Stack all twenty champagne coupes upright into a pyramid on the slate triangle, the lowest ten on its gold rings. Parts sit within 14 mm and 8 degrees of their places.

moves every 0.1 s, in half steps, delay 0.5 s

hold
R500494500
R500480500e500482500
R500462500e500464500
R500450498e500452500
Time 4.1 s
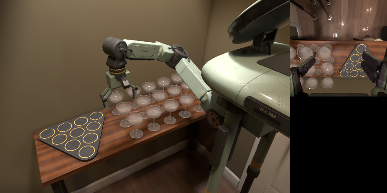C534 R471630431500600500413500451120e535602486

R500448500e500450498
R500452500e500454498
R500466500e500462502
R500484500e501476504
hold
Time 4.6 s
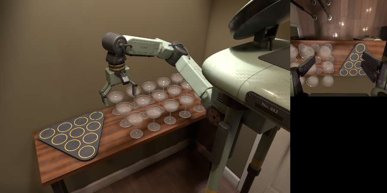C534 R471623431500600500413500451120e535596486

hold
hold
hold
hold
B497503500
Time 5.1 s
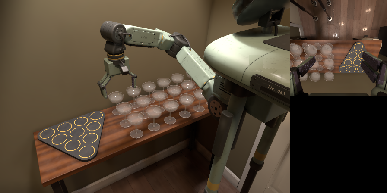C534 R471616431500600500413500451120e535587486

B490509500
B482517500
B475524500
B469529500
B464534500
B460538500
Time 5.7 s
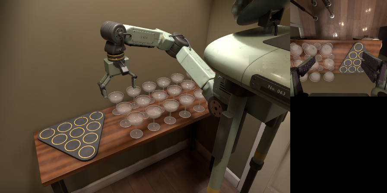C534 R471616431500600500413500451120e534588484

B456542500
B455542500
B455543500
B457540500
B461537500
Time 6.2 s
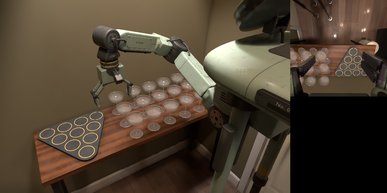C534 R466616411500600500413500451120e529588462

B465533500
B469529500
B476523500
B483516500
B491509499
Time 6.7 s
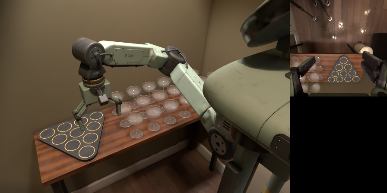C534 R458616380500600500413500451120e522588433

hold
hold
hold
hold
hold
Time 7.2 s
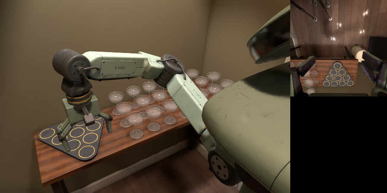C534 R454616363500600500413500451120e518587417

hold
R501504504498502500500
R502508509498504500500
R502514515494506501500e519504513
R503518519491510502500e531504518
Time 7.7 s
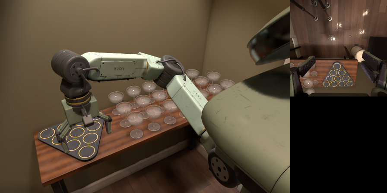C534 R454616363500600500413500451120e518588418

R508524527489512502500e540506522
R511530531487516501500e547510526
R512534536485518502500e556512530
R515538541481522502500e564516532
R518540544479524503500e575516531
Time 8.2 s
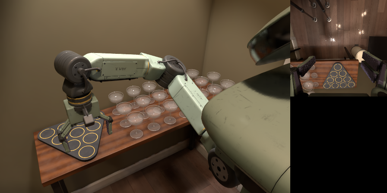C534 R454618365499600496411498455120e522588420

R522540546478528505500e584518529
R525542549476530506500e594520527
R529540548474532506500e601520523
R531540551471536507500e609520516
R535538550471540509500e617524510
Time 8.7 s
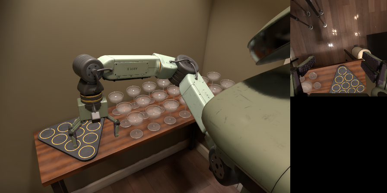C534 R458627375496598482405491472120e537592427

R535534550470542511500e619526502
R537532550470544513500e621528493
R539528551468546515500e628526482
R541522551469548517500e626526471
R541516551469548517500e624526463
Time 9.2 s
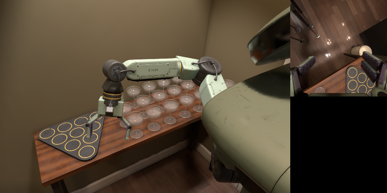C534 R465638387481591463402482505120e563597432

R543512550471550518500e619526453
R543508552471550518500e614526446
R545504552472550520500e606524437
R545500552474550520500e599526432
R545498550476548521500e594526426
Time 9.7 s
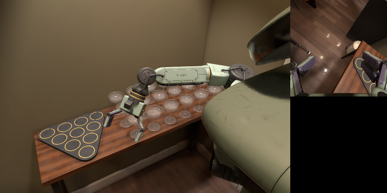C534 R475644400452575454416476549120e595604427

R547496551476548521500e580524425
R550496549479546520500e575520422
R548494547481544518500e562520425
R547494544483542519500e557522426
R544494538486536517500e548522431
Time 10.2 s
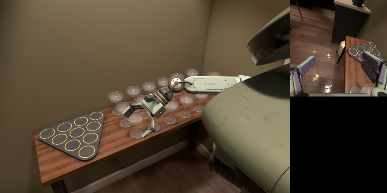C534 R487645414422553467451481585120e622610410

R543494535488534516500e538512435
R540496530489528512500e533512442
R535494525491526510500
R528496519492520508500
R523496516494516507500
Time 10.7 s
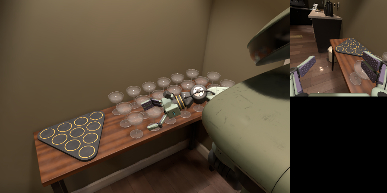C534 R499644425407535493490491599120e638616391

R516498510497510505500
R507498504
R501500502
hold
hold
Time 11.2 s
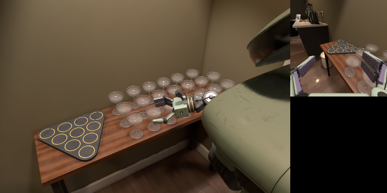C534 R507643431404527511511499599120e644618379

hold
R500512502500502500460
R497528505500504500460
R499548506500508500460
R502560509500512500460
R506566508500514500460
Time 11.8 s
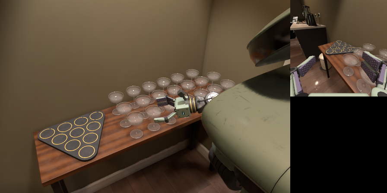C534 R508642432404526513513500599120e644619378

R508570508500518500460
R509568506500520498460
R507568506499522498460
R498568508499522498462
R489568512500524500500
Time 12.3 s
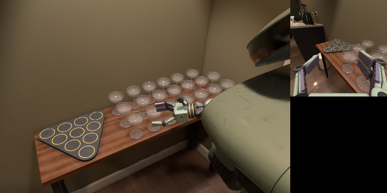C534 R508653434405525519519500598097e644624378

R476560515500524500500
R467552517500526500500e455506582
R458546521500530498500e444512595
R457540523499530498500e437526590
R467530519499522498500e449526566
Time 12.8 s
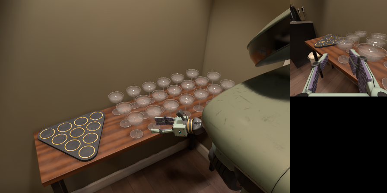C534 R509671436410526536537500593051e643626382

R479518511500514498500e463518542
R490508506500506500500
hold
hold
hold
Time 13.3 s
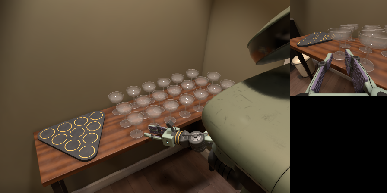C534 R500683441421526556558500582036e630632402

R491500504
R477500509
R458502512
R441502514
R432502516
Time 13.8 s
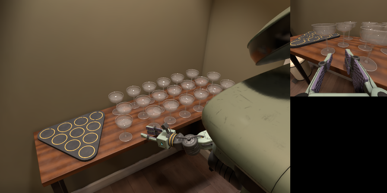C534 R498685442423526559561500579036e628633404

R435502521
R447500524
R459500525500502500464
R475498519
R485500511500500500500
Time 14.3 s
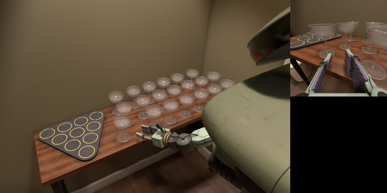C534 R488685444423526559561500579036e617635414

R494500507
hold
R500500500
hold
hold
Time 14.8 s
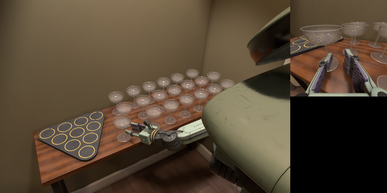C534 R477685450424526559562500579029e608636421

hold
R500500500500500500536
hold
hold
hold
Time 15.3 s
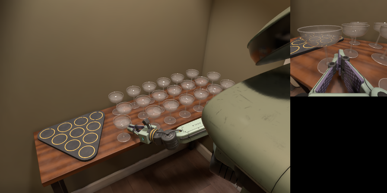C534 R477685450424526559561500579000e608636421

hold
hold
hold
hold
hold
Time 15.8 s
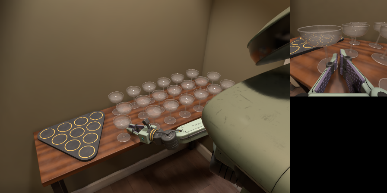C534 R477685450424526559561500579014e608636421

hold
R505498489500494500500
R510498476500488500500
R513498462500478500500
R515498456500472500500
R515498463500474500500
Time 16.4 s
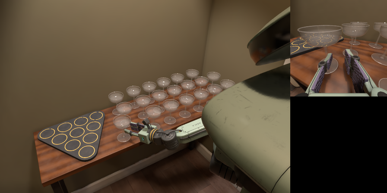C534 R477685450424526559561500579036e608636421

R511500472500484500500
R505500487500492500500
hold
hold
hold
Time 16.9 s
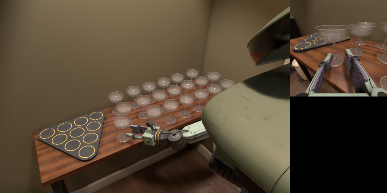C534 R480684442414526545547500589036e616634416

hold
hold
hold
R500500502
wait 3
R491500504
R479500509
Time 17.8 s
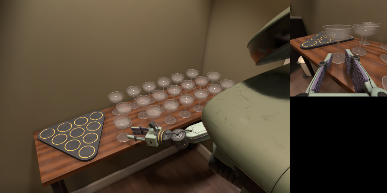C534 R481684440413526542543500590036e618634415

R461502517
R449504525
R451502525
R460500521500500500464
R472500514
R482500508
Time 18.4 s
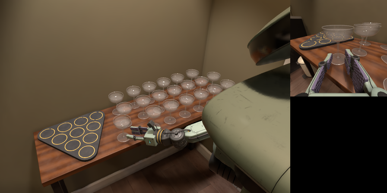C534 R478684442413526542543500590036e613634418

R493500504
hold
R500500500
hold
hold
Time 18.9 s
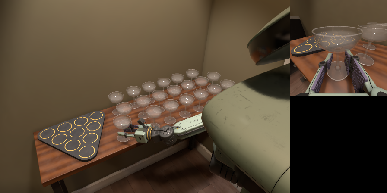C534 R467685447413526542543500590029e604634424

hold
R499488498
R495472497
R481446495500502500500
R463428491500504500500
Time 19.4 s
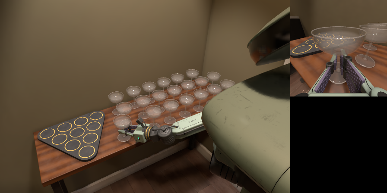C534 R467685447413526542543500590007e604634424

R438424491
R418432490500504500500
R403450493
R395466493500504500500
R392480496
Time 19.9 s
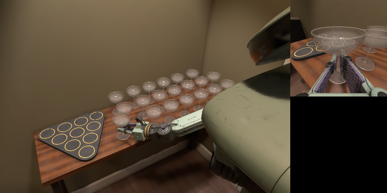C534 R464678447413526543544500590007e599625427

R390488496502504500500
R389496498
R389502500500504500500
R390508502
R388512502500504500500
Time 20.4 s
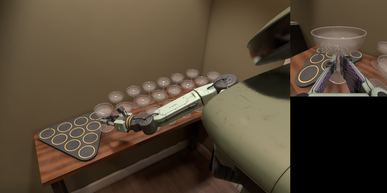C534 R441664445415526545547500588007e573615435

R394516505
R391518506500502500500
R390520510500502500500
R390524512500502500500
R395526517502504500500
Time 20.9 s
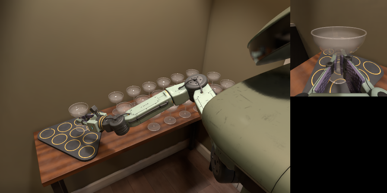C534 R412664444416526547549500587007e544618435

R404528524
R418526525500502500500
R436524526500502500500
R458518521
R478512515
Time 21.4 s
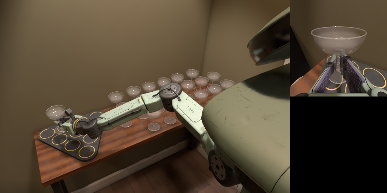C534 R384669447417526549551500586007e517625425

R491508510
hold
hold
hold
hold
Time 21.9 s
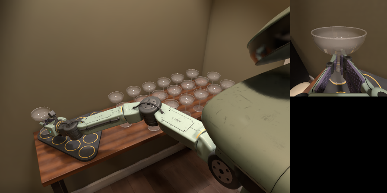C534 R366674452418526551553500585007e502632415

hold
R498504501
R495510503
R493518502
R496522501
R498524501
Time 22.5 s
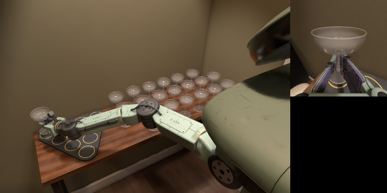C534 R366675453418526551553500585007e502632415

R498520501
R498514501
R500510500
hold
hold
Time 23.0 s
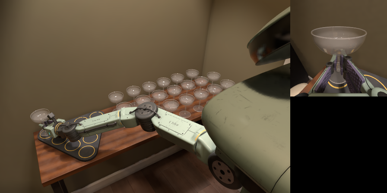C534 R364680453418526551553500585007e500636412

R500502500500500500529
R500500500
hold
hold
hold
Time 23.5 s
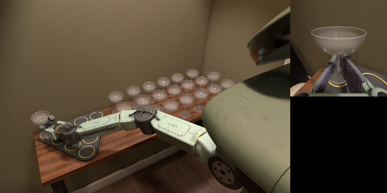C534 R364682453418526551552500585007e500637412

R502500499
R512500493
R528500486500502500500
R554500474500506500500e546484540
R576500467500508500500
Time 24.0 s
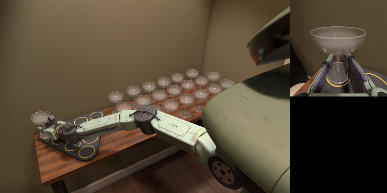C534 R364682453418526551552500585035e500637412

R595500464500510500500
R606502464500514500500
R609502467500514500500
R610502469500514500500
R614502472500514500500e570490532
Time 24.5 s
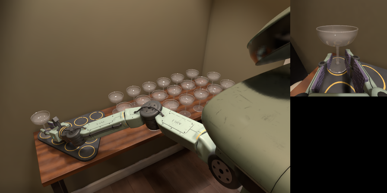C534 R374682448419526553555500583036e509635419

R613504474500512500500
R615504477500512500500
R614504479500514500500
R616502481500514500500
R613502484500514500500
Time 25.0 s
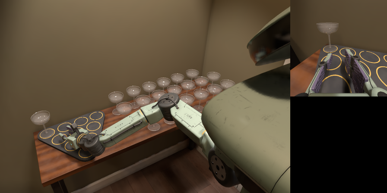C534 R402682440426526562564500577036e528634429

R615504491500514498500
R614504497500514500500
R615504508500514500500e577490506
R615504518502512500500
R612504531502512500500
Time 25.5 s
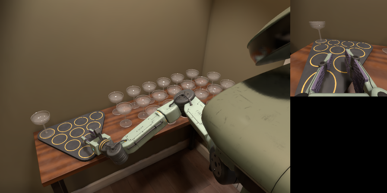C534 R432682434433526570572500569036e546634434

R607506543500512500500
R593506564500514500500
R574506578500514498500
R546504581500512498500
R523502576500510500500
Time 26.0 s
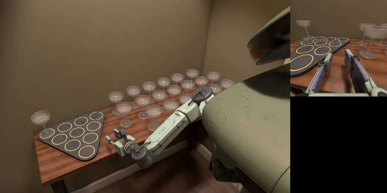C534 R461683436440526576579500562036e567631435

R505500555
R498500533
R496500516
hold
hold
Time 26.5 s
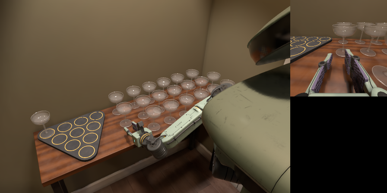C534 R478684455449526582585500553036e583626433

hold
R494500509
R487500521
R474502541
R464504553
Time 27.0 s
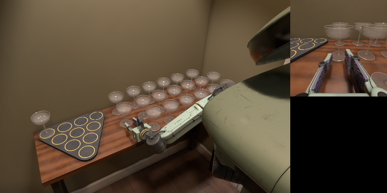C534 R477684459450526582585500552036e584625433

R464504553
R470500546500500500464e474492506
R482498533
R489498520
hold
R498502501
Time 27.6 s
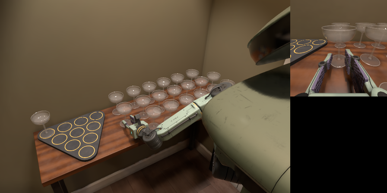C534 R471685468450526583585500552036e579626434

hold
hold
hold
hold
R499490498
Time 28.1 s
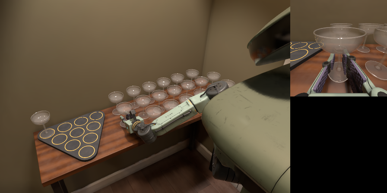C534 R467685474450526583585500552012e576625435

R494474492500498500500
R481448485500496500500
R463432476500492500500
R437430472500490500500
R417440469500490500500
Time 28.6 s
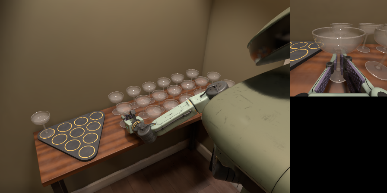C534 R467685474450526583585500552007e576624435

R404456470500490500500
R396470470500488500500
R395486476502488500500e419496501
R392494478502488500500
R387502481500488500500
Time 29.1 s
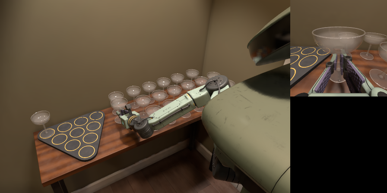C534 R458671469445526579582500557007e570616435

R391510484498488500500
R392516488500488502500
R391518492500488502500
R396524497500488500500
R401524502500488500500
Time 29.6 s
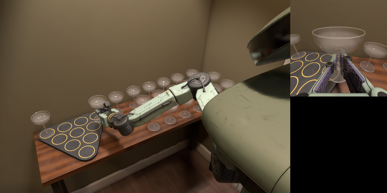C534 R431666463438526574576500565007e548616435

R414526508502488500500
R432522510502490500500
R454516511
R475510508e474506488
R490506506500498500500
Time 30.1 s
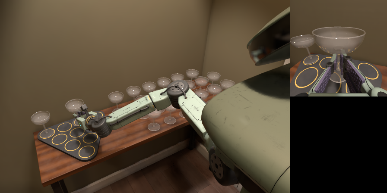C534 R403671461431526567569500572007e527624430

hold
hold
hold
R493504502
R486510505
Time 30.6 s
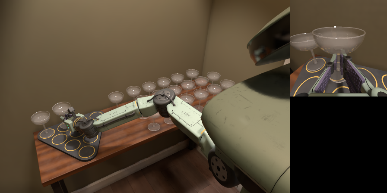C534 R389675463427525563566500576007e518627426

R482518506
R482522506
R484522504
R491520504
R496514501
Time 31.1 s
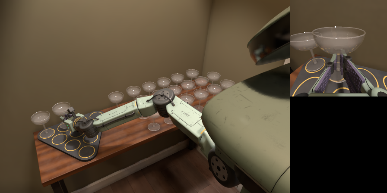C534 R388676463427526563565500576007e517628425

R498508500
R500502500
hold
hold
R500502500500500500529
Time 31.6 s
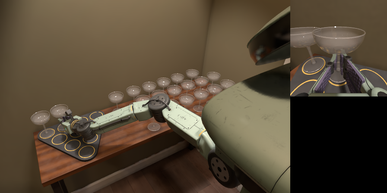C534 R384681465427526563565500576007e514633423

hold
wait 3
R502498500
R510498494500502500500
R522498485
R545500474500508500500
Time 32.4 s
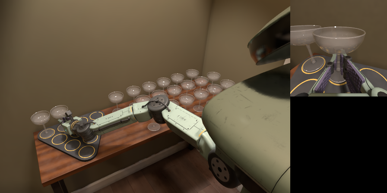C534 R384682465427526563565500576011e513633423

R572500468500514500500
R590502470500520500500e550490524
R601504475500524500500e548492522
R607504483500526500500e552492523
R609506492500524500500
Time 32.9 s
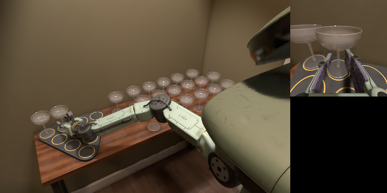C534 R389681462428526565567500574036e517632425

R613506503500524500500
R611502511500526500500
R608506520500526500500
R606508530500526500500
R603508544500526500500e555498509
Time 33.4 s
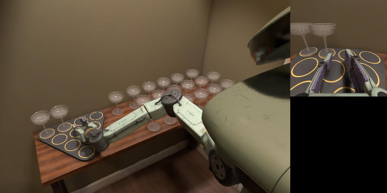C534 R415682456441526577580500561036e531631431

R600506555500526500500e551492508
R584504568500524500500e548496506
R566508576500522498500e540506504
R545502577500520500500e522502501
R526506564500516500500e502502500
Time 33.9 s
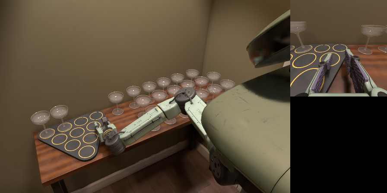C534 R442683462459526587591500542036e546631435

R509502547500510500500
R501500529500506500500
R499498514
hold
hold
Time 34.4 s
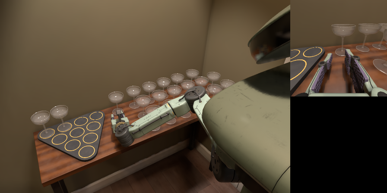C534 R457685479475526593597500525036e554631436

hold
R497500512
R493500527
R490502551
R486504565
R483502568
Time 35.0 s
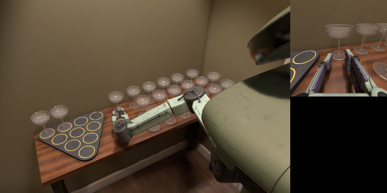C534 R458684483478526594597500523036e553631435

R484502556500498500464
R490500539
R496500524
R498500510
hold
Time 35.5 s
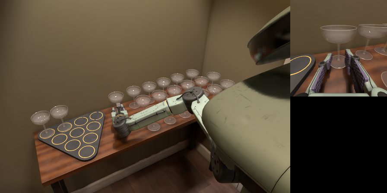C534 R455685496478526594597500522036e550632435

hold
R500500500
R500498500
R497486495500498500500
R493470486500494500500
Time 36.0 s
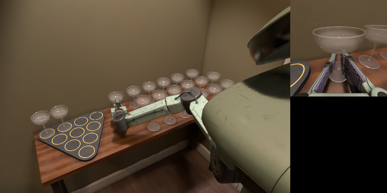C534 R453685502478526594597500523007e549632435

R483448469500484500500
R466434453500476500500e523446506
R443436437500470500500
R425452426500468500500
R413472425500468500500
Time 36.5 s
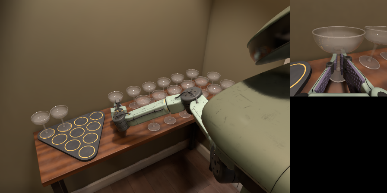C534 R453682501476526593597500525007e550630435

R406490430500466500500
R395506439500466500500e456506495
R398518454500468500500e448514493
R406524471500470500500e449516492
R421526487500474500500
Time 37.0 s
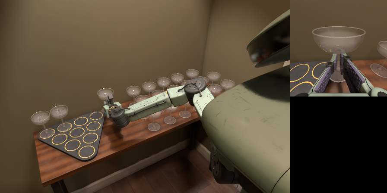C534 R438670485453526585588500548007e551621436

R446518501500484502500
R468512505500492502500
R487506503
R495502503
hold
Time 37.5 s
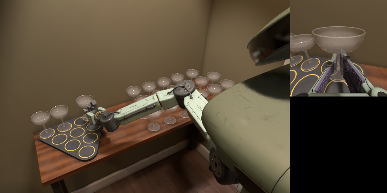C534 R413673475433526569572500570007e539624434

hold
R495506503
R489510503
R482518506
R482522506
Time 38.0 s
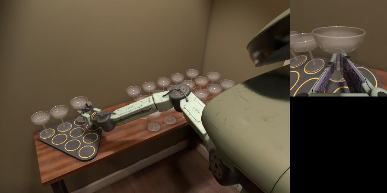C534 R409675475430526567569500572007e536626433

R484522504
R489520503
R495514503
R500510502
hold
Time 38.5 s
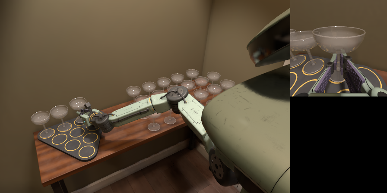C534 R406678476430526567569500572007e532629432

hold
R500502500500500500529
hold
hold
hold
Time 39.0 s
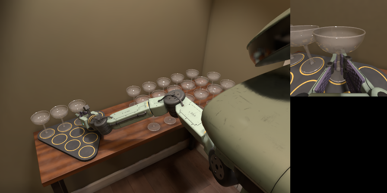C534 R404681477430525567569500572007e531632431

hold
R502498499
R510500492
R523498481
R544498463500496500500
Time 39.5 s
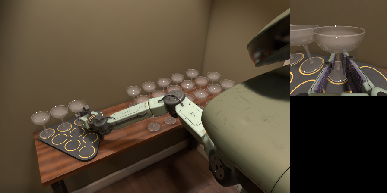C534 R404682477430525567569500572026e531632431

R564498450500494500500
R582498444500494500500e578480519
R590498442500492500500e589482516
R598498444500492500500e594484511
R599498450500494500500e593488506
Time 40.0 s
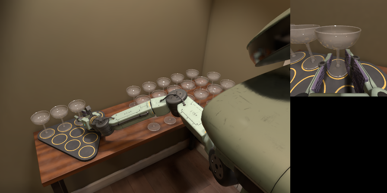C534 R409681473430525566569500573036e536631432

R601502451500494500500e595492501
R600500454500494500500
R600496454500494500500
R604500455500494500500
R602500455500490500500
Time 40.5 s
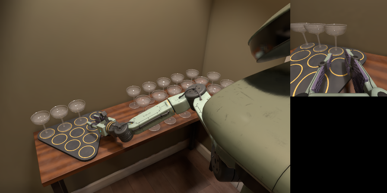C534 R432681458426526562564500577036e558627436

R604502455500488500500
R603502457500486500500
R604502464500486500500
R608502471500488500500
R612504480500492500500
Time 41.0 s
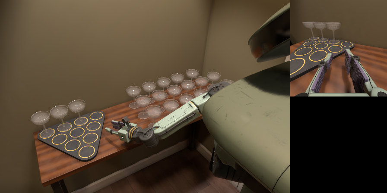C534 R459681446422526557559500580036e585625433

R613506491
R611506500
R613506511500504500500
R611508519500508500500
R601508533500512500500
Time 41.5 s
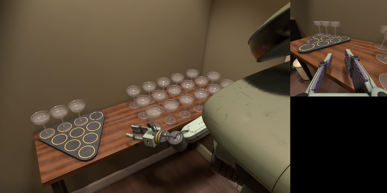C534 R486681438417526550551500586036e615620418

R589510549500516500500
R558510559500518500500
R526510562500516500500
R503506548500512500500
R494502532500508500500
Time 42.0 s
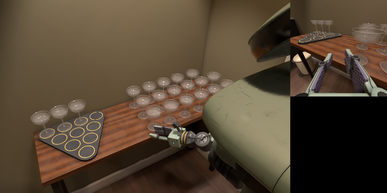C534 R514683441420526553555500583036e639620390

R493500513
hold
R500500500
hold
R498500501
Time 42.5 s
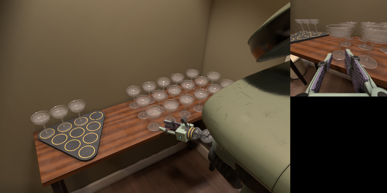C534 R521684454426526562565500576036e639621390

R490500508
R479500518
R464502530
R451504541
R451504541
R458502535500502500464
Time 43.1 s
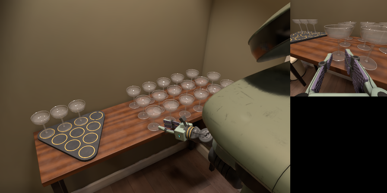C534 R520684455427526563565500576036e638621392

R471500526
R482500514
R492500506
hold
hold
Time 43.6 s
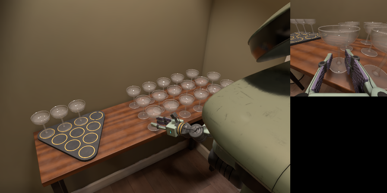C534 R509685464427526563565500576036e629622405

hold
hold
hold
hold
hold
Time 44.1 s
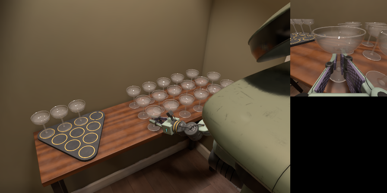C534 R507685466427526563566500576007e626622408

R502500500
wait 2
R499486496
R492470490
R476444480500498500500
R458426471
R435426462500498500500
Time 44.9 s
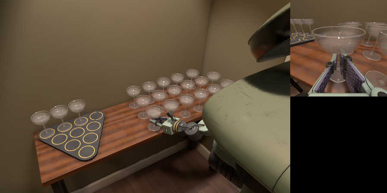C534 R507685466427526563565500576007e626622407

R414432456
R402452455500498500500
R395468456500496500500e399468558
R391482459e391488558
R386488460502498500500e385502556
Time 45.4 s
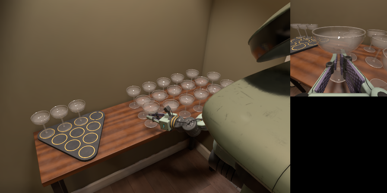C534 R499671460426526562565500576007e620608412

R388494460502498500500e382510552
R388500460500496500500e385516542
R388504462e381522533
R385506464500496500500e381524524
R385508466
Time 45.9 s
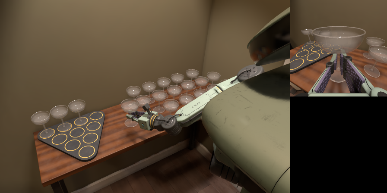C534 R472663449425526561563500578007e594601426

R386510468500496500500
R386512470
R383512473500496500500
R385514480
R384518486500496500500e396526479
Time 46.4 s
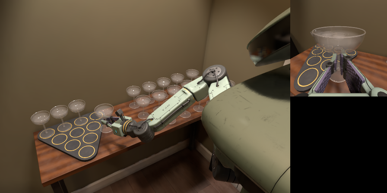C534 R443665440423526559561500579007e564607435

R388522495
R393524507500496500500
R407526516
R424524523500496500500
R450518521
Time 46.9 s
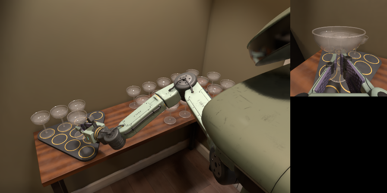C534 R412668434422526557559500581007e535615432

R473510518
hold
hold
R501500502
hold
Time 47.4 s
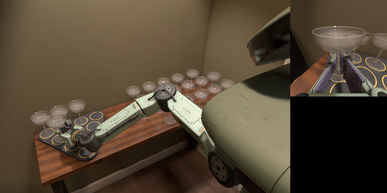C534 R390675437421526555557500582007e519622426

R500500502
R495504505
R489510510
R485518513
R485522513
R487524509
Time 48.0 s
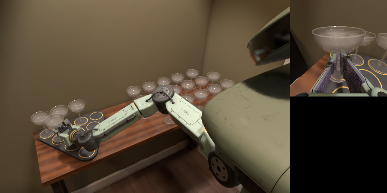C534 R389675438421526555557500582007e518623426

R492520508
R497514505
R500508502
hold
hold
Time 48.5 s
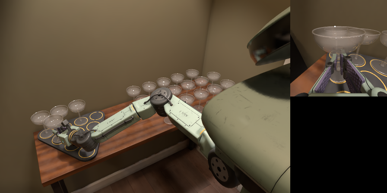C534 R386679441421526555557500582007e515627424

R500502500500500500529
hold
hold
R500498500
hold
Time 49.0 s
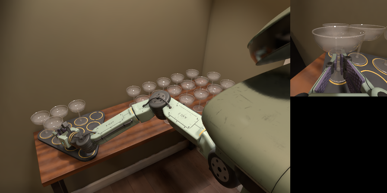C534 R385682442421526555557500582007e515629424

R502498499
R512500493
R528500486500502500500e518492511
R557500479500506500500e535486519
R584500475500508500500e548486524
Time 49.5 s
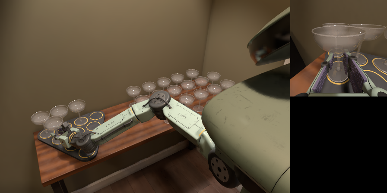C534 R385682442421526555557500582035e515629424

R604502478500512500500e561488529
R615506485500514500500e567492529
R619508492500514500500e573494528
R619498500500514500500
R621504503500514500500
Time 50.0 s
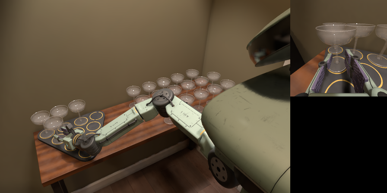C534 R396681438422526557559500580036e521626427

R619502509500514500500
R618504513500514500500
R620504515500514500500e580490511
R619504519500516500500e578490509
R618504521500516500500e583490504
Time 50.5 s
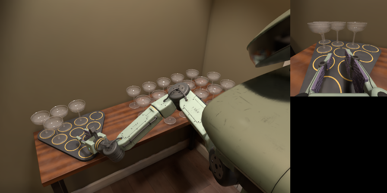C534 R426682436429526566568500573036e540624434

R621506526500516500500e589486499
R618504531500516500500
R617504537500516500500
R615502543500514500500
R609504551500514500500
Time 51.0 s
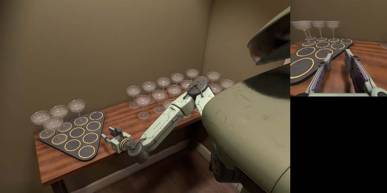C534 R456683439438526574576500564036e561622436

R604506563500516500500
R586506577500516498500e561468476
R567502587500514498500e545470478
R545502587500512500500e526478486
R526502578500510500500
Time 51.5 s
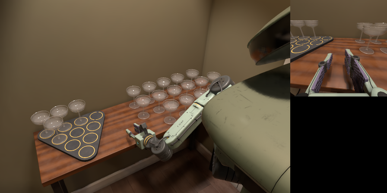C534 R486683449447526581584501554036e585616432

R509500558500508500500
R500500535
R497500514
hold
R500500500
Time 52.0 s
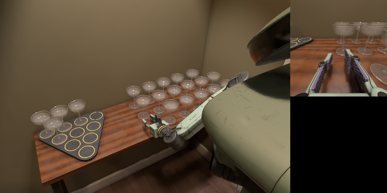C534 R501684470457526586590500545036e596610428

hold
R500500502
R495500511
R488500524
R477502544
R469504558
R469502560
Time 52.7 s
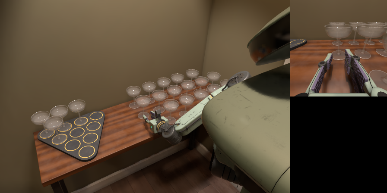C534 R501684474459526587590500543036e595610428

R475500552500500500464
R483500535
R490500522
hold
hold
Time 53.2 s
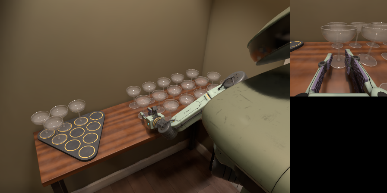C534 R495685486459526587590500543036e590611430

R500500500
hold
hold
hold
R499490498
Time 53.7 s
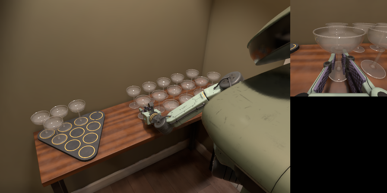C534 R493685491459526587590500543008e588612431

R496476493500502500500e494478499
R483454486500506500500e477464501
R464436479500508500500
R440434477500506500500
R421444477
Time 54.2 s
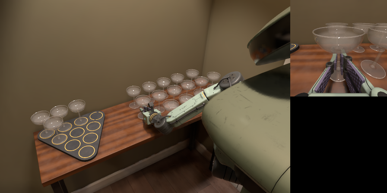C534 R493684491459526587590500543007e588612431

R404460479502496500500
R399474484502492500500
R391486490500486500500
R390494494500484500500e430508508
R396506497500482500500e437512505
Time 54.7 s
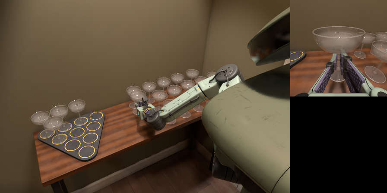C534 R481671486463526589592500539007e579603432

R395514501500480502500e435524505
R397522508500478500500
R403526511500476500500
R423526510500480500500
R437522511500484500500
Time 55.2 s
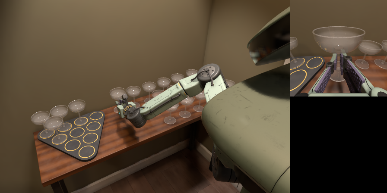C534 R455668484453526585587500548007e561605434

R459516508500490500500
R476512506500494500500
R491506504
hold
hold
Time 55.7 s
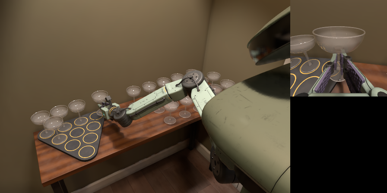C534 R432674486440526575578500563007e548613435

hold
R495504503
R488510505
R482518506
R482522506
R484522504
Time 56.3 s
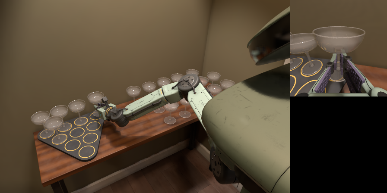C534 R428675487438526574576500565007e546615435

R491520504
R496514501
R498508501
R500504500
hold
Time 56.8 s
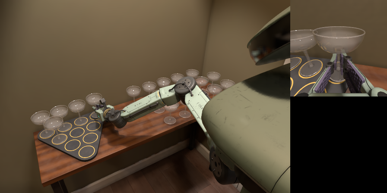C534 R425680489438526574576500565007e541620434

hold
R500502500500500500529
hold
hold
R500498500
hold
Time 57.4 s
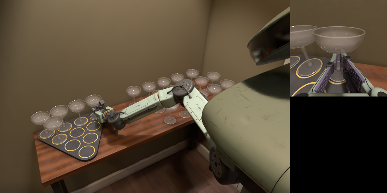C534 R424681489438526574576500565007e541621434

R502498499
R509500490
R519500480
R543500469500504500500e528482505
R565500460500510500500e542480506
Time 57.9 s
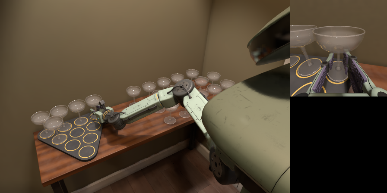C534 R424682489438526574576500565035e541621434

R585502457500514500500e554484507
R595502464500516500500e560490506
R605504474500516500500e561490505
R607504485500516500500e565490502
R608504498500516500500e568490498
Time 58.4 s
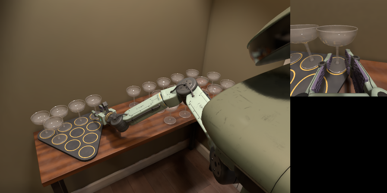C534 R432682483440526576578500562036e547619435

R609508510500518500500e569494496
R607504526500518500500e567492494
R601504541500518500500e564488493
R588508561500516500500e551494492
R569508572502516500500e536498494
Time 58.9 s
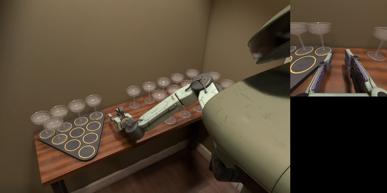C534 R458683476450526583586500551036e563616436

R544506574500514500500e515502498
R523502565500512500500
R505500547
R499500529
R497498514
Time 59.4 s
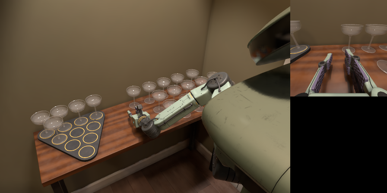C534 R482684488463526589592500538036e577614434

hold
hold
hold
R497500514
R491502529
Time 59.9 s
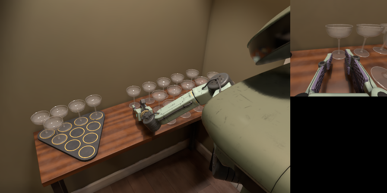C534 R485684499468526591594500533036e577615434

R482504549
R476504564
R476502566
R480500557500500500464
R487500538
R492500523
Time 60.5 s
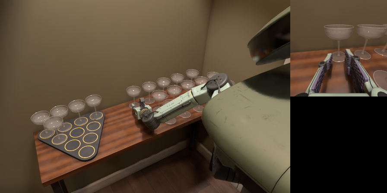C534 R483685505468526591594500533036e575616435

R496502509
hold
R500500500
hold
hold
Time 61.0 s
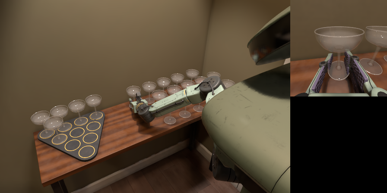C534 R478685517468526591594500533026e569619436

hold
R499488494e498486500
R496472483500498500500e500468498
R486450464500494500500e507454496
R476436445500490500500
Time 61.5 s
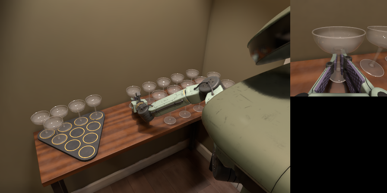C534 R478685518468526591594500533007e569619436

R465434425500486500500
R453440414500484500500
R443456406500482500500
R437472404500480500500
R432486399500480500500e473486500
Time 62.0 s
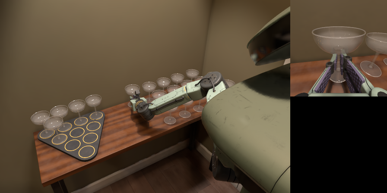C534 R476676511464526590593500537007e570611435

R431492405502482500500e465492502
R425498401500480500500e456498502
R426504408500482500500e454508503
R421504409500482500500e446512503
R416506414500484500500e437518503
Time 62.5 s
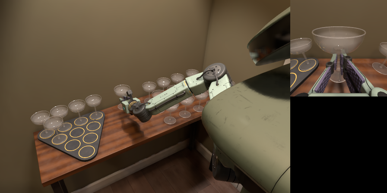C534 R462667487451526583586500551007e569603433

R412510423500484500500e430520499
R406514430500484502500e425524496
R401518443500484502500
R397522456500484500500
R411524478500486500500
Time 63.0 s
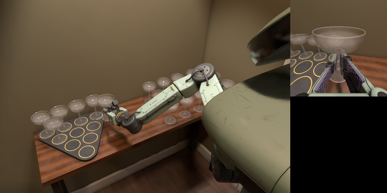C534 R442667463438526574577500564007e555605434

R425522494500488500500
R449516506
R469512507500496500500
R488506505
R497502503
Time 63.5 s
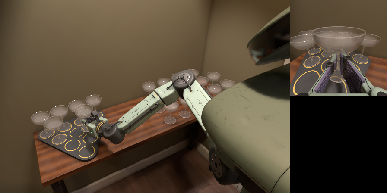C534 R417672450429526566568500573007e536612432

hold
hold
hold
hold
hold
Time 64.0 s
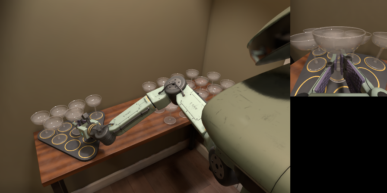C534 R409675451427526563565500576007e531616431

R500498502
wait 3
R495504503
R488510505
R484518508
R484522508
R485524509
R490522506e485510494
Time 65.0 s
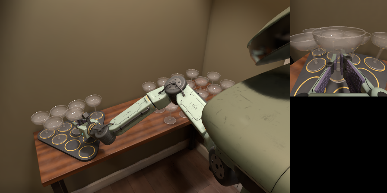C534 R409675452427526563565500576007e531616431

R495516503e490504498
R500506500e494506499
hold
R500506498
R500502500
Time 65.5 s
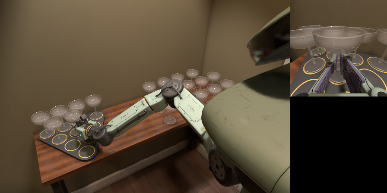C534 R405680454427526563565500576007e527620430

hold
R500502500500500500529
hold
R500498500
hold
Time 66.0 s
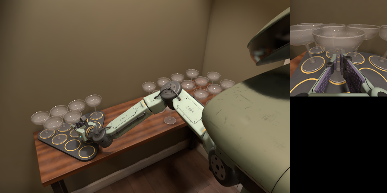C534 R405681454427526563565500576007e527621430

R500498500
hold
R500500498
R510500492
R525498483500498500500
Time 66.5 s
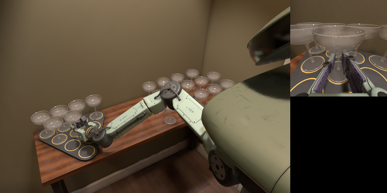C534 R405682454427526563565500576026e527621430

R551494475500492500500
R577492470500486500500
R597490472500482500500
R605488474500480500500e613468519
R610488482500480500500e619464511
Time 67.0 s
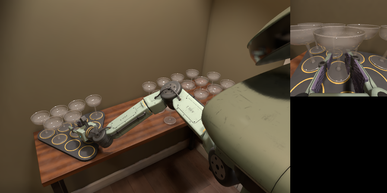C534 R406682453427526563565500576036e529620430

R615490485500482500500
R613492493500486500500
R613492495500488500500
R616496496500490500500
R612496497500492500500
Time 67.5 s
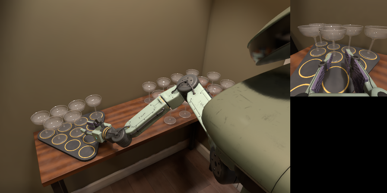C534 R428679446419526553554500584036e554613435

R614500495500494500500
R617504494e623496452
R615508493e617500444
R617510494500502500500e613502435
R615514493500506500500
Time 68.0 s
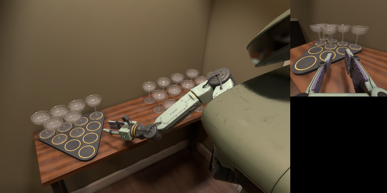C534 R457677444414526544545500589036e586608431

R613514495500510500500
R616516497500514500500
R615514499500516500500
R614512505500520500500
R613512511498524501500e562500408
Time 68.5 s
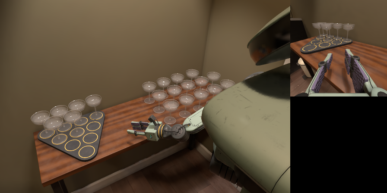C534 R487678442413526543544500590036e615608416

R612512523500528500500e551492416
R607514534500530500500e538496429
R596512554500532500500e521496456
R579510571500534500500
R547506577500530500500
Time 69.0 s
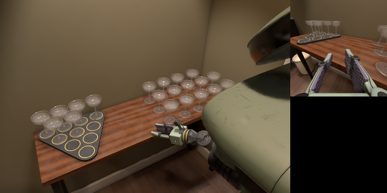C534 R516681441421526555557500582036e636609392

R523504574500524500500
R505502555500514500500
R496500534500508498500
R494500515
R497500503500502500500
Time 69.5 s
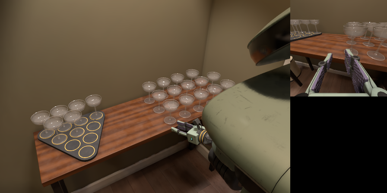C534 R540684454438526574577500564036e641608384

hold
R500500500
R500500502
R493500511
R484500523
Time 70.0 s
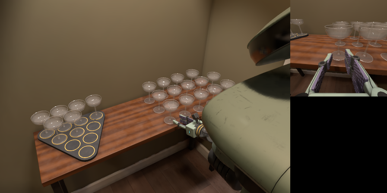C534 R541684464446526580583500556036e638609389

R469502542
R460504554
R460504554
R468502546500500500464
R479498534
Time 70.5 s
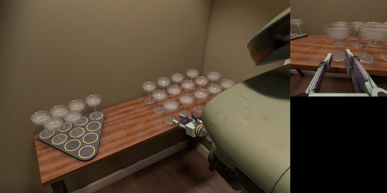C534 R540684466446526580583500556036e637609392

R487498521
R494500509
hold
hold
hold
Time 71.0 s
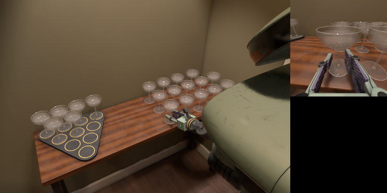C534 R531685478445526580583500556032e630612402

hold
hold
hold
hold
hold
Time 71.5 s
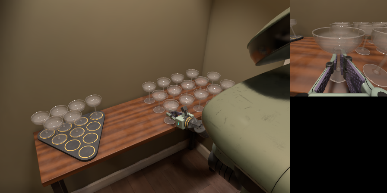C534 R531685479446526580583500556007e629612403

R500502498
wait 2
R497490495
R494474490
R480450483500502500500
R461434474e477452509
R436434468500502500500e472462520
R418444464
R402460464
R395474466
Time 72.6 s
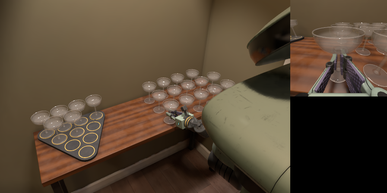C534 R530682478446526580583500556007e628607403

R394488470502498500500
R392494469500496500500
R391498473500494500500
R389500475500494500500
R390504479500494500500
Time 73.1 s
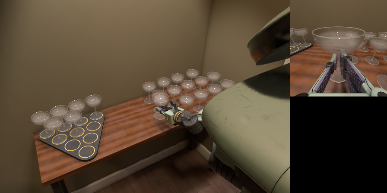C534 R511668470447526580583500555007e615600414

R389506481500494500500e397522541
R390508485500494500500e399520533
R390510487500494500500e399522527
R388510493500492500500
R389510498500490500500
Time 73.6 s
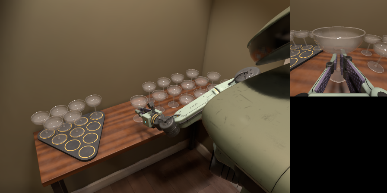C534 R483667463444526579581500558007e592606429

R394516503500490500500
R397518510500490500500
R414518514500492500500
R430516516500492500500
R455512514
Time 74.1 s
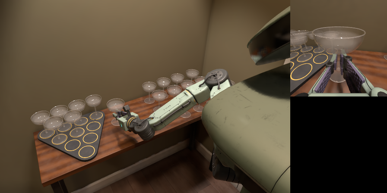C534 R454670460440526575578500563007e566612435

R475508510
R490504506
hold
hold
hold
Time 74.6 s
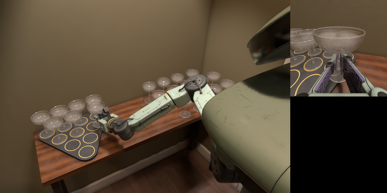C534 R431674463435526571573500568007e550618436

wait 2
R493504504
R486510507
R482518508
R484522508
R486524507
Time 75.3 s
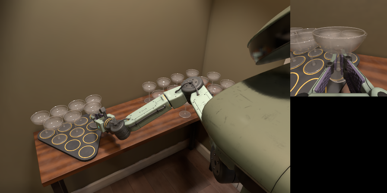C534 R429675464434526571573500568007e549619435

R490520506
R495514503
R500508502
hold
hold
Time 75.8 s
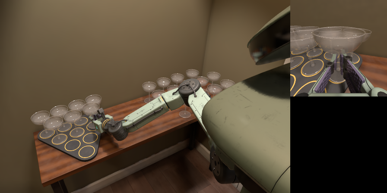C534 R425679466434526571573500568007e545623435

R500502500500500500529
hold
hold
hold
R500498500
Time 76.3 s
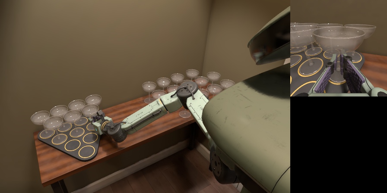C534 R424681466434526571573500568007e545625435

R502498499
R511500490
R523500483e514490503
R548500473500504500500
R573500462500506500500
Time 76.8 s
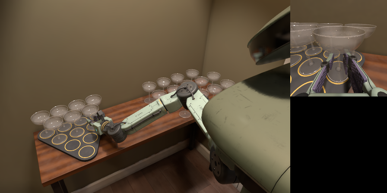C534 R424682466434526571573500568035e545625435

R595500464500510500500
R606500470500510500500
R610502480500512500500
R612504488500512500500
R614502495500512500500e582488493
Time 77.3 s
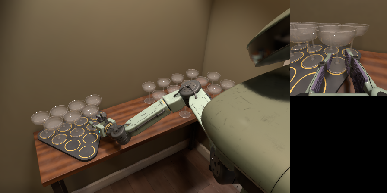C534 R434682460436526572574500567036e551623436

R613502503500512500500e583486489
R616502506500514500500e584484486
R615504510502514500500e583486481
R614504515502514500500e582484477
R612504521500514500500
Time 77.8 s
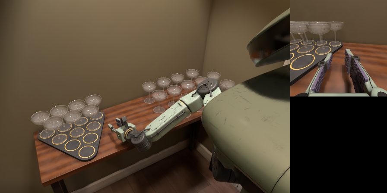C534 R461682455443526578580500560036e571621436

R611502527500514500500
R611506535500514500500
R606506547500514500500
R599506557500514500500
R582504569500514500500e540474471
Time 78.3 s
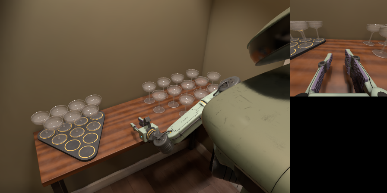C534 R491682458452526584587500550036e592616430

R571506581500514500500
R545504577500510500500
R526502570500508500500
R508500551500506500500
R499500531
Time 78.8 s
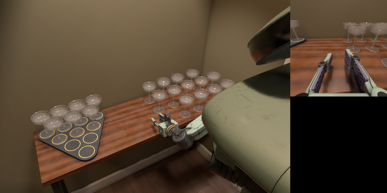C534 R517684471462526589592500539036e610610420

R497500514
hold
R500500500
hold
R500500502
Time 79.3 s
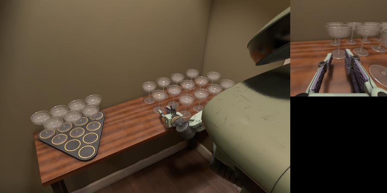C534 R523684486468526591594500533036e610609420

R497500512
R489502526
R481502545
R475504560
R477502562
R478500554500500500464
R487500536
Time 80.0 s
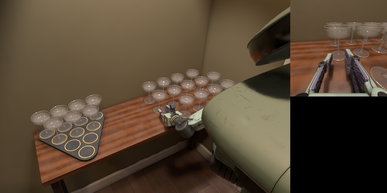C534 R523684489468526591594500533036e609610421

R491500520
R498500510
R499500504
hold
hold
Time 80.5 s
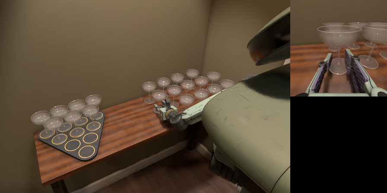C534 R517685502468526591594500533035e603612425

hold
hold
R498488493e494482501
R492472484500498500500e499470496
R479450466500494500500e502452490
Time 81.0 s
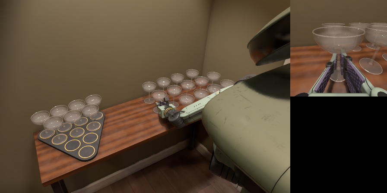C534 R516685504468526591594500533007e602612425

R467436451500490500500e514462485
R452430437500488500500e518472484
R440434426500486500500
R429448419502486500500
R423464417502486500500
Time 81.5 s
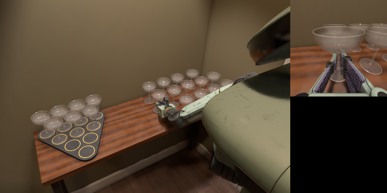C534 R515682502467526591594500534007e602607424

R420478416500486500500
R416488416500486500500
R413494417500486500500e440506528
R413500419500486500500e433510529
R414502421500486500500e427514528
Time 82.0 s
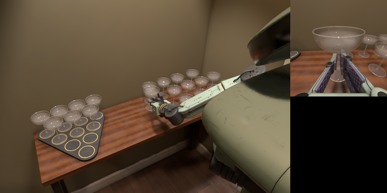C534 R501666484457526587590500544007e601600423

R413504419500486500500e422520526
R411504418500486500500e416522525
R410504422500486500500e415524520
R409504426500486502500e410524515
R405506425500484502500
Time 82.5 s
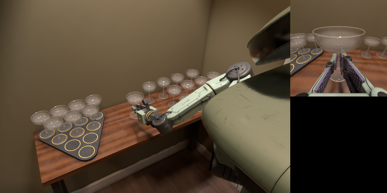C534 R479664463447526581584500555007e585601430

R406508430500486500500
R402510431500486500500
R398512438500486500500
R397516448500486500500
R394520462500486500500e413522485
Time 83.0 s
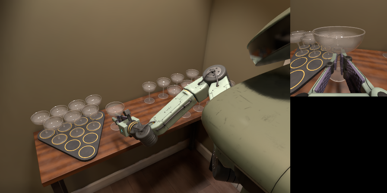C534 R456666443438526574577500564007e563607435

R397524477500486500500
R407524494500486500500
R426524507500488500500
R450518512
R470512511
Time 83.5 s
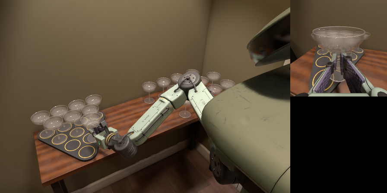C534 R430669427429526566568500573007e538615433

R488504507500498500500
hold
R501498502
hold
hold
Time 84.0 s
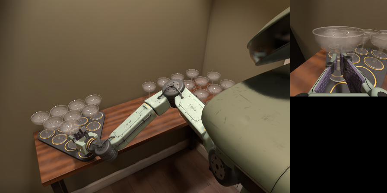C534 R410675427424526560562500579007e528620430

hold
hold
R500498502
hold
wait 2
R495506503
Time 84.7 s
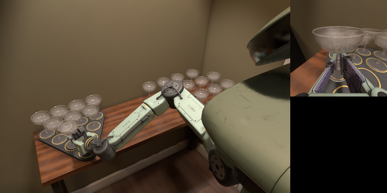C534 R409675427423526559561500579007e528620430

R490512508
R485520511
R485522511
R487524509
R492520508
R495514503
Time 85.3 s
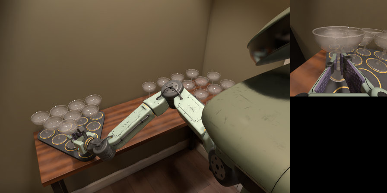C534 R408676428424526559561500579007e527621430

R498510500
hold
hold
R500502500500500500529
hold
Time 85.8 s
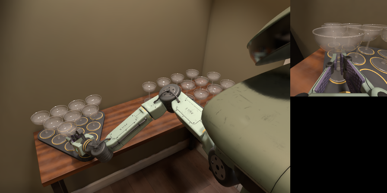C534 R405681431424526559561500579007e525625429

hold
hold
hold
R502498499
R512498493
R528498488500502500500
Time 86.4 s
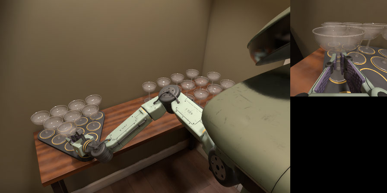C534 R405682431423526559561500579016e525625429

R559498488500504500500e530488513
R585496490500506500500
R604494503500508500500
R611492519500510500500
R611492535500512500500
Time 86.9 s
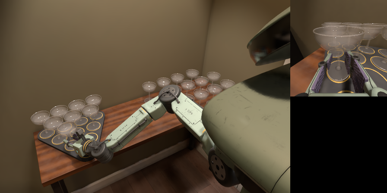C534 R407682430423526559561500579036e527625430

R606492547500514500500e587476515
R605492561500514500500e590470510
R601492566500514500500e588474503
R598496569500514500500e591476500
R594496570500516500500e583476496
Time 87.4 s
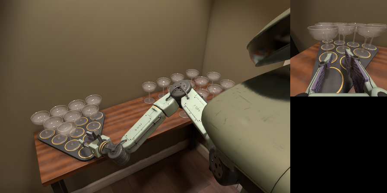C534 R430680430427526564566500575036e544621435

R595498573500516500500
R593502574500516500500
R591502574500514500500
R591502576500514500500
R593506576500516500500e565480479
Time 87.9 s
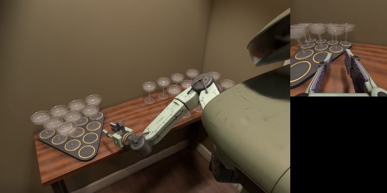C534 R456678446435526572574500567036e567614435

R588508577500516500500
R587510581500514500500
R585512583500514500500
R579514587500514500500
R571514589500514500500
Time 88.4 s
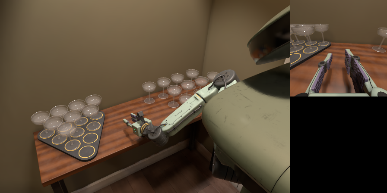C534 R480679465445526580582500557036e587609431

R559512597500512500500e512504495
R545512602500512500500
R526510595500510500500
R511508575
R499502553500504500500
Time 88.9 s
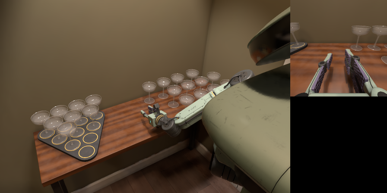C534 R502682486456526586589500546036e599609426

R496500532
R495500513
hold
hold
R500500500
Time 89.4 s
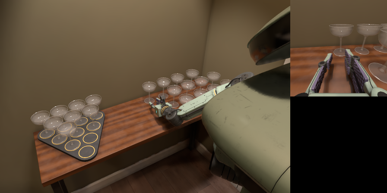C534 R510684509463526589592500539036e597611427

R500500502
R495500513
R488502526
R478504546
R473504561
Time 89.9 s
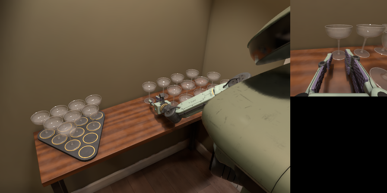C534 R509684512463526589593500538036e596612428

R472502563
R476502554500500498464
R485498537e471504509
R490498522500500500500e480498505
hold
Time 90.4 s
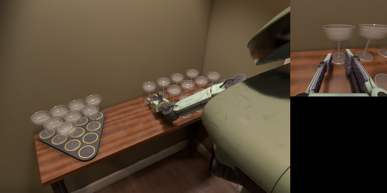C534 R506685521463526589593500538036e591614430

R499500504
hold
hold
R499488494500498500500
R496474483500496500500
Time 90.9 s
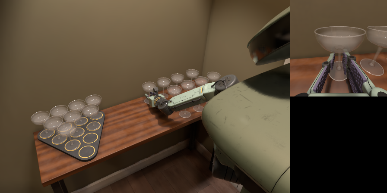C534 R502685529464526589593500538013e584616433

R493454461500492500500
R486440439500486500500
R477438418500482500500
R469448406500480500500e543460476
R463464398500478500500e542486479
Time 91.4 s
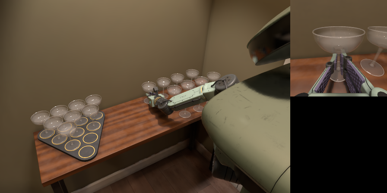C534 R502683528462526589592500539007e585614432

R458478393502478500500
R454492392501480502500
R448502393500482502500
R448508395500484500500
R445510396500486500500
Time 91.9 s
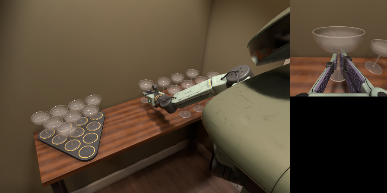C534 R496670507450527582585500552007e595603427

R445512398500488500500
R440510401500490500500e460510519
R435508402500492500500e443510523
R431504405500492500500
R427502412500494500500
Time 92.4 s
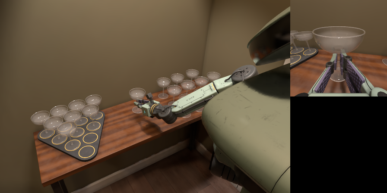C534 R483670480438526574577500564007e595603427

R421500417500496500500
R414498423500496500500
R406498430500494500500
R398502446500492500500e395522507
R400508463500492500500e403522501
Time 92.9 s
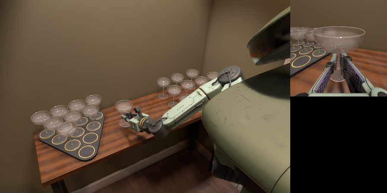C534 R466672455433526569572500570007e581607432

R406512481500492502500e422520499
R425514496500492500500
R447512506500494500500
R469508507
R488504505
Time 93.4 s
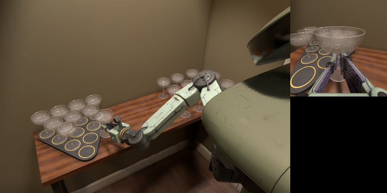C534 R442672440429526566568500573007e556613436

hold
hold
R495504505
R487510509
R483518510
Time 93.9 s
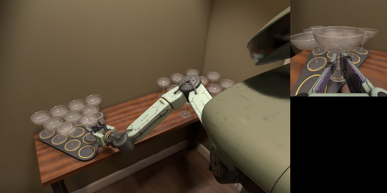C534 R429675440427526563566500575007e546617435

R483522510
R487524509
R490520506
R495514503
R500508500
R502504500
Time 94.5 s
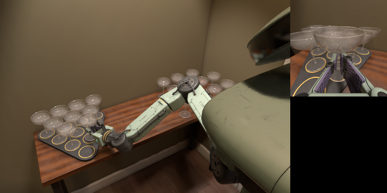C534 R427678442427526563566500576007e544619435

hold
R500504500
hold
R500504500500500500529
R500502500
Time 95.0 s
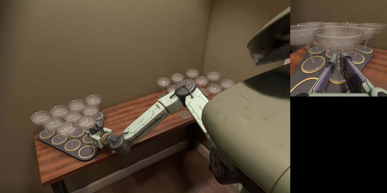C534 R425681443427526563565500576007e543622435

hold
hold
hold
hold
R502500499
R512498493500498500500
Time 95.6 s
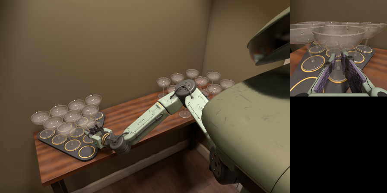C534 R425682443427526563566500576023e543622435

R528498486500496500500
R557494479500492500500
R581490479500486500500
R602486486500482500500e612458505
R610486496500480500500
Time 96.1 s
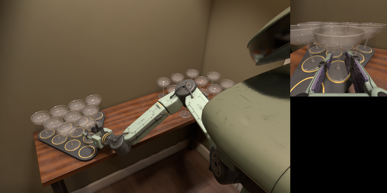C534 R426682442427526563565500576036e544622435

R616488506500484500500
R616494514500488500500
R617496520500492500500
R616500524500494500500
R615504528500500500500
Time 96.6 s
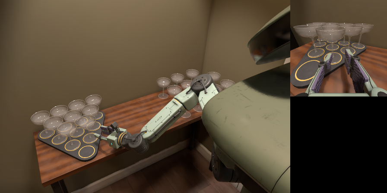C534 R447679438420526554556500583036e566614436

R616508530500504500500e614490439
R615510526500510500500e598494437
R619514525500516500500e592498434
R615512520500522502500e579502437
R617518520500528500500
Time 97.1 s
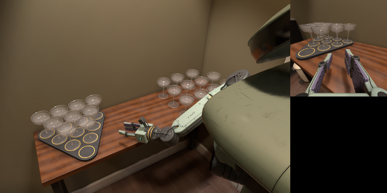C534 R477678443417526549551500586036e600609426

R613518517500530500500
R617518520500534500500e569520428
R618514521500536500500e572530417
R620512523500538500500
R615506528502538500500
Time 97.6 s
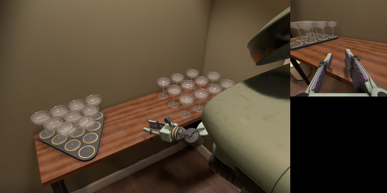C534 R507681449425526561563500577036e622608409

R615504536500540500500
R605500550500538500500
R595498566500538500500
R565496571500532500500
R539498567500526500500
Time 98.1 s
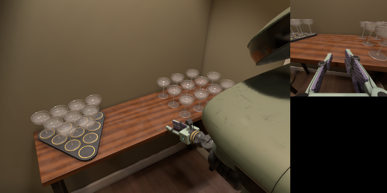C534 R537685454448526581584500554036e638612390

R518498554500518500500
R506498536
R500498518500504498500
hold
hold
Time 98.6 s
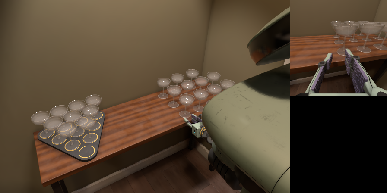C534 R558684470474526593596500527036e639611388

hold
hold
hold
R500502498
hold
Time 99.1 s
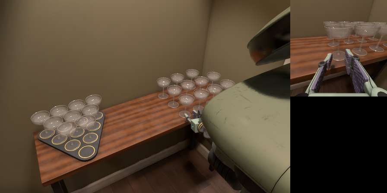C534 R558684474478526594597500523036e637611391

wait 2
R495500511
R491500527
R486502548
R485504562
R484504564
R487502554500500500464
R489500536
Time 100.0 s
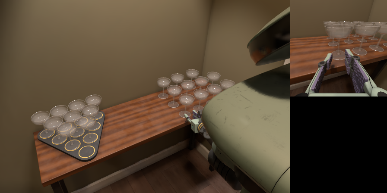C534 R558684476478526594597500523036e637612393

R495498521
hold
R499500504
R500500500
R500500500e495494505
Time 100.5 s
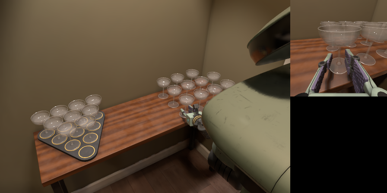C534 R554685490478526594597500523035e631614401

hold
hold
hold
R497488495
R491474487500498500500
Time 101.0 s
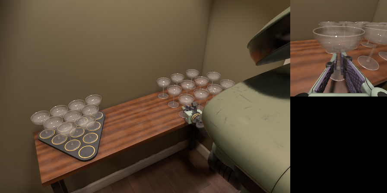C534 R554685492478526594597500523007e630613402

R474452471500492500500
R457442457500488500500
R436442443500486500500
R422458440500486500500
R408478436502484500500
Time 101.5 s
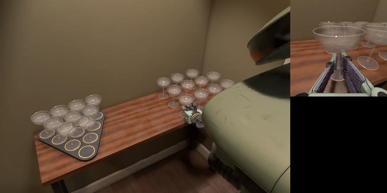C534 R553683491478526594597500523007e630611401

R403496435502484500500
R400508436500484502500
R402514439500486502500e453532556
R402518439500486500500
R402520439500486500500
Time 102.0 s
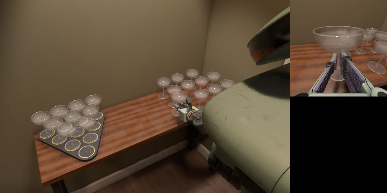C534 R537671477467526591594500534007e628602402

R402518439500486500500
R402514437500484500500
R404510437500484500500
R405506434500486500500
R404502431500486500500
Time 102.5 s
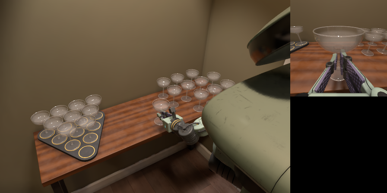C534 R511675461455526586589500546007e615611416

R408496430500486500500
R409490426500484500500
R410486422500484500500
R412486423500484500500
R413484427500486502500
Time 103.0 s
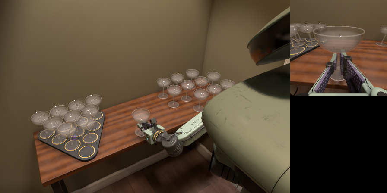C534 R486677444445526579582500557007e595623429

R408484432500484502500e397514508
R402488439500484500500
R396494452500482500500
R395500468500482500500
R406506487500484500500
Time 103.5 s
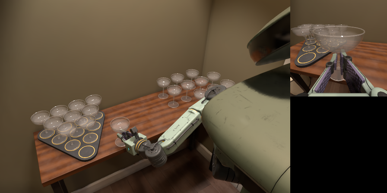C534 R463674425435526571574500567007e571631435

R424510500500488500500
R449510508
R469506509500496502500
R488502507
hold
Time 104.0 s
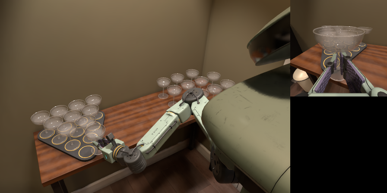C534 R438673415426526562564500577007e548633435

R501500502
hold
hold
R495506503
R490512508
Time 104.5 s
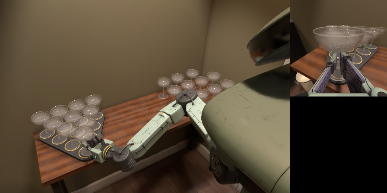C534 R430675416424526559561501579007e545634434

R485518511
R485522513
R487522509
R492520506
R497516503
R500510502
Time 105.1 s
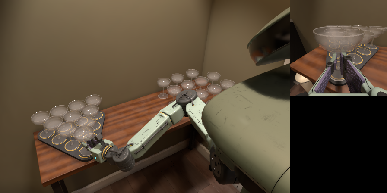C534 R429677417424526559561500579007e544635434

R500504500
hold
hold
R500504500500500500529
R500502500
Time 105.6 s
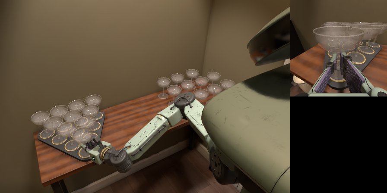C534 R426682419424525559561500579007e543637433

hold
hold
hold
R502500499
R512500493
R526500486
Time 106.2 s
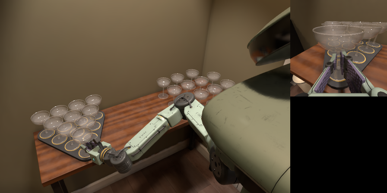C534 R426682419424526559561500579016e542637433

R553500484500504500500
R580500485500508500500
R599502500500510500500
R607502518500512500500
R606504538500516500500
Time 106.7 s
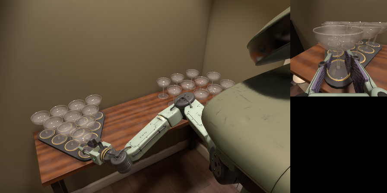C534 R428682418424526559561500579036e544637434

R603504550500518500500e584478502
R599502559500518500500e585474496
R598502563500518498500
R598502569500518498500
R594504568500518500500
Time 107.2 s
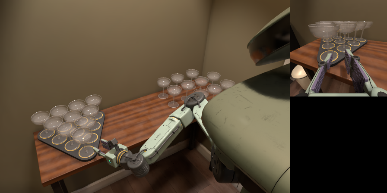C534 R450682418428526564567500574036e561637435

R592502568500518500500
R594502568500518500500
R594502568500518500500
R592502568500518500500
R593502566500518500500
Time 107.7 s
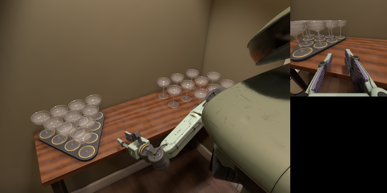C534 R475683434439526575577500563036e585630432

R597502565500518500500
R598502563500518498500e561462459
R594500560500516500500e551464459
R595502565500516500500
R594502568500516500500
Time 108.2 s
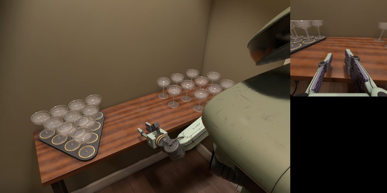C534 R499683451451526583586500551036e605621424

R585504572500516500500
R583502580500516500500
R568502585500514500500
R558500592500512498500
R539500586500510500500e487494509
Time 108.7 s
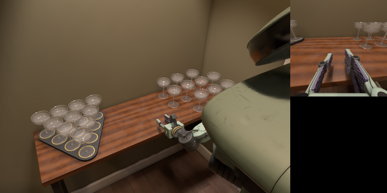C534 R524684467464526589593500538036e620613413

R524500572500508500500
R510502550
R503500532500502500500
R501500515
hold
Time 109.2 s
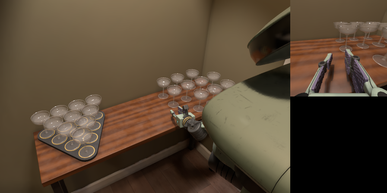C534 R542684489475526593597500526036e623610410

R498500500
hold
hold
hold
R497500514
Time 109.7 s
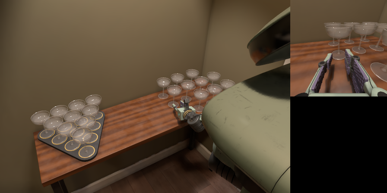C534 R545684499478526594597500523036e621610412

R493500529
R486502550
R482504566
R481504568
R486502556500500500464
R490500539
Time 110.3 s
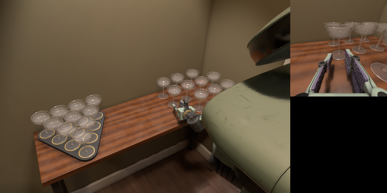C534 R544684500478526594597500523036e619610413

R494500525
hold
hold
hold
R500500500
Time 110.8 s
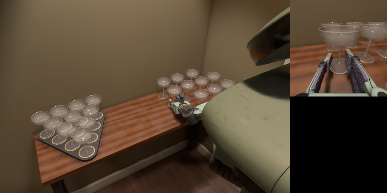C534 R540685515478526594597500523033e613613419

R500498500
R497488495
R491474487
R476452471500502500500e490454500
R461438458e482438500
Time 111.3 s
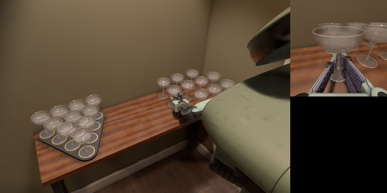C534 R539685517478526594597500523007e612614419

R445432447e488452497
R432432442e495472497
R424440440500498500500
R416450438500496500500
R408458436502494500500
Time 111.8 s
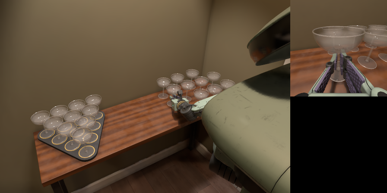C534 R536678513478526594597500523007e611605419

R406468438500494500500
R403476441500494500500
R401478441500492500500
R401480443500492500500e431494528
R399478442500490500500e423496527
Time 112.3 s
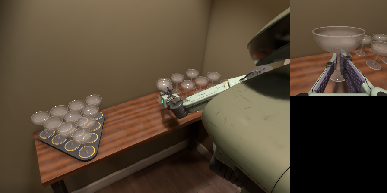C534 R518663498477526594597500524007e605598420

R400478445500490500500e424496523
R400476445500488500500e423496518
R400472447500488500500
R401470449502488500500
R401472451500488500500
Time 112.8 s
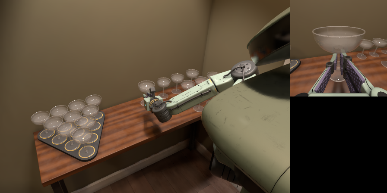C534 R493657483471526592595500530007e588597428

R396472452500486500500
R396472452500484500500e424492500
R396474454502484500500
R394476455500484500500
R395480458500484500500
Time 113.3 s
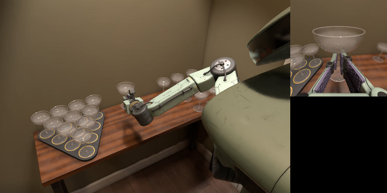C534 R467651469462526589592500539007e569596432

R393484459500482502500
R390484461500480502500e429506489
R391488465500480500500
R388490469500480500500
R388498477500478500500
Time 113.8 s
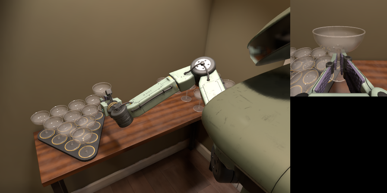C534 R440644458451526583586500551007e549596431

R386502485500478500500
R388506495500476500500e437522480
R392510504500476502500
R410514513501480502500
R430516518500484500500
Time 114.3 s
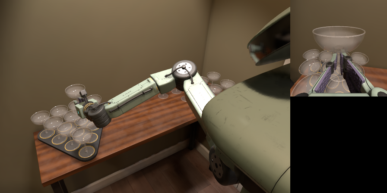C534 R412641449438526574577500564007e531600428

R453512517500490500500
R471508516
R489506510501498502500
hold
hold
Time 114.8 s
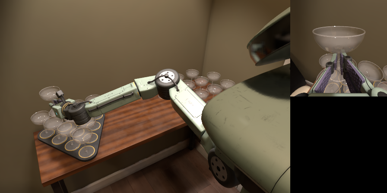C534 R385644449426526562564500577007e517607423

R500498500
hold
R498504501
R497510503
R495518505
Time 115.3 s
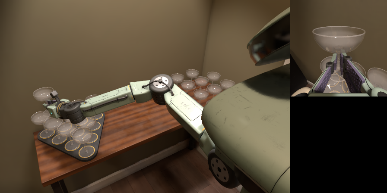C534 R380646452423525559561500579007e515609423

R495522505
R495524505
R497522503
R500514502
R500508500
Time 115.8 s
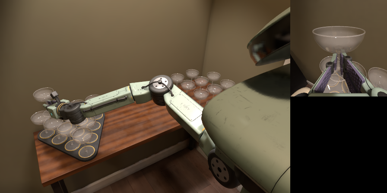C534 R379647452424525559561500579007e514611422

R500504500
hold
hold
R500502500498500500529
R500500500
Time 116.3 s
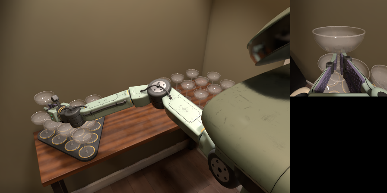C534 R378652453424525559561500579007e513614422

hold
hold
hold
R502500499
R510500492
R524500485
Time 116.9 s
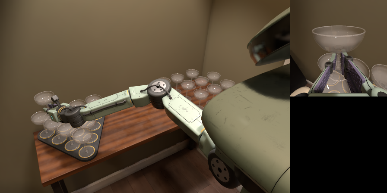C534 R378652453424526559561500579019e513614422

R552498480500504500500e536482519
R578498476500506500500e553474525
R597496483502508500500
R606500495500510498500
R611500511500512500500
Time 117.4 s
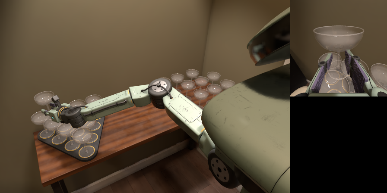C534 R380652451424526559561500579036e515613423

R613500519500514500500
R609500525500512500500e582480518
R610500531500512500500e582474512
R609502535500512500500e586484511
R610504539500512500500e589488507
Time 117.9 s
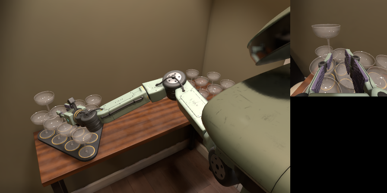C534 R405652448428526565567500574036e532608430

R609508541500512500500
R605510542500512500500
R605514544500512500500
R604518546500512500500
R602522548500512500500
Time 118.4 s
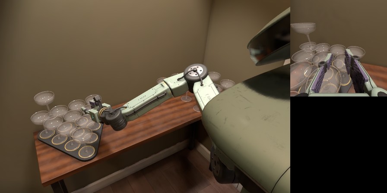C534 R433652456435526572574500567036e554603434

R602524548500512500500e576500484
R600528547500512500500
R600530547500512498500
R597532549500512498500
R596534546500512500500
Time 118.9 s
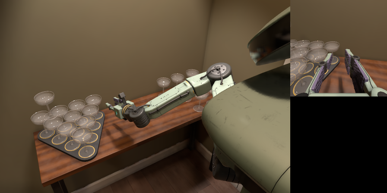C534 R460656467443525578580500559036e577603432

R599536549500512500500
R598538547500512500500
R597538549500512500500
R596540552500512500500
R591538557500512500500e541516477
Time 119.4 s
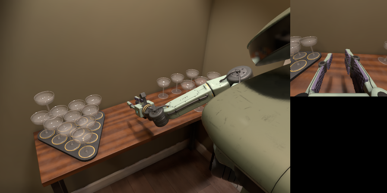C534 R486664479451526583586500551036e596606427

R586536560500512500500
R580536569500512500500
R576536578500512500500
R563534587498512500500
R548528588498512500500
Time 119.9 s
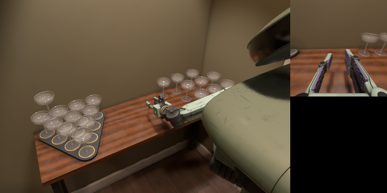C534 R510673492460526588591500542036e610611420

R533520582500510500500
R522514571500508500500
R508506549500506500500
R501502531
R497500514
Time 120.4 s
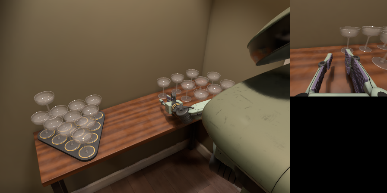C534 R528682512469526591595500532036e613617419

hold
R498500500
hold
R500500502
R495500511
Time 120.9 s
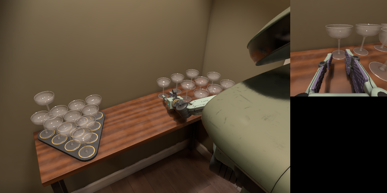C534 R531684524473526593596500528036e609621422

R491500527
R484502550
R479504567
R480504565
R484502556500500500464
R489500538
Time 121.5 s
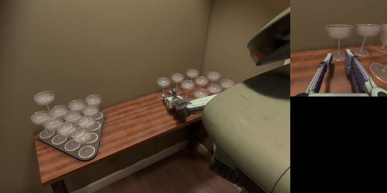C534 R530684527473526593596500528036e608621423

R492500523
R498500510
hold
hold
hold
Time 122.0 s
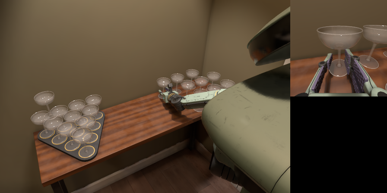C534 R525685542473526593596500528030e597625428

hold
hold
R497488495
R493476486
R482454471500502500500e502452499
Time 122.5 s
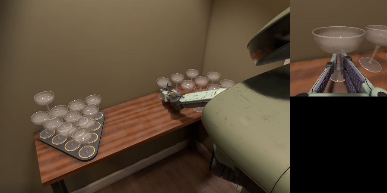C534 R525685543473526593596500528007e596626428

R468438453e501432496
R455432440e497426495
R448436434
R437442429
R429452427500498500500
R422462425500496500500
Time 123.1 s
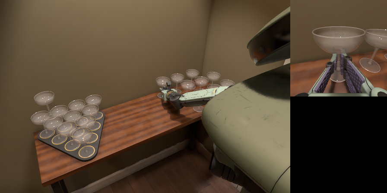C534 R523679539474526593596500527007e597617428

R418468424500494500500
R417476426500494500500e461478509
R415478428502492500500e452480511
R412478429502492500500e452484511
R416476432500492500500
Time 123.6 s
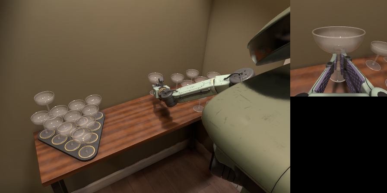C534 R508664521473526593596500528007e594604427

R412474431500490500500
R411472433500490500500
R409470434500488500500
R413470435500488500500e456510510
R412468439500486500500e458516510
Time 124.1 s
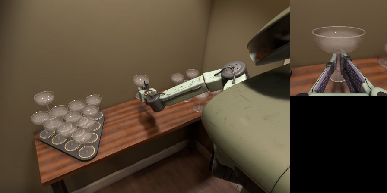C534 R486658502467526591594500534007e583599430

R411470441500486500500e447508508
R405470442500484500500e437496503
R403472441500484500500e434494500
R404476446500482502500e439494497
R401480449500480502500
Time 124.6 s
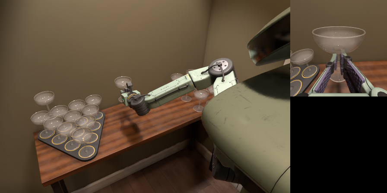C534 R463651485459526587590500543007e571599432

R398486454500478500500
R395490460500476500500
R392498469500474500500
R396504479502474500500
R408510490502478500500
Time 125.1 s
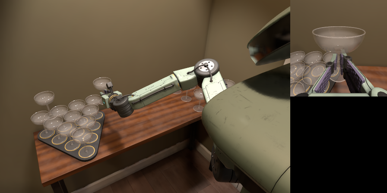C534 R439644471447526581583500555007e554598432

R428512499500482502500e458516494
R452510505e470512495
R474508506500494500500
R489508503
R498502501
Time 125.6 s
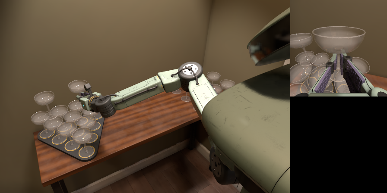C534 R412643463431526568570499571007e539603431

hold
hold
hold
hold
R501498502
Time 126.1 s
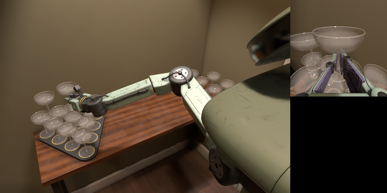C534 R402646463427526563565500576007e534605430

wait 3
R493504502
R487510503
R482518506
R482524506
R484524504
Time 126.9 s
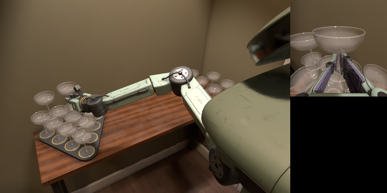C534 R402645464427526563565500576007e534605430

R489520502
R495514503
R498510500
R500504500
hold
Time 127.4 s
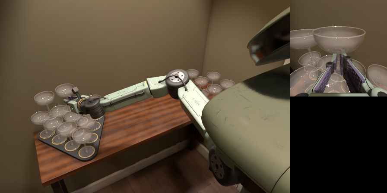C534 R398650465427526563565500576007e530609430

hold
R500502500500500500529
R500500500
hold
hold
hold
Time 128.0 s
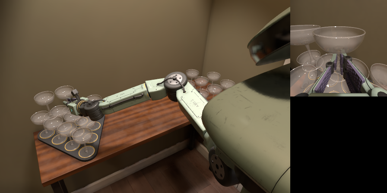C534 R398652465427526563565500576007e529610430

R502500499
R513500491
R527500482500502500500
R554498474500504500500
R579496470500506500500
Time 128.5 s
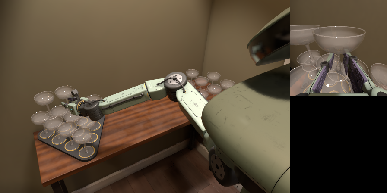C534 R398652465427526563565500576035e529610430

R602498471500508500500
R610500480500510500500e582474512
R616502489500510500500
R618504496500510500500
R619508502500510500500
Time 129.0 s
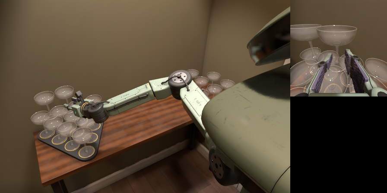C534 R408652460428526565567500574036e538608432

R618510506500510500500
R621514511498512500500
R618516513500512500500
R616520514500512500500e591496483
R617526516500512500500e590498479
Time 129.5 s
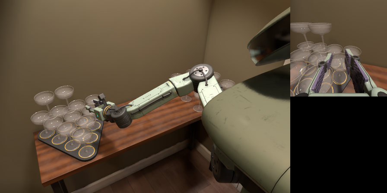C534 R437652457434525570573500569036e560604434

R615528518500512500500
R617532516500512500500
R616532516500512500500
R614534515500514500500
R612534515500514500500
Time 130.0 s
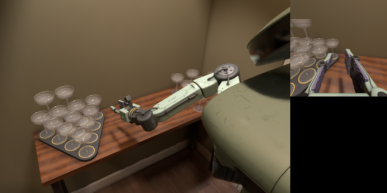C534 R467656459441526576579500561036e584603431

R614536514500514500500
R613534511500514500500
R613534509500514500500
R614534507500514500500e569502439
R614532507500516500500e560498439
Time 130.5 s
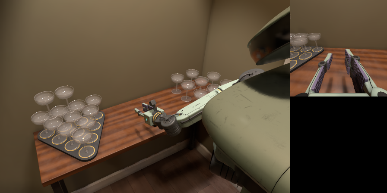C534 R497665463449526582585500552036e607606421

R616530506500518498500e559502434
R616528504500518500500e558500430
R616524506500518500500e553498428
R616524512500518500500e546498429
R615524520498520500500
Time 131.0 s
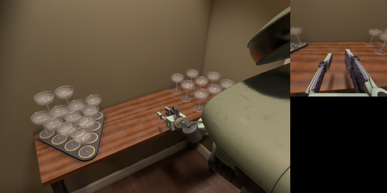C534 R526673465460525588591500541036e626608406

R610522531500522500500
R601518549500522500500
R592516564500522500500
R570512569500518500500
R549510561500514500500
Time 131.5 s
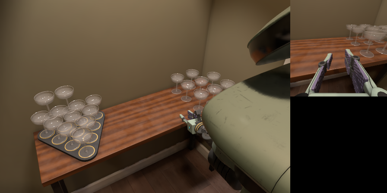C534 R556680468475526593596500526036e639608388

R527506548500510500500
R513502532
R502500515
hold
hold
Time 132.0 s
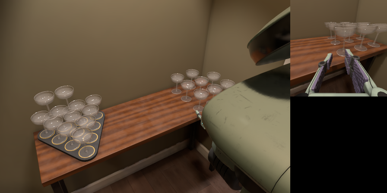C534 R577684483490525596599500510036e640610385

hold
hold
hold
hold
hold
R499502512
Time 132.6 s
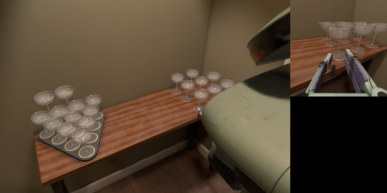C534 R579684487492526596600500508036e639610387

R498502526
R496504550
R494504566
R494502568
R494500556498502500464
R499500539
R498500524500500500500
R500500510
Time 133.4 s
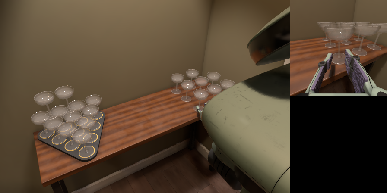C534 R578685496492525596600500508036e637612393

hold
hold
hold
hold
hold
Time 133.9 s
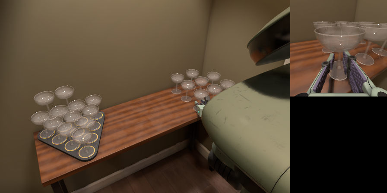C534 R577685505493526596600500507015e633613398

R491492496
R476482490500498500500
R451470482500496500500e484470515
R428464474500496500500
R411460468500494500500
R401458466500494500500
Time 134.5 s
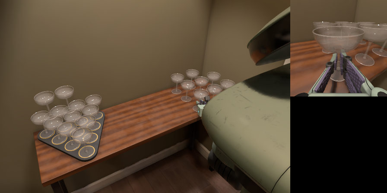C534 R577685505493526596600500507007e633613398

R397456465500494500500
R395458466500492500500
R397462467500492500500
R397462467500492500500
R395462466500492500500e447482541
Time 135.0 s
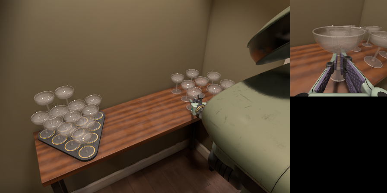C534 R561677499489526596599500511007e628605403

R393462468502492500500e440482543
R397466468502490500500
R394466470500490500500
R392468469500488500500
R392470471500486500500
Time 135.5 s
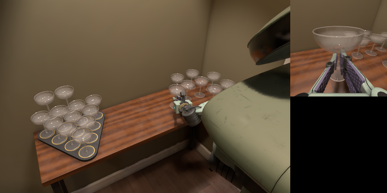C534 R534666490483526595598500517007e616600413

R391470475500484500500
R390470477500484500500e427492528
R388470479500484500500e426488525
R390470477500482500500e437512524
R390470479500482500500e447528524
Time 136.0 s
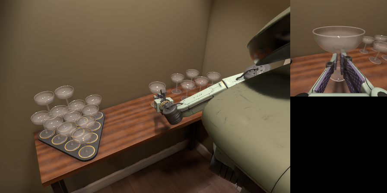C534 R507658482475526593596500526007e600598423

R390472479502482500500
R389472481502480500500
R387472483500480502500
R389478489500480502500
R386484493500478500500
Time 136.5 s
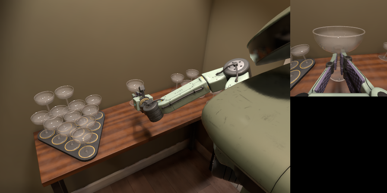C534 R478650477462526589592500540007e583599430

R387492497500478500500
R390498502500478500500
R407506508500480500500
R427508511500482500500e459512500
R448510510500488502500e467512500
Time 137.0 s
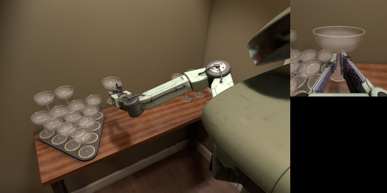C534 R449644473448526581584500554007e565601433

R471508507
R488506505
hold
hold
hold
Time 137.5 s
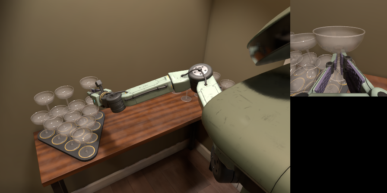C534 R425645474435526571574500568007e551604434

hold
hold
R493504502
R486510505
R482518508
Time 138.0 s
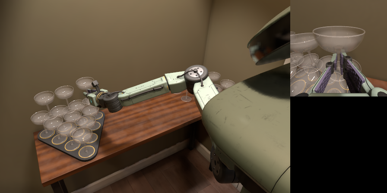C534 R422646475434526570573500568007e550605434

R484522508
R486524505
R491522504
R494516501
R498508500
hold
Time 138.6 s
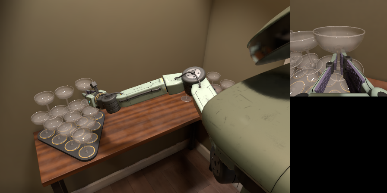C534 R419649477434526571573500568007e547608434

hold
hold
R500502500500500500529
hold
R500500500
hold
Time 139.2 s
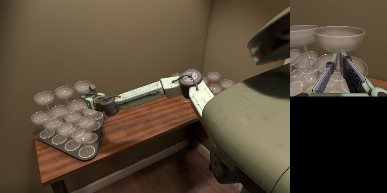C534 R418652477434526571573500568007e545611434

hold
hold
R510500492
R524498479
R551498467500504500500
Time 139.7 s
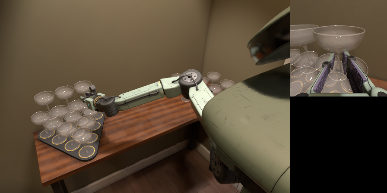C534 R418652477434526571573500568030e545611434

R577498461500508500500
R599500467500510500500
R611502476500512500500e579480499
R618506490500514500500
R618508498500514500500
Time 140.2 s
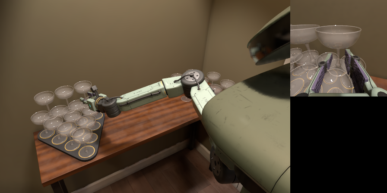C534 R423652473435526571574500568036e550610435

R620512507500514500500
R617514510500512500500
R618520514500514498500
R617522518500514498500
R615526520500514500500e583500471
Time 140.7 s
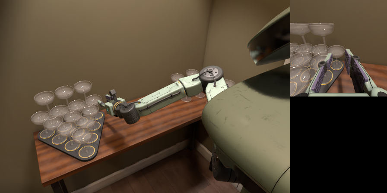C534 R451653468442526577580500560036e570606434

R614528522500514500500
R616530524500514500500
R613532526500514500500
R611534527500514500500
R607532526500514500500
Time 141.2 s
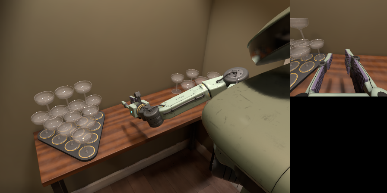C534 R480658471451526583586500551036e593606428

R610534529500514500500
R608534531500512500500
R611536533500514500500
R609534535500514500500
R608534537500514500500
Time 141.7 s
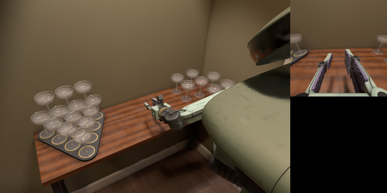C534 R509666477462526589592500540036e613609417

R605534542500512500500e537508458
R599534549498512500500
R595530558498514500500
R584528570500514500500
R573526580500514500500
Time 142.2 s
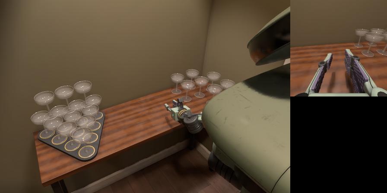C534 R537674486472525593596500529036e628613404

R553520579500512500500
R532512570500510500500
R516506553
R504502534500504500500
R499500514
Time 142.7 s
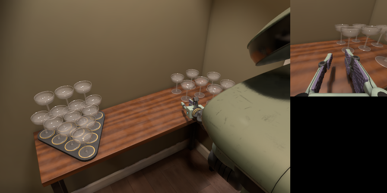C534 R561682502483526595598500518036e632617400

hold
hold
hold
R499500512
R497502530
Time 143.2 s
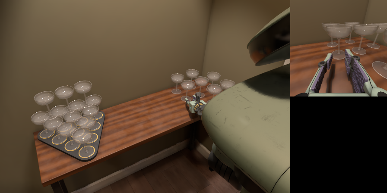C534 R565684514488526596599500513036e629619404

R491504553
R487504569
R489502569
R493500556500500500464
R494498540
R496498526
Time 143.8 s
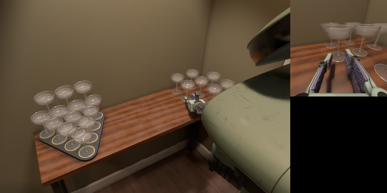C534 R564685520488526596599500513036e626621407

hold
R501500504
hold
hold
hold
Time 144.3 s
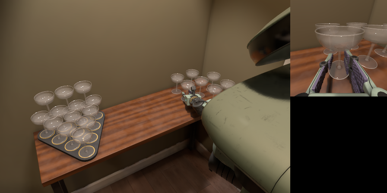C534 R562685533488526596599501513024e619623414

hold
R492492492
R480482481500498500500
R457468465500494498500
R438460450500490500500e501452496
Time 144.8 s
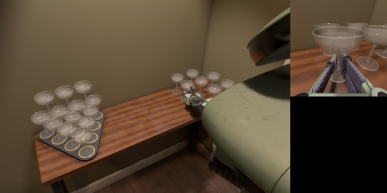C534 R562685534488526596599500513007e619623414

R423454438500488500500e496450499
R414454432500486500500
R412456431500486500500
R412458431500486500500
R410458431500488500500
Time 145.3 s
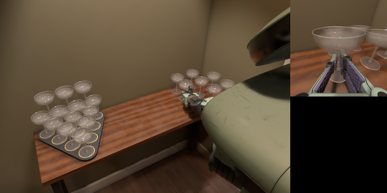C534 R555680527484526595599500516007e619617414

R410460431500488500500
R406460430500486500500
R406462430500486500500e468468515
R406464430500486500500e463470518
R406468430500486500500e462476520
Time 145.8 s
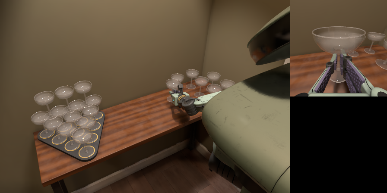C534 R533669509474526593596500527007e617607414

R404470429502486500500e455482524
R406476432500486500500e453486525
R404478431500486502500e444488527
R404478431500486500500
R404480431500486500500
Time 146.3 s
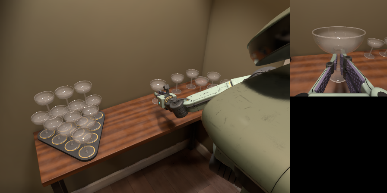C534 R509659491463526589592500539007e609599418

R402478431500484500500e441514529
R405478434500484500500e448532528
R403476433500486500500
R403476433500486500500
R401474433501484502500
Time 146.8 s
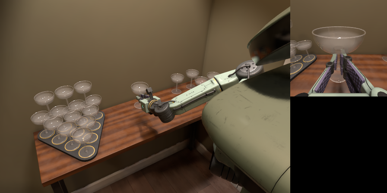C534 R484653473452526584587500549007e594596425

R403476435501486502500
R400478436500486500500
R398480438500486500500
R399482442500484500500e412494499
R395486450500484500500
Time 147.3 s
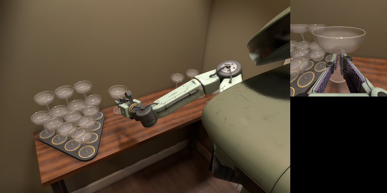C534 R459647456442526577580500560007e576600432

R389490458500484500500
R385500472500484500500
R388506485500484500500
R400510498500486502500
R422512508500488502500
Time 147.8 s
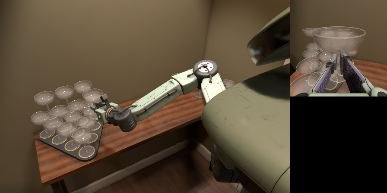C534 R433643441433526569572500570007e553599433

R447512514
R468508513500496500500
R488504507500498500500
R497502503
R501500502
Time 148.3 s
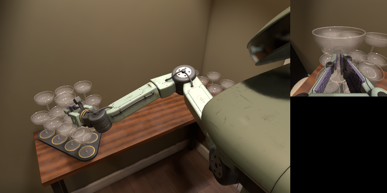C534 R406644437425526561563500578007e534605431

hold
hold
hold
hold
R500498500
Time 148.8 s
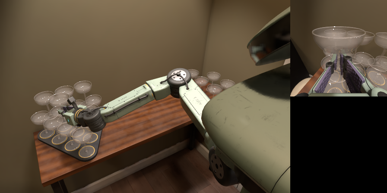C534 R402646439424526559561500579007e532607430

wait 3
R497504505
R489510510
R485518511e486508497
R485522511
R489522510
R492522506
R495514503
R498508501
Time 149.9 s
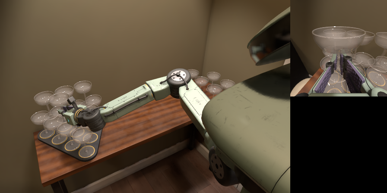C534 R401647440424526559561500579007e530608430

R500502500
hold
hold
hold
R500500500500500500529
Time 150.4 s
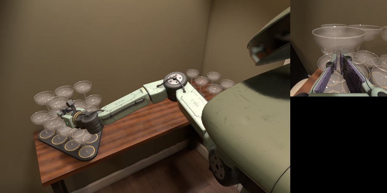C534 R398652442424526559561500579007e529611430

hold
hold
hold
hold
R502500499
R514500493
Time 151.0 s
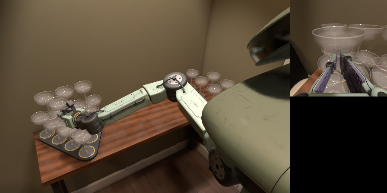C534 R398652442424526559561500579014e529611430

R530500485500502500500
R557498479500504500500
R584498477500506500500
R606498489500510500500
R616498504500512500500e577478513
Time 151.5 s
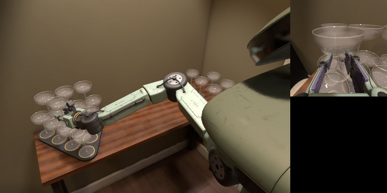C534 R399652442424526559561500579036e529611430

R617500518500514500500
R618502531500514500500
R616506541500514500500
R610508547500512500500
R610510554500514500500
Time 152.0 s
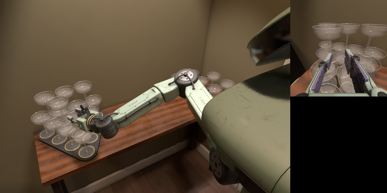C534 R421651438427526564566500575036e544607433

R607512557500514500500
R605516559500514500500e591492483
R604520563500514500500
R602522562500514498500
R602526564500514500500
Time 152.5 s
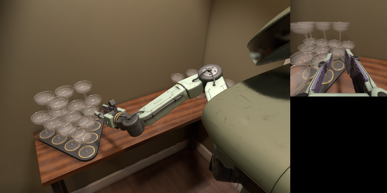C534 R450653448435526572574500567036e569605434

R599526565500514500500
R597528565500514500500
R595530566500514500500
R597532567500514500500
R597532567500514500500
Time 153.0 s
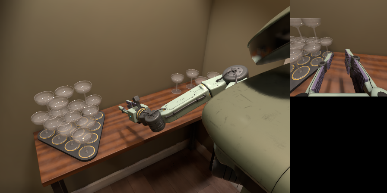C534 R477658464444526579582500558036e592605428

R593532564500514500500e546508470
R595532566500514500500e544510470
R597532567500514500500
R598532569500514500500
R594532568500514500500
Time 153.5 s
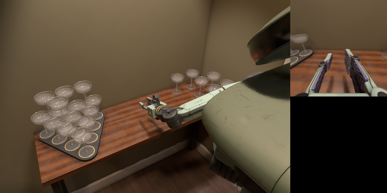C534 R502665481454526585588500548036e610608420

R591532574500514500500
R585530574500512500500
R583530582498514500500
R577528589498514500500
R565524596500514500500
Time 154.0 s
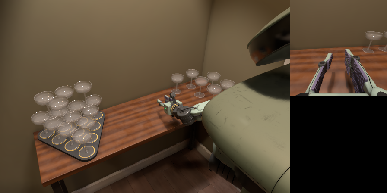C534 R526674498465525590593500536036e620613412

R554522598500514498500
R538516590500512500500
R526512578500510500500
R513506557500508500500
R504502536
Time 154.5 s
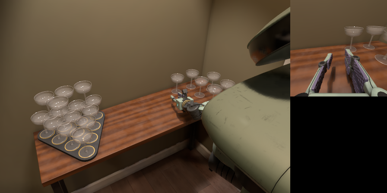C534 R547681520475526593597500525036e621620412

R496500516
hold
hold
hold
hold
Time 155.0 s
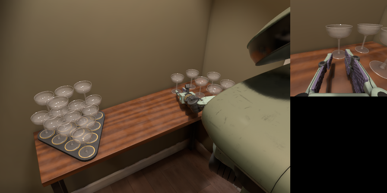C534 R553684537482526595598500518036e614624418

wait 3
R497502512
R493502527
R490504549
R488504565
R488502565
R489500555500500500464
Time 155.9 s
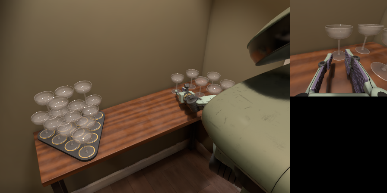C534 R553684538483526595598500518036e613625419

R493498537
R496498524
R498500510
hold
R500500500
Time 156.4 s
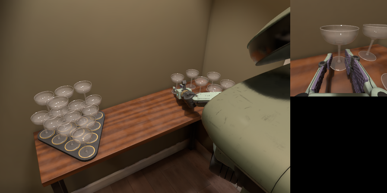C534 R550685552483526595598500518036e603629425

hold
hold
hold
R496492493
R486484480
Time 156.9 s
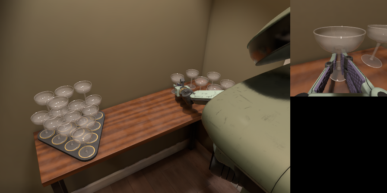C534 R549685556483526595598500518007e600630427

R469470459500496500500e516456494
R453462441500494500500
R441458428500492500500
R435462420500492500500
R432460417500492500500
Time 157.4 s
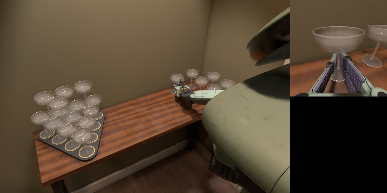C534 R548684554483526595598500518007e601628426

R432462417500492500500
R430462415500490500500
R428464416500490500500e495458495
R426464416500490500500e488456497
R425466418500492500500
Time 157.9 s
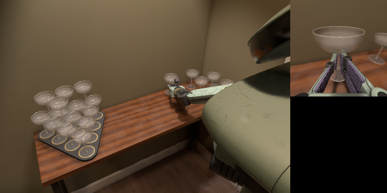C534 R533674536477526594597500524007e605615424

R423468417500490500500
R423472417500490500500
R421474417502490500500
R420476416500490500500
R417480418500488500500
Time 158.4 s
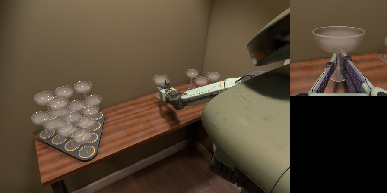C534 R515665514470526592595500531007e604605422

R417478420500488500500e455482516
R417476420500488500500e449484516
R418472422500488500500e449482514
R418472424500488500500e451490515
R417472426500488500500e458514519
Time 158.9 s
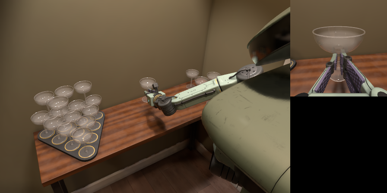C534 R496659493462526589592500540007e598600425

R413470425500486500500e454522520
R414470430500486500500e442510517
R410468431502486500500e433496514
R411472435501486502500e430490510
R407478442500484502500
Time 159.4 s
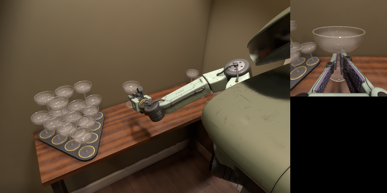C534 R474652473453526584587500549007e585598429

R399480451500482500500
R392488461500480500500
R395496474500480500500
R410504490500484500500
R426508500500486500500
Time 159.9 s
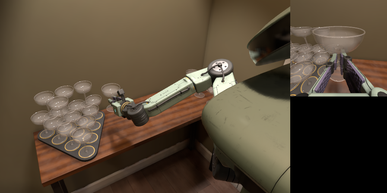C534 R452645456443526578580500559007e568598432

R447510506
R471508507500496500500
R489504503
hold
R500500500
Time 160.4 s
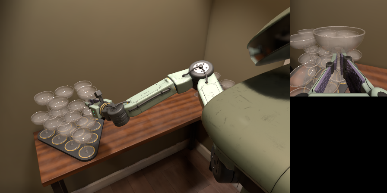C534 R426644451432526568571500571007e551601433

hold
R500500502
R495504503
R488510505
R484518508
R483522510
R487522509
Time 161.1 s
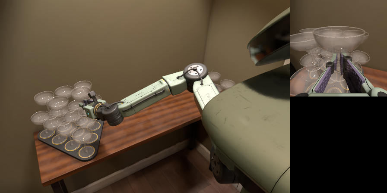C534 R423646452431526567570500572007e548603433

R490520506e489512502
R496514501e494506501
R498508500e498502500
Re500502500
hold
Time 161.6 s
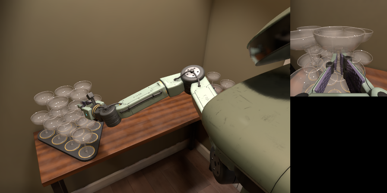C534 R419650454431526567570500572007e545606433

hold
hold
R500502502500500500529
hold
hold
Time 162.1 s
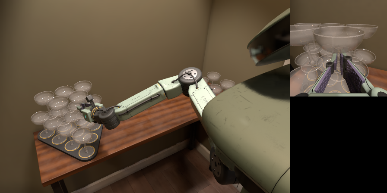C534 R418652454431526567569500572007e544607433

hold
hold
R502498499
R511498490
R525498483
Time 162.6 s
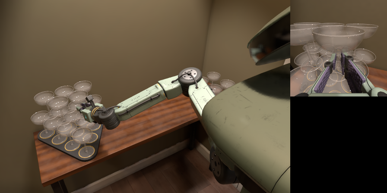C534 R418652454431526567569500572020e544608433

R550498473500502500500
R574498467500504500500
R595500472500506500500
R606504487500508500500e578484501
R613508503500510500500e583484496
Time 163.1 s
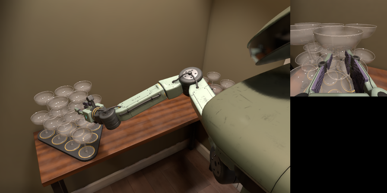C534 R421652452431526567569500572036e546607434

R615512512500510500500
R610516521500512500500
R613520528500512500500
R610520531500512500500
R609522533500512500500
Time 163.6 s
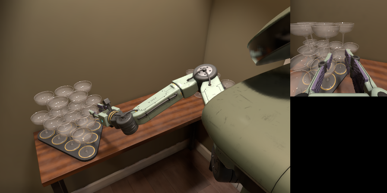C534 R445652447434526571573500568036e564604434

R609524533500512500500e592498469
R609524535500512500500e587496464
R605524534500514500500
R607526534500514500500
R607528532500514500500
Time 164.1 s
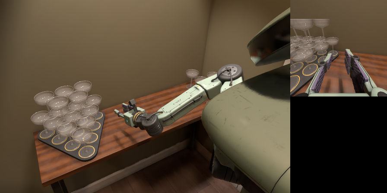C534 R473657454442526577580500561036e588604430

R607526532500514500500
R606528530500514500500
R606528528500514500500
R609528527500516500500
R610526523500516500500
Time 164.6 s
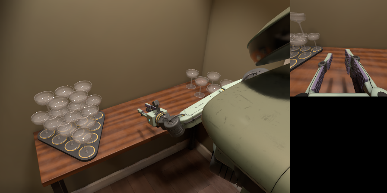C534 R501663462451526583586500551036e610604419

R610526521500516500500
R613526519500516500500e548496438
R609524516500516500500e539494442
R611522517499518498500e538498439
R611522517498518500500e533502442
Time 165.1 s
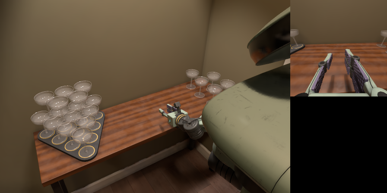C534 R528670469462525589592500540036e627606404

R613520519500518500500
R613520526500518500500
R610520531500520500500
R605518540500520500500
R601518549500520500500
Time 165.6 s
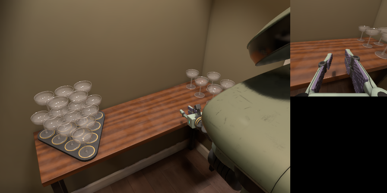C534 R557676474475526593597500526036e638606388

R592516562500518500500
R582514569500518500500
R563512569500516500500
R543508560500512500500
R526504545500508498500
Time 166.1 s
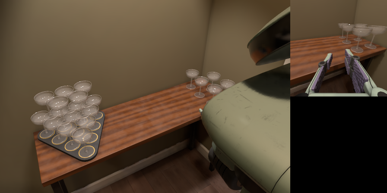C534 R585681483491526596600500509036e643608378

R512502528
R502500515
hold
hold
hold
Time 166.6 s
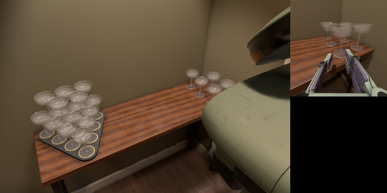C534 R600684498502526597600500498036e641611384

R499502512
R500502527
R502504550
R504504567
R501502570e475508545
R500500558500500500464
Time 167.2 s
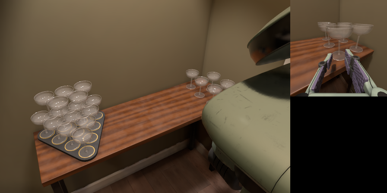C534 R600684501503526597600500497036e641612385

R501500539
R502500525
hold
hold
hold
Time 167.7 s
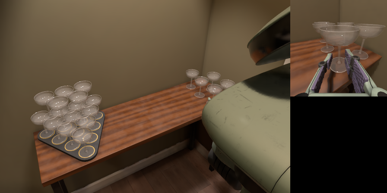C534 R601685516503525597600500497035e636614395

hold
hold
R500500500
hold
hold
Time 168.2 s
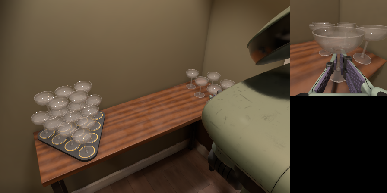C534 R601685519503525597600500497007e634615397

R495490495
R484478488
R467458475500496500500
R447446462500492500500
R431440452500488500500
R418440447500488500500e501452480
R414450446500488500500e505470481
R408456447500486500500
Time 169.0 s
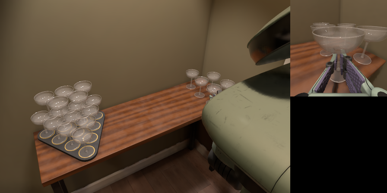C534 R599682518503526597600500497007e635611396

R406466448500486500500e501492494
R400476447500486500500e502510500
R399486449501486502500e495514513
R397492448501486502500e486504525
R397496450500486500500e477504536
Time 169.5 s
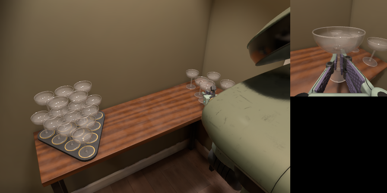C534 R580668505493526596600500507007e635600391

R397498450500488500500e471508544
R395498450500488500500
R397498450500488500500
R395494450500486500500
R397490450500488500500
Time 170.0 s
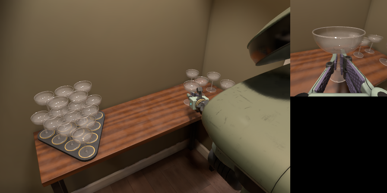C534 R554664491482526595598500519007e632601396

R395488448500488500500
R401486449500488500500
R400482447500486500500
R402480447500486500500
R402476445500486500500e429498544
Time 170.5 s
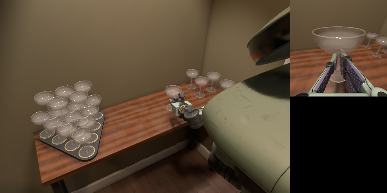C534 R528663478471526592595500530007e622603409

R405476444500486500500e426494542
R406472440502486500500e418496540
R407472436502486500500e415498537
R409472434500484500500
R409472433500484500500
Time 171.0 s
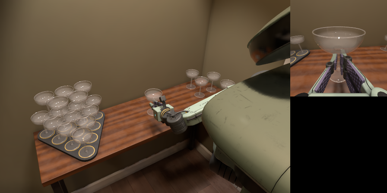C534 R502658465461526588592500540007e605605422

R411470433500484500500
R409470433500482502500
R410474439500480500500
R407476442500480500500
R400480447500478500500e421492503
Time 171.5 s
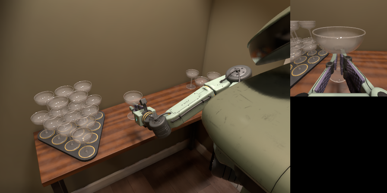C534 R478652449450526583586500552007e584603431

R396486454500478502500e420496499
R394494470500478502500
R395500483500478500500
R406504496500480500500
R427508503500484500500
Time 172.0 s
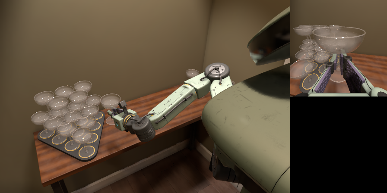C534 R454645432438526574576500565007e563602434

R451508508
R471506507
R488504505500498500500
R497502503
hold
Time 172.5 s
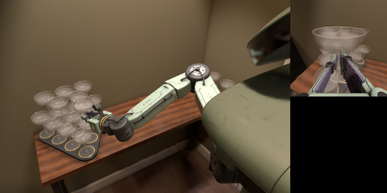C534 R428644427426526562564500577007e548604433

hold
R495504503
R490510508
R487518511
R485522513
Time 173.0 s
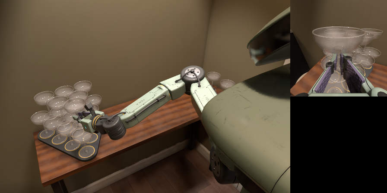C534 R422646428424526559561500579007e546606433

R487522509
R492520506
R497516503
R500510502
R500504500
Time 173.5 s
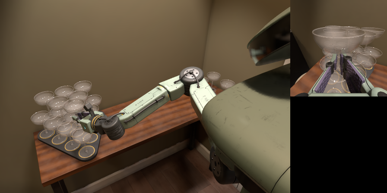C534 R420648430424526559561500579007e544608433

hold
hold
R500504500498500500529
R500502500
hold
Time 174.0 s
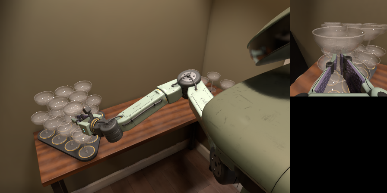C534 R419652431424525559561500579007e543611434

hold
hold
R502500499
R512500493
R526498486
R555498478500504500500
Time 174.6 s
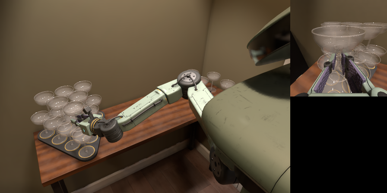C534 R419652431424526559561500579023e543611434

R581498479500506500500
R601500492502508500500e565484504
R611504511502512500500e580484503
R612510531500514500500e591492500
R610514546498514500500
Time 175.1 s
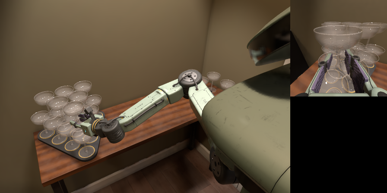C534 R422652429424526559561500579036e547610434

R606516555500514500500
R601518560500514500500
R600522564500514498500
R599522565500516500500
R598522563500516500500
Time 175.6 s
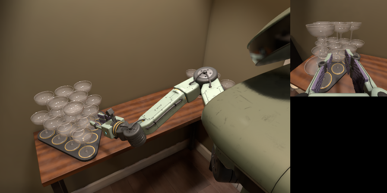C534 R449653431429526566568500573036e568608434

R598524563500516500500
R598524561500514498500e582494458
R601524560500514500500e579496454
R601524560500516500500e577498453
R599526557500516500500e569502453
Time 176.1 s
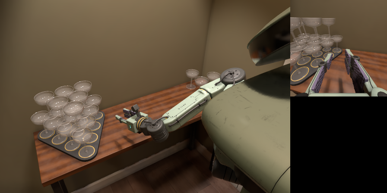C534 R475658446438526574577500564036e594608428

R601526558500516500500
R600524553500516500500
R601524551500516500500
R602524554500516500500
R605526552500516500500
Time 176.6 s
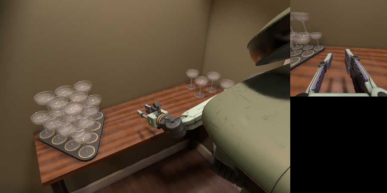C534 R500664461448526582584500554036e614608417

R601524549500516500500
R603524550500516500500
R606524553500518500500
R604522554500518500500
R600520555500516500500
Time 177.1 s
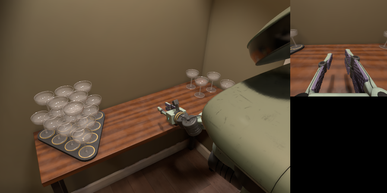C534 R526670475460526588591500541036e628609403

R601522560500516500500e513508481
R598522563500518500500
R591520567498518500500
R589518575498518500500
R579518583500518500500
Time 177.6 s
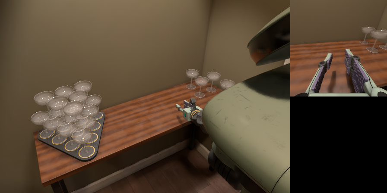C534 R553676489473526593596500528036e636612394

R567516588500518500500
R548512582500516498500
R536508571500512498500
R519504548500508500500
R509500531
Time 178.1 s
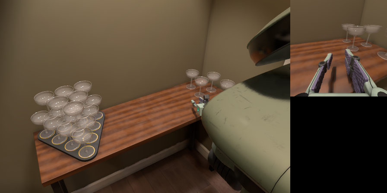C534 R577682507487526596599500513036e636616394

R499500514
hold
hold
hold
R499500514
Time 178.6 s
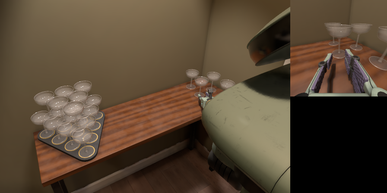C534 R588684524498526597600500502036e631620402

R499502531
R495504552
R496504567
R496502567
R498500559500500500464
R498500541
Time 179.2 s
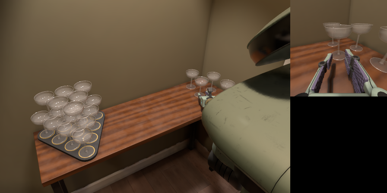C534 R587684527498526597600500502036e629620404

R500498527
hold
hold
hold
hold
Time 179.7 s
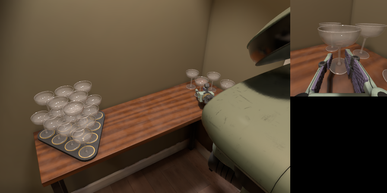C534 R587685543498526597600500502032e621625412

R491492494
R480482483
R457468467
R438456452500498500500e501442496
R422452442
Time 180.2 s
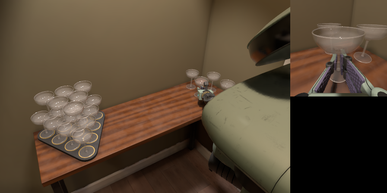C534 R587685545498526597600500502007e620625413

R414452438500496500500
R410454437
R410454437500496500500
R407454436500496500500
R406456438500496500500e475458510
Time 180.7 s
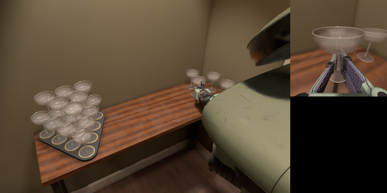C534 R577678537497526597600500503007e621614412

R406456438500496500500e470462513
R408458438502496500500
R404460439502496500500e480498516
R402462439500496500500e474502520
R400462438500494500500
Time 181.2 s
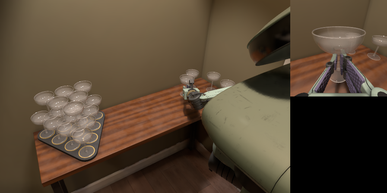C534 R554667520494526596600500506007e617602413

R403460441502492500500
R401462443500492500500
R400462445500492500500e450502529
R398460444500490500500e452514529
R402458445500488500500e453506525
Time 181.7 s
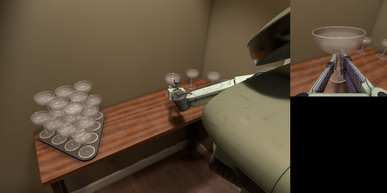C534 R530657504491526596600500509007e610599417

R404454448500486500500
R402450447500486500500
R404450448500486500500e446498520
R402448447502484500500e447512522
R405450450502484500500e448504518
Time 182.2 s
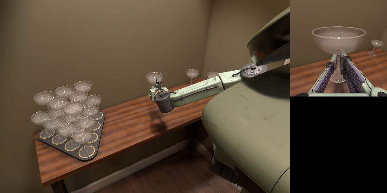C534 R505647490484526595599500517007e598599424

R407450450502482500500
R404448448500482500500
R401448449500482500500
R401452449500480500500e436500509
R403456451500480500500e439516512
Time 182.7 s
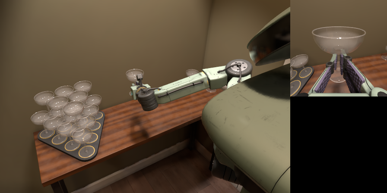C534 R479634476472526592596500529007e583598429

R399458451500478502500e434514509
R396462452500478502500
R394466453502476500500
R389472456502474500500
R387480466500474500500
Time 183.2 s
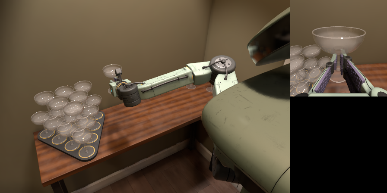C534 R454622463457526586590499545007e566596432

R385488474500474502500
R382498486500472502500
R387508497501474502500e438520491
R403516509502478500500
R423516512502482500500
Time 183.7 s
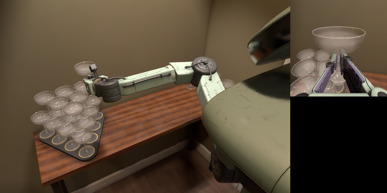C534 R427613452441526576579500561007e548596431

R447514514500488500500
R470510511
R488506507
R497502503
hold
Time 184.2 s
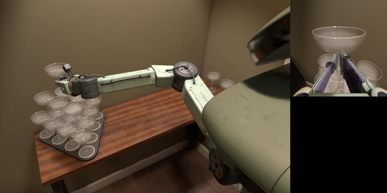C534 R399614450426526562565499576007e532601429

hold
hold
hold
R497504503
R495510505
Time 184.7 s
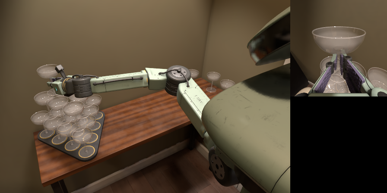C534 R393616452424526560562500579007e529602428

R492518506500498500500
R493524504
R495522505
R495520503
R497514503
R500508502
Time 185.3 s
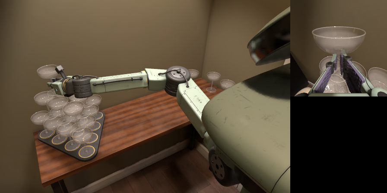C534 R392618453424526559561500579007e528604428

R502504500
hold
hold
hold
R500502500500500500529
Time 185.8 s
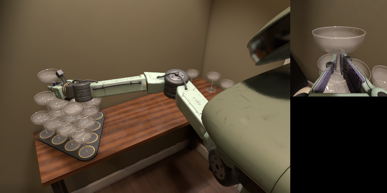C534 R391622453424526559561500579007e528607429

hold
hold
hold
hold
R502498499
R512498493500502500500
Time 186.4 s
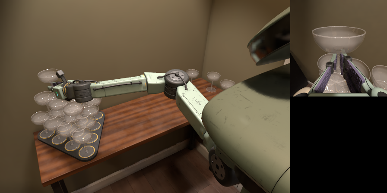C534 R391623453423526559561500579013e528607429

R527498484
R552496474500504500500
R578494468500508500500
R600494471500512500500e567478514
R612496480500516500500
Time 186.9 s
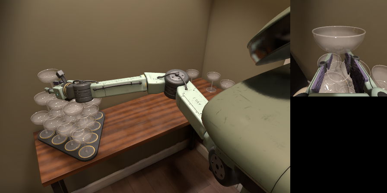C534 R392622453424526559561500579036e529607429

R617500494500518500500
R616508504498516500500
R618514514498518500500
R614514522500518498500
R613518526500518498500
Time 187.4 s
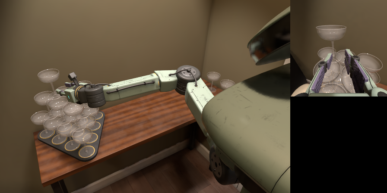C534 R413621446429525565568500574036e543603432

R614522530500516500500e592502494
R611526533500516500500e591504489
R613530536500518500500
R608532537498518500500
R610536539498516500500
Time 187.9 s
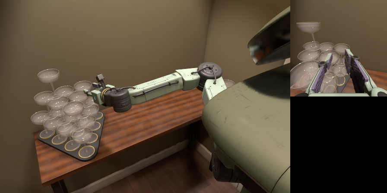C534 R443624449439526575578500563036e565603434

R606538538500516498500
R607542541500516498500
R605542540500516500500
R606542538500516500500
R606544536500516500500
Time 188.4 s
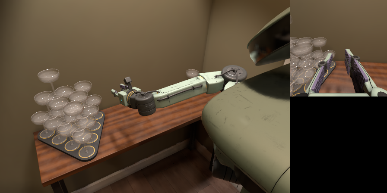C534 R471631458450526582585501552036e589606430

R604544536500516500500
R606544536500516500500
R603542532500514500500
R604542530500514500500
R608544529498516500500
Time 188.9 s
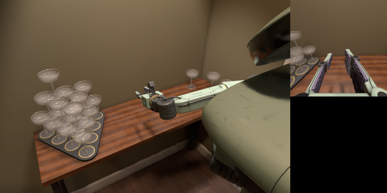C534 R498642467461526589592500540036e611612420

R607542524498514500500
R610542523500514500500
R613540519500514500500
R611540519500514500500
R611538519500514500500
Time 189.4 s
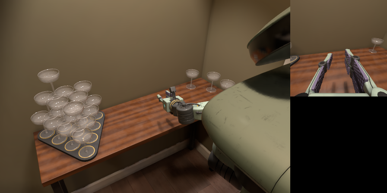C534 R526653476473526593596500527036e629618404

R609536518500512500500
R613536519500512500500
R614536524500514500500
R611534527500514500500
R609534533500514500500
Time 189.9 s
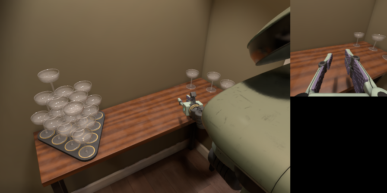C534 R554664481485526595599500516036e642622385

R606532536498512500500
R605530544498512500500
R605530552500514498500
R595528556500514500500
R592528562500514500500
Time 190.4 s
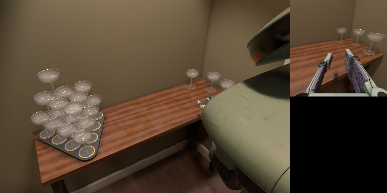C534 R583673487496525597600500504036e647626370

R589524567500512500500
R574522561500510500500
R557514555500508500500
R536510540500506500500
R520504528500504500500
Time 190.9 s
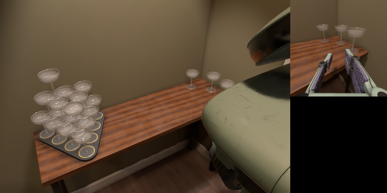C534 R609680501507526596600500493036e647630370

R507502512
hold
R498500501
hold
hold
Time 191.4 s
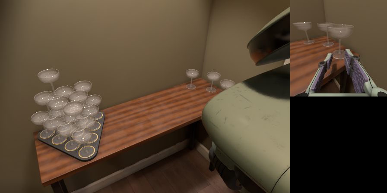C534 R622684513513526596599500487036e644633376

hold
R501500513
R502500527
R504504550
R505504565
R506504567
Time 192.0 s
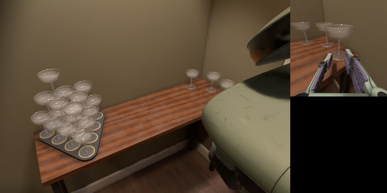C534 R622684514513526596599500487036e644633377

R505502555500500500464
R505500540
R504500524
R502500511
R499500504
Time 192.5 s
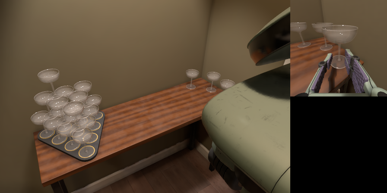C534 R623685526513526596599500487036e639635387

hold
hold
hold
hold
hold
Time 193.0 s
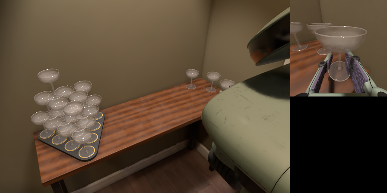C534 R624685532513526596599500487035e637636392

hold
R491490494
R478480488500498500500
R454462478500494500500
R431452469500492500500
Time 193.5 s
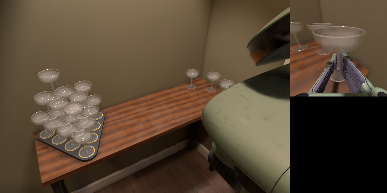C534 R624685532513526596599500487007e637636392

R413444462500490500500
R405444458500488500500
R403446460500488500500
R403446460500488500500
R399448459500488500500
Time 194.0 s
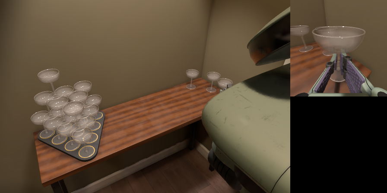C534 R616679528510526596599500490007e638629390

R399448459500488500500
R397452458500488500500
R395452458500488500500
R393454459500486500500
R393458459500486500500
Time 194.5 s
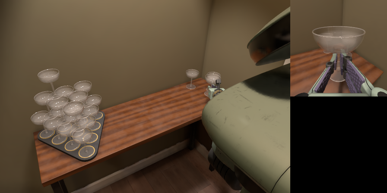C534 R591665517500526597600500500007e639616389

R395462460502488500500
R393464459502488500500
R392466461500486500500
R392468461500486500500
R392470461500486500500
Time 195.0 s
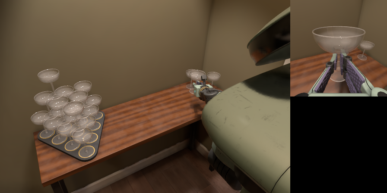C534 R564653507490526596599500511007e635606393

R390468461500486500500
R392466461500486500500
R393466459500486500500
R391464459500484500500e455502542
R392464461500484500500e452508544
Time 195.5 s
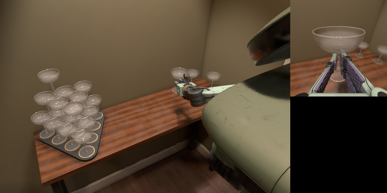C534 R537645496479526594598500522007e627599402

R394464462500484502500
R394462462502484500500
R396462462502486500500e437500540
R393462459500484500500e436514542
R395462460500484500500e433506537
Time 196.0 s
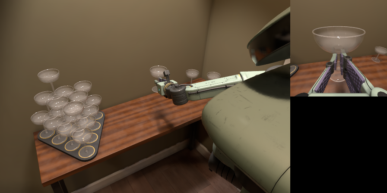C534 R509636486467526591594500534007e615597413

R393460459500484500500
R392462461500484500500
R392464461500484500500e421502528
R392466463500484502500e421520530
R391470467500484502500e418518525
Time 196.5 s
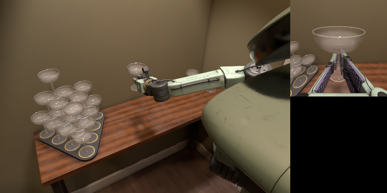C534 R481626476455526585588500547007e598596423

R390476471502482500500
R385478474502482500500
R385486482502482500500
R389494489500482500500
R400502496500484502500
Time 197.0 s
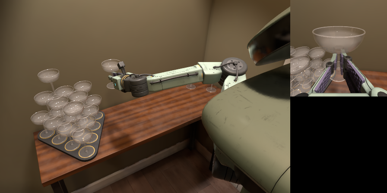C534 R453618467444526578581500558007e577597431

R419506501500488502500
R445508505502492500500
R468506505
R487504503500498500500
hold
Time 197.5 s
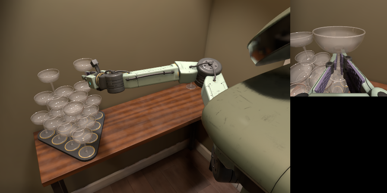C534 R424615463433526569572500570007e555598432

hold
hold
R493504502
R488510505
R482518506
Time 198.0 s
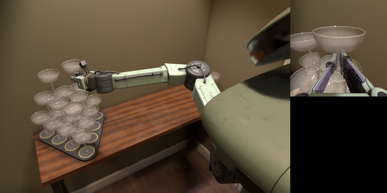C534 R416616464430526567569500572007e548600432

R482522508
R484524506
R491522504
R496514501
R500508500
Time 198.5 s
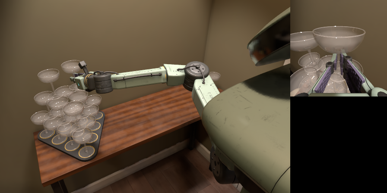C534 R414618464430526567569500572007e546601432

hold
hold
hold
R500502502500500500529
hold
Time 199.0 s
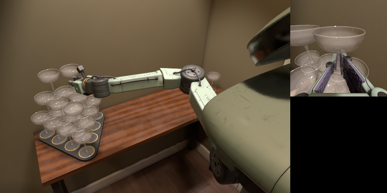C534 R411622465430526567569500572007e544605433

hold
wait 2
R502498499
R511498490
R526498480500502500500
R555498470500506500500e538486503
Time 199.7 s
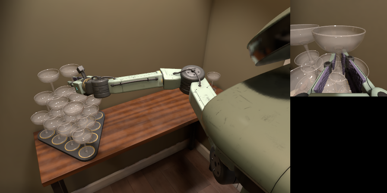C534 R411623466430526567569500572023e544605433

R580498466500508500500e561478503
R602500478500512500500e576482502
R613506495500516500500
R616512512500518500500
R616518524498516500500
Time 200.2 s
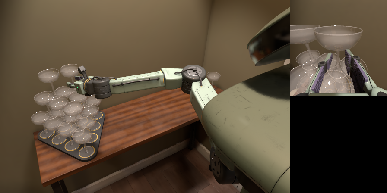C534 R415622463431526567570500572036e549603433

R615526534498518500500
R615530543500518500500
R610534547500518498500
R607538551500518498500
R605540552500518500500e578516478
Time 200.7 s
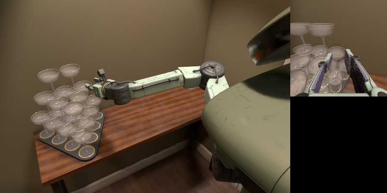C534 R442624460439525575578500563036e570602433

R601542551500516500500
R598544553500516500500
R600548555498516500500
R597550557500516500500
R595548556500514500500
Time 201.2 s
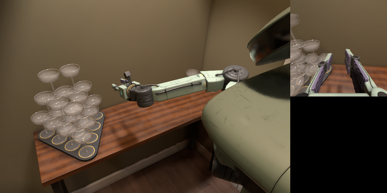C534 R470632471451526583586500551036e592606429

R593550556500514500500
R595550556500516500500
R593550556500516500500
R595552558500514500500
R593550558500512500500
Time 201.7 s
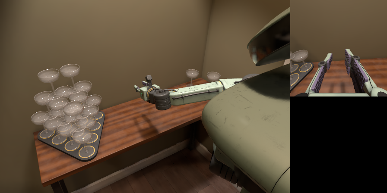C534 R495644485463526589592500539036e609613421

R595550556500514500500
R595550556500514500500
R593548556500512500500
R593546558500512500500
R594546560500512500500
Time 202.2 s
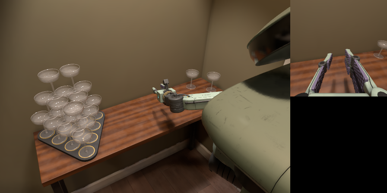C534 R520656499474526593596500527036e620622413

R592544562500512500500
R589542565498512500500
R585540572500514500500
R581538580500514500500
R573536588500514500500
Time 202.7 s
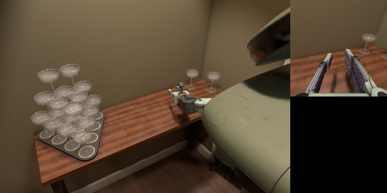C534 R544669515485525595599500516036e626629407

R563528589500512500500
R548522582500510500500
R536514571500508500500
R520508552500506500500
R508502533
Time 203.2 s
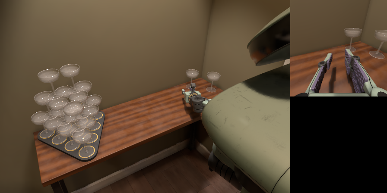C534 R567680533496526597600500504036e623636409

R500500516
hold
hold
hold
R499500512
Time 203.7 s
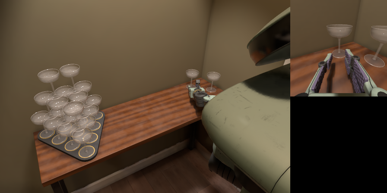C534 R577685551502526597600500497036e614639416

R499500529
R499502553
R499504570
R499504570
R500502558500502500464
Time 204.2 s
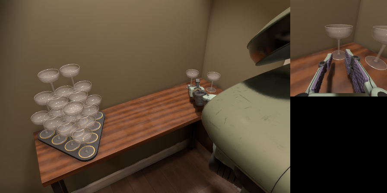C534 R577684553503526597600500497036e613640417

R501498539
R500498525
hold
hold
hold
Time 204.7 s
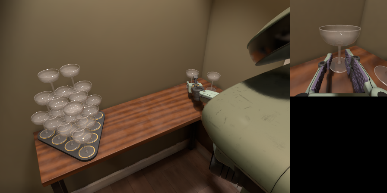C534 R577685569503526597600500497036e597642426

hold
hold
hold
R493490494500498500500
R483478484500496500500
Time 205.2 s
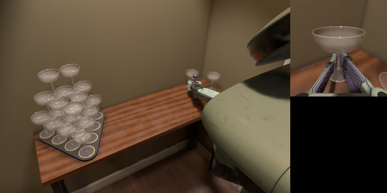C534 R577685572503526597600500496007e592642428

R470460464500494500500
R454448445500492500500
R442444434500490500500
R435442429500488500500
R432444426500488500500
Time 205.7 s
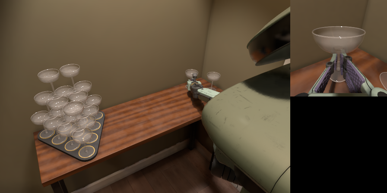C534 R575683570502526597600500498007e595640427

R430444425500488500500e536442480
R428446425500488500500e527446482
R426444422500486500500
R426448422500486502500
R426452422500488500500
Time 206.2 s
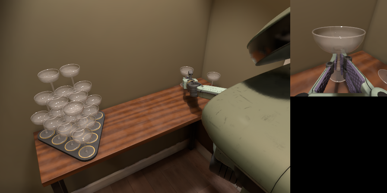C534 R561670553494526596600500506007e610628421

R422456421500488500500
R421456421500488500500
R421458421500486500500
R421464421500486500500
R419466420500486500500
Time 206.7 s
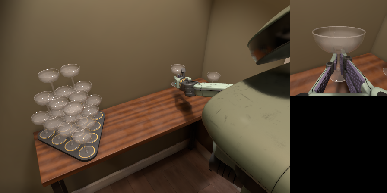C534 R542657534484526595599500517007e616616416

R419466420500488500500
R418466422500488500500
R415464419500486502500
R417464420500486502500e470468511
R417464420500486500500
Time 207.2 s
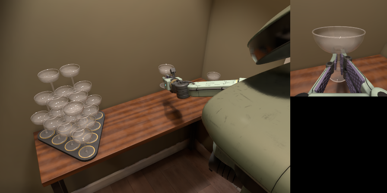C534 R522647513473526593596500528007e616607415

R418464422500486500500
R420462423500486500500
R419462418500486500500
R421460419500486500500e462502522
R422460421500486500500e459510525
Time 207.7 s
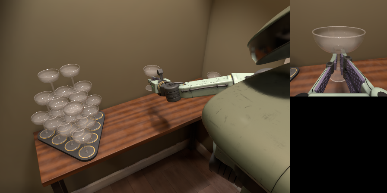C534 R501638492463526589592500539007e610600418

R422462421500486500500e451496523
R421460419502486500500e441480521
R421464419502486500500e440506526
R420464423500486500500e434510527
R417468428500486500500
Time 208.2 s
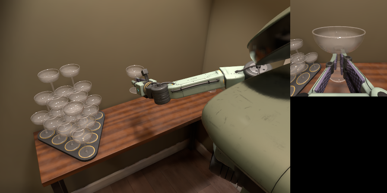C534 R481629472452527584587500549007e599597423

R410468431500484500500
R405472434500484500500
R400478445500484502500
R392482455500484502500
R388490470500484500500
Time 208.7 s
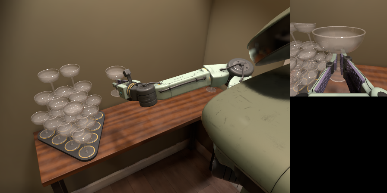C534 R460620452442526577580500560007e583595429

R389498481502484500500
R403504493502486500500
R421506501500488502500e445510497
R447506508
R469506509500496500500
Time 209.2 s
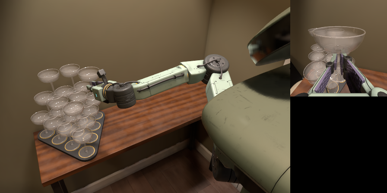C534 R434614439433526569572500570007e559593431

R488504507
hold
hold
hold
hold
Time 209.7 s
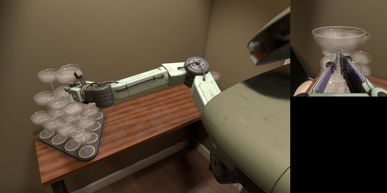C534 R416616439427526563566500575007e545595431

hold
R502500500
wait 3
R495504505
R489510510
R486518513
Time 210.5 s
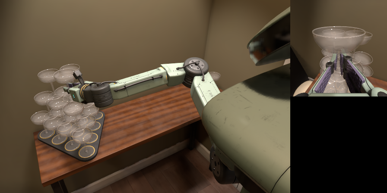C534 R415616439427526563565500576007e545596431

R487522511
R489524510
R492522508
R495516503
R498508500
hold
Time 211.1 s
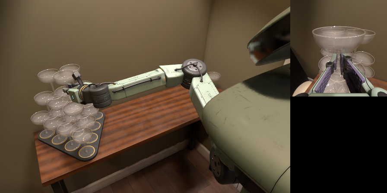C534 R413619442427526563565500576007e544598431

hold
R500502500500500500529
hold
R500500500
hold
hold
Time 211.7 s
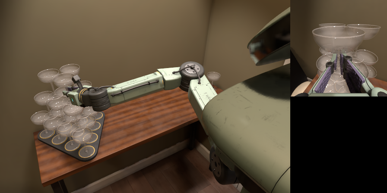C534 R412622443427526563565500576007e542600431

R502500499
R510500492
R525498483
R553498476500504500500
R580498474500508500500
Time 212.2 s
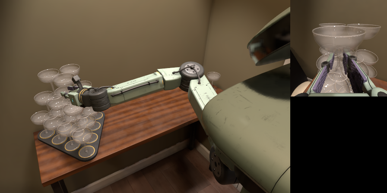C534 R412623443427526563565500576034e542600431

R600500485500510500500
R612502498500512500500
R615510518500514500500e593492500
R612514530500516500500e592494496
R607518541498516500500
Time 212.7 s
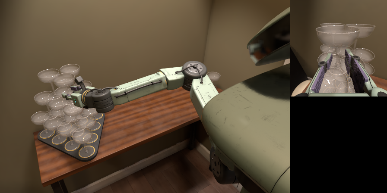C534 R419622439428526564567500575036e549599432

R606520547498516500500
R606524553500516500500
R604526554500516500500
R602528556500516500500
R600528555500516500500
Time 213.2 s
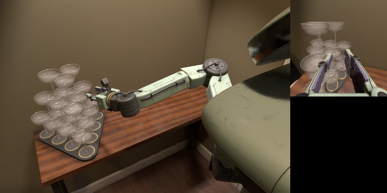C534 R447624441435525572574500567036e572598432

R602532556500516498500
R600532555500514498500
R598534555500514500500
R598538555500514500500
R596538552500514500500
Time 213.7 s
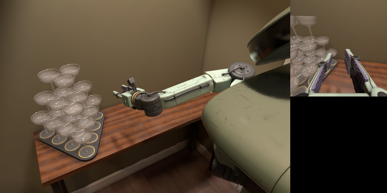C534 R474630454445526580582500557036e596602426

R596538552500516500500
R597542550498516500500
R595544550498514500500
R599542551500514500500
R599542551500514500500
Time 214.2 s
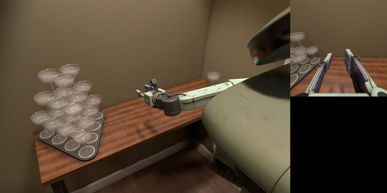C534 R499639468456526586589500546036e617609414

R595542548500514500500
R596544546500514500500
R596544546500516500500
R599544549500516500500
R598542547500514500500
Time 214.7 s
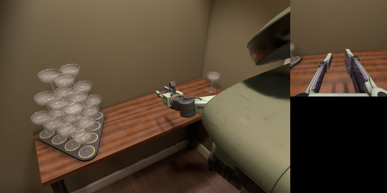C534 R524650481467526591594500534036e631616401

R600540547500514500500
R597540549500514500500
R595538550500516500500
R598540553500516500500
R594538554500516500500
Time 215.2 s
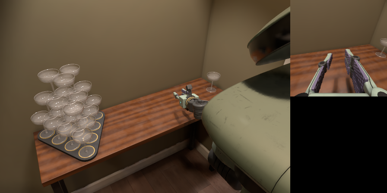C534 R549661494479526594598500522036e638623391

R591536557500516500500
R590534563500516500500
R588534569500516500500
R583532574500516500500
R576528578500514500500
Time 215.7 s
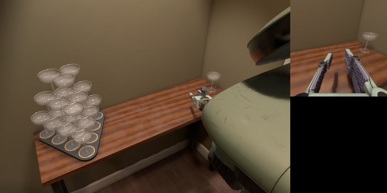C534 R574671507491526596600500509036e641630386

R568524583500514500500
R555518579500514500500
R537512567500510500500
R524506547500506500500
R513502530500504500500
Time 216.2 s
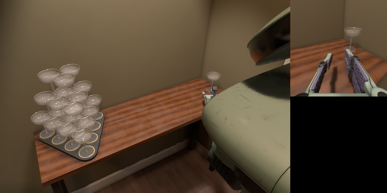C534 R597680524504526597600500495036e637636392

R502500515
hold
hold
hold
R501500513
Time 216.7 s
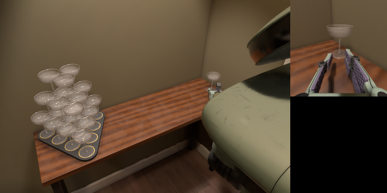C534 R608684540512526596599500487036e629639402

R503500530
R504502552
R505504565
R504504567
R507502557500500500464
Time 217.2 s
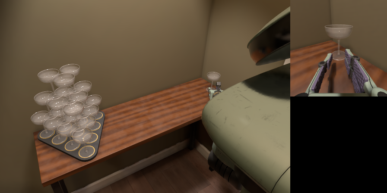C534 R608684542513526596599500486036e628639403

R505500540
R504498524
R502498511
hold
hold
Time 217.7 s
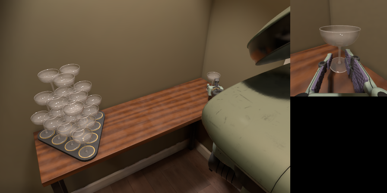C534 R610685557513526596599500487036e617641414

hold
hold
hold
R493490494
R485476486
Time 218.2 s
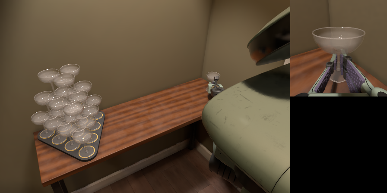C534 R610685561513526596599500487007e613641416

R468452472
R451436457
R437428447500498500500
R429430444500496500500
R424432442
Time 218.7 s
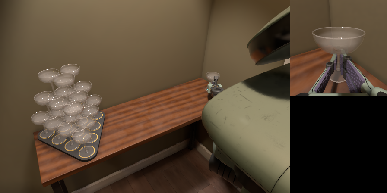C534 R609683559513526596599500487007e615639416

R418434441500496500500
R414438440
R414444440500496500500
R409450441500494500500
R408452440500494500500e491454502
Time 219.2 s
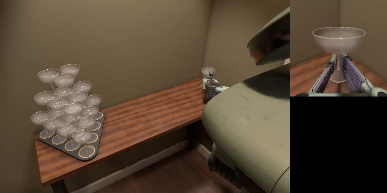C534 R593666546511526596599501488007e624624409

R404456439500494498500
R404460439500494500500
R401462441500492500500
R401460441500490500500
R401462441500490500500
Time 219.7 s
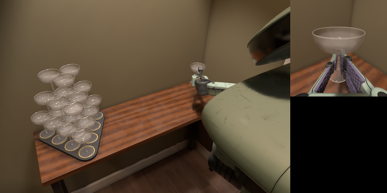C534 R570652530507526596600501492007e625612407

R399460440500490500500
R401458443500490500500
R401456443500488500500
R403454443500486500500e460464519
R405454444500486500500
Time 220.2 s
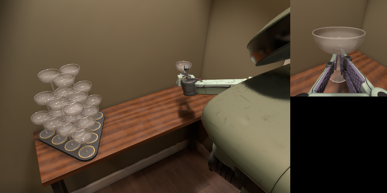C534 R546642514501526597600500499007e621605410

R405450444500486500500
R405450444500486500500e465502526
R407450444500484500500e460508527
R407450444500484500500
R409446445502484500500
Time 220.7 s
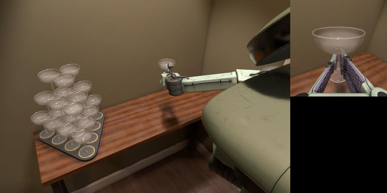C534 R521631500490526596600500510007e611597415

R405444442502482500500e448504528
R409446445500482500500e448510528
R409448445500482500500
R409444445502482500500
R406442440502480500500e437500522
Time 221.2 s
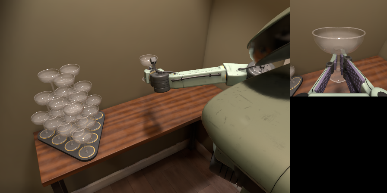C534 R496618485477526594597500523007e600594421

R409444443500478500500e437510522
R410448445500478500500e439496514
R407446444501478502500
R403448443500476502500e430494510
R401452451500476500500e422514514
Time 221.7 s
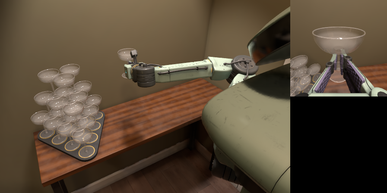C534 R473604470463526589592500539007e585593427

R399458457500476500500
R394466464502476500500
R388472470501476502500
R383482482501478502500
R386492495500480500500
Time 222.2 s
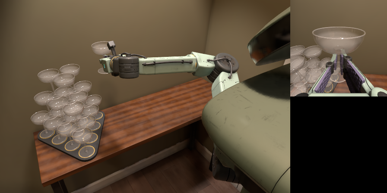C534 R448591457446527580583500556007e567592431

R398500504500482500500
R420506509501486502500
R448508512501492502500
R469506511
R486504507500498500500
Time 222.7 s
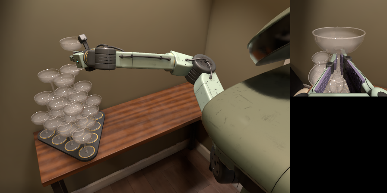C534 R419585450432526568571500571007e546593430

hold
hold
hold
R500504502
R497510503
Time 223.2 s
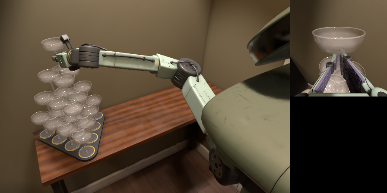C534 R406586452427526563565500576007e536595428

R497518505
R495522505
R497522505
R497520503
R500514502
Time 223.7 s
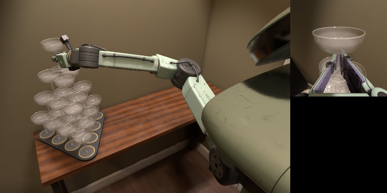C534 R405587453427526563565500576007e536596429

R500510500
hold
hold
hold
R500502500500500500529
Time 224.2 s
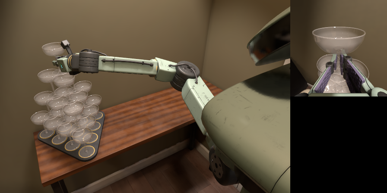C534 R405593454427526563565500576007e536599430

hold
R500500500
hold
hold
R502500499500500500540
R510500492500500500540
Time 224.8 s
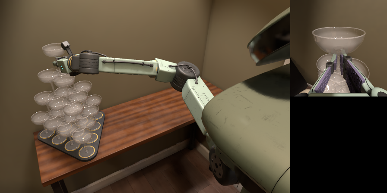C534 R405593454427526563565500576011e536599430

R523500481500500500540
R544500461e535490507
R565500444e552484507
R581498431
R584498428
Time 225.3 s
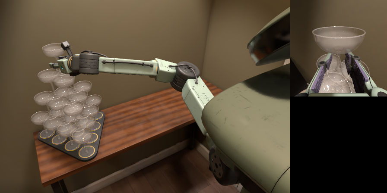C534 R405593454427526563565500576043e537599430

R586496426
R584494428
R571492437
R558492448
R540494464
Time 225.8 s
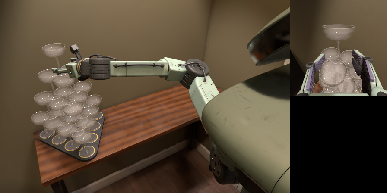C534 R420593441427525563565500576080e550597432

R526496480
R511498490
hold
hold
hold
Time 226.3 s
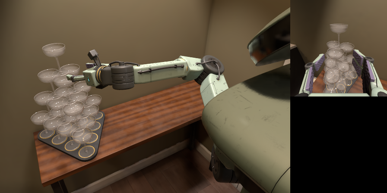C534 R438591425427525563565500576080e560594431

hold
hold
hold
hold
hold
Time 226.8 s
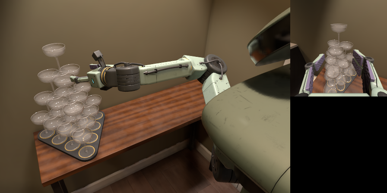C534 R441591423427526563565500576080e561593431

hold
hold
hold
hold
hold
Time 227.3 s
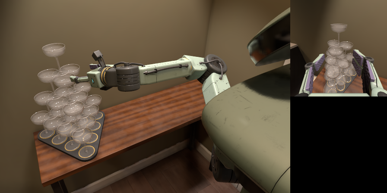C534 R441591423427526563565500576080e561593431

done
